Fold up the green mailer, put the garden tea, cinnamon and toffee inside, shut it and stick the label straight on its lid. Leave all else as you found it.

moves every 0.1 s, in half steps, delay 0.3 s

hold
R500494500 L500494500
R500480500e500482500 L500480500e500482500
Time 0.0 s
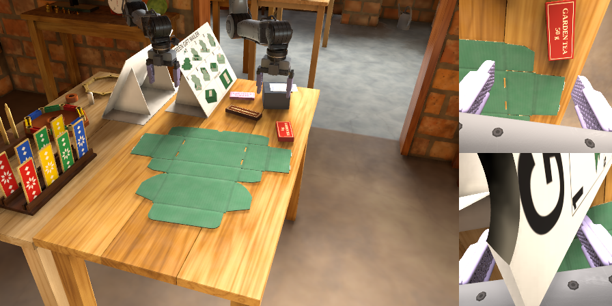C534 R440660600500600500596500471094e402616682 L542654568500600500596500471094e512618652

R500468500e500464500 L500468500e500464500
R501466498e500460500 L501466498e500460500
R500476500e500472500 L500476500e500472500
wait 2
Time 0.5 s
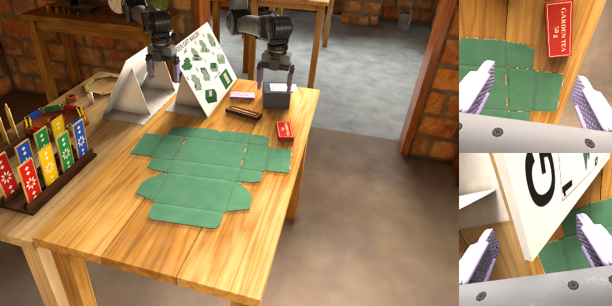C534 R440655600500600500596500471094e402612682 L542649568500600500596500471094e512614652

hold
hold
hold
B503501501
B509503504
B516506507
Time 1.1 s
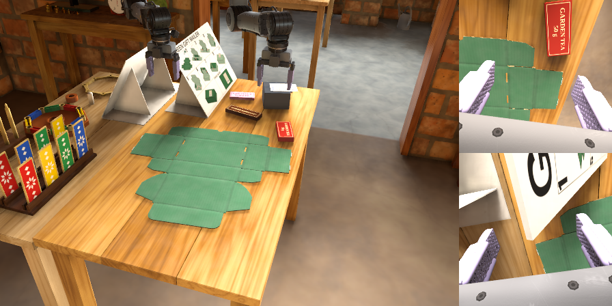C534 R440653600500600500596500471094e402608682 L542647568500600500596500471094e512611652

B524509511
B532511514
B538514517
B544516520
B550518522
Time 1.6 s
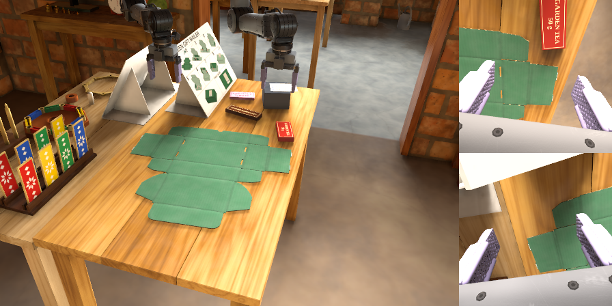C534 R443653592500600500596500473094e402608674 L546647562500600500596500473094e513611646

B555520524
B558522526
B561523528
B563524529
B564524529
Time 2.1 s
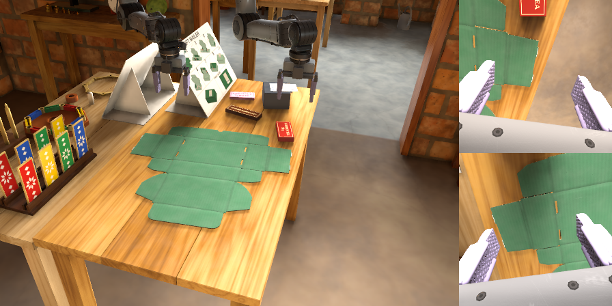C534 R454653563500600500598500481094e406608643 L558647542500600500598500481094e519611624

B564524529
B564524529
B563524529
B560522527
B557521526
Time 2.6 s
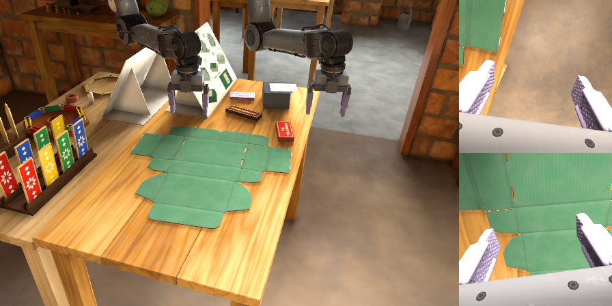C534 R472653526500600500600500493094e416608601 L579647517500600500600500492094e530611595

B552519524
B548518521
B542515518
B535513516
B529510513
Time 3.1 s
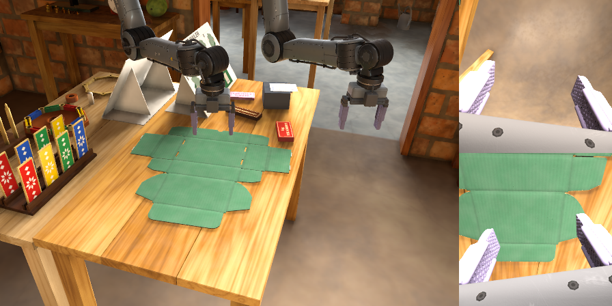C534 R492653495500600500600500503094e429608564 L599647497500600500600500502094e543611569

B522508510
B514505506
B506502503
hold
hold
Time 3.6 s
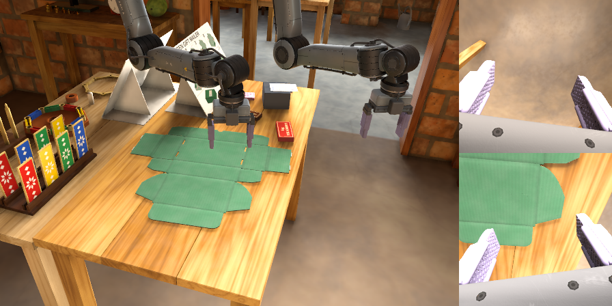C534 R504653480500600500600500508094e438608543 L610647487500600500600500507094e551611555

hold
hold
R469506519500504500461 L459508508500504500461
R438512540500508500500 L417514517500508500500e461512552
R421518552500508500500 L396522525500508500500e459510565
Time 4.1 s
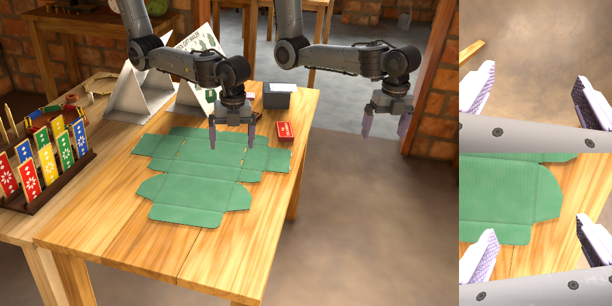C534 R504653480500600500600500508094e439608541 L611647487500600500600500508094e552611554

R428518548500508500500 L402520522500508500500e463506562
R434518543500510500500 L408520518500508500500e465502557
R432522544500510500500 L406524519501508503500e468500556
R429530545502508501500 L407534521501510503500e473498556
R432534544502508501500 L410540519500508500500e478496554
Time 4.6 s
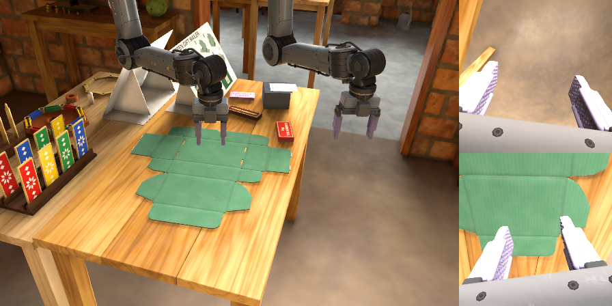C534 R488657490500600500600500501055e426612553 L588651491501600500600499501080e543613567

R435536541500508500500 L413542518500508500500e486494551
R437538542500508500500 L413544518499508502500e494492548
R438542540500508500500 L415548518499508502500e499492541
R439544538500506500500 L417550517499508502500
R441546539499506497500 L420554516500506504500
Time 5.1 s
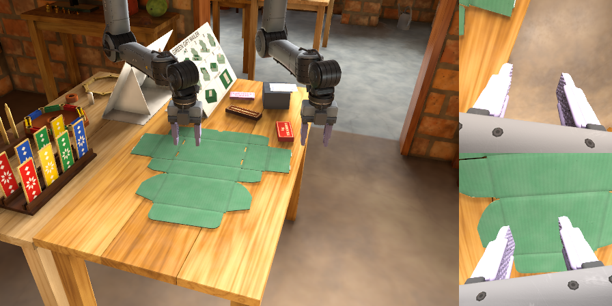C534 R469665502500600500600500493055e411612569 L563661496500600500600500493055e537612582

R441550537498508495500 L423558515500506504500
R444552536498508495500 L423562515499508506500
R447554535498506495500 L425562516501508507500
R445554534498506495500 L425562514501506507500
R448550533500506496500 L432558513499506506500
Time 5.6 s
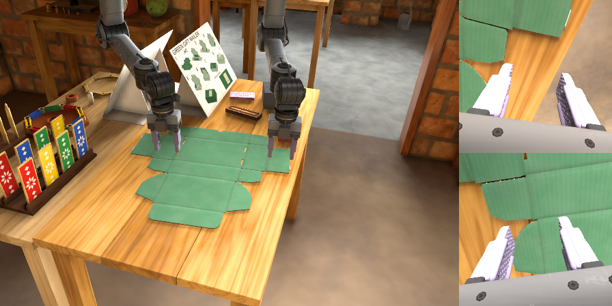C534 R452678513503600500599497486055e402607585 L541676501498600501599502486055e538610590

R469530521499504497500 L458534510
L486510502
hold
hold
R499518502 L499518502
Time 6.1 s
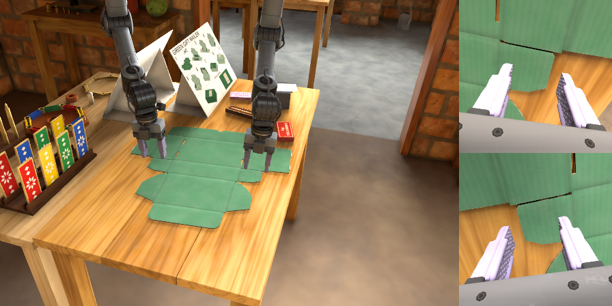C534 R440690520507600498598493481055e404602598 L524690504493600501598507481055e535610590

R502536501 L499536502
R505536498 L497534501
R507526499 L496526500
R509514500 L492516503
R512508499 L488508503
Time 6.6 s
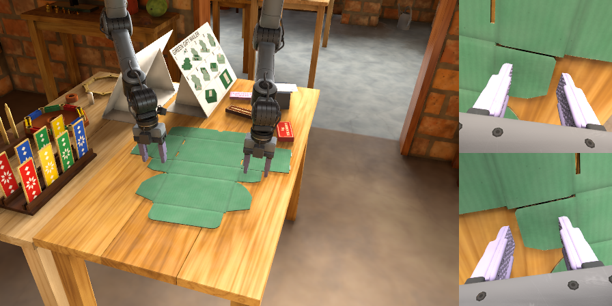C534 R441695520507600498598493481055e404603597 L524695504493600501598507481055e535610589

R518508499 L482508505
R523504497 L480506506
R523494497 L481496507
R516482498 L484484506
R516472498 L483472503
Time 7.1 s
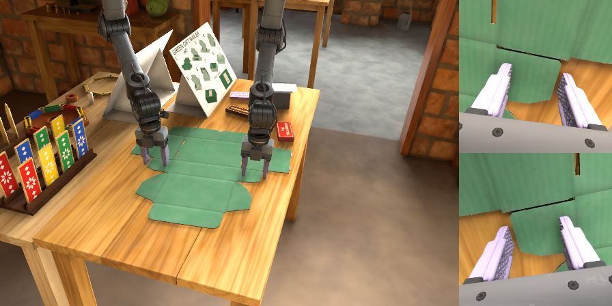C534 R442697520504600499598496481057e402604594 L523696504495600501598505482057e536611588

R520468496 L481470502
R522470495 L478472505
R524472496 L475474506
R528474495 L473476507
R524478496498500495460 L475482506502502505460
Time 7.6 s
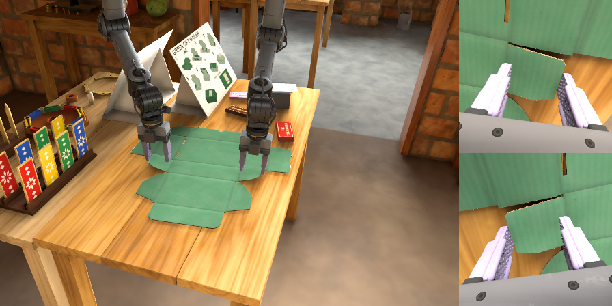C534 R444691519505600499598495481058e402604595 L521691505495600501598505482057e537610590

R500490500498500495460 L502492501502502505460
R471502506498500495460 L529504494500500504460
R451506511500500496460 L548506491500500504460
R449506512501500498460 L552506491501500503460
R454516510500500500472e510490518 L548516491500500500462
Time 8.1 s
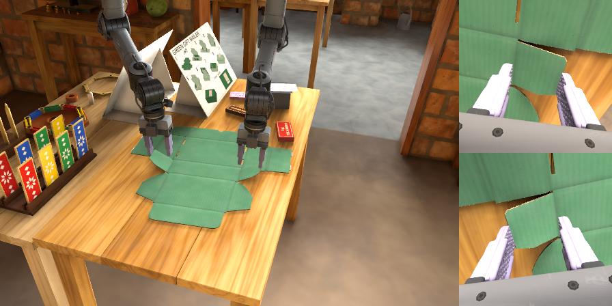C534 R445686519506600499598494481050e401603595 L521686505494600501598506481055e539610591

R462528507 L537526491
R478540505 L520538496
R497544501 L503544499
R511528496 L490528502
R520506496 L481506502
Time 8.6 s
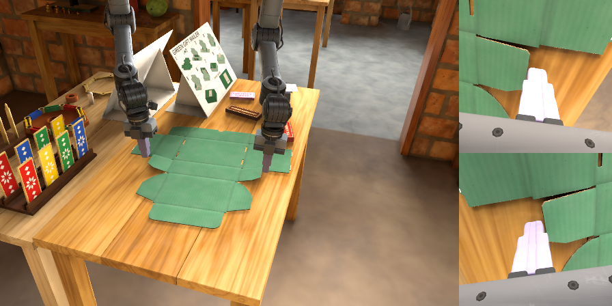C534 R433691522507600499598493481000e406601602 L533691503493600501598507481000e533610589

R521486497 L480488504
R523474497498500499500 L478476505
R529468494497500501500 L471470506497500501500
R538468493497500503500 L463470509496500500500
R551470490495500502500 L451472511496500498500
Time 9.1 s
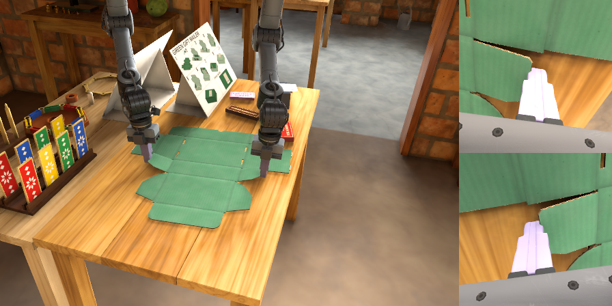C534 R435694521506600499598494481000e405602599 L530694503494600501598506481000e534610588

R560476488495500502500 L441478513496500498500
R572488487495500502500 L429490516495500498500
R563494487496502505500 L436492515495498498500
R562504489496500505500 L439504514495500498500
R556518488497500503500 L442518511495500498500
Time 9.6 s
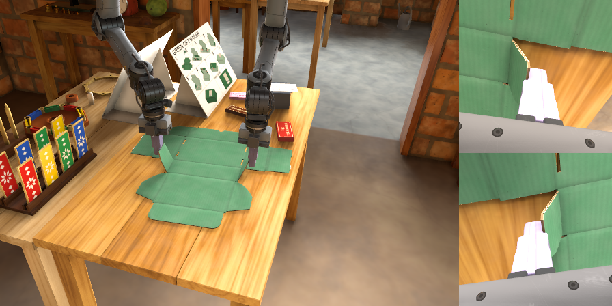C534 R446686519502600496598497482000e397603594 L520686505497600497598503481000e540610592

R545528492 L454528510
R536532494500500500500 L465532508
R523534497 L475534506
R516530498 L485532504
R507518499 L493518501
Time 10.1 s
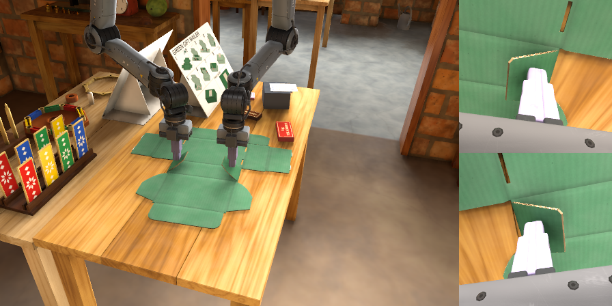C534 R461690516499600493598500481000e395608577 L505690508499600493598499481000e547611588

R503504499 L497500501
R500484500 L500468500
R500468500 L502436501
R498460499 L505422498
R497460501 L510424493500498500540
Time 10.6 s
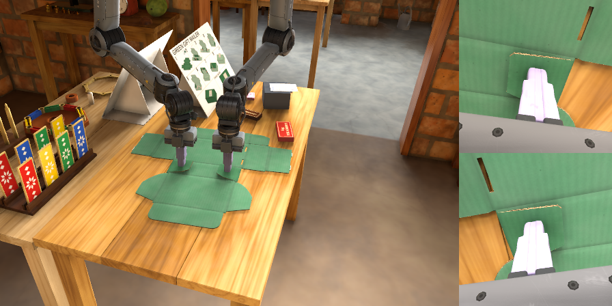C534 R463694516499600493598500481000e400610574 L502693508499600493598500481000e544611586

R497460501 L530438472501494503540
R498460499 L554458448505488504540
R496460498 L568478432505484504540
R494462499500500500540 L574492424505484502540
R484468502496500500540 L579496422505482502540
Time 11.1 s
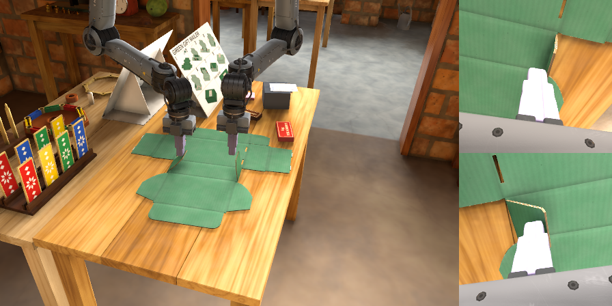C534 R463683516499600493598500481000e395609574 L507675504498600493599501484000e551610586

R471476502493500501540 L581496418505482504535
R461484504492500503540 L578498421505482504500
R462490507492500503540 L572498427505484502500
R477494503495500502532 L547496455502490501500
L516498485
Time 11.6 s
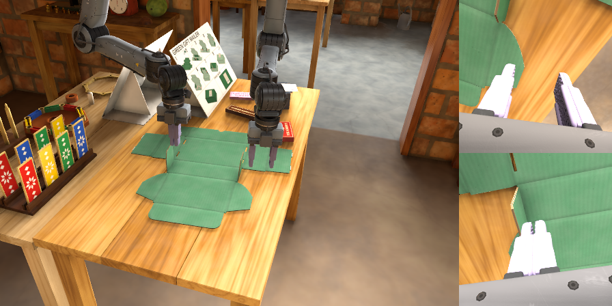C534 R458674516498599490598500481010e387606572 L528673483494600498600506501055e537612576

R498502504
hold
L501500498500500500500
hold
hold
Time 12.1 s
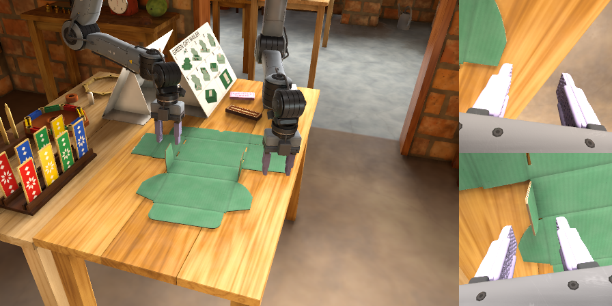C534 R454674517497599486598500481050e380603571 L536672476493600499599507507055e535613566

hold
R500520500
R502538501
R504544502
R502544501
R500544500498502499500
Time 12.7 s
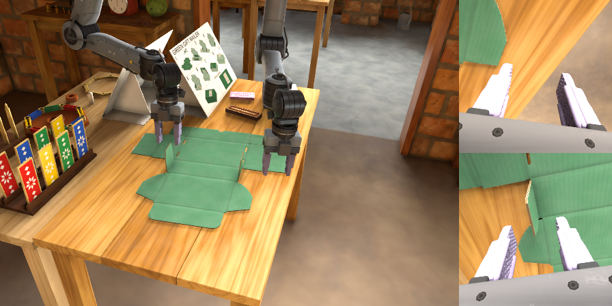C534 R454675517497599486598500481050e381604571 L536672475493600499599507507055e535613566

R502540501
R500524500500500500500
hold
hold
R499500502500500500460
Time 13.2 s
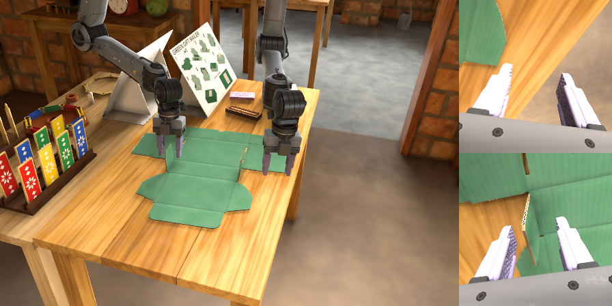C534 R454687517497599486598500480050e386605574 L536672476493600499599507507055e535613566

R501500503500500500460
R502500501500500500460
hold
hold
R500500500500500500464
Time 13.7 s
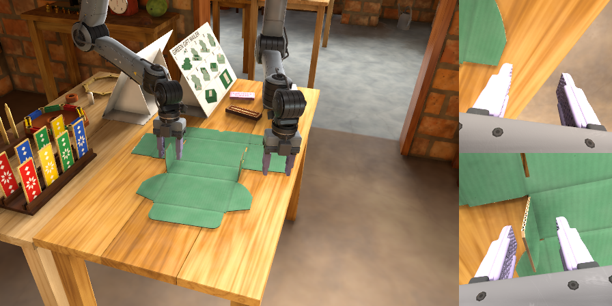C534 R454688517497599486598500481050e387606574 L536672476493600499599507507055e535613566

hold
hold
hold
hold
hold
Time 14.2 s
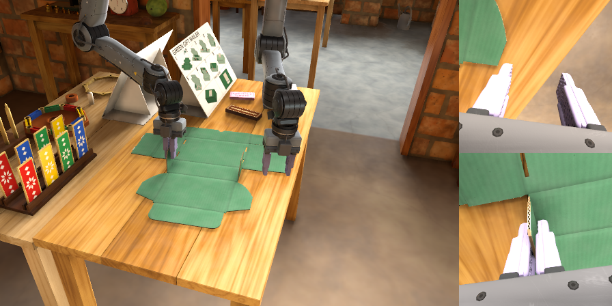C534 R454688517497599486598500481009e387606574 L536672476493600499599507507055e535613566

hold
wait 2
R499500493500498500500
R498500460500488500500
R497500424500478500500
R496500406500472500500
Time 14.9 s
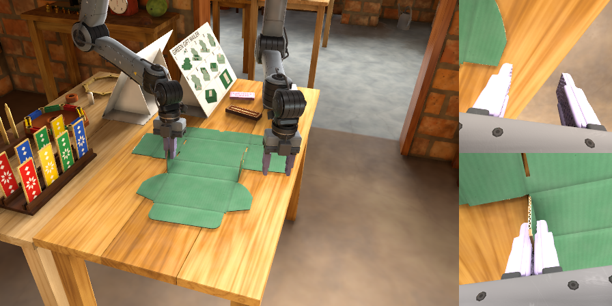C534 R454688517497599486598500481007e387606574 L536672476493600499599507507055e535613566

R498500407500472500500
R496500408500472500500e543516463
R496500408498472499500e541514453
R496500408498472499500e541512448
R497500409500472500500e539510439
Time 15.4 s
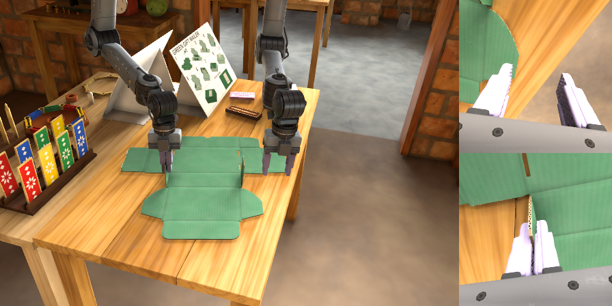C534 R454688496500599486600500504007e397609572 L536672476493600499599507507055e535613566

R496500406500472500500
R496500406500474500500
R497500409498474499500
R495500410498472499500
R495500410500472500500
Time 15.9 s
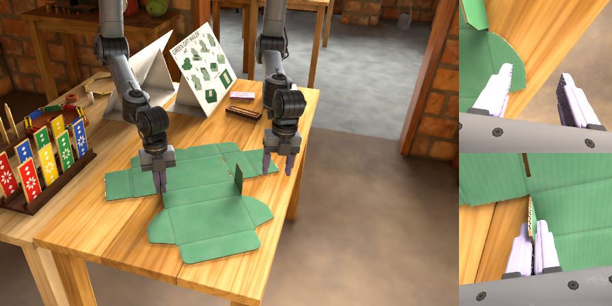C534 R453688470504599487595500532007e408612556 L536672476493600499599507507055e535613566

R496500408500472500500
R497500409497472501500
R497500411497474501500
R497502411500474500500
R498502418500474500500
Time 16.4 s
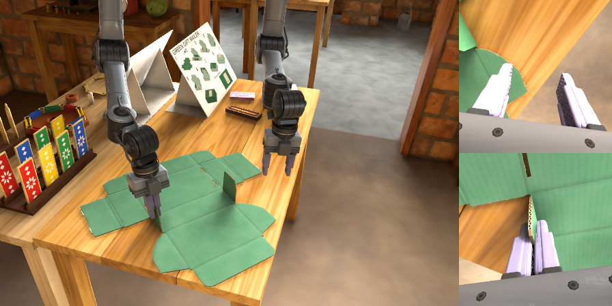C534 R453688447508599489584499554007e415608531 L536672476493600499599507507055e535613566

R496500450500484500500
R498500486
L498500504
R499502502
hold
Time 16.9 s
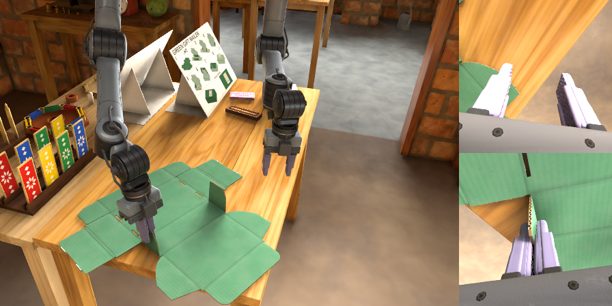C534 R452688425510599491569499572007e421593505 L536672475493600499599507507055e535613566

hold
R500500500500500500540
R500500500500500500540
R500500500500500500540
R500500500500500500540
R500500500500500500536
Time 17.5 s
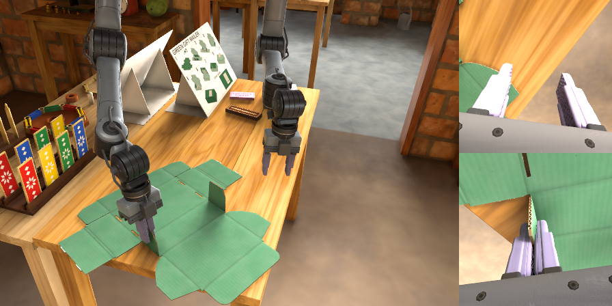C534 R452688426510599491570499572007e421593505 L536672475493600499599507507055e535613566

hold
hold
hold
hold
hold
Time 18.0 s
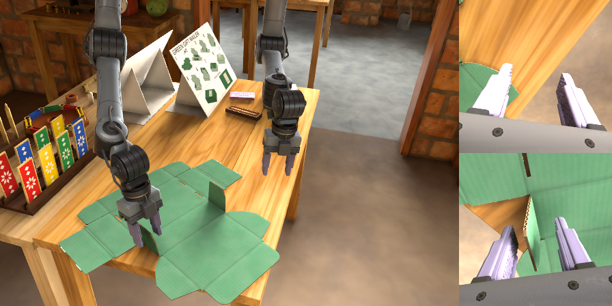C534 R452688426510599491570499572047e421593505 L536672475493600499599507507055e535613566

R500496500
R502464501
R502432505 L498500504
R496438533 L491506525
R493464569 L480512548
R491490593 L476516564
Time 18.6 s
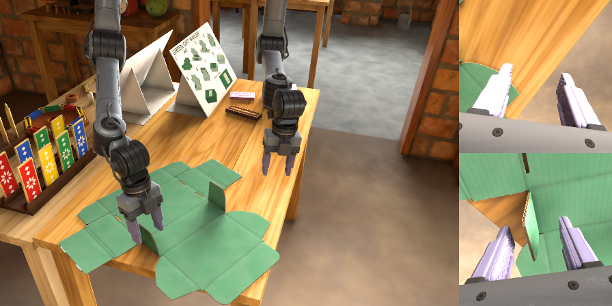C534 R452685426511599491570499572055e420594507 L536672475493600499599507508055e535613566

R491500597 L475516565
R490506594502510501500 L475516559
R487514597504522500500 L476516557
R485522601509536500500 L484510539
R484526603512548499500
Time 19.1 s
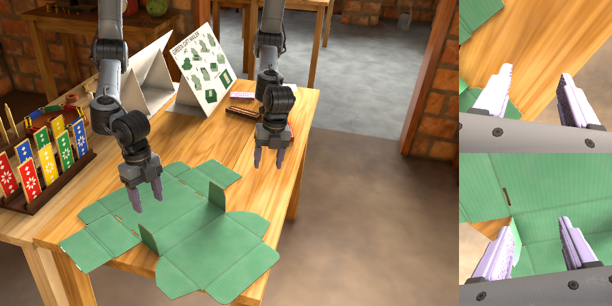C534 R450675446510599490570500571055e415607528 L530676489493600499599507507055e535612578

R484528598513554499500
R481530599513554499500
R481530601512554499500
R482530597511552500500
R488520560508532501500
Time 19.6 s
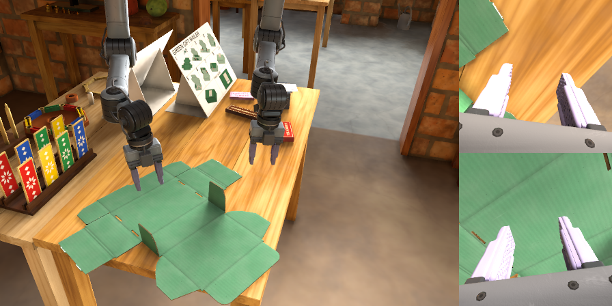C534 R445682473508600496593494537055e415613554 L528677496493600499599507508055e535611585

R495506520
hold
R501500498500500500500
hold
hold
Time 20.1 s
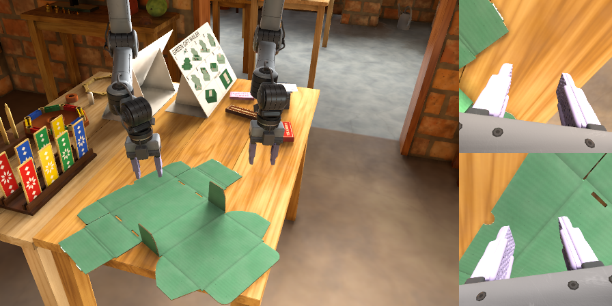C534 R442687490507600500600493507055e413612572 L528677496493600499599507507055e535611585

B499498502
B499492507
B498484515
B497475524
B497466532
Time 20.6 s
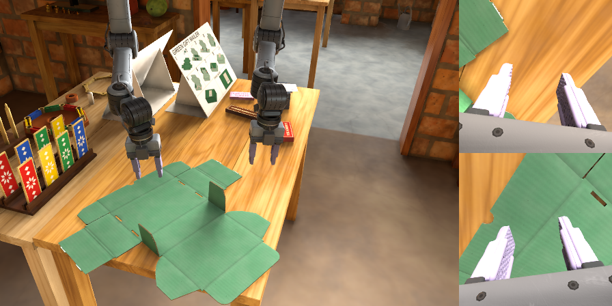C534 R442687489507600500599493508055e413612572 L528677496493600499599507508055e534611585

B496457539
B496451545
B495445551
B495440556
B495437559
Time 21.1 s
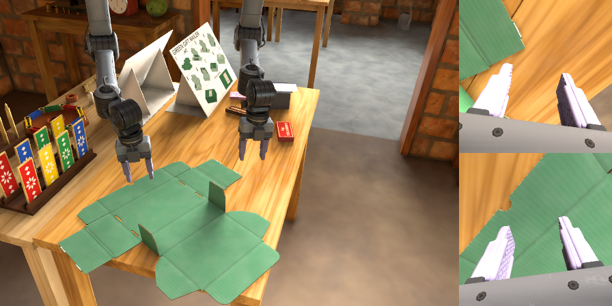C534 R434687486507600501598493519055e398612565 L519677502493600498598507519055e518611591

B496434562
B496432563
B496432563
B495434562
B495436560
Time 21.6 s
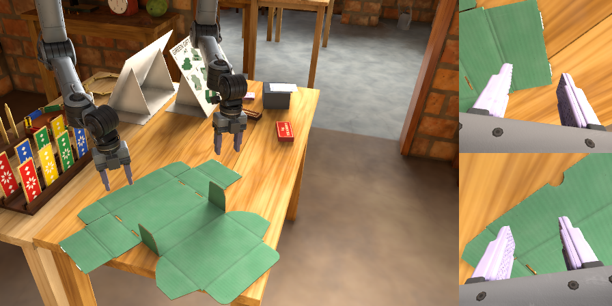C534 R420687476506600503591493540055e368612546 L499677511493600497591507541055e479611597

B496439556
B496444552
B496450547
B496457541
B496465534
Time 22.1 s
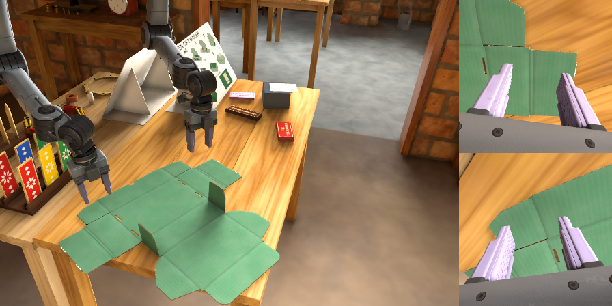C534 R408687463505600504580493560055e342612519 L477677515494600495579507560055e438611594

B497473526
B498481517
B499490509
hold
hold
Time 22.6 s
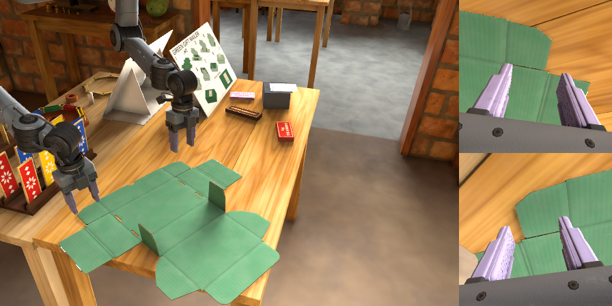C534 R403687454505600505571493570055e329612499 L464677515495600495571507570055e413611588

hold
hold
hold
hold
hold
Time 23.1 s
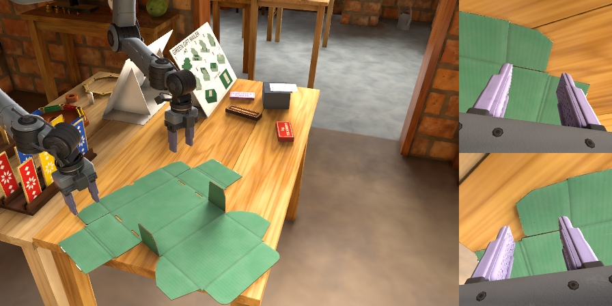C534 R404687454505600505570493571055e328612497 L464677515495600495570507571055e410611587

R501520498 L500534500
R503540499500498500500 L497566501
R503540499 L496574500
R502530501 L498568499
R503524503 L498554499
R503520503 L497536497
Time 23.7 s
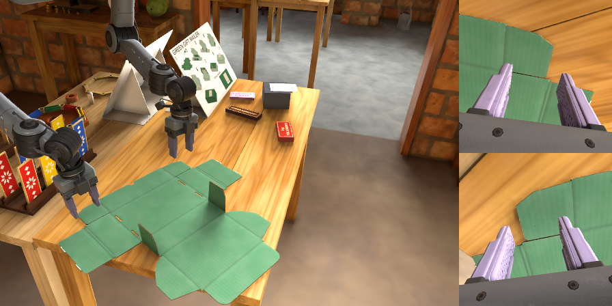C534 R404691454505600505570493571055e328612494 L464685515495600495570507571055e409611584

R505512504 L494518493
R509508509 L491510491
R512508512 L486510487499500502500
R515506516 L482506485
R515494516 L481496485
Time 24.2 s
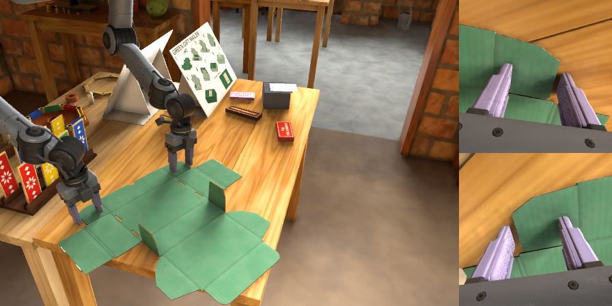C534 R404697454504600504570494571056e328612490 L463696514496600495570506571056e409611580

R509482513 L487484490
R511472514 L489472491
R513470515 L486470487
R515472516 L484472486
R516474518 L481472483
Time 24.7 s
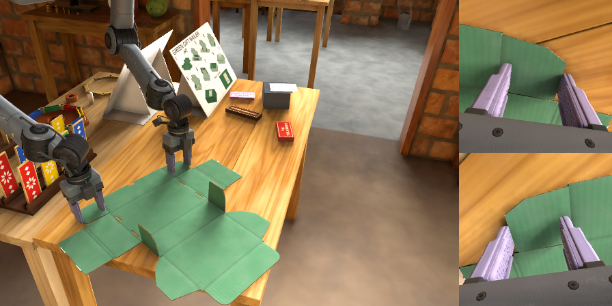C534 R406695455503600503570495571057e328612490 L462695513496600496569505572057e410612581

R520476520 L480474482
R516480518504500495460 L481478483497500503460
R498492499504500495460 L499490502497502503460
R479504479503498497460 L521502522497502503460
R464506464503500499460 L534506535497500503460
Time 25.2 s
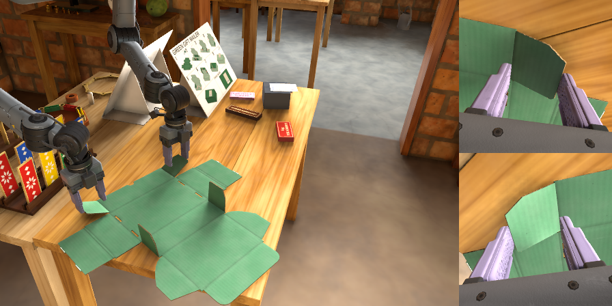C534 R407688457503600503570495571058e328612494 L460688511496600497569505572058e411611584

R462506463501500498463 L537506539499500502460
R467516467 L533516535500500500460
R473528472 L527528528500500500471
R486538483 L514538513
R499544497 L503542499
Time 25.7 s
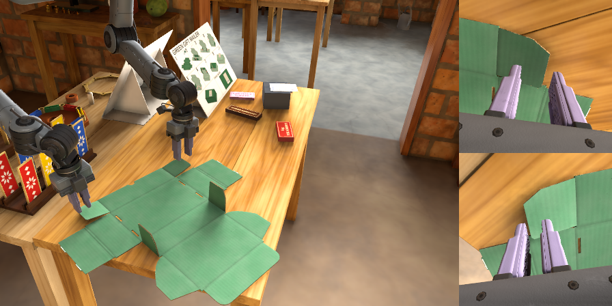C534 R402687451505600505569493572018e328612497 L466687517495600495570507571028e408611584

R509528509 L491528491
R513506515 L486506487
R513488515 L487488485498500499500
R517476516499500497500 L485476484498500499500
R522470523497500497500 L479468479499500497500
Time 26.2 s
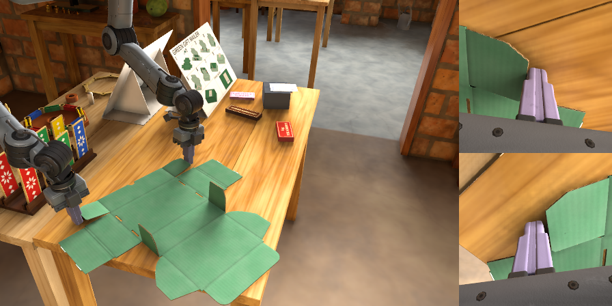C534 R399696448505600505569493572000e327612492 L468696520495600495570507571000e408611580

R526468529496500498500 L473468472498500495500
R535470538496500498500 L466470465498500495500
R542476543495500498500 L458476457498500495500
R549490551493500497500 L449488448496500494500
R544492544492502499500 L451494454499498493500
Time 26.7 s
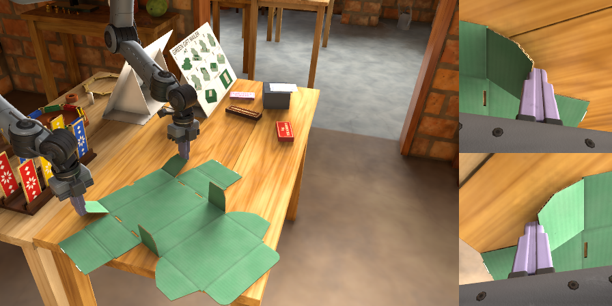C534 R402689451504600502570496572000e326612494 L465689517498600496570504572000e409611585

R546504545493502497500 L453504454499500493500
R544516544495500498500 L461518460498500495500
R531526534 L467528467
R524532524 L472532474498500499500
R517536516 L481534483
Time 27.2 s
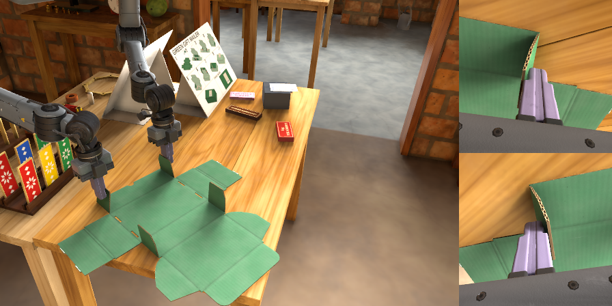C534 R414686464506600495570500571000e325612487 L454686505505600495570500572000e417612587

R510532511 L489532491
R504518506 L495518496
R501500503 L498500499
R499468502 L502470501
R498434499 L503436503
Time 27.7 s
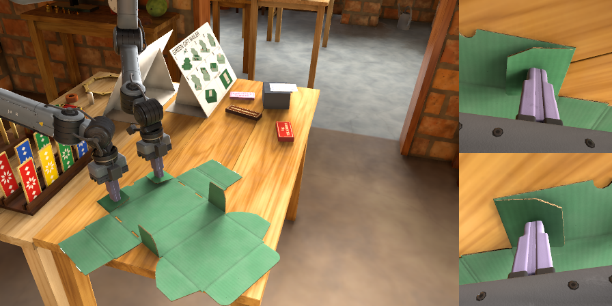C534 R420694470506600494570500572000e331612482 L447694498507600494570500572000e415612581

R498420499 L505420504
R499424502500496500540 L505422504500504500540
R502446505503474499540 L507444508504524502540
R504470511504450500540 L508470510505548502540
R504486515506438501540 L511484509505562502540
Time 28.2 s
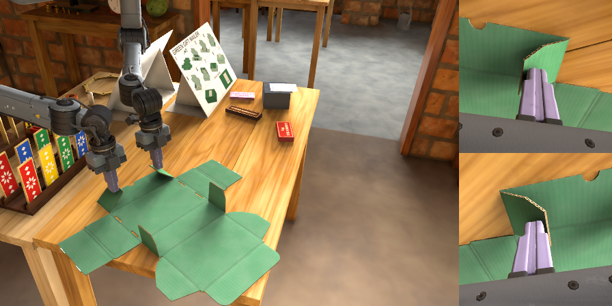C534 R420683470506600494570500572000e328612485 L448683499507600494570500572000e420612585

R506492516508432501540 L509490509505568502540
R508498517508430501540 L511494509506568501540
R510500518509430500540 L510496511506570501540
R510500518509430500532 L510498511505570502540
R511506518508430501500 L508500510504570502500
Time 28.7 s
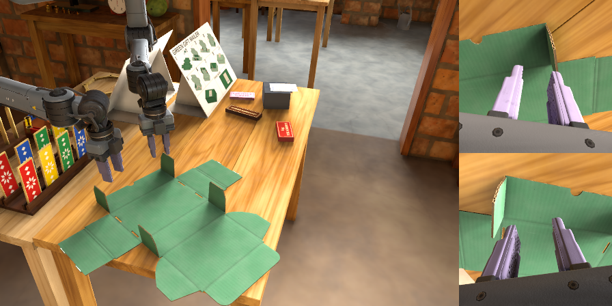C534 R421674473507600502531496595048e332612495 L450674501503600496594499534039e423612589

R525520527507432499500 L509504509503570499500
R541534536507432494500 L510510511503568499500
R545542540507430494500e550500444 L510516511502568501500
R541542536506436496500 L507518510499564502500
R527526519503460497500 L504512506500540500500
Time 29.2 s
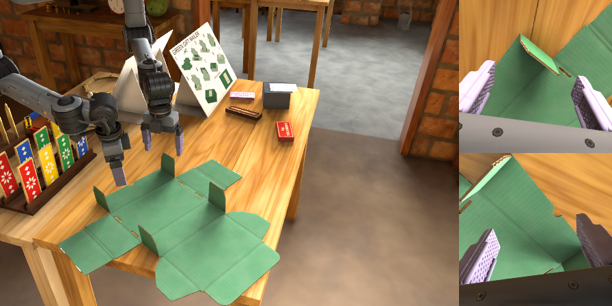C534 R425676479502599514465488593094e344612501 L452674504500600499595499468093e422612589

R508510506
L499500502500502500500
L498500499
hold
R500504500 L503506499
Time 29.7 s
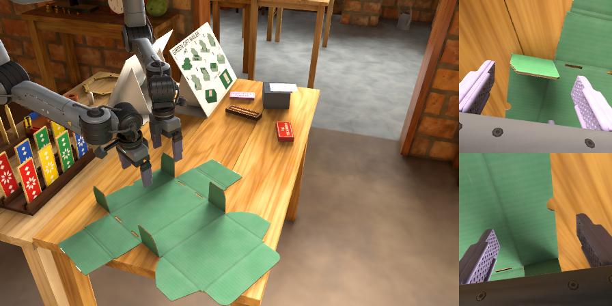C534 R433685486498598518427486567094e354611490 L454677506500600500571500430093e421612590

R501526498 L503530499
R501546494 L503554497
R499546493 L503556497
R499536497 L503546497
R496526505 L504526495
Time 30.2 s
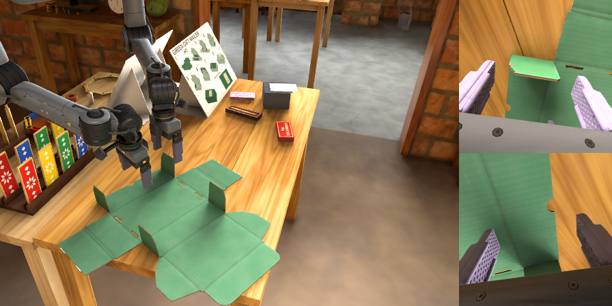C534 R433687486498598518428486568094e354611488 L454680506500600500571500430093e422612589

R493520506 L507508494
R490526508 L508500493
R488532512 L507498494
R485532513 L508490493
L512480492
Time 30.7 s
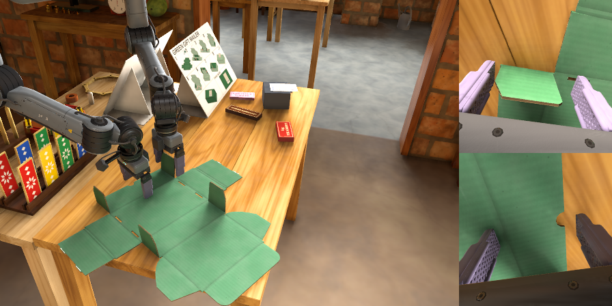C534 R433695485499599517428488568093e353611482 L456690504500600500571500430093e424612587

R486530511 L517474488
L518474484
L522472479
L524470476
L528472473
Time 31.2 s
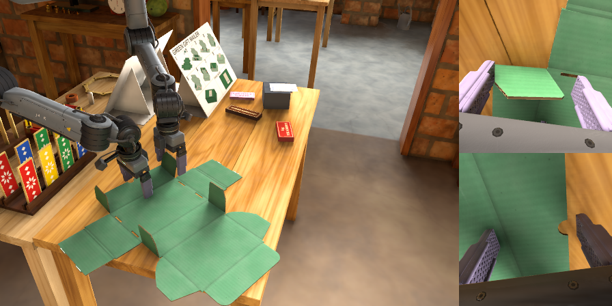C534 R433695486502599513428492569094e351611480 L457687503499600501571501430094e424613584

L532476468
L535480466
L536486464
L535496466
L535504467
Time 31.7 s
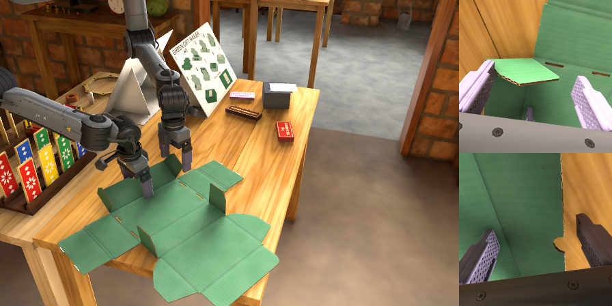C534 R433695485503599513428493569094e351611480 L463680497499600502571502430094e426613578

L528510471
L524514476
L522518481
R485526513 L518518484
R490514508 L510514493
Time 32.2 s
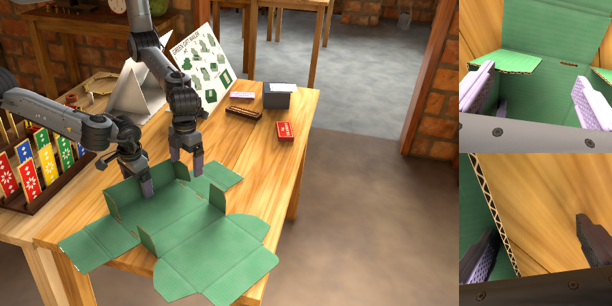C534 R433695485502599513428493569094e351611480 L471677488499600501571501430094e432612567

R494500504510498507460
R505496494505498502460
R519494482499500497460
R531496470494502493460
R531504470492502490460
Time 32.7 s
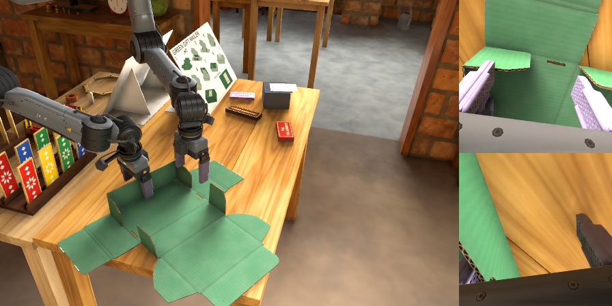C534 R433695485501599515428491569094e352611481 L475679484498600502571503430094e435611562

R522508479493502492460
R511506490495500496460 L502510501
R505502498499500497460
R501502498501500498466
R498502499500500500500
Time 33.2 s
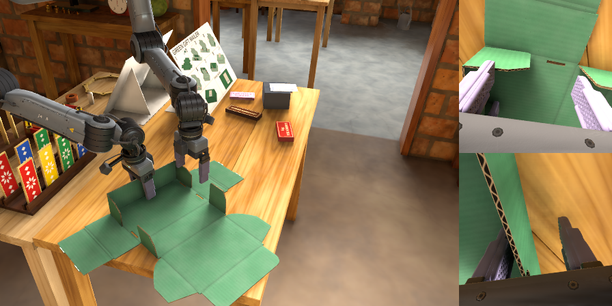C534 R439695479507599509428499570049e354610476 L475679483499600502571502430094e435611562

hold
hold
hold
R497504503 L509484495
R496506505 L518462484
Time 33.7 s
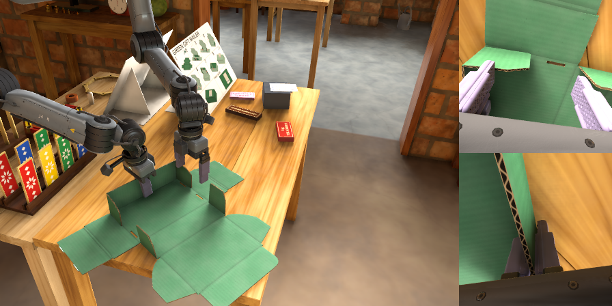C534 R440695479508599509429499570007e354610475 L475679483498600502571502430094e435611562

R494508504 L541468459
R494510504 L559492437
R494514504 L570504428
R493516506 L563514434e553458421
R492518507 L541534459
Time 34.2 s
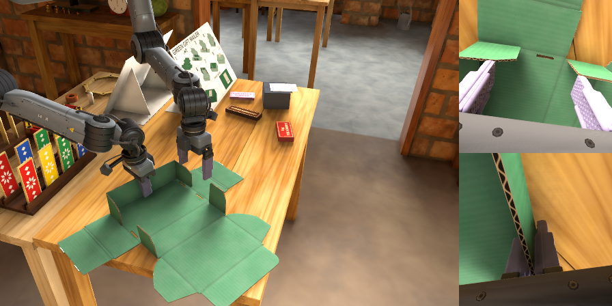C534 R440695479509599508429501570007e353610475 L480674479500600500571500430093e438609558

R492520507 L516554485
R490522508 L501566503
R490524508 L498562505
L494538508
R490526508 L491512509
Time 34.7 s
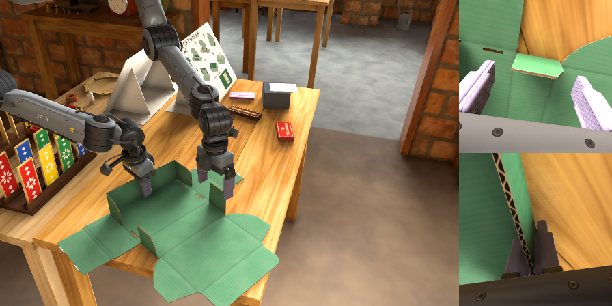C534 R440695479510599508429501570007e353610475 L493681465500600500571500430093e451600540

L491502511
L493498510
L492492512
L489484515
L485480518
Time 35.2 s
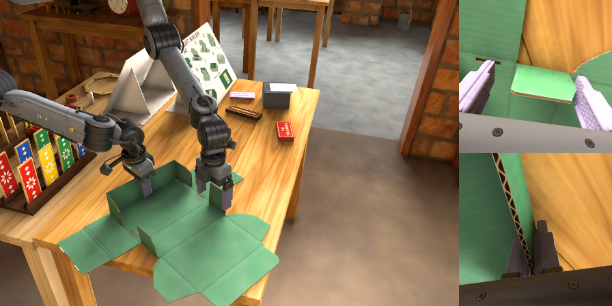C534 R440695479510599508429501570007e353610475 L492690466500600500571500430093e451599539

L485478519
L480478524
L476480529502500501488
L472482533
L468482536503500503480
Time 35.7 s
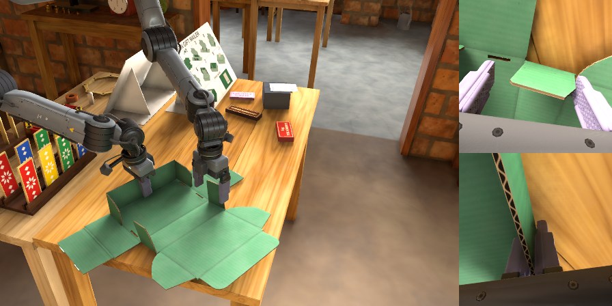C534 R440695479510599508429501570007e353610475 L490684468501600499571499430094e448603545

L464486541
L463494543504500502492
L464504541
L467512540
L467514538505500504500
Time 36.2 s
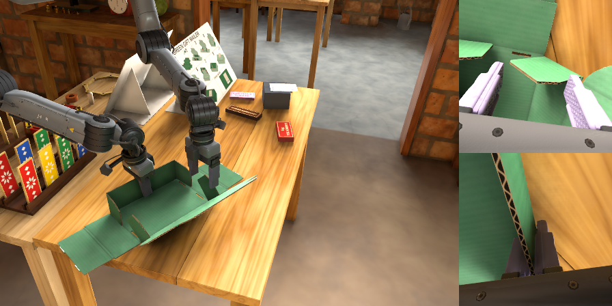C534 R440695479509599508429501570007e353610475 L484678475501600498571498430075e441608555

L472516533505502504500
L479516528505504504500
L483518523505504504500
L485522519
L482528520503502503497
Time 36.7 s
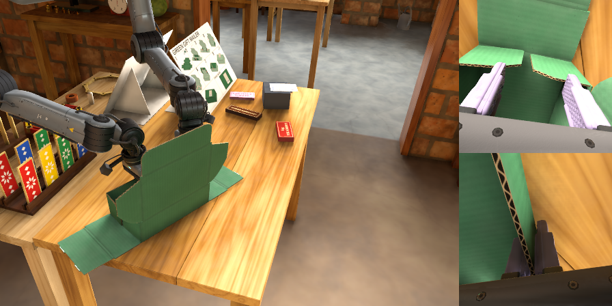C534 R440695479510599508429501570007e353610475 L476678483501600499571499430070e435611564

L482530520
hold
hold
hold
hold
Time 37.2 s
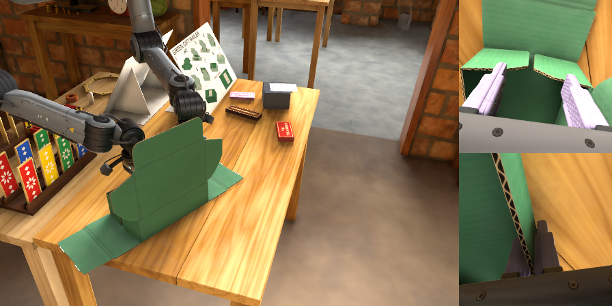C534 R440695479509599508429501570007e353610475 L475679484500600499570499428068e434611565

R493518506500498500533
R497512503
R500506500
R503496497
R502456501
R496422505500500500500
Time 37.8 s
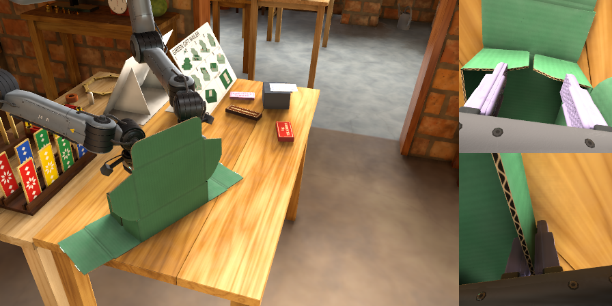C534 R440695479509599509428500570007e354610475 L475679484500600499570499428066e434612565

R489412504
R484418493501504503536
R463444466505528504500
R438476439508554506500
R419496422507566508500
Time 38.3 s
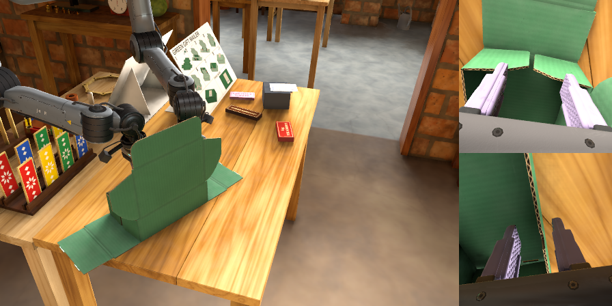C534 R441681478509599509428501570040e352611481 L475679484500600499569499428065e434612565

R417502416507568508500
R418506414510568507500
R421512413510568507500
R425522409507564508500
R428530402506558505500
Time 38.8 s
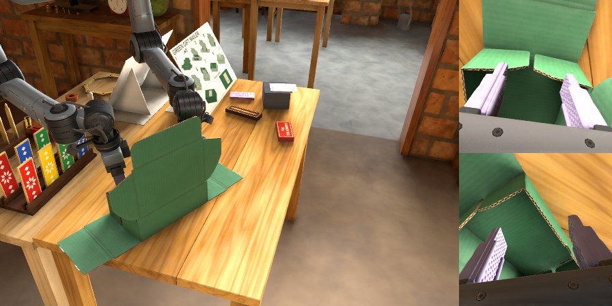C534 R427673460510599511467493594076e349612496 L475679484500600499569500428065e434612565

R430536398506556505500
R432540399508554506500
R434542400508554506500
R435544400506554507500
R440552409504552506500
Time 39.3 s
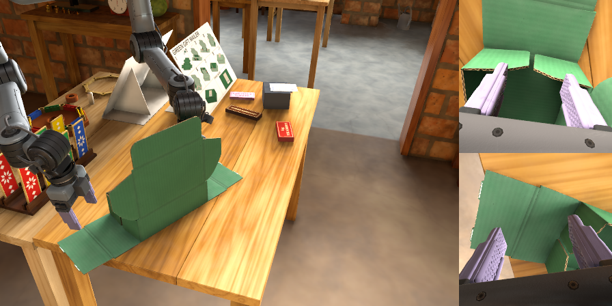C534 R409679433512598513525484595076e350612494 L475679485500600499569499428065e433612565

R449560424505546504500
R469570457503526503500
R486570487
R494546504
R493516506500500500500
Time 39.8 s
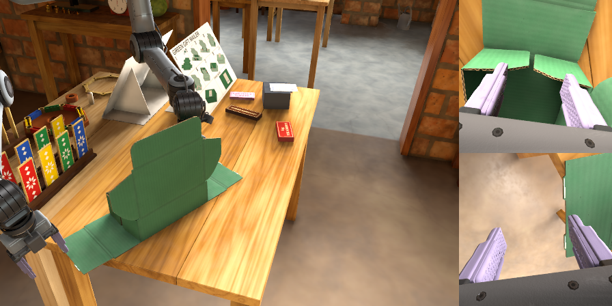C534 R394693407514598514568481571076e350611475 L475679485500600499569499428065e433612565

hold
hold
hold
hold
R492502507
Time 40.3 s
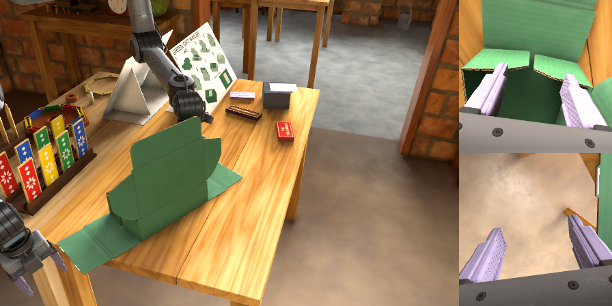C534 R393702404514598514570481568076e349610468 L475679485500600499569499428065e434612565

R491504509
R491504509
R492504507
hold
hold
hold
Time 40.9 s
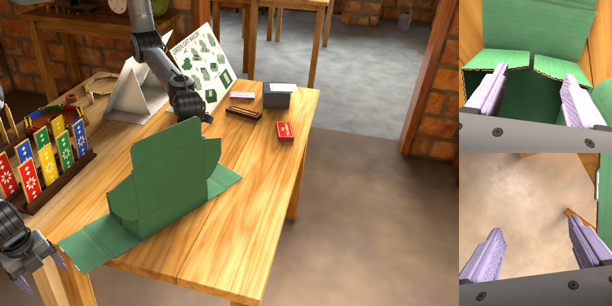C534 R393702405514598513570481568076e348610469 L475679485500600499569499428065e434612565

R502502514
R509504524
R513506530
R510502526
R505486518
R502470514500500500500
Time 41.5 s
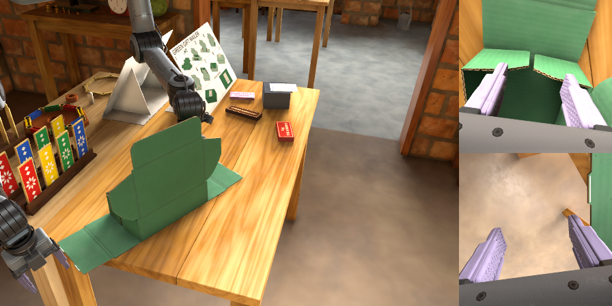C534 R394702407514598514570481568076e349610471 L475679485500600499569499428065e434612565

R504464515500500500500
R504466515499500502500
R504464515497498503500
R508460517492498503500
R512458523488500503500
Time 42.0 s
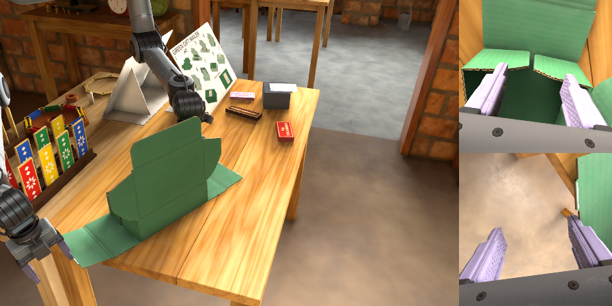C534 R396697410513598513571482568075e349611476 L475679485500600500569499428065e434612565

R516456527487500501500
R523456532487500501500
R529456537487502501500
R533456544487502501500
R539456549487500499500
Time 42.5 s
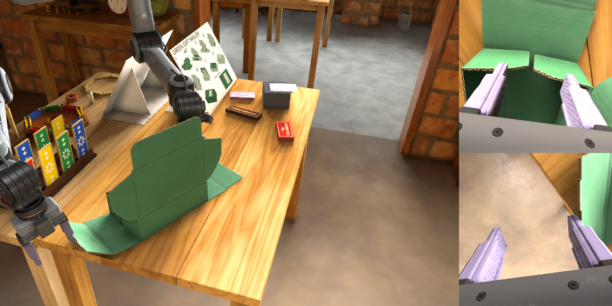C534 R399684413511599504570489570076e346612485 L475679485500600499569499428065e434612565

R544462553492500499500
R547468556495500498500
R551478558499498497500
R551488558504498495500
R551498558507498494500
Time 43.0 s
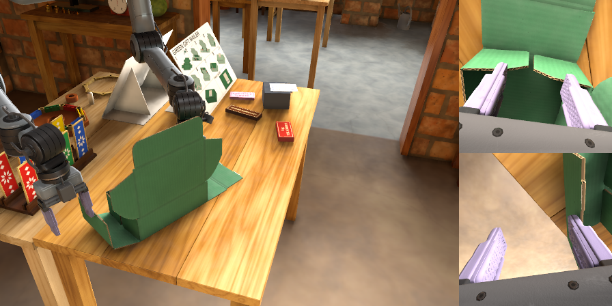C534 R410672424512599491571498570076e338613490 L475679485501600499569499428066e434612566

R548510555507498494500
R544522548508498493500
R539530544510498493500
R529538537510498493500
R521542531510498493476
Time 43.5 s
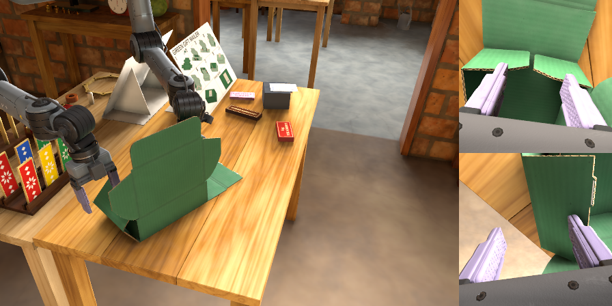C534 R425669439516598494570493571076e340613491 L474679485500600499569499428065e433612565

R512532523
R504518515500500500500
R500512511
R500512509496500500500
R496520505489500500500
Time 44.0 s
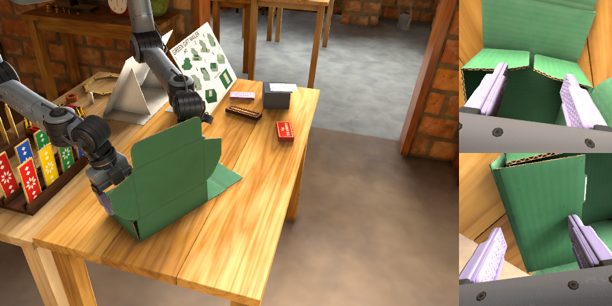C534 R434677447522598501569484571076e346613494 L474679485500600499569499428065e433612565

R496528500484502497500
R488532492478504495500
R484532486473504492500
R481532483470504493500
R481532483473504492500
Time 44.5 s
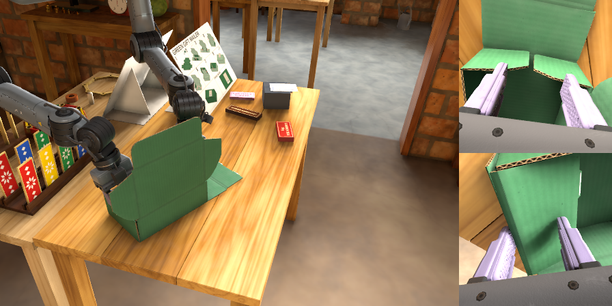C534 R435681447523597493569489571052e341613488 L475679485501600499569499428066e434612566

R484534486478502490500
R488534492484502491460
R492520499492500494460
R494504504496500498460
R494498504500500500500
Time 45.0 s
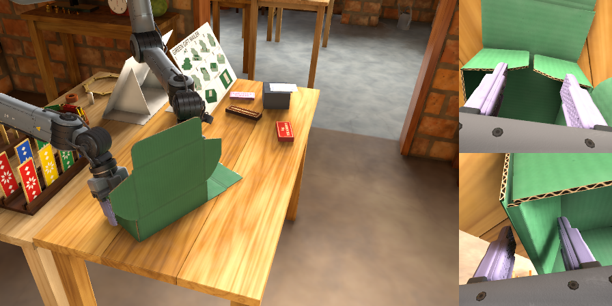C534 R433689443531590470571499570052e331611476 L475679485501600499569499428066e433612566

R496498505
R491498500499500502460
R485498495498502504470
R486500496
R494500504
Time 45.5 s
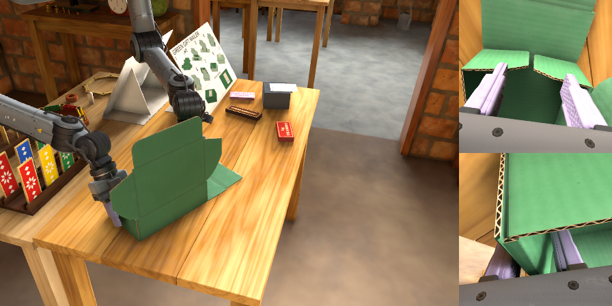C534 R434691444534588467571499571030e331611476 L474679485500600499569499428066e433612566

R496496505
R496496505
hold
hold
hold
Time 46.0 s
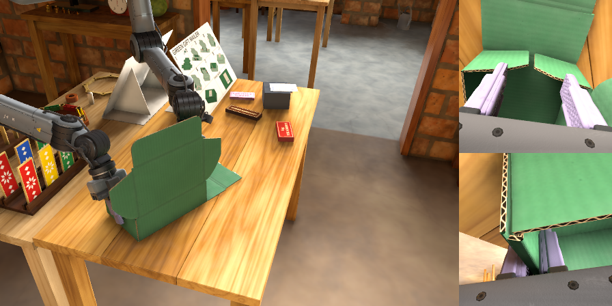C534 R433690443533588466571500570013e330611476 L474679485501600499569499428066e433612566

R496512505503500499506
R496522505
R495528506e510500498
R495534506
R494542508499500502506
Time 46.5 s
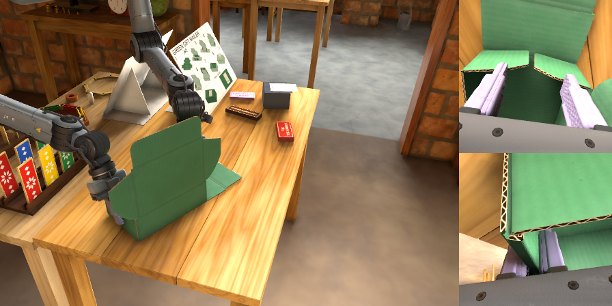C534 R433691443534588467571499570013e331611476 L474679485501600499569499428066e434612566

R493542510
R493538510
L488528517505500504500
hold
hold
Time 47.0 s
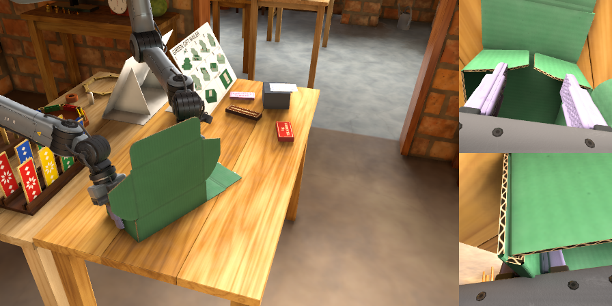C534 R433694443533589468571499571015e332611476 L474679485501600499569499428065e433611566

R494538508497502501506
R494540508
R494540508
hold
hold
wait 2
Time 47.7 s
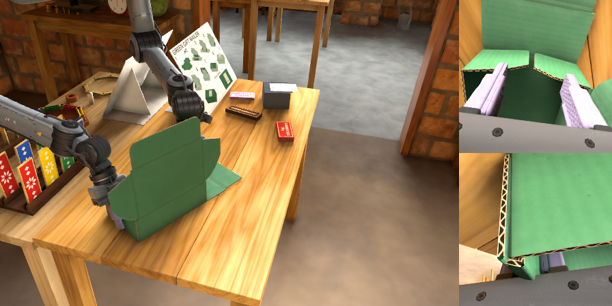C534 R433694443532589469571499571014e332611476 L474679485501600499570499428065e434611566

R497530507495502498511
R497520507
R497510507
R499502508
R499494506
R499490506496502498475
R497490503
R494494499
R493498501
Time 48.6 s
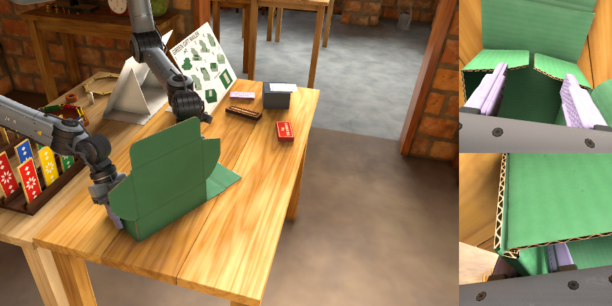C534 R433693443533589468571499570025e332611476 L474679485501600499570499428066e433612566

R498498505 L487528514
R498496505
R498496505
R498496505
R498494505
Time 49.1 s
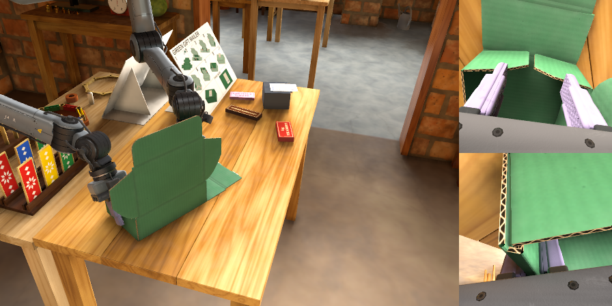C534 R433691443533588466572500570013e331611475 L474679485501600499569499428066e434612566

R498494505
R498494505
hold
hold
hold
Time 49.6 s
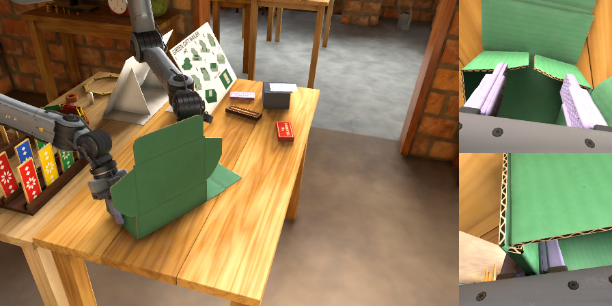C534 R433690443531588465572502570013e331611475 L475679485501600499569499428066e434612566

R496510505504500495506
R496522505
R495526506
R497528507
R496532509
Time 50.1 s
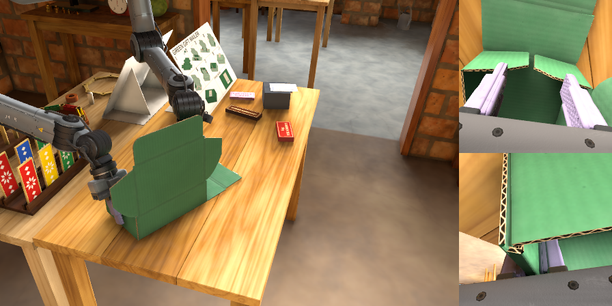C534 R433691443532588466571501570013e331611475 L474679485501600499570499428066e434611566

R493538510
R493538510
hold
hold
R496538509
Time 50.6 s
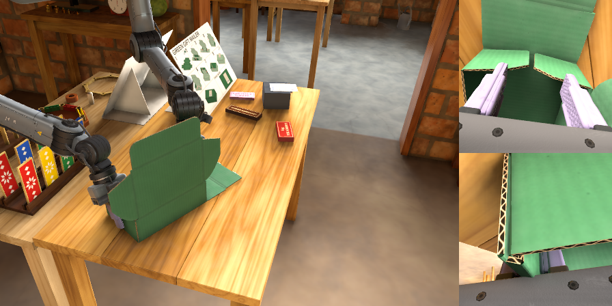C534 R433694443533589467571499570014e332611476 L474679485501600499570499428065e434611566

R496542509
hold
hold
hold
R495534506495500498490 L491500516505500504510
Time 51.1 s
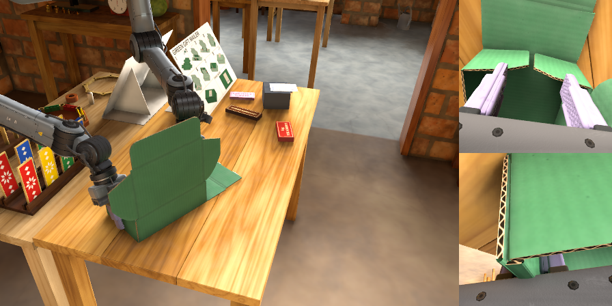C534 R433694443532589468571500570014e333611476 L474679485501600499570499428065e434611566

R493530506 L492476518505496504500
R491524505 L505472522502470505500
R489520506 L520484524500444504500
L523502532501432503500
L523510537501428503500
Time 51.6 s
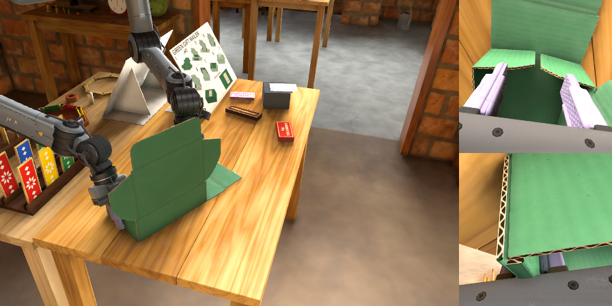C534 R433694443531589468571500570014e333612476 L473676487499600501573501431067e432612566

L525514538501428503500
L527518537501428503500
L535526540501428503500
L540536542501428503500
L545546542501428503500
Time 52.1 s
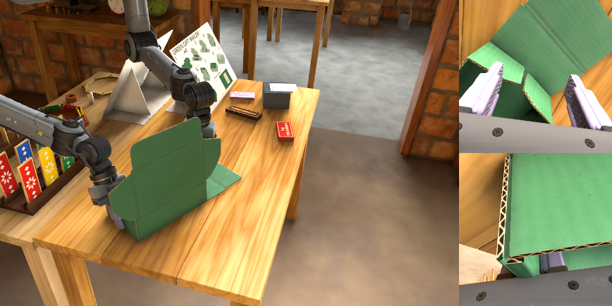C534 R432694443532589468571500570013e333611476 L480677495496600499599504490075e429612568

L547550541501430503500
L543552535502438501500e502494466
L531550527500450500500
L515546516500470500500
L503538508
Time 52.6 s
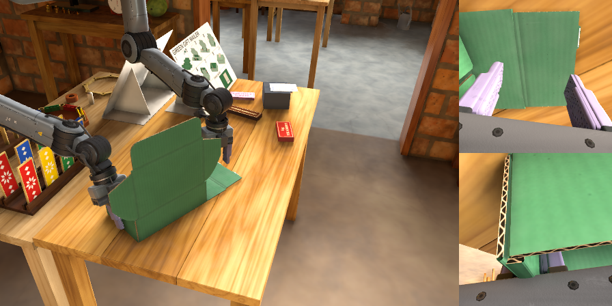C534 R432694443532589468571500570013e333611476 L492688506494600496583507556075e428612565

L495520498
L487508494
L484508491
L480508486
L480506486
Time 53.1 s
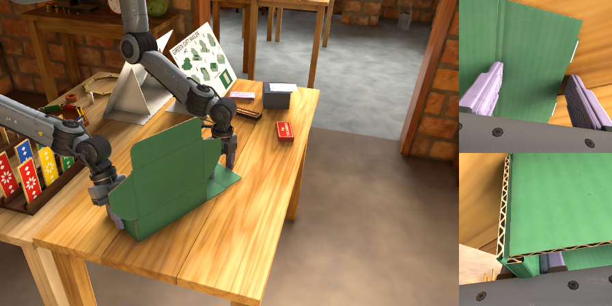C534 R432694443531589468571500570013e333611476 L496696508496600496570506571076e429610559

L481502489
L482488492
L479472488
L476462485
L473460483
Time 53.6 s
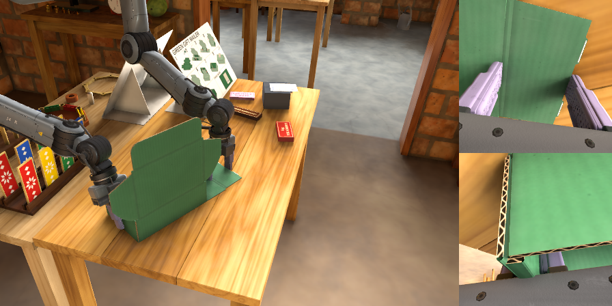C534 R432694443531589468571500570013e333611476 L494696506497600496571505571078e429611559

L469462481
L466464478
L463466475
L466470478
R491520505495500496500 L498480505
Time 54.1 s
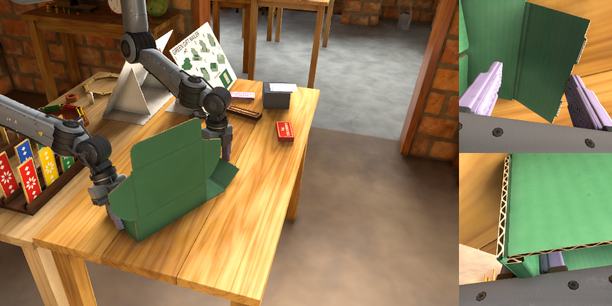C534 R432694443531590468571500570013e333611476 L492685503497600496571505570077e427611563

L531494538
L554504560
L566510567
L573516572
L569522571
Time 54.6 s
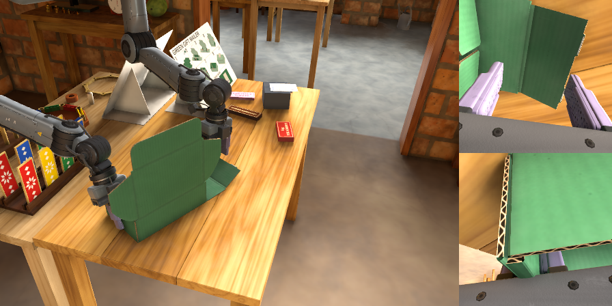C534 R432694443532589468571500570013e333611476 L493679505495600495571507570075e428612565

L552536554497500497500
L530552536494500493500
L512560517493500492500
L502558505493500490500
L497536501496500494500
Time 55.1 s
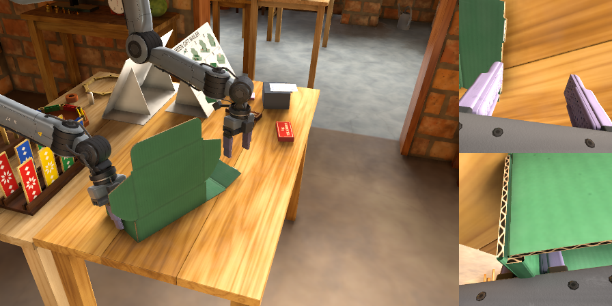C534 R432694443531589468571500570013e333611476 L510686522496600493571507570075e432611564

L497512503
hold
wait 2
Le502504516
Le506506529
Le510504531
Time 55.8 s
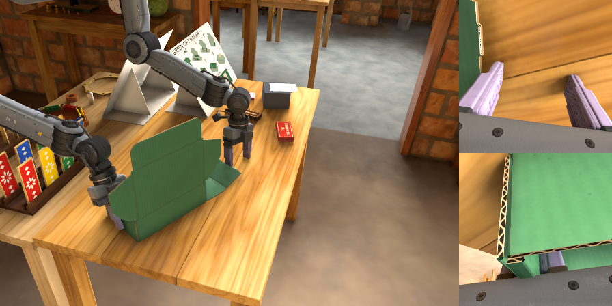C534 R432694443531590468571500570013e333611476 L510696523501599489572507570075e431611561

Le513502530
Le515502529
L497502501e513502524
L493502497e503500512
L486502492e497500503
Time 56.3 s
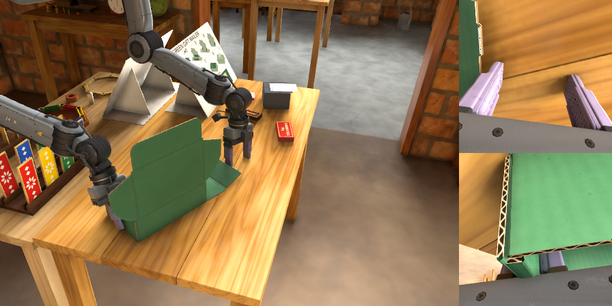C534 R432694443531590468571500570013e333611476 L511696523501599490571506570075e433612567

L483502488
L484496491498500504500
L487482494498500514500
L484468491500502520500
L483460488
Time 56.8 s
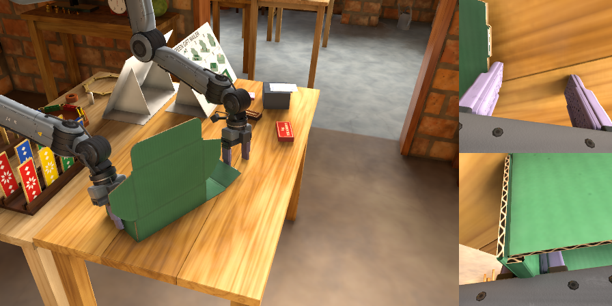C534 R432694443531590468571500570013e333611476 L509696521501599490571506570075e434612570

L482456487501500498500
L478456486500500489500
L473456481501500487500
L468456474501500487500
L460456467499500487500
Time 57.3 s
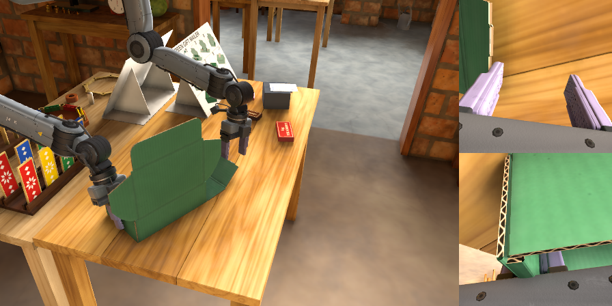C534 R432694443531590468571500570013e333611476 L506687518494599489571512569075e432612566

L455460460499500488500
L450464455497500492500
L448468455498500495500
L445474453496500498500
L445482451495500502500
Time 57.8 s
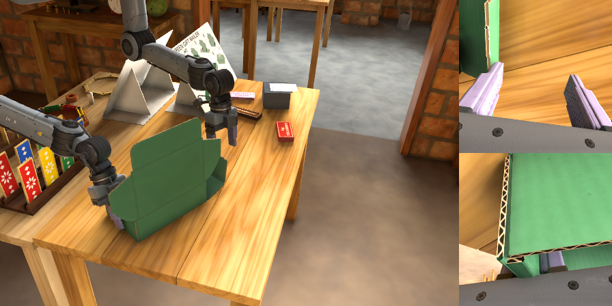C534 R432694443531589468571500570013e333611476 L497675509506599489572503570075e425613575

L444494450496502505500
R491520505 L449504453495502506500
L451514458494502508500
L456524462494502508500
L462532467494502508500
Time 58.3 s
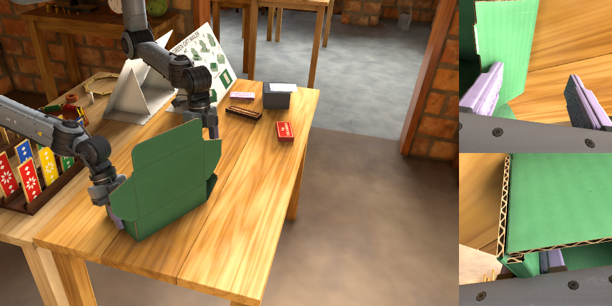C534 R432694443531590468571500570013e333611476 L482668495508599485572505570075e424613576

L470538475493502510500
L475538482494502508476
L483526490
L489514495501500498500
L492510499502500496500
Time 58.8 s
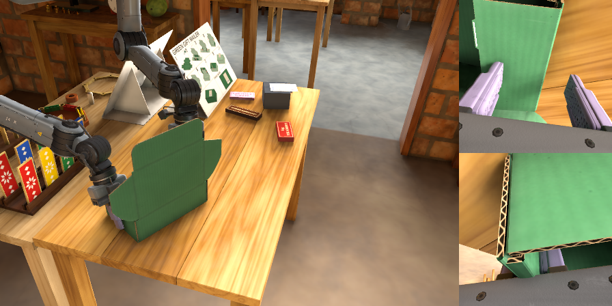C534 R432694443531590468571500570013e333611476 L472675484499598479572515568075e419612569

L496512500501500494500
L499520502499498488500
L505528504496498480500e530504540
L511532509492498474500e537504550
L518532515490496474500e535502549
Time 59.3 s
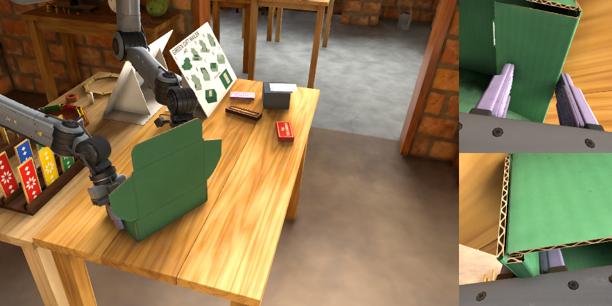C534 R432694443531590468571500570013e333611476 L469679482501598478572515568052e419612569

L518528515490496474500
L518528515489496475500
L515532511489498480500
L508528506491500487460
L502516505496500494460
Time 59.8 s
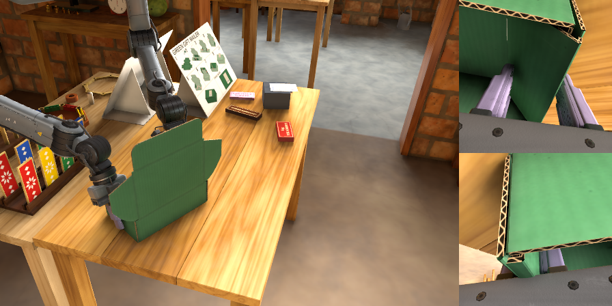C534 R432694443531590468571500570013e333612476 L472686483523593472572503569052e428613581

L499504506501498498460
hold
L498498504
L498496504
L500494504500500500460
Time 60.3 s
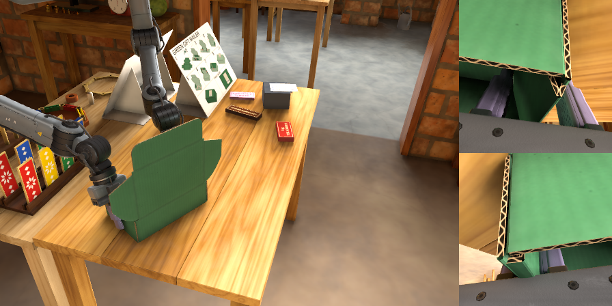C534 R432694443531590468571500570013e333611476 L474691484533588466571500570052e430613583

L506494507500500500465
hold
L499494502
hold
L497496501
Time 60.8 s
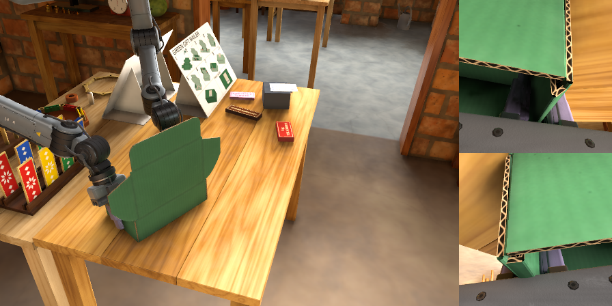C534 R432694443532589469571499571013e332611476 L474690483532588466571501570016e429613584

hold
hold
hold
L497510503500500500506
L495520502
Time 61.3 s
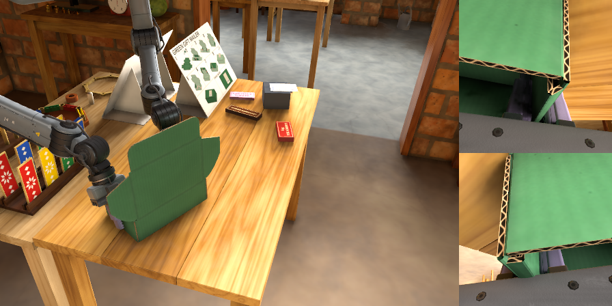C534 R432694443533589469571498570013e332611476 L474689483533588466571500570014e430613584

L492526503499500502506
L492528503
L490538502
L489542504502500501506
L489538504500502500506
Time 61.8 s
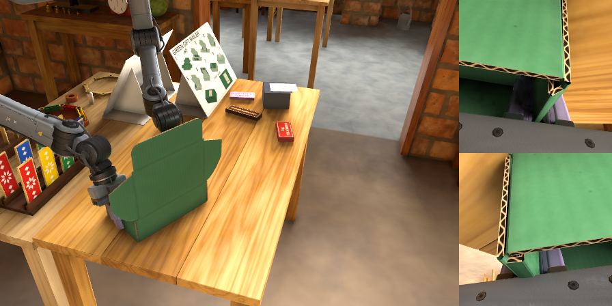C534 R432694443531590468571500570013e333611476 L475691484533588466571500570013e430613583

hold
hold
hold
hold
hold
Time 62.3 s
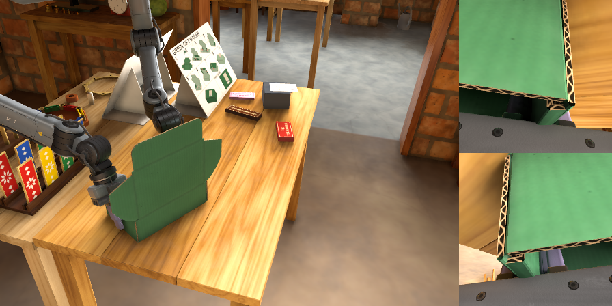C534 R432694443531590468571500570013e332611476 L475694484532589468571500570014e430613581

R491516505e497494497 L490524502
R491502505e497482497 L490512502e500482496
R491484505e496466498 L490492502e500466496
R494466504e496456498 L492474503e499458497
R500460500e500456500 L498464499e499456497
R504468500e501466503 L501470498e500464496
Re501482503 Le502482496
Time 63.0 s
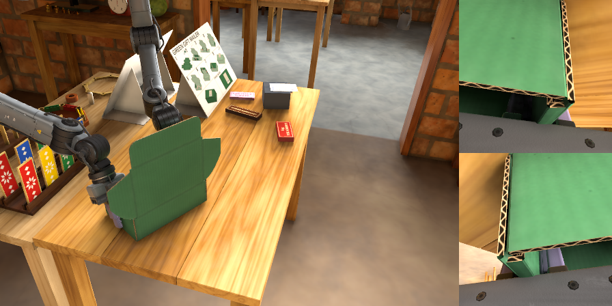C534 R431693443532588466572500570013e332608476 L474693484532589467572500570014e430609581

hold
L498502499
hold
hold
B500501500
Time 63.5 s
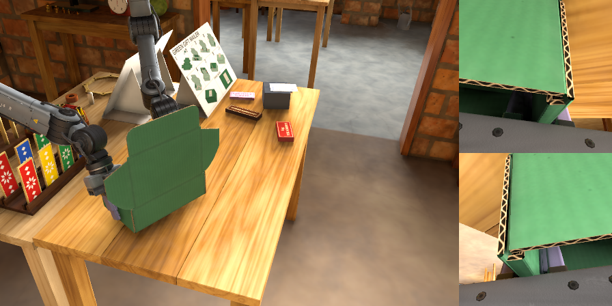C534 R431687443533588466571501570013e332601475 L473687484533588466571500570014e430602581

B499508500
R501500503 B497521500
B494536500
B492548499
L504502506 B491554499
B491556500
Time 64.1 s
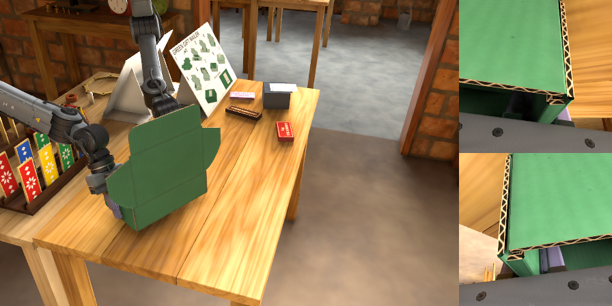C534 R433686445533588465571501570013e335601479 L475687486533588466571501570013e432602584

B491554500
B492547500
B494536500
B496523499
hold
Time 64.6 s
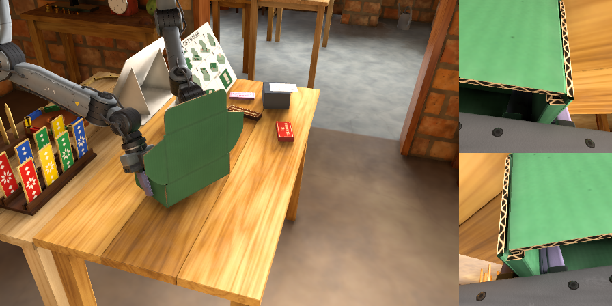C534 R450687470532588466572501570013e351601503 L493687511533588466572500570014e449602608

hold
hold
hold
hold
hold
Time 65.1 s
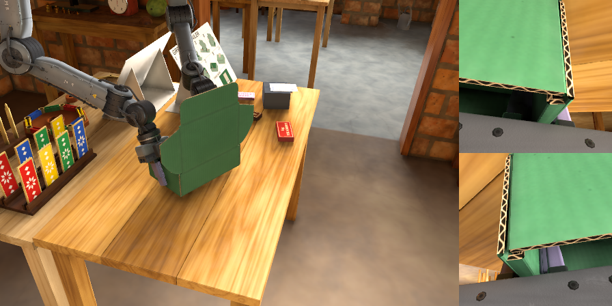C534 R456687479532588465572501570013e358601512 L499687520532588466572500570014e455602617

hold
R513520486 L514516484500500500490
R525538474 L526532472
R522536475 L522532475
R509528491 L507524490500500500520
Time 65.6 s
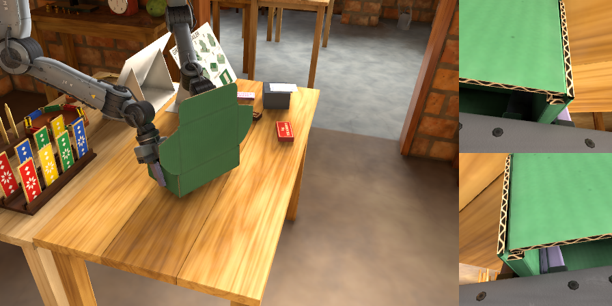C534 R456687479532588466572501570013e357601512 L499687520532588466572500570013e455602617

R497518503 L496516500
hold
L497508503
hold
hold
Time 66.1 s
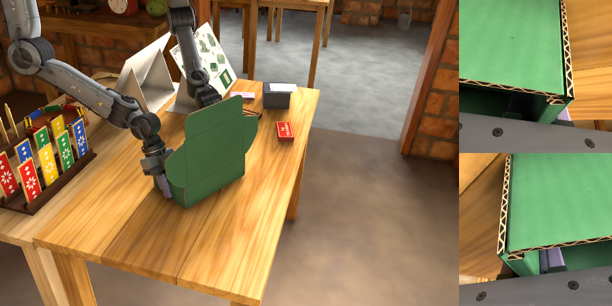C534 R460694475532589467572500570013e366601511 L503693515532589467572500570015e458602608

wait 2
L488470517
L479432526
L479414532
R497508503 L489418534501500498540
L516438558504512502540
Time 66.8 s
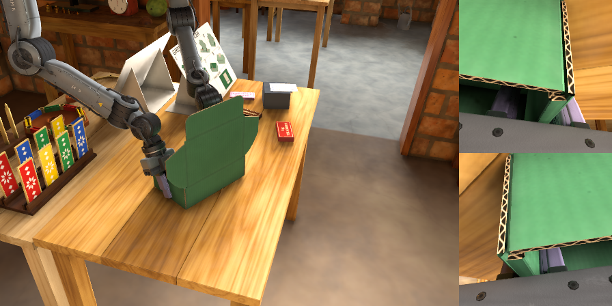C534 R460694475532589467572500570013e366601511 L502691516531589466572501569034e457602611

L547458581506524505540
L572474594510528507540
L582484590510532507540
L595492587513536506540
L604498586516540507535
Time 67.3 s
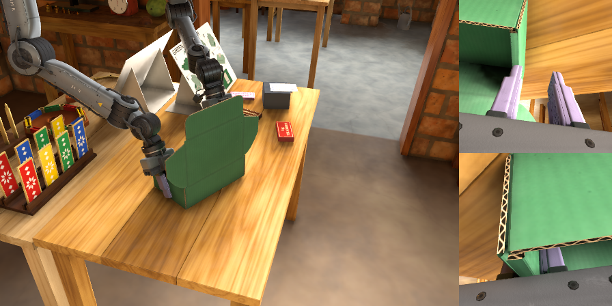C534 R460694475532589467571500570013e366601511 L503672529527590466578500563034e454601630

L606508581516542507500
L604520576515540505500
L599534573515534505500
L593542566514532504500
L589546565513530501500
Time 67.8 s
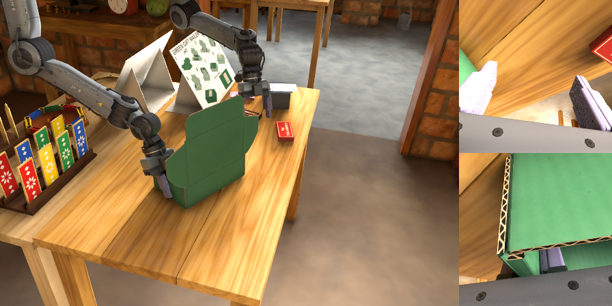C534 R460694475532589467571500570013e366601511 L529671553510595471595500532090e463601627

L583546560513526501500
L551530538509516500500
L516508514
hold
hold
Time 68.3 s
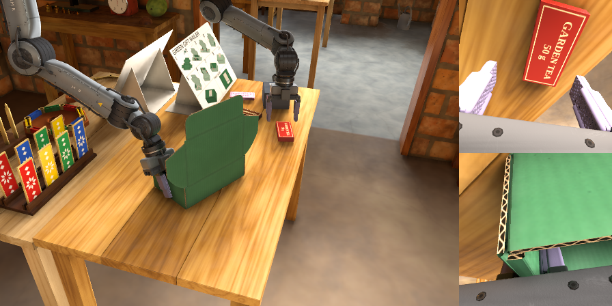C534 R460694475532589467571500570013e366601511 L554682571500598481600501502090e491592623

L498526504
L497552503
L495558502
L499548502500500500500
L501528503
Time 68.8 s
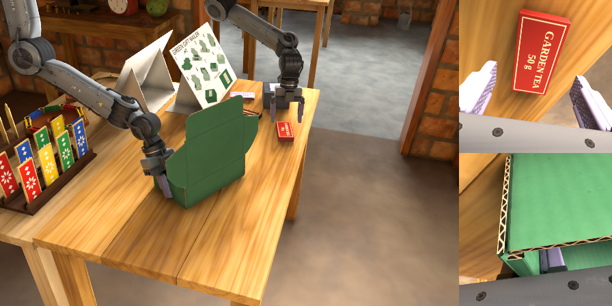C534 R460694475532589467571500570013e366601511 L556686572500598483600500500090e494590622

hold
hold
L499500502500500500460
L499500502500500500460
L499500502500500500460
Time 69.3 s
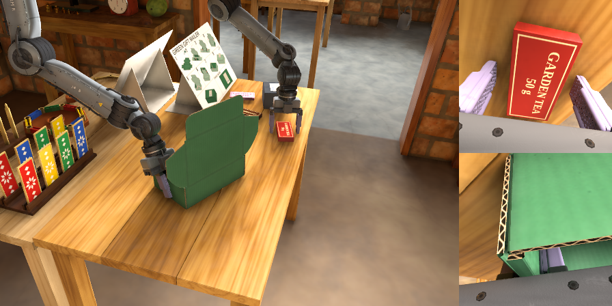C534 R460694475532589467571500570013e366601511 L555696572500598483600500500090e497589617

hold
L499500502500500500460
L499500502500500500460
L499500502500500500490
L499500502500500500490
L499500502500500500490
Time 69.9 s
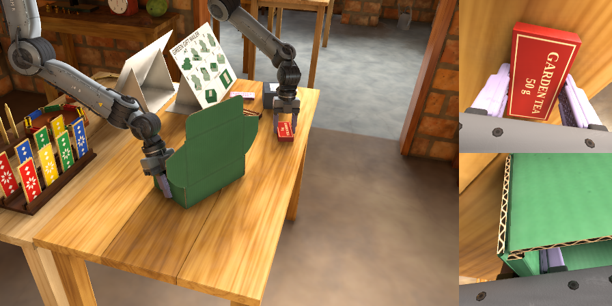C534 R460694475532589467571500570013e366601511 L555696572500598482600500500057e496589617

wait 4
L500458500
L495418496
L480406486500510500500
L456412467499520502500
L429432444501530503500e468518492
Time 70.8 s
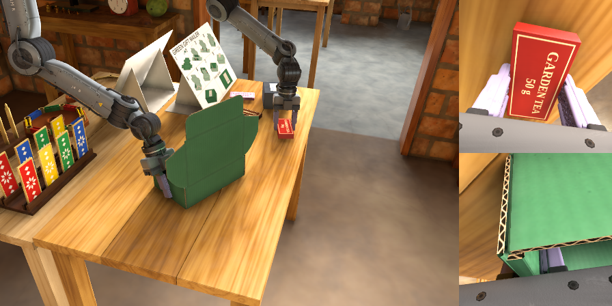C534 R460694475532589467571500570013e366601511 L555689572500598482600500500056e495590620

L410454428502538501500e468520474
L398470419500546500500e471516467
L397478416499550502500e476512461
L396488414499552502500e482510452
L396494414500550500500
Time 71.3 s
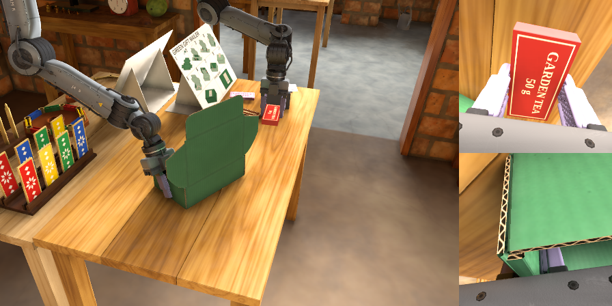C534 R460694475532589467571500570013e366601511 L538671558496599483597500474056e487594622

L402500416500540500500
L411500416500526500500
L417502416499514502500
L421502413499508502500
L424502415500506500500
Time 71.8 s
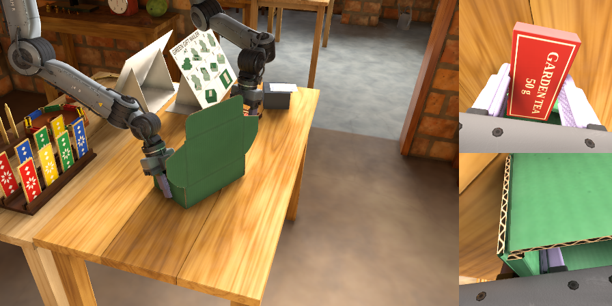C534 R460694475532589467571500570013e366601511 L511669534489599487577500436056e481597611

L424502415500506500500
L422502416500506500500
L425506418500506500500
L441526436
L462548458498502499500
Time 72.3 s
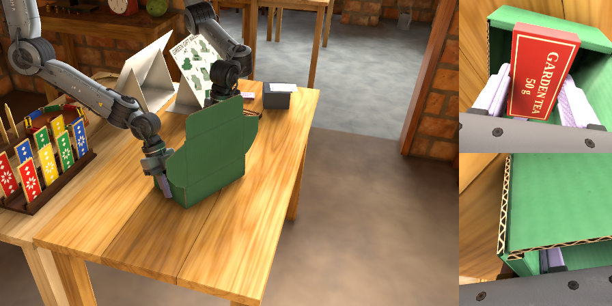C534 R460694475532589467571500570013e366601511 L489670510488598488572501430056e476596595

L482564481498502499500
L495570496
L503570503
L502568505
L501552503
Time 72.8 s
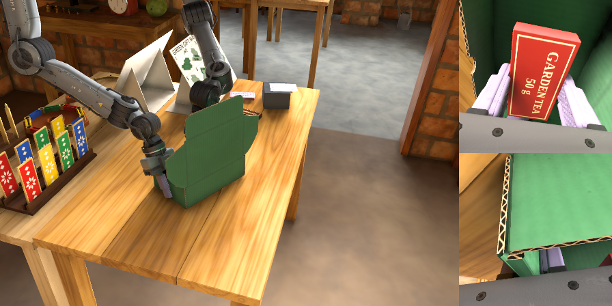C534 R460694475532589467571500570013e366601511 L478681497488599488569500428056e475592582

L501532503500500500520
L501516503
hold
hold
hold
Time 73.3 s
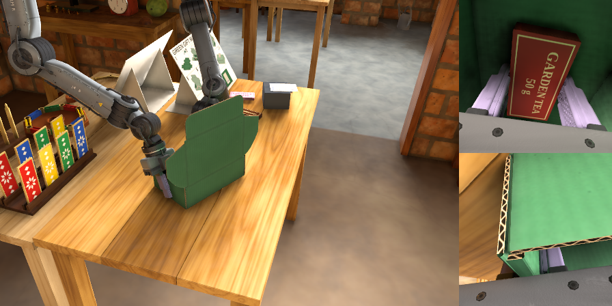C534 R460694475532589468572500570013e366601511 L478695497487598488569500428056e474588574

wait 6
L498502504
hold
hold
L497460501
L499420502
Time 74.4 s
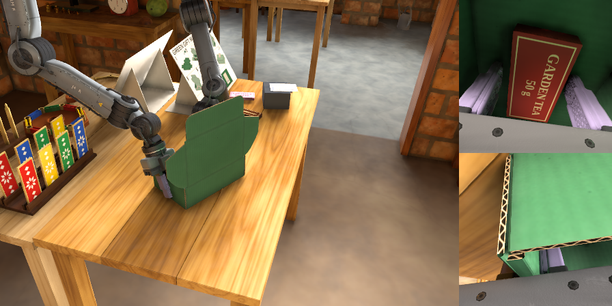C534 R460694475532589468572500570013e366601511 L478695497487598488569500428076e474588573

L505406504
L510412511e491520540
L536432541500492500500e490522550
L563458575502484501500
L581478594503480499500
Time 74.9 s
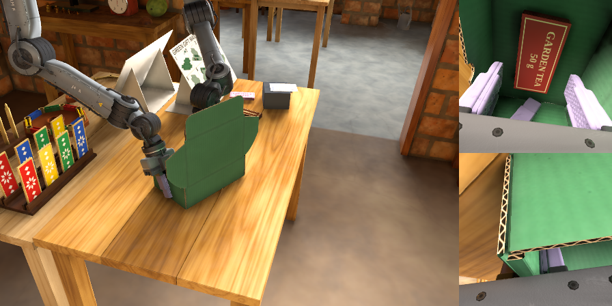C534 R460694475532589467572500570013e366601511 L478679497488598488569500428076e476592582

L585490598503480499500
L583496603503480499500
L577496605503478499500
L564498606504470500500
L552500603504460500500
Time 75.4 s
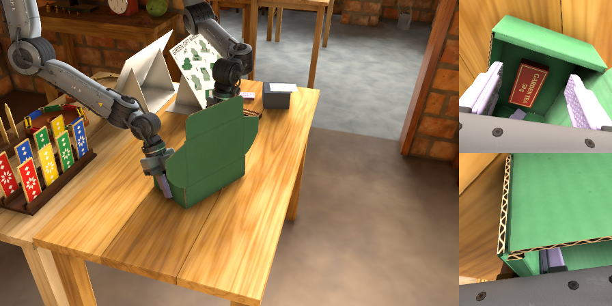C534 R460694475532589467572500570013e366601511 L497670519490599487580500440076e475597599

L536502600507446499500
L526502597507436499500e446512550
L516504595507432499500e437510546
L511506597509432500500e439504547
L509510596507432499500e445498550
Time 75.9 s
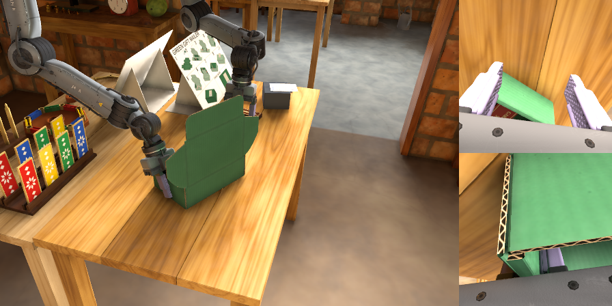C534 R460694475532589467571500570013e366601511 L511669547496599488597501475076e471600617

L508514598507432499500e451496550
L510522608506436501500
L512528613505442502500
L511534617505446504500
L511538612505446504500
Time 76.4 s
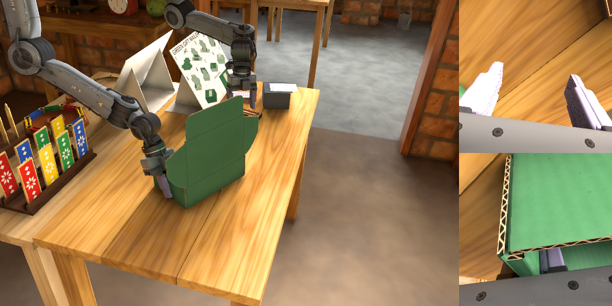C534 R460694475532589467571500570013e366601511 L514672574502600494592500539076e455601630

L511540612505446502500
L510538608504450502500
L506522569502468501500
hold
hold
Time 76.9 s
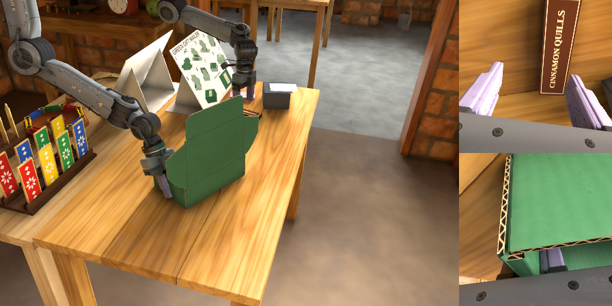C534 R460694475532589467571500570013e366601511 L517682605500600499559501581076e447598641

hold
L499500502
hold
L500516500
L498540499
L496554500
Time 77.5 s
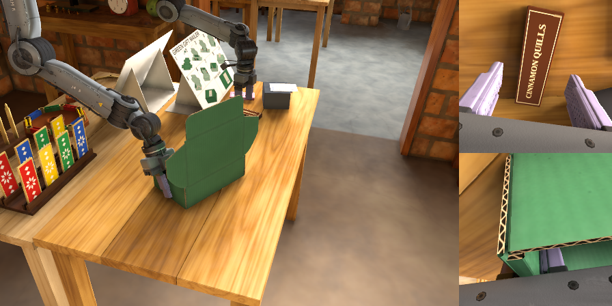C534 R460694475532589467571500570013e366601511 L517684611500600499552501586076e445597642

L497556501
L499540502
L501516503
hold
L500500500
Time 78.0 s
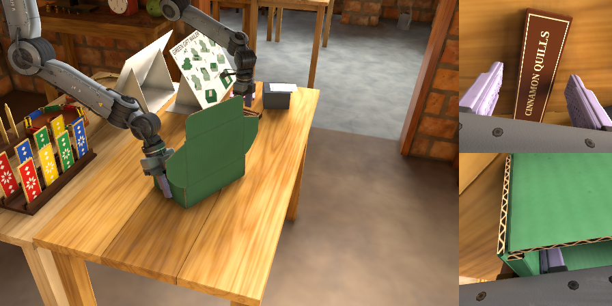C534 R460694475532589467571500570013e366601511 L517694610500600499552501586076e449597645

L499500502500500500460
L499500502502500501460
L499500502502500501460
hold
L499500502500500500460
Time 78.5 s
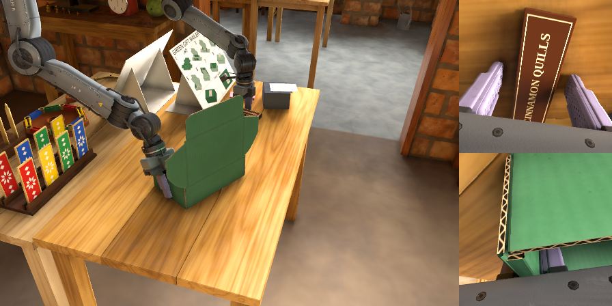C534 R460694475532589467571500570013e366601511 L517696611500600499552500586076e450597645

L499500502500500500460
L499500502500500500490
L499500502500500500490
L499500502500500500490
hold
hold
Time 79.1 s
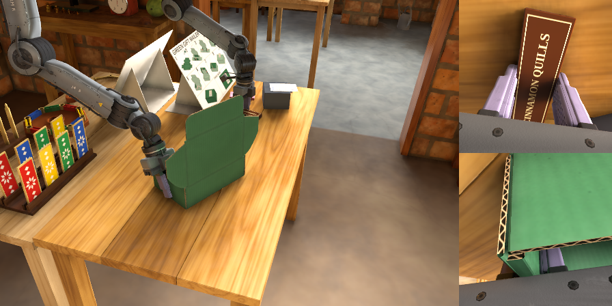C534 R460694475532589467571500570013e366601511 L517696611500600500552500586043e451597645

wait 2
L500458500
L500418496500502500500
L499410482500510500500
L497420459500522500500
L495440428500542500500
L494460401502560501500
L492470387502566501500
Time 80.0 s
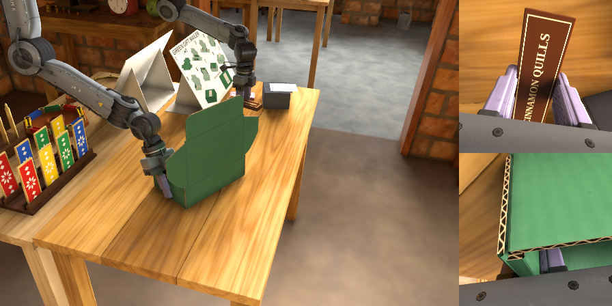C534 R460694475532589467571500570013e366601511 L517685609500600500553500585043e445598642

L492476387500566500500
L490482390499566502500e526510437
L493484394499568502500e524508436
L490490397500568500500e538502449
L495494405501566498500e545500459
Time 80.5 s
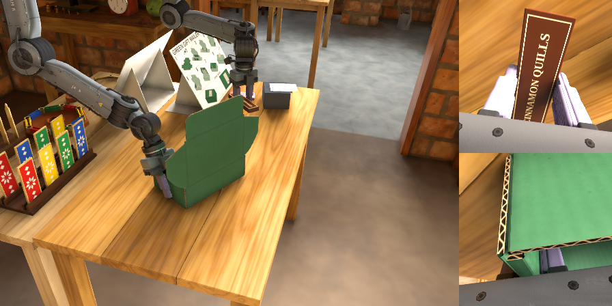C534 R460694475532589467571500570013e366601511 L515671582500600500589500545043e452601629

L492498406500564500500e548496458
L488498406499564502500
L481500410497564501500
L470500412498560499500
L455502409500540500500
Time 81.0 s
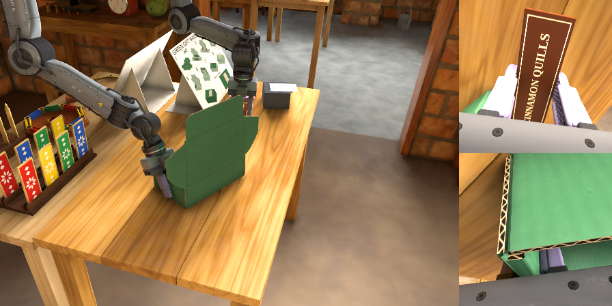C534 R460694475532589467571500570013e366601511 L513669554500600501598500482043e462602615

L444502405499522502500
L433502406499516502500
L428502412500514500500
L424502415498512499500
L423502417498512499500
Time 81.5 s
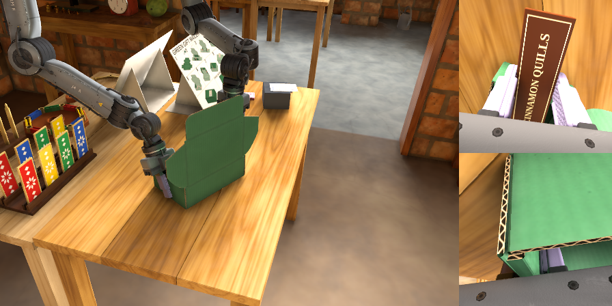C534 R460694475532589467571500570013e366601511 L504669528500600500581501441043e473598601

L426510420500514500500
L433522426500514500500
L457542454
L481560483
L485572493497500501490
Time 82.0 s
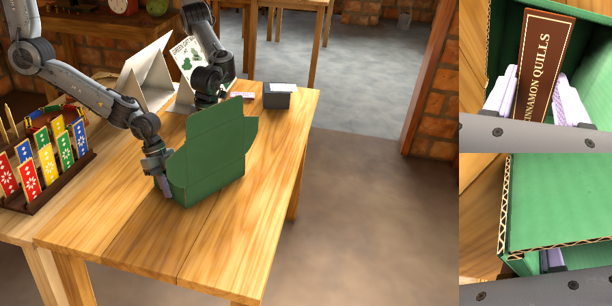C534 R460694475532589467571500570013e366601511 L486670506500600500573500432043e473594584

L491570496497500501490
L496552498500498500490
L498536504500498500519
L499520506
L501512507
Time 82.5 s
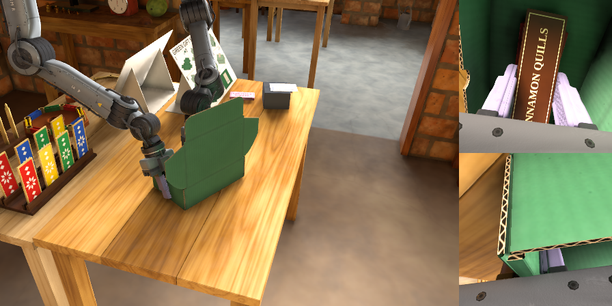C534 R460694474531589468572500570013e366601511 L478686497500600500569500428044e474588573

hold
hold
hold
hold
hold
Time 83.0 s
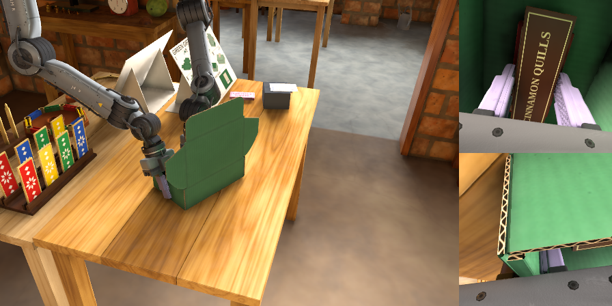C534 R460694474531589468572500570013e366601511 L478691497501600500570500428056e473587570

L499460502
L501420503500500500524
L515412516500498500500
L531422534502492501500
L556450565502484501500
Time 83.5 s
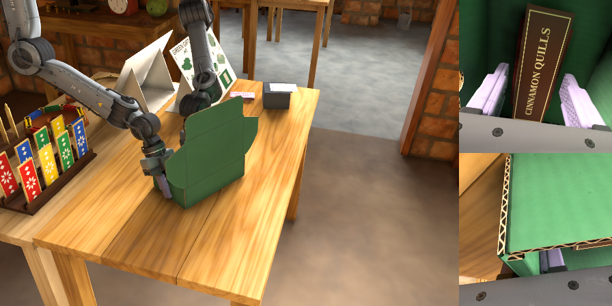C534 R460694475532589467571500570013e366601511 L478684497500600500570500428063e474588573

L576478589502478501500
L585494602502474501500
L583496602500474500500
L577496605501474498500
L569496610503472499500
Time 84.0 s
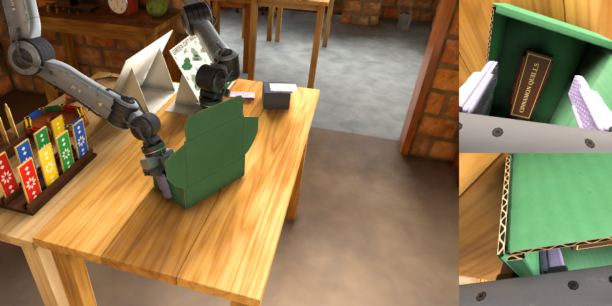C534 R460694475532589467571500570013e366601511 L491670512499600500578500438087e474595590

L554498613502458501500
L540502615500444500500
L526504617502436501500
L516502619502432501500
L509502620501432498500
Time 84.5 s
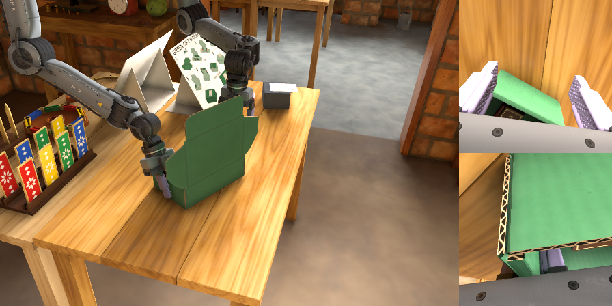C534 R460694475532589467571500570013e366601511 L508669538500600499592500462087e469600608

L508504622501432498500
L509506620502432501500
L509508620502432501500
L509510620501436498500
L508514622501442498500
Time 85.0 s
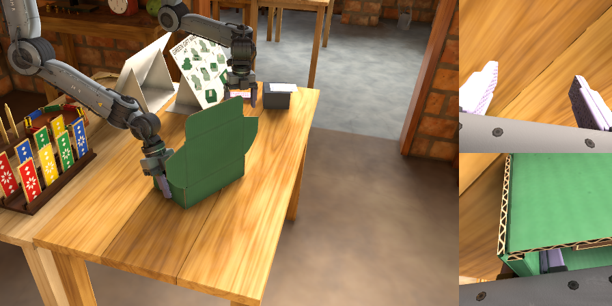C534 R460694475532589467571500570013e366601511 L513670575500600499595500531087e450602623

L507518620502448501500
L506522617502454501500
L508524618500456500500
L508524618501454498500
L507526615501454498500
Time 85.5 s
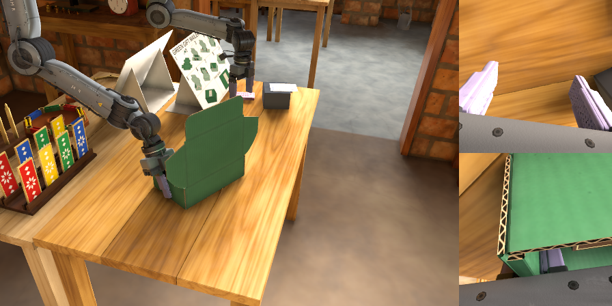C534 R460694475532589467571500570013e366601511 L514673604500600500567501574087e437600629

L508528618502454501500
L508526618502454501500
L508524609501458498500
L503514567501476498500
L503502523
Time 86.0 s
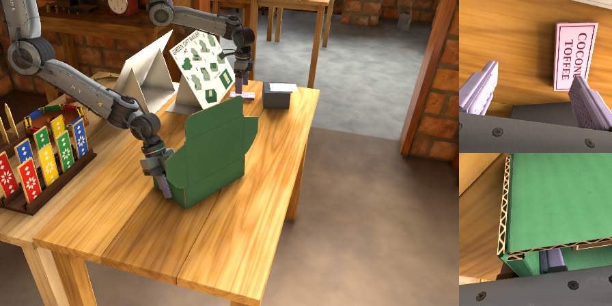C534 R460694475532589467571500570013e366601511 L516681640500600499524501597087e437599633

L502500501500500500500
L500500500
hold
hold
hold
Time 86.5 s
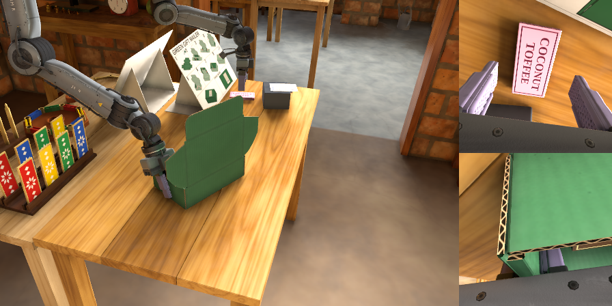C534 R460694475532589467571500570013e366601511 L517684651500600499509501600087e439599636

L500498500
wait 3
L501526498
L502554495
L500558500
L499548502
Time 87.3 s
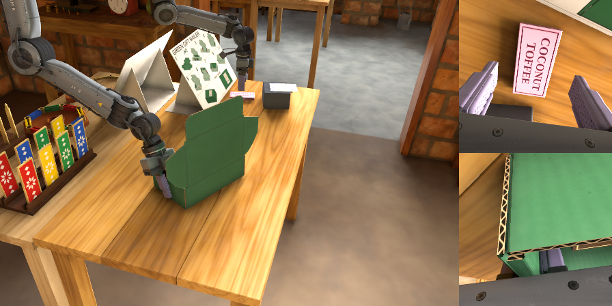C534 R460694475532589467571500570013e366601511 L517684651500600499509501600087e439599636

L499528502
hold
L501500503
L501500503500500500460
L499500502500500500460
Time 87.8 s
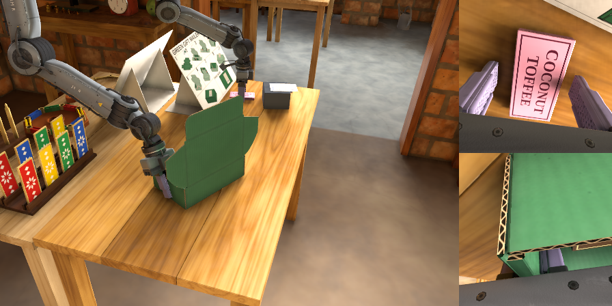C534 R460694475532589467571500570013e366601511 L517696650500600499509501600087e442598641

L499500502500500500460
hold
L502498501502500501460
L502498501502500501460
L501500503500500500490
L499500502500500500490
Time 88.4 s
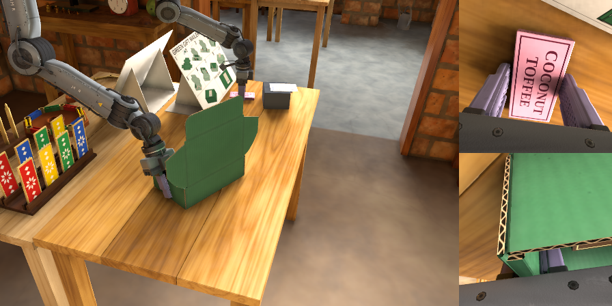C534 R460694475532589467571500570013e366601511 L517696651500600499509501600055e442598641

L499498502500500500490
hold
hold
hold
hold
hold
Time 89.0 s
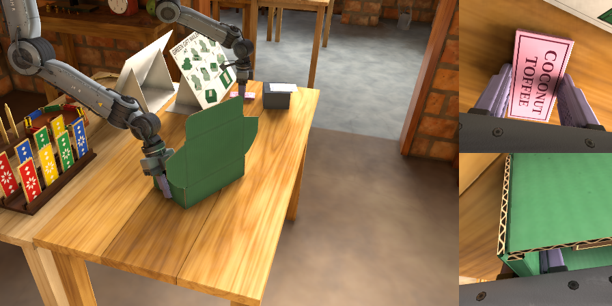C534 R460694475532589467571500570013e366601511 L517696650500600500509500600054e442598641

L502460501
L502420496
L500410480500508500500
L497422457500520500500
L495444423500538500500
L494464392499552502500
L495476375499558502500
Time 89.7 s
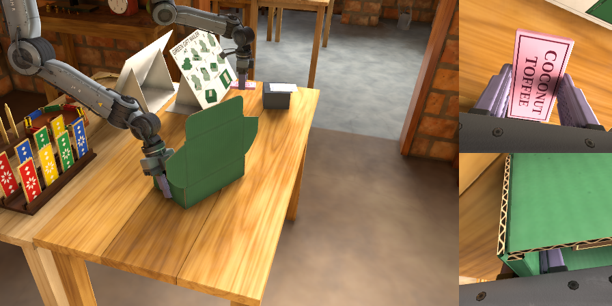C534 R460694475532589467571500570013e366601511 L517681647501600500514500599054e439599635

L494480372500558500500
L493482376500560500500
L493484376500560500500
L495486375500558500500
L494488377499560502500
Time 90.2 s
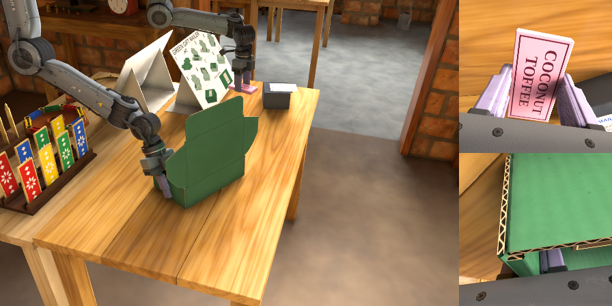C534 R460694475532589467571500570013e366601511 L515672616500600500560500580054e436600628

L496492384499562502500
L495494386498562499500
L494496387498562499500
L494498387499564502500e554502463
L494498387499564502500e557500456
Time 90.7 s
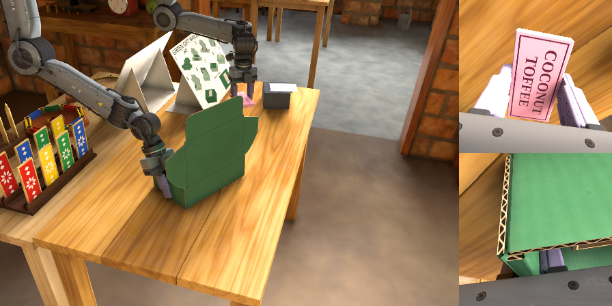C534 R460694475532589467571500570013e366601511 L514669582500600500594500533054e445602624

L491500388500562500500e566496455
L485500392500562500500
L475500394497560501500
L463500398497546501500
L453500404500530500500
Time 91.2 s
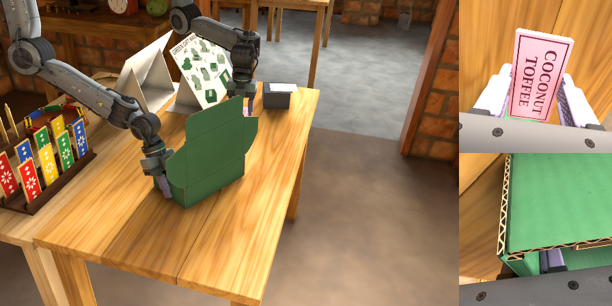C534 R460694475532589468571500570013e366601511 L513669550500600501596500473054e462602614

L442502410500522500500
L434502413500518500500
L429502415498516499500
L428500417497516501500
L426502420499516502500
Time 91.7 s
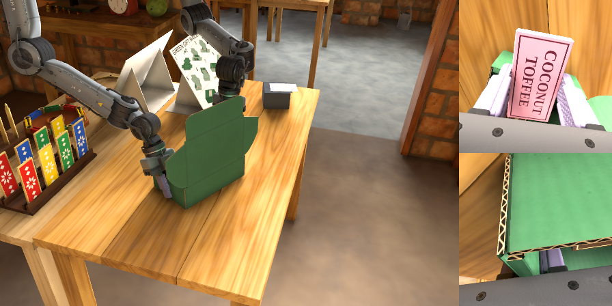C534 R460694475532589467571500570013e366601511 L500669523500600501581501441054e473598600

L430506422500516500500
L446526440500512500500
L466548463500508500500
L485562484
L497562497
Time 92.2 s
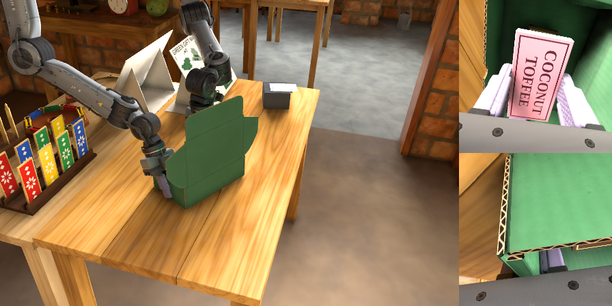C534 R460694475532589467571500570013e366601511 L481671500500600500571500430054e473593583

L501548503
R497506503497500497527 L500530504497500501519
L501514503
hold
hold
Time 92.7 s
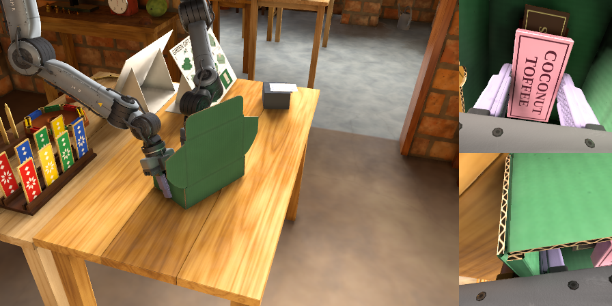C534 R460694475532589468571500570013e366601511 L478685497500600501569501428054e474588573

hold
hold
R495508502
hold
hold
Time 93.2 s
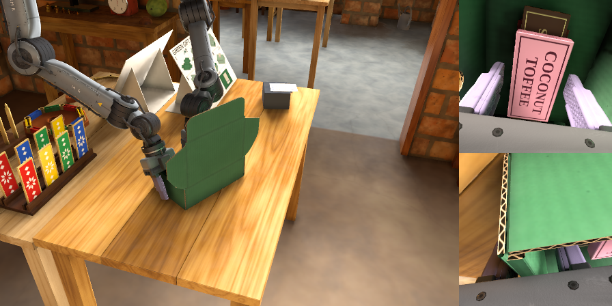C534 R460694475533589467571499570040e366601511 L478686497500600500569500428073e474588573

hold
R483474514 L497464501
R470440528 L498426504500500500467
R467424533 L511418518
R470422528 L529428533499500502500
R471424515499494502500 L550448554498500504500
R472432503500482504500 L562466572498498505500
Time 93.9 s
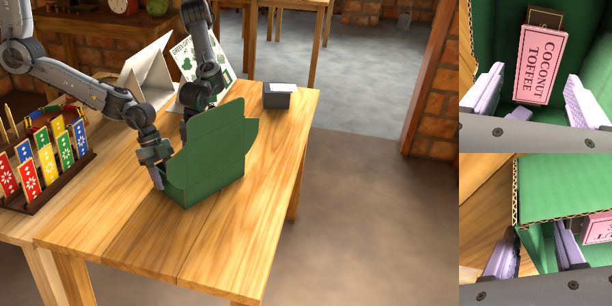C534 R456685479533588467571500570040e359601512 L478676498500600499569500428073e474590577

R479446484500464509500 L566474578498498505500
R484462467499446513500 L566476576496500505500e462520540
R488470455500436515500e500498489 L572474570496500505500e444518521
R486474450500434515500 L577474563496500505500e445508495
R489474447500434515500 L585470541496500505500e469496473
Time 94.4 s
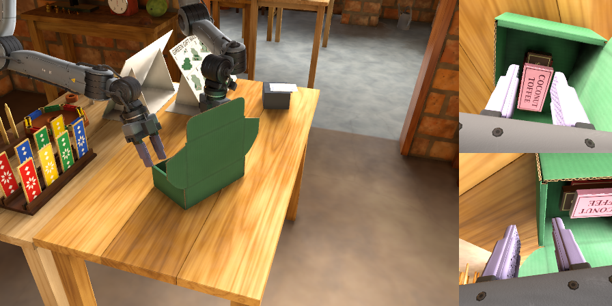C534 R450667480535590474556503583040e344598511 L493664515496600496570500428040e471597591

R493474448502434516500 L593468518495500506500e498486455
R498474451502436516500 L596466493494500508500e534476449
R503474451502436516500 L589470474495500506500e563472454
R507474451502434516500e579468408 L568480461497500503500e572472471
R513474453500434515500e566446383 L548490456e564476485
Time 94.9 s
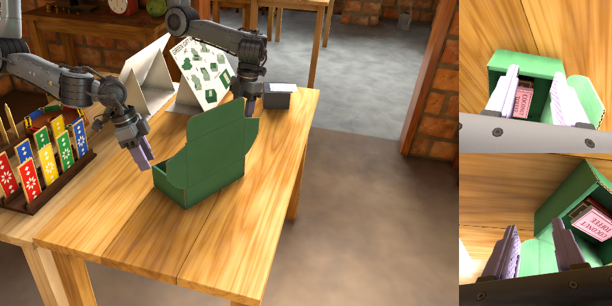C534 R447660466532595495496507600040e352599505 L515656526490599490570500428040e462598588

R515478456500436515500e550418365 L524496471
R515482458502442516500e551406374
R522486457501462512500e554418410
R537490457e554440448
R530494472e536464474
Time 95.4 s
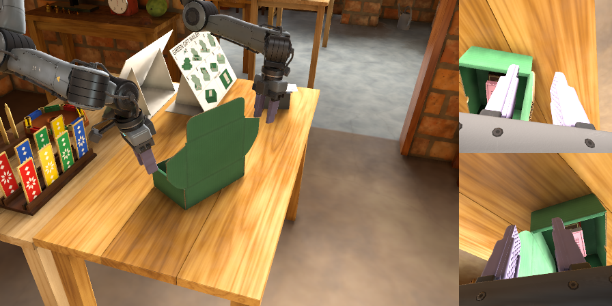C534 R451654454517598510439503579040e370587478 L529652517487598488569500428040e478591581

hold
R500502500
hold
hold
R514504513 L490504489
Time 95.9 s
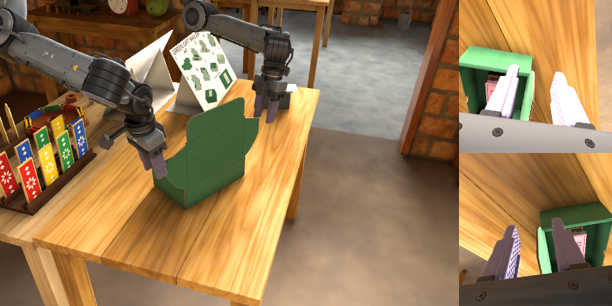C534 R456652447512599512430500572040e381573465 L529652517488598488570500428040e478591581

R531510529e522496501 L473510477
R540514538e529496504 L467514472
R539512535500500500460 L469514471500500500460
R526508525 L478510481
hold
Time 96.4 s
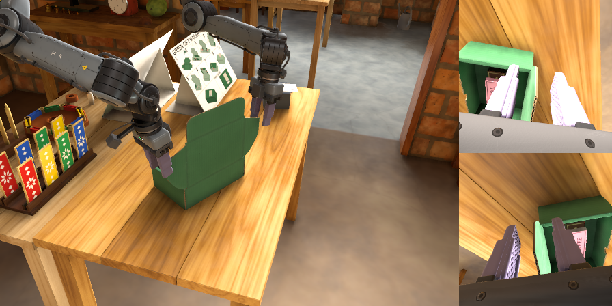C534 R461653452512599512430500572040e383573465 L525653514488598488569500428040e477591581

hold
hold
hold
hold
L500500500
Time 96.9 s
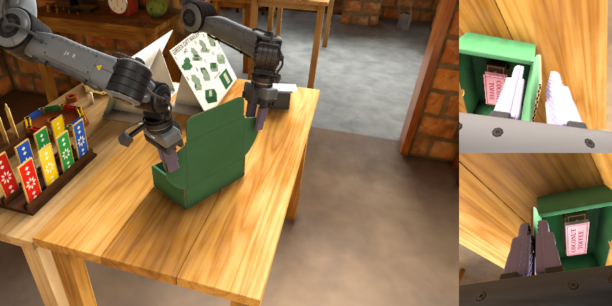C534 R465655456512599512430500572007e387573467 L521655511488598488569500428022e476592581

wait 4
L500500500500498500500
R497500507500520500500 L493500506500478500500
R491500516500546500500 L484500510500452500500
R485502524500558500500 L475500513500440500500
R488502525501560498500 L474500510500438500500
R493502525501560498500 L474500508500436500500
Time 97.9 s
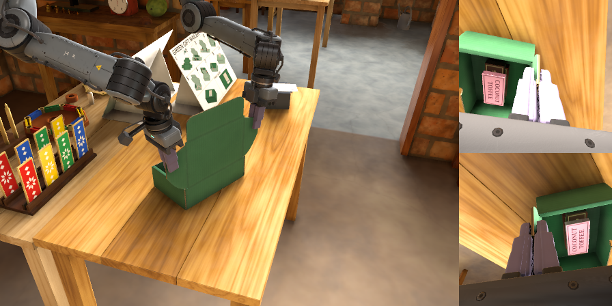C534 R465655456513599511435500576007e386574467 L521655511488598487574500433006e475592582

R497500525500560500500 L473500505500436500500
R499500526502560501500 L473500501500436500500
R503500528502560501500 L474500499500438500500
R505502527500560500500 L473500497500438500500
R505502527501560498500 L472500494498438499500
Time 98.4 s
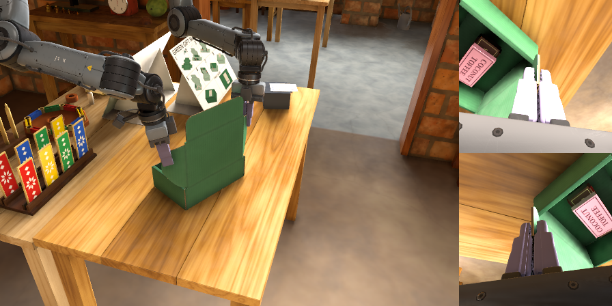C534 R462655462517598502486501599007e377582473 L515655514498598483599500486006e463599592

R508502526499560497500 L473502492496438498500
R511502525499560497500 L474502490495438498500
R510504526498558495500 L474504495491440496500
R510506526493556490500 L475506497487442494500
R519510535490542484500 L482510516483450490500
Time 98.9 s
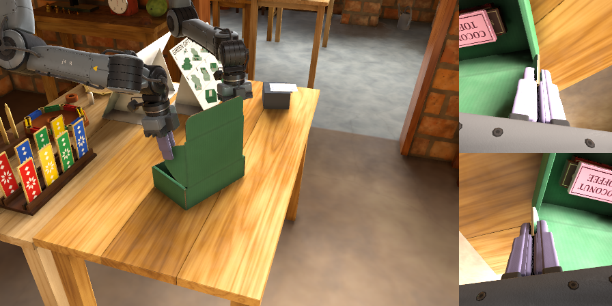C534 R463655469517598492542501591007e376589482 L508655513509598483590499544006e461601602

R530514545486524478500 L491512533482462487500
R530518549484506473500 L495514544481472485500
R525520546480492471500 L495516546480478480500
R519524541480484471500 L490518546481482478500
R518526539480482471500 L490522546480486476500
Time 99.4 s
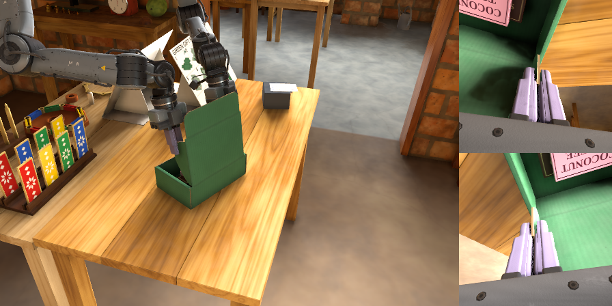C534 R467657476520595478575500566007e372592486 L503657515524595481560501580006e468601615

R515530535479480473500 L488524545481488474500
R516530533481480474500 L491526544482486472500
R517532530482482472500 L494528541483486470500
R518532528482482472500e552504517 L495528540483486470500
R521532527484482473500 L495528540485484471500
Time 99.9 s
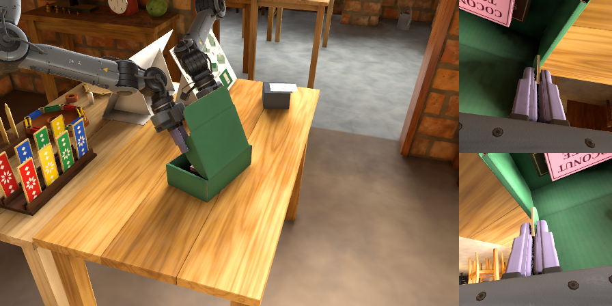C534 R473663488548579463569492572007e373581471 L501663529551580469542508590006e485594628

R522530523484484473500 L497528536485484469500e426526484
R513520515489490482500 L498518523490490478500e437518493
R505508509 L497506512
R504502500500498500500
hold
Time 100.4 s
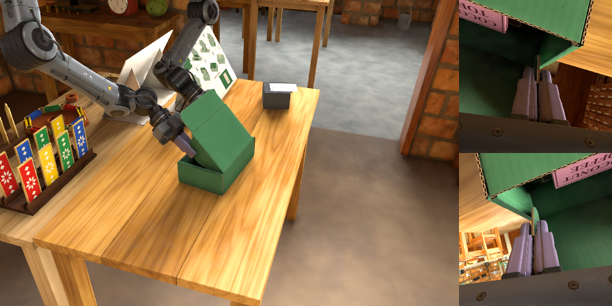C534 R478670495573556461554487583007e385583477 L500670540576556467532513594006e474599623

hold
hold
L499500497
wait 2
R500500500500500500520
hold
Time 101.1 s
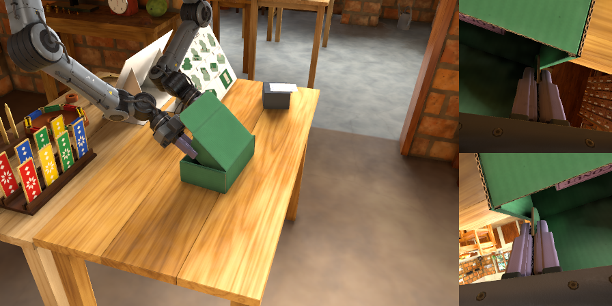C534 R479671496575553462552487585007e386584479 L500671542578553467531513594006e471599623

hold
hold
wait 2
R491494505
R468476516
R449458525499498502500
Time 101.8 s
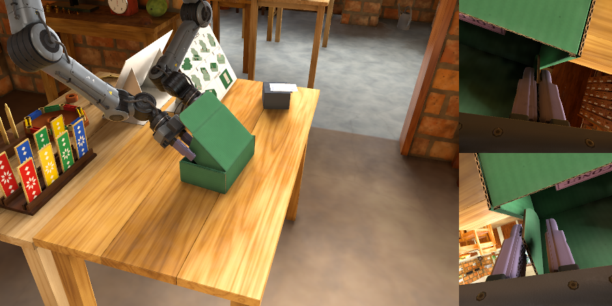C534 R479671496575553462552487585027e386584479 L500671542578553467531513594006e471599623

R445442530496492505500e461488469
R446432532491484509500e455484469
R448426533488480512500e451480467
R456424533486474516540e458474466
R473428530482468520540e466470463
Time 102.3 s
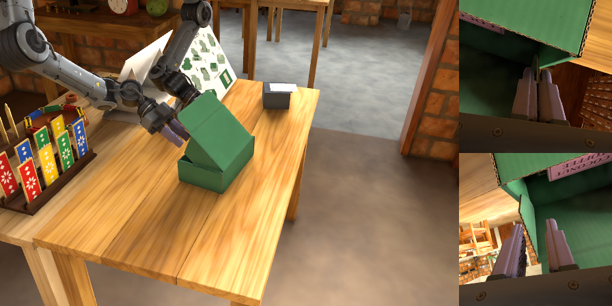C534 R468661502576555464548490587027e380582474 L499671541578553467531513594006e471600623

R494436524478462525540e483460459
R512452521478456529540
R524464515478454529540
R525472509479460526540
R523476508480464524500e509470480
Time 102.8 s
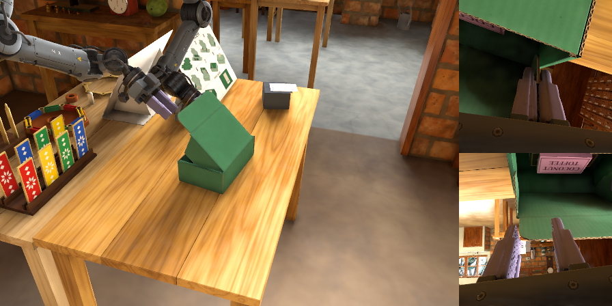C534 R460642510573565477520512597046e371574463 L499671542578553467531513594006e471600623

R523478508483466523500e516482490
R523480508483466523500
R521480507483466523500
R524480506483468523500
R530484507479464526500e581506524
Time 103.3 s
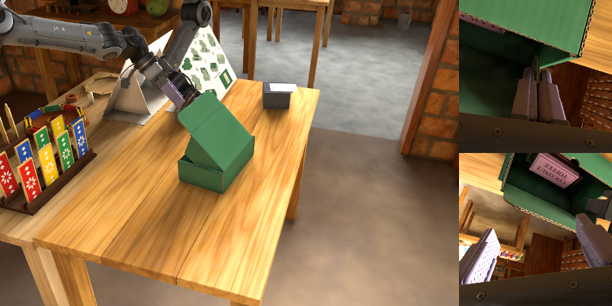C534 R467635513562577488479531593093e373564456 L499671541578553467531513594006e471599623

R540488509477454531500e617486527
R551496508474452534500
R560512508473452536500
R560524508477458531500
R549530507482466525500
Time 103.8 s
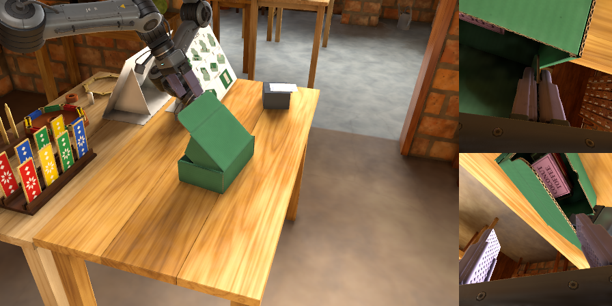C534 R475630515546589492439538570093e390565461 L499671542578553467531513594006e471599623

R531536505488478517500
R514538502495490506500
R503528499
R498512499
R500504500498500499500
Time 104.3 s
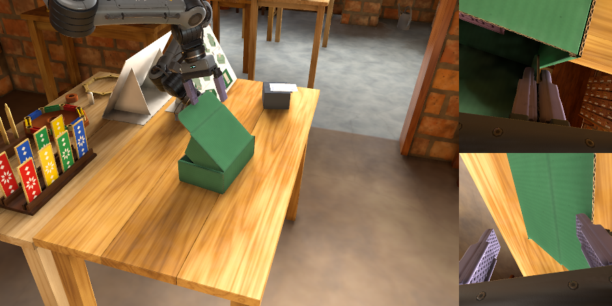C534 R487637517529595488414531541093e415560474 L499671542578553467531513594006e471600623

R500502500
hold
L500498500500500500520
hold
hold
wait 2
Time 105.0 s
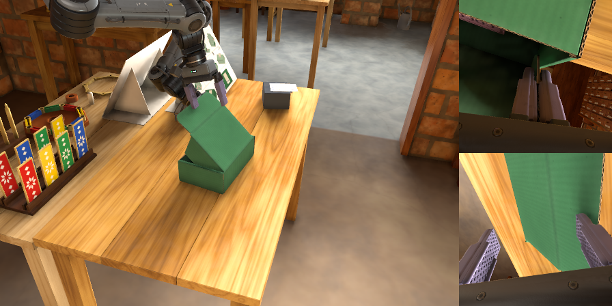C534 R487641517528595487413531539093e415562475 L499671542578553467531513594006e471600623

hold
hold
L482490505e486502511
L459470517e465504528
L460462539501502503500e466496561
L486466564504508506500e483482596
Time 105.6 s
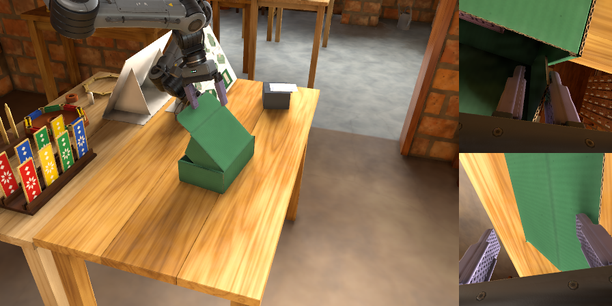C534 R487641517528595487413531539093e415562475 L500671542578553467531513594027e471600623

L526480573507516510500e519464614
R502500501 L549494566510524516500e567444609
L559504540513530519500
L557514510516536523500
L552520493517538525500
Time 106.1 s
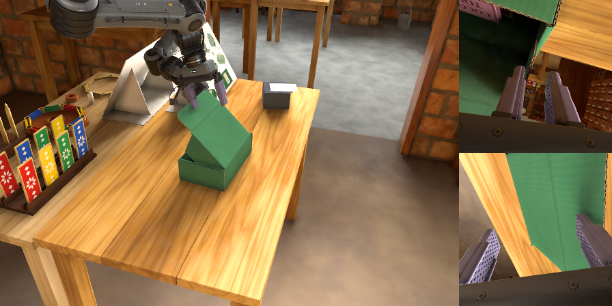C534 R487641517528595487414531539093e415562475 L495664553573558464537512592027e467596643

R492514503501500503500 L549520489517536525500
R481534509504500506500 L549522489517536525500
R473546512503500508500 L550524487517536525473
R465560510500498509500 L561524482521536527500e565472459
R463572514500498509500 L575528470524538530500e567486425
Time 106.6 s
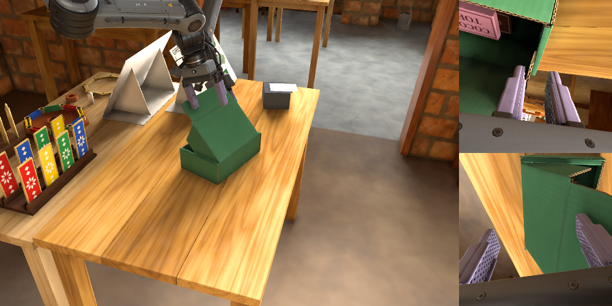C534 R487642517528595488414531540093e415562475 L508667556545576453563510577027e492578657

R466576511 L582526456524538530500
R476564509 L570524446522536530500
R481560507 L559520437519532526500
R487560505 L536516422515524520500
R490548502 L506514410509518513500
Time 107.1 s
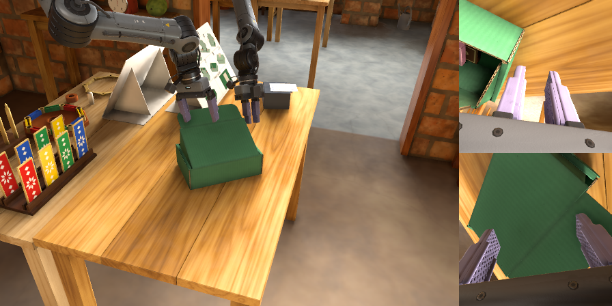C534 R480657520522597490412524541093e412568478 L525674548508590458584517552020e508573643

R499498497501500503500e507494499 L473512413506510507500
R509450495504498506500e516478490 L456508418
R521430492506500507500e522472490 L450508420
R525430489505500509500 L456506427
R529430489504500511500 L473504457
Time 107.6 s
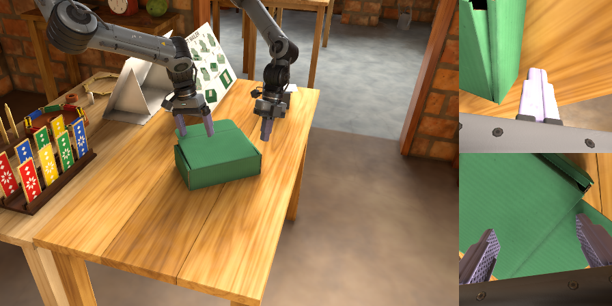C534 R477668521521597490412523541094e410572480 L531679527485594468589527536000e512576606

R526432490505500513500
R514432498508500517500e542450499 L501500503
R502438501508500517500e540440494
R496464498e522462495
R497490501
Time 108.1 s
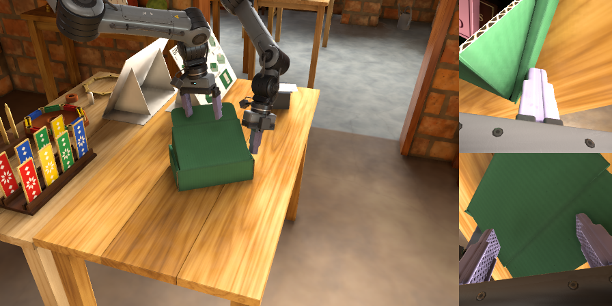C534 R483649518512599494410513541093e418564479 L522680513485594469590526536000e507578594

hold
hold
hold
hold
R501500498
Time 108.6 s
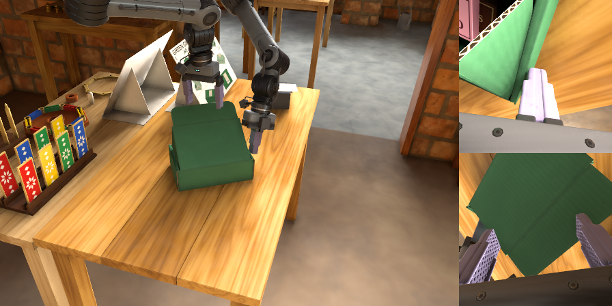C534 R483641519505600498409505542093e423556478 L522680513485594469589526536000e507578594

R504498495
R505498494
hold
hold
hold
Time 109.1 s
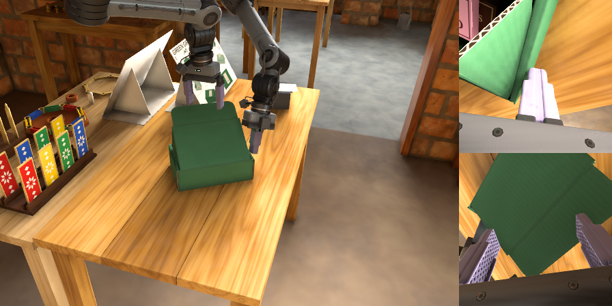C534 R484640518505600498409505542093e423555478 L522680513485594469589526536000e507578594

R463500479502506495500e466486454 L504500506498504505500
R424502459506510487500e429472411 L510502511495510511500
R404502450507512485500e402480405 L510504511493512515500
R407504453507512485500 L507504514493512515500
R412516458507512485500e373518440 L507504519493512515500
R418532458507512485500e368526458 L502506519494512513500
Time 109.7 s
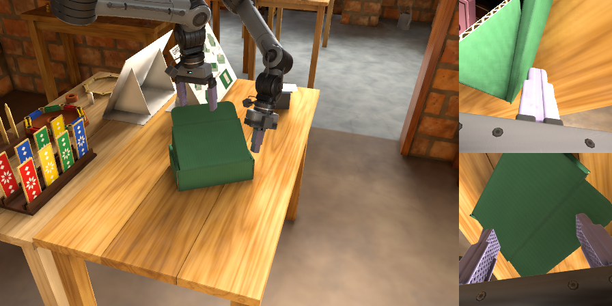C534 R476641513510600499411509545093e416552468 L524680514481593468590530533000e508577593

R433552463505512485500 L495508520495510511500
R449570472504512486500 L496508524496506509500
R463582481506512487500 L498506523495506506500
R471588482506510487500 L496508524497508507500
R473590483503510488500e455528512 L489510524496508509500
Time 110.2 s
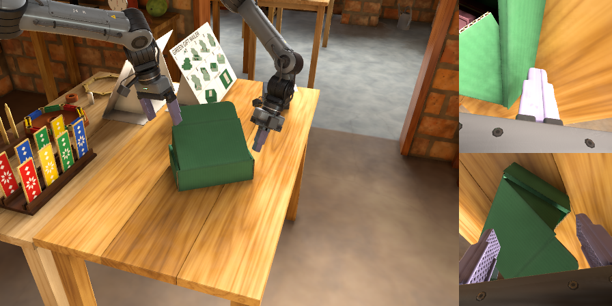C534 R454648501524597502419518556093e383556453 L524682519465587465588543521000e506572580

R474590484503508488500e467528516 L487508525496506509500
R485584489503506488500e482532520 L488510527496506509500
R496580494503506493500e499534526 L489510524496506509500
R509572500e518536528 L485506518497506507500
R520560505e529534528 L485504513498504504500
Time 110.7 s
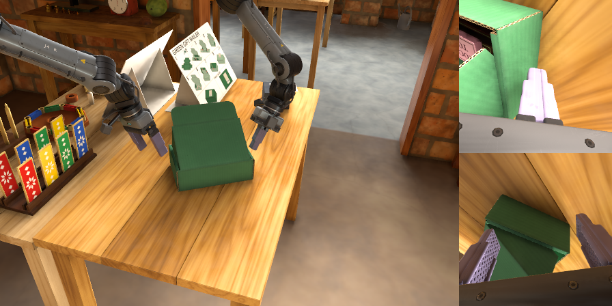C534 R445671496534594504427524564093e367565456 L522684525457583464585551513000e505573579

R525542507e530526525 L484504506499502502500e505502513
R526524505e529516518 L481504502e513500525
R527510495501496498500 L480504511498496499500e530504569
R528498482503492499500 L483500523495492496500
R526494477504492500500 L485496528494492493500
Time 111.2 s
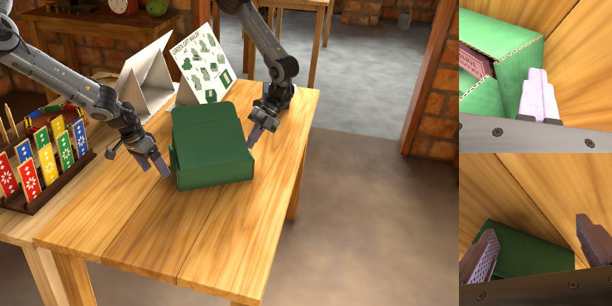C534 R447689496537593504430525567093e372574463 L518686530451579464583555508000e505574581

R529494476504492500500 L484496526494492493500
R529494476503490499500 L483498523494490495500
R530494476503490499500 L480498524494490495500
R531496479504492500500 L478498525494492493500
R532494482504492500500 L477500522494490493500e486510569
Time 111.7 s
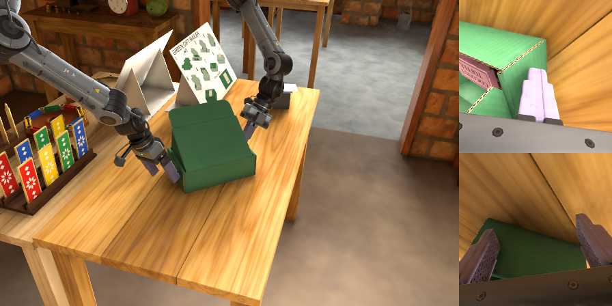C534 R454690492537592509426524563093e377573464 L513686535457580459585552511000e511577606

R532494484503492499500 L477500522494490493500e483510562
R532496484503490499500 L474500523496490494500
R533496484504490500500 L474500519496490494500
R534494487504492502500 L473500516496490494500
R534494489504492502500 L471500515496490494500
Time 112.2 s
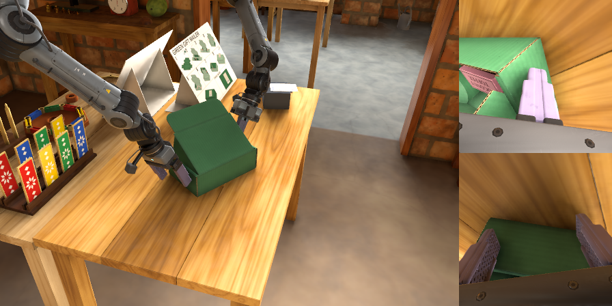C534 R463688486537592515421522558093e385571464 L507686542466580451587547517000e509578626

R535496492504490500500 L469500515496490494500
R535496492504490500500 L469500515497490492500
R533496495504492502500 L471500511497490492500
R521496497 L481500507
L493500501500498500500
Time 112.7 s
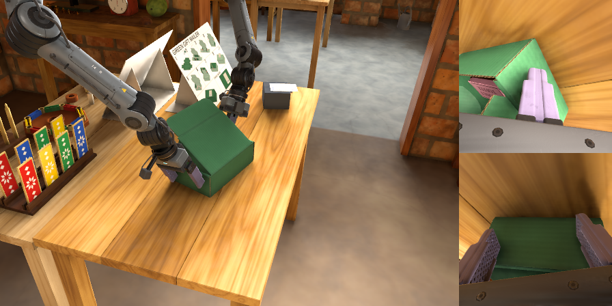C534 R472687483535591522416520551093e395570467 L500686547476581446587542524000e504579639

hold
hold
R484476486 L519490517
R467450472 L540478533
R461434465499500502500e447452437 L561474530503502499500
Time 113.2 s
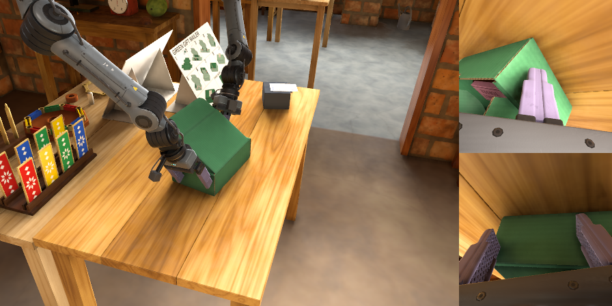C534 R477686482533591525414518548093e400570470 L496686548482581444587539528000e501579643

R465424475e454446442 L573476513507502499500
R475406493495500506500 L589480488512504497500
R482390511491502509500 L595484464518506495500
R486382520491502511500 L592488443521506497500
R487386525490500513500 L583492428521506497500
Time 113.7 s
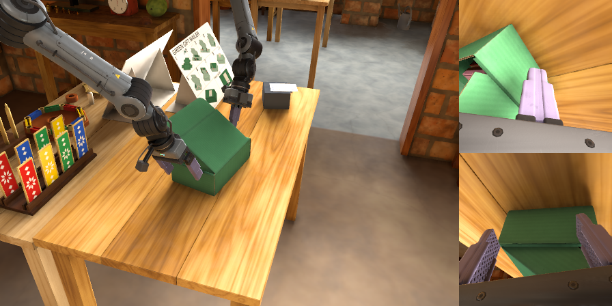C534 R470673476533591524414518548093e390560458 L508680554481582446588538528000e506573646

R498406543489500515500e529450489 L565498415522506495500
R513430563489502515500e561464506 L544500408522506495500
R525464580488500517500 L507502411515504496500
R532494585486500516500 L474506422
R536508591487502514500 L450510436
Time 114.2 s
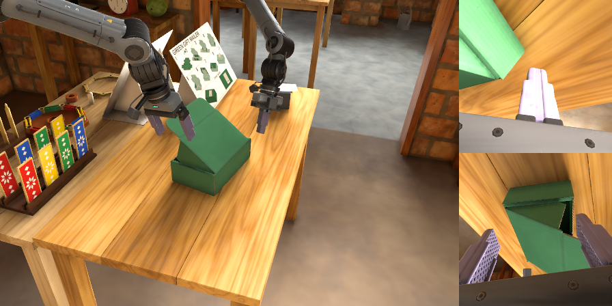C534 R466643482523596515413514548093e387545449 L531678538482591463591530530000e515573619

R535510588490502513500 L443508437
R537508583490500513500 L440506433
R534506579488500512500 L442504439e479506455
R521504551 L466504465e488502473
hold
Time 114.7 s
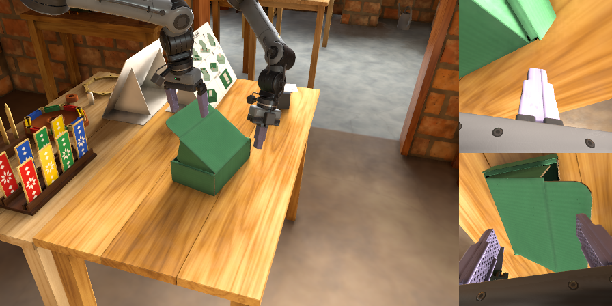C534 R474640505511599503412508548093e412545462 L525679517483594469592526530000e510575596

R499500497499500502500 L498500499
L498498499500500500500
R502500501
R497502501e501494498
R483512508503500503500e503492499 L495502502
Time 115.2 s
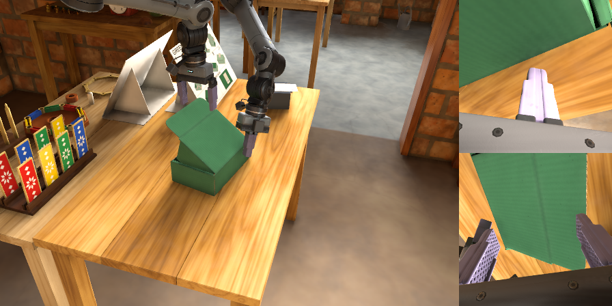C534 R479640516505600497412505547093e424547473 L517680508483594469592526530000e507576590

R471524515505500509500e505494502 L491500505
R476536513508500512500e508508512 L490500507
R490540507509500515500e509516519 L490500507
R503534497507500510500 L491500505
R511526494503500503500 L491500505
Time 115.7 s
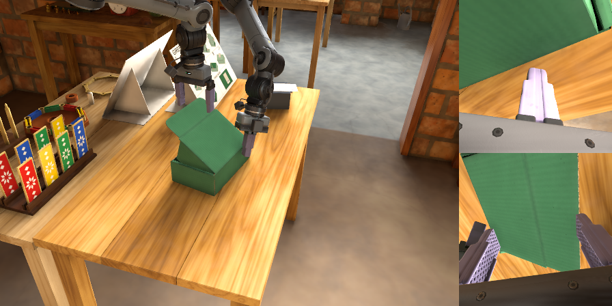C534 R476643518501600499412502547093e425546474 L516680509483594470592526530000e507576591

R512520492498500499500 L491500505
R515516491496502494500 L487500505
R518516490494502489500 L482500505
R520518489493502486500 L478500505
R523520488489504480500
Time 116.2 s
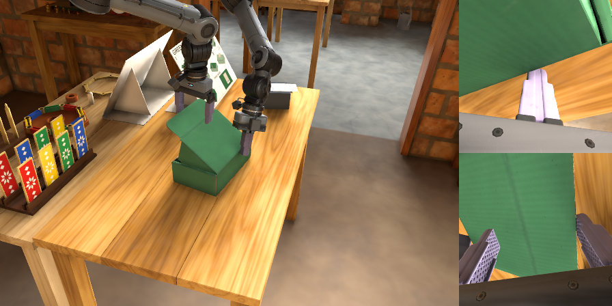C534 R475651518492600504412491546094e427549478 L515680510485594469592525531000e508577594

R525524487486504474500e480520491
R515532491485502471500 L486500502
R512536492484502468500
R515536491485502471500 L496500500
R518536490487502476500 L496500498
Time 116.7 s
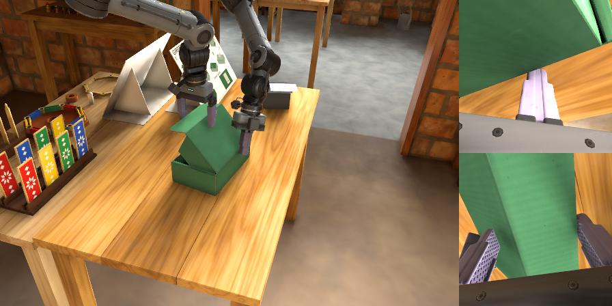C534 R477655517501600500412501547094e425552477 L514680511485594469592524531000e508578595

R523536488489500480500
R524536487490500482500 L499500497
R526534486491500485500
R524532487495500491500 L501500498
R512524492502500505500
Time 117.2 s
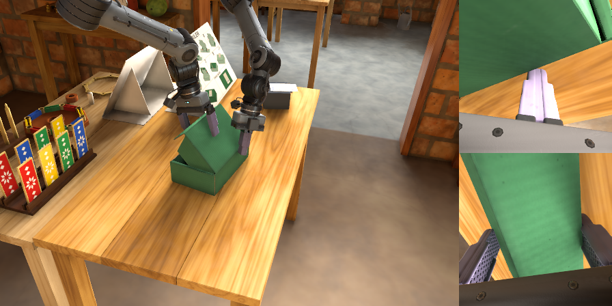C534 R482666515525596487416529545094e420558477 L513680511484594470592525530000e508577594

R497518501511500518500
R489512506515500524500
R482510510514500526500
R476520513514500526500 L499502502
R474526514515500524500
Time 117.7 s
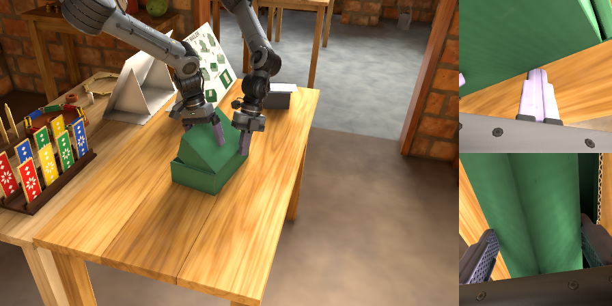C534 R486673512525596487416529545094e422561482 L513680510484594470592526530000e508577594

R480522511511502518500
R486510507
R488500508502500505500e503494499 L500500500
R486486507502500501500e500488485 L503500499
R481478509499502497500
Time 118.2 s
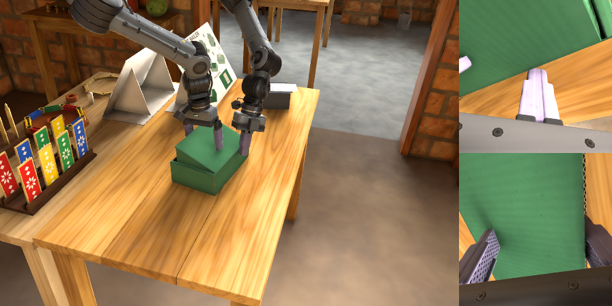C534 R483675514510599495412511547094e424562486 L514680510483594470592526530000e507577594

R475478513496502494500 L503498497
R467482520498500495500 L503500499
R464488521498500495500 L503502499
R475508513
R483528508 L503500499
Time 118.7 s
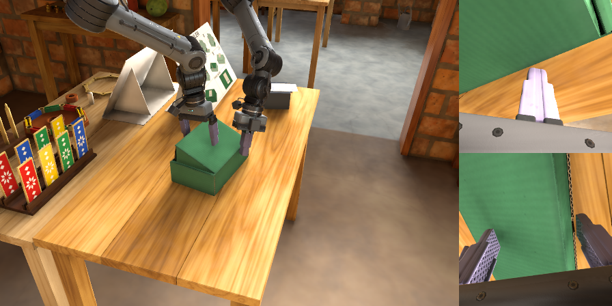C534 R479671516513599493413515547093e422560481 L514680510483594470592526530000e508577593

R490534507 L503500499
R491534505
R496528505 L503500499
R497524503
R497522503
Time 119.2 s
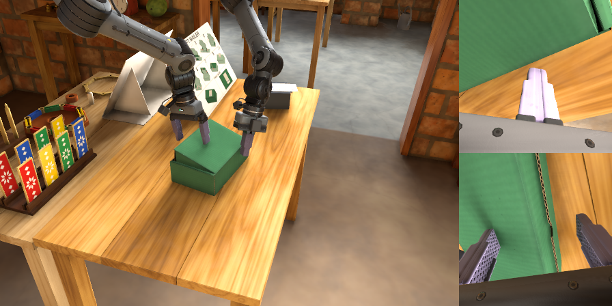C534 R473674519516598492413518547094e419563480 L515680509483594470592526530000e507577592

R497522501 L502500501
R499514502
hold
hold
hold
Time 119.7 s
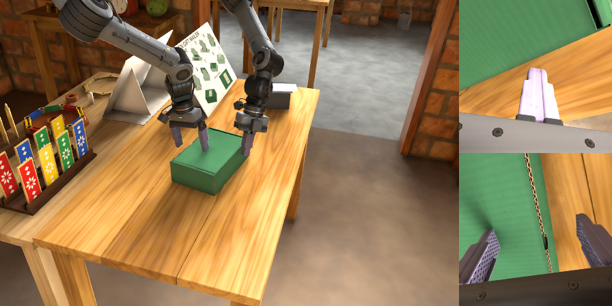C534 R472681519516598492414518547094e418566483 L515680509483594470592526530000e507577591

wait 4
R497480501501500503460e506484492 L513472510500500500536
R497456501502500501460 L527444517
R506444496505508498460 L538436517
R505442489510518498500 L544440515501498498500
R506444483516532494500 L566452519501490483500
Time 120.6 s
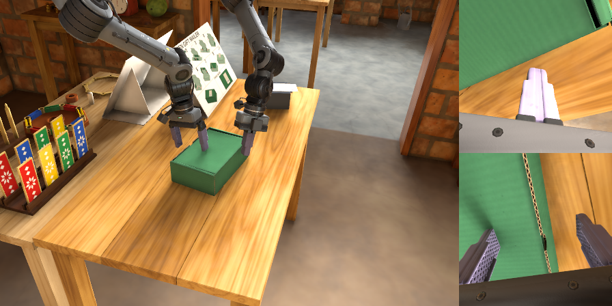C534 R472680519516598491414518547094e419565482 L515679509483594470592526530000e509576593

R510444478523544488460 L598464527501480468500
R510448474524548487460e447488447 L619482543506474459500
R510450469524548487460e445488451 L629492559509468456500
R516446465524548485462 L628494580514464456500e517484541
R516440459524546485500 L619492600519464458500e514482537
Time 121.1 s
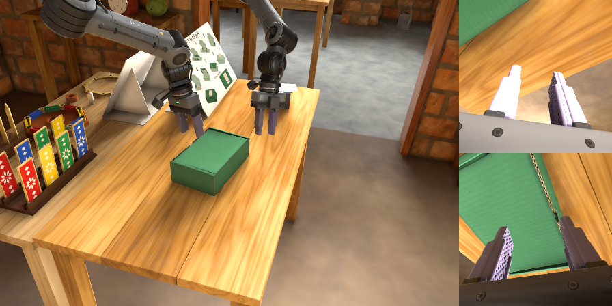C534 R474663516520598499428515567052e412560470 L534663516498595470592514538036e517570605

R515434458523544484500 L604486615524462467500e510486531
R513432457522542486500 L589482628529460476500e508488526
R512436459519536487500 L573478639531460481500e506490525
R510442463515530487500 L559472645530460483500e503494523
R507446466515528487500 L541470651532458488500e501498518
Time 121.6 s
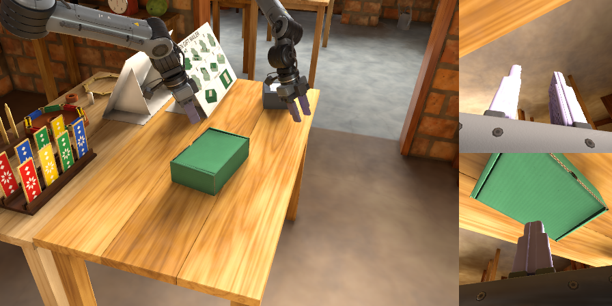C534 R477647506536593508466504594000e396557458 L566660540541591492572473564036e521566615

R506450468514526489500 L525468652534456493500e499502508
R505468478508516493500 L510464647534456498500e498504499
L498464631530460501500e494510493
L495476570517476501500e476534494
L495490526508488501500e456556504
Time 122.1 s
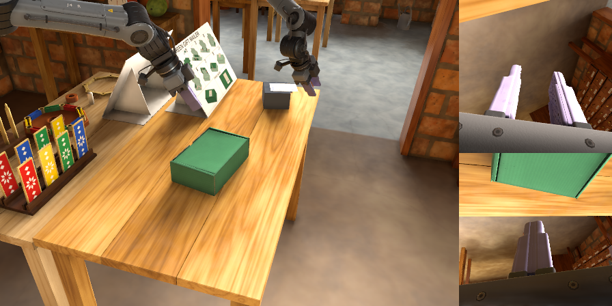C534 R480631496549587510496491600000e383553451 L580652580547581535540445574036e521564621

L490498531507490503500e449558510
L489498539509490504500e467538505
L494496528507492503500
L496496514504494502500
L494496513504494502500
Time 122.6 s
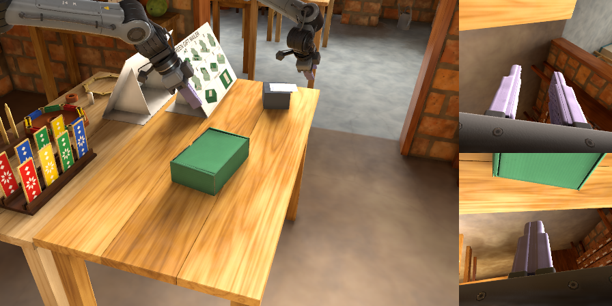C534 R480630495550586510498490599000e382552451 L580646599537575555524435572036e514574623

L494496517504494502500
L495494515504494502500
L497492516504494500500
L494496517504494502500
L494494517504494502500
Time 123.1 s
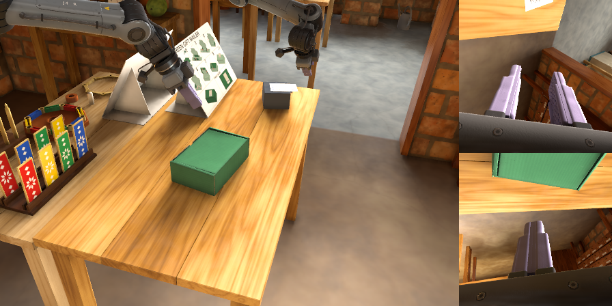C534 R480630495550586510498490599000e382553451 L578644605531573561521432570036e511577621

L495494515504494502500
L494492519506492501500e484514502
L489484539510486502500e474522508
L482478558513480506500e468524518
L481476566515476507500e468520542
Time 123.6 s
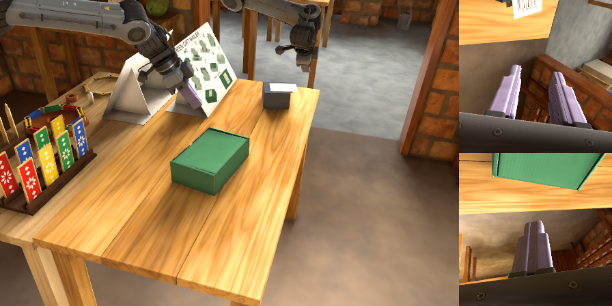C534 R480630495550586510498490599000e382553451 L577643610527571565518430569036e507581620

L486482546512484503500e477512542
L494492519504494500500e490504522
hold
hold
hold
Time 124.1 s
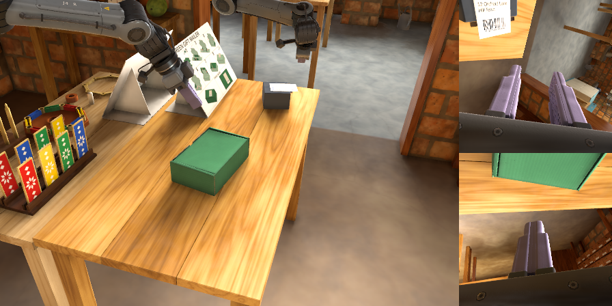C534 R480630495550586510498490599000e382553451 L573638623512565575510424564036e500586627

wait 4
R500502500 L501502498
R500512500e500512500 L501512498e501512498
R500528500e500528500 L500528500e500530500
R497542501e500542500 L497542501e500540500
R500550500e499546502 L499550502e504538502
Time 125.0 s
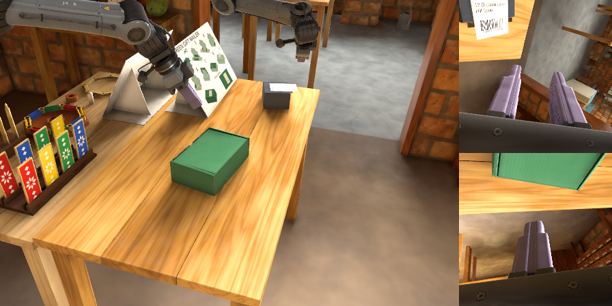C534 R480630495550586510498490599000e382553451 L573637623512564576510424564036e499586628

R501546498e499544502 L500548500e504538502
R500542500e500542500 L501542498e502538501
R500538500e500538500 L501538498e500540500
R500538500e500538500 L500538500e500540500
R499530502e501536498 L500532500e496542498
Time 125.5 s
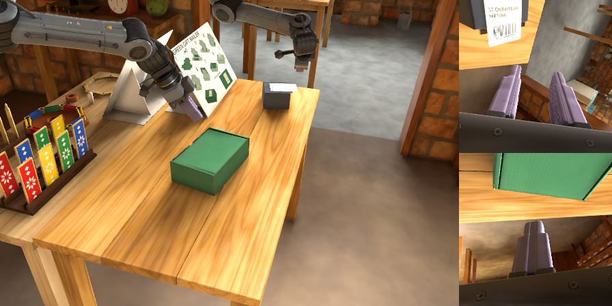C534 R480641495550586510498490599000e382563451 L573649623512564576510423564036e500595628

R499516502e501524498 L500518500e495534498
R501504498
hold
L500500500
hold
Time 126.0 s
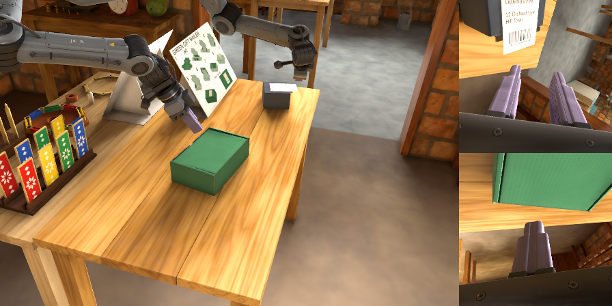C534 R480650495550586510498490599000e382573451 L573658623512564576510424564036e499606628

hold
L500526500509500500500
L499558502519500498500
L497572507523500497500
L498570514523500497500
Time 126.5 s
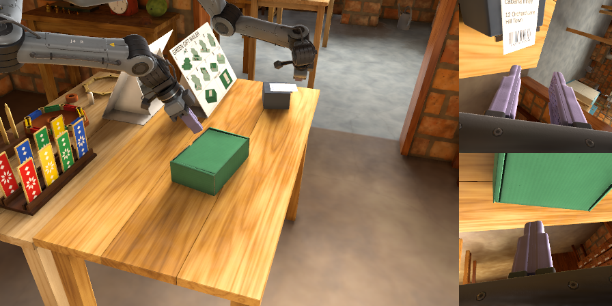C534 R480650495550586510498490599000e382573451 L573657623512564576510424564036e499606628

L503554523517500497500
L506536529508500497500
L505526533503500499500
L505520533
L503512521
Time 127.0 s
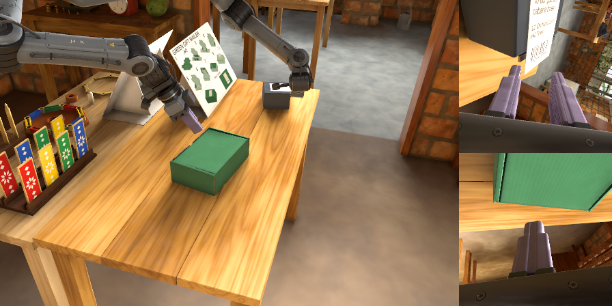C534 R480650495550586509498490600000e382573451 L573674626513548587507412548036e509599621

L502504510
R500500500 L500502500
L499500497500502500495
hold
hold
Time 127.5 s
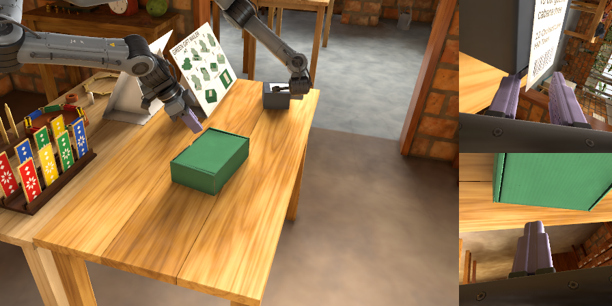C534 R480650495550586510498490599000e382573451 L574678633513547587507412546036e511598621

hold
hold
L500500500500500500495
hold
L500500500500500500495
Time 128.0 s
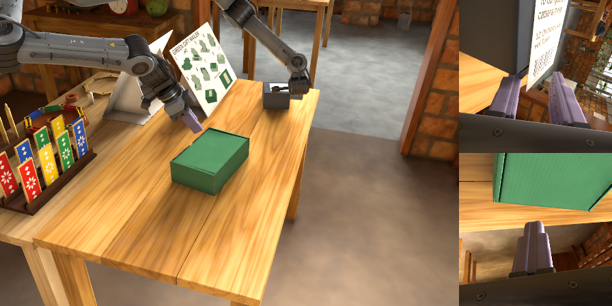C534 R480650495550586510498490599000e382573451 L574678633514547587507412546036e510598621

hold
L500500500500500500495
hold
L500500500500500500495
hold
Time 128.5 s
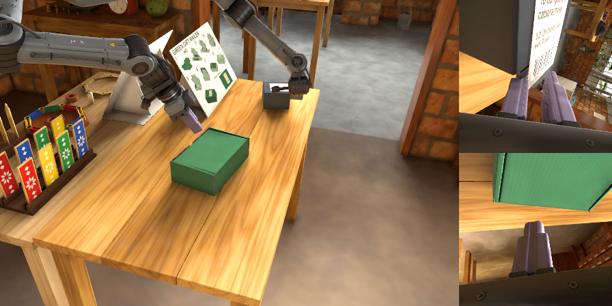C534 R480650495550586510498490599000e382573451 L574678633514547587507412546021e510598621

L500502500500500500497
hold
L500500500500500500497
hold
hold
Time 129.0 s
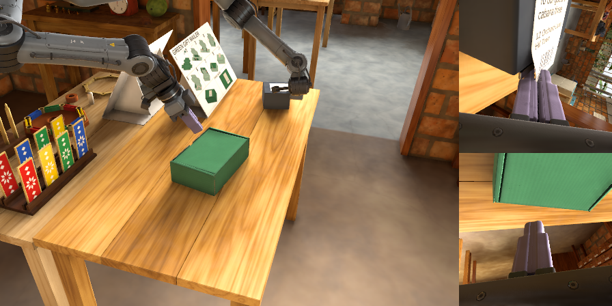C534 R480650495550586510498490599000e382573451 L574678633514547587507412546006e510598621

hold
hold
L499490497
L499474497
L499466497
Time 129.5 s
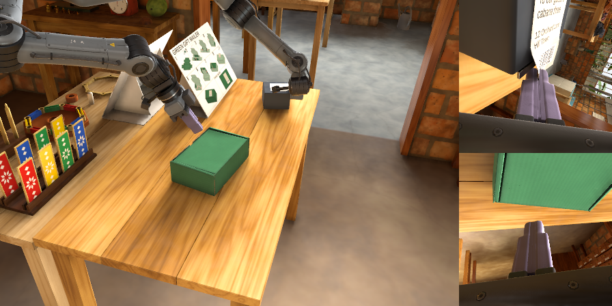C534 R480650495550586510498490599000e382573451 L574678633513546588507411546000e510598621

L502462495500500500500
L500454491
L500446480499502502500
L512448459490512508500
L525452435480524515500e493508486
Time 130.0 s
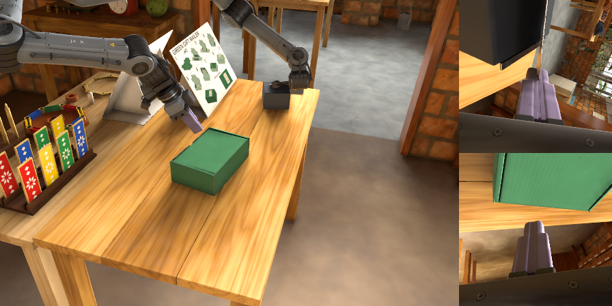C534 R480650495550586510498490599000e382573451 L574671632513547587507412547000e509599626

L538460412470534522500
L542470398466540526500
L536478396468548523500
L526488395470554517500e502498501
L516496397474556514500e501496512
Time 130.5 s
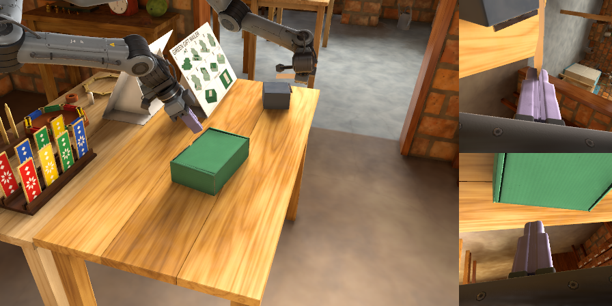C534 R480650495550586510498490599000e382573451 L579658618521561576525421556000e506601625

L510500397474558514500
L503500396475558513500
L496500397476560509500
L485502399478562505500
L477502402479562503500
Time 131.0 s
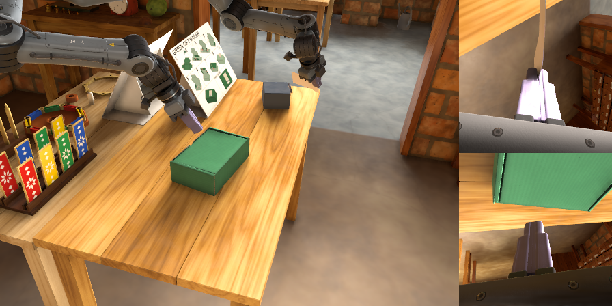C534 R480650495550586510498490599000e382573451 L586655589538583540566445551000e508600623

L469504405480562504500
L461502408480562504500
L455502411478562501500
L446502416477562496500
L436502423478562495500
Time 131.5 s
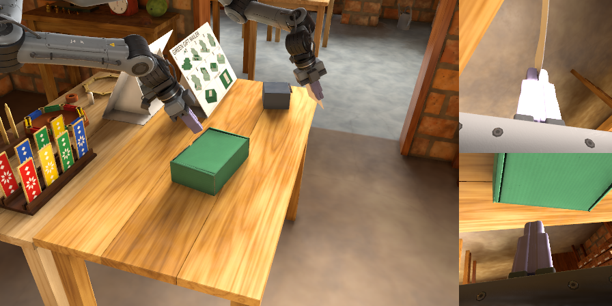C534 R480650495550586510498490599000e382573451 L582655564545589502587455519000e512594630

L430502427478562495500
L422502434478562495500
L417502440479562493500
L411502449475560491500
L404502454472558489500
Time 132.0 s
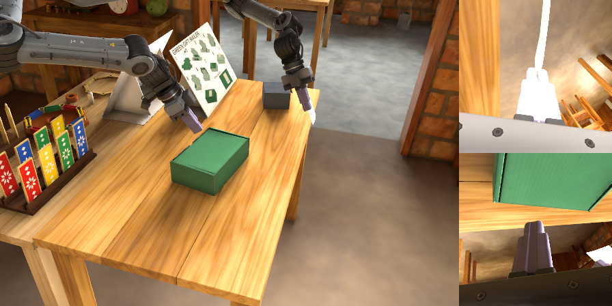C534 R480650495550586510498490599000e382573451 L566655538534584457583452471000e511593638

L398504464470556489500
L394504472468556488500
L393502480468556488500
L393504489468554488500
L397506499468550488500
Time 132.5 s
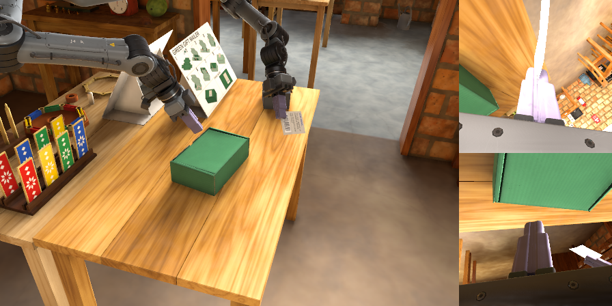C534 R480650495550586510498490599000e382573451 L541655524508568427552435445000e507594643

L403506506466544489500
L410508514465536491500
L412508519464534492500
L412508524464534492500
L414508525465534491500
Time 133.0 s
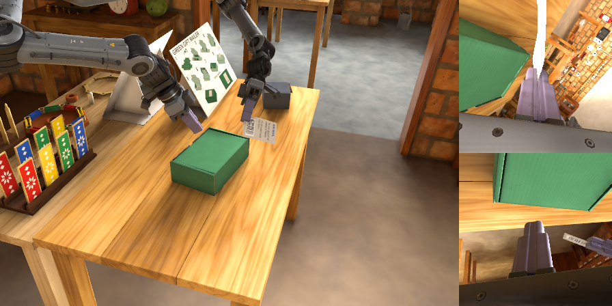C534 R480650495550586510498490599000e382573451 L513656521475545414516414451000e504596646

L413508527465534491500
L419508525467532491500
L451506515480520495500
L485502504494506499500
hold
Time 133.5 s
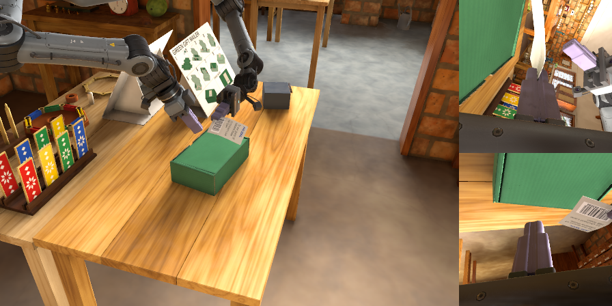C534 R480650495550586510498490599000e382573451 L488658527450518416496402481000e501598646

hold
R520518520 L500520500
R543538541 L498538499
R550544554 L499540502
R549542551 L499536502
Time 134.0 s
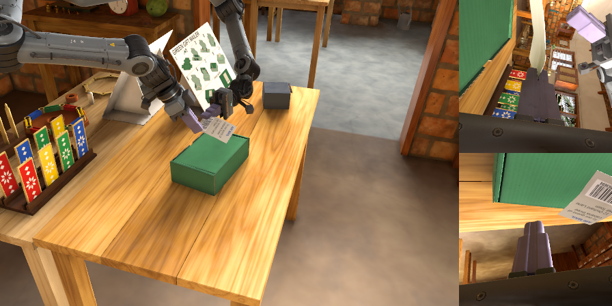C534 R480650495550586510498490599000e382573451 L482659529443512419493401490000e501599644

R547544547e559524540 L498532499
R547542547 L500528500
R549542551500500500500 L502526501
R544540548 L500522500
R527522528 L500514500
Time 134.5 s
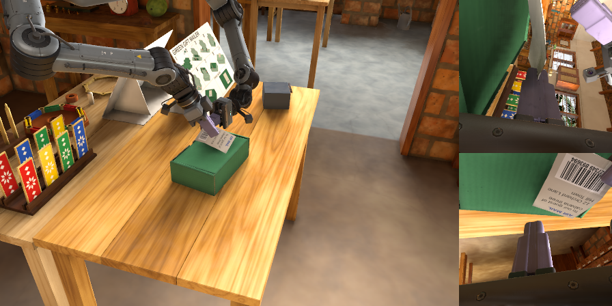C534 R493661508550586510498490599000e396581461 L481668529443512419493401490000e500602638

R507506508
hold
R500500500
R502502501
R500510500
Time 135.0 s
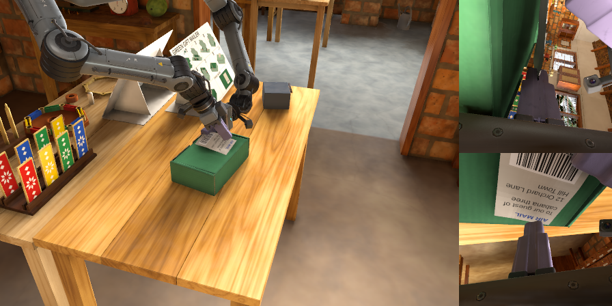C534 R502669517550586510498490600000e406586470 L482673529443512419493401490000e500604635

R500520500
R499524502
R501524503
R502526501
R500524500e506504507
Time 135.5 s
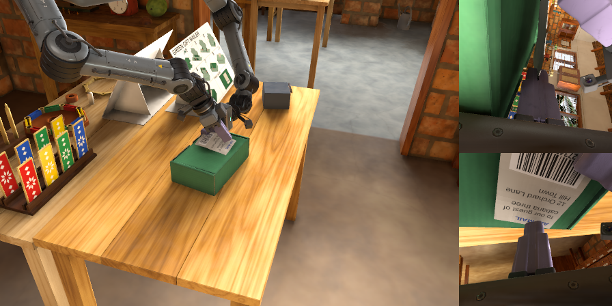C534 R502671517550586510498490599000e406587471 L482673529443512419493401490000e500604635

R500514500
hold
hold
L498498499500500500513
hold
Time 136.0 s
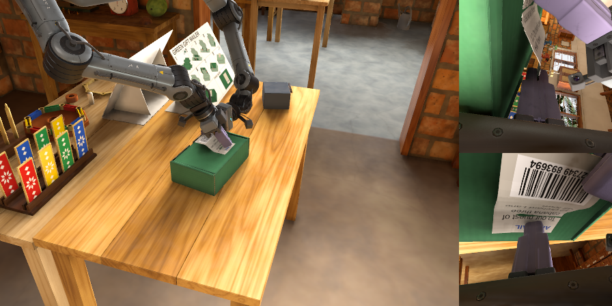C534 R502676518550586510498490599000e407588473 L482673529443512418493401490000e500604635

L497500501
hold
L500500500
hold
hold
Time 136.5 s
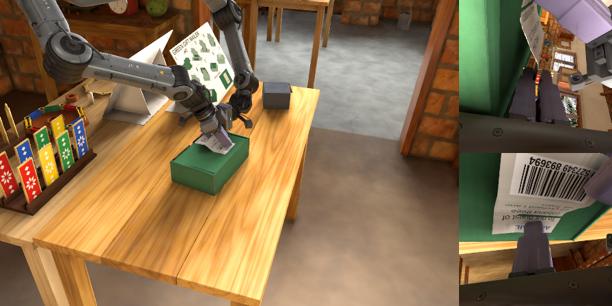C534 R502676518550586510498490599000e407588473 L482673529443512418493401490013e499604635

hold
hold
hold
L505498509
L514498522
L521496531501500498496
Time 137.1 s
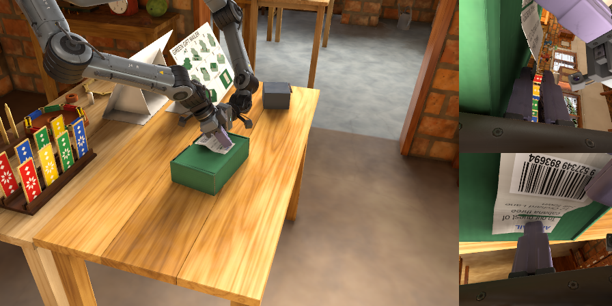C534 R502676518550586510498490599000e407588473 L482673529443512418493401490013e499604635

L522494530503500497500
L516492518510500493500
L507492503519500487500
L500496491526500481497
L494506484526500481500
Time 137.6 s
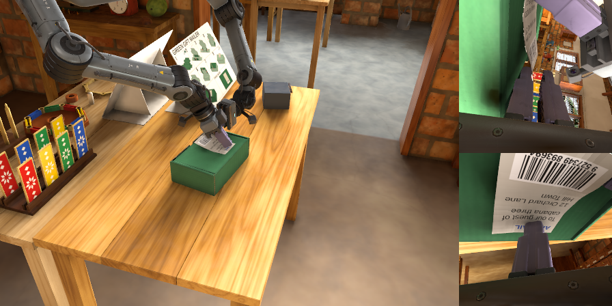C534 R502676518550586510498490599000e407588473 L486672535444515419491401488008e501601639

L493514481523500482497
L492522483519500487500
L494526489512500492500
L495528496506500496500
R506510507 L498524499
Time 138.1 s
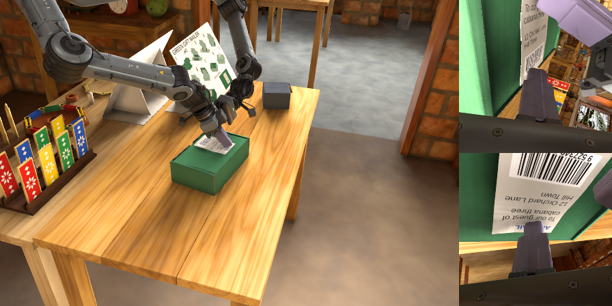C534 R502676518550586510498490599000e407588473 L485673532448541425476409467000e504597643

R519508517
R519510517
R501510507
R475510491
R457510478502500501500
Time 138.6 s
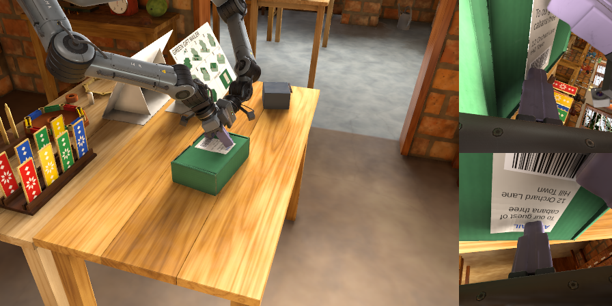C534 R504676518550586509498491600000e408588474 L485676530449544426474410464000e504598640

R449512481 L494516504
R456512504e483500490
R469512530e498504504 Le494506495
R477512551e508512517
R475512550e503514512
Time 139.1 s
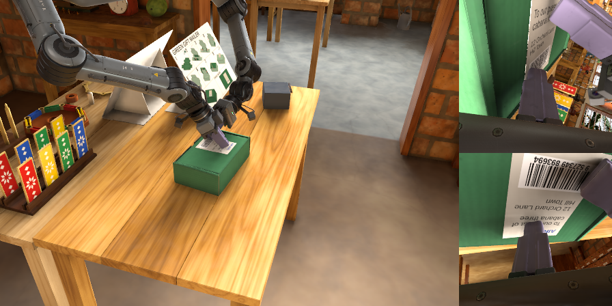C534 R499676516552585510498490599000e403589471 L485676530449544426474410464000e504599640

R463512527
R447512500
R440512482
R441514484
R443514505
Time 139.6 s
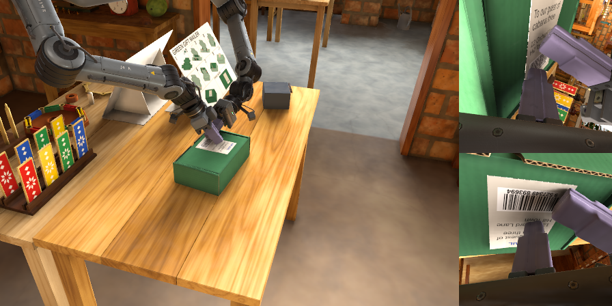C534 R494676523551586509498491600000e402590471 L485676530449544426474410464000e503599640

R452514518e483504494
R467514516
R478512510
hold
hold
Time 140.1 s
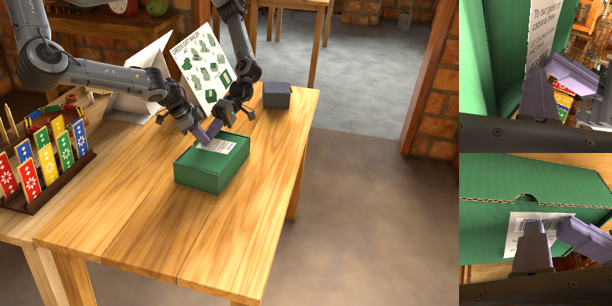C534 R484677522552585509498491600000e393590466 L485676530449544426474410464000e503599640

R485488504 L495500502
R485466500500500504540 L494484504
R490450478502500501540 L496470505
R489452456502500501540 L507460503500500500540
R481462434500500500540e466462463 L511458514500500500540
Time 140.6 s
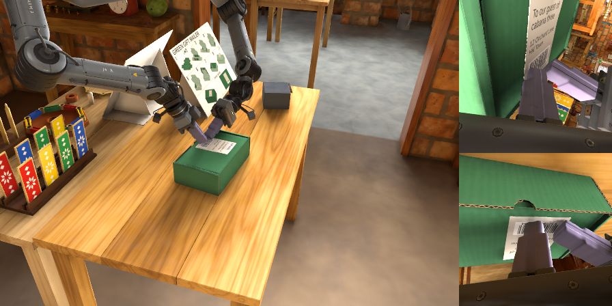C534 R481676523550586509498490600000e393590466 L485676530449545426474411464000e503599641

R476470428500500500540e461458460 L513458525500500500540
R475474425500500500532 L517458536500500500540
R477472424 L520460542500502500540
R477472424 L525460542500500500527
R478474428 L519464540499500502500
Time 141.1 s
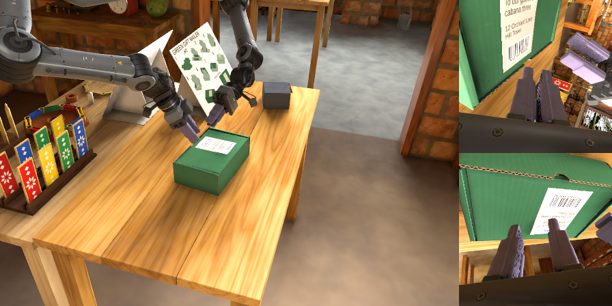C534 R476664508550586509498490599039e385581457 L487665535450546427474411463016e506593647

R484484458 L511478525
hold
hold
hold
R501502498
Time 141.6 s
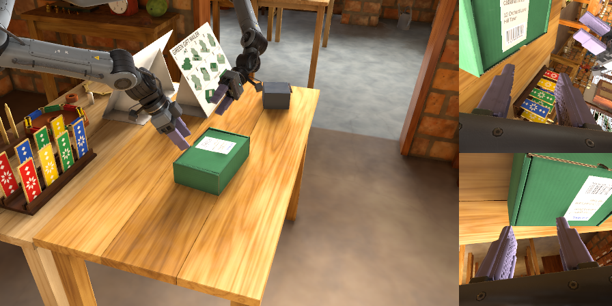C534 R471657492550586510498490599050e373574450 L491656544449545427474411463050e509583657

L500500500
hold
hold
hold
hold
hold
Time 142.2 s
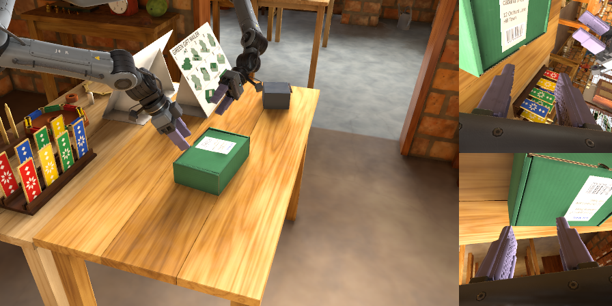C534 R471657492550586509498490599050e373574450 L491656544449545427474411463050e509583657

hold
hold
hold
hold
hold
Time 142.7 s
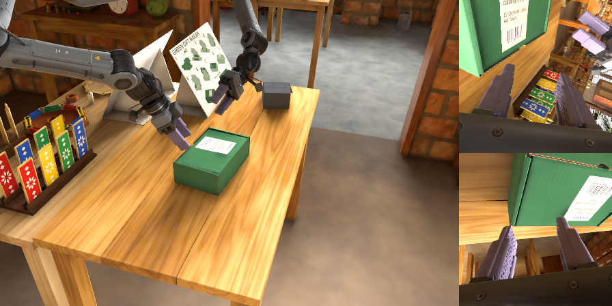C534 R471657492550586509498490599050e373574450 L491656544449545427474411463050e509583657

done
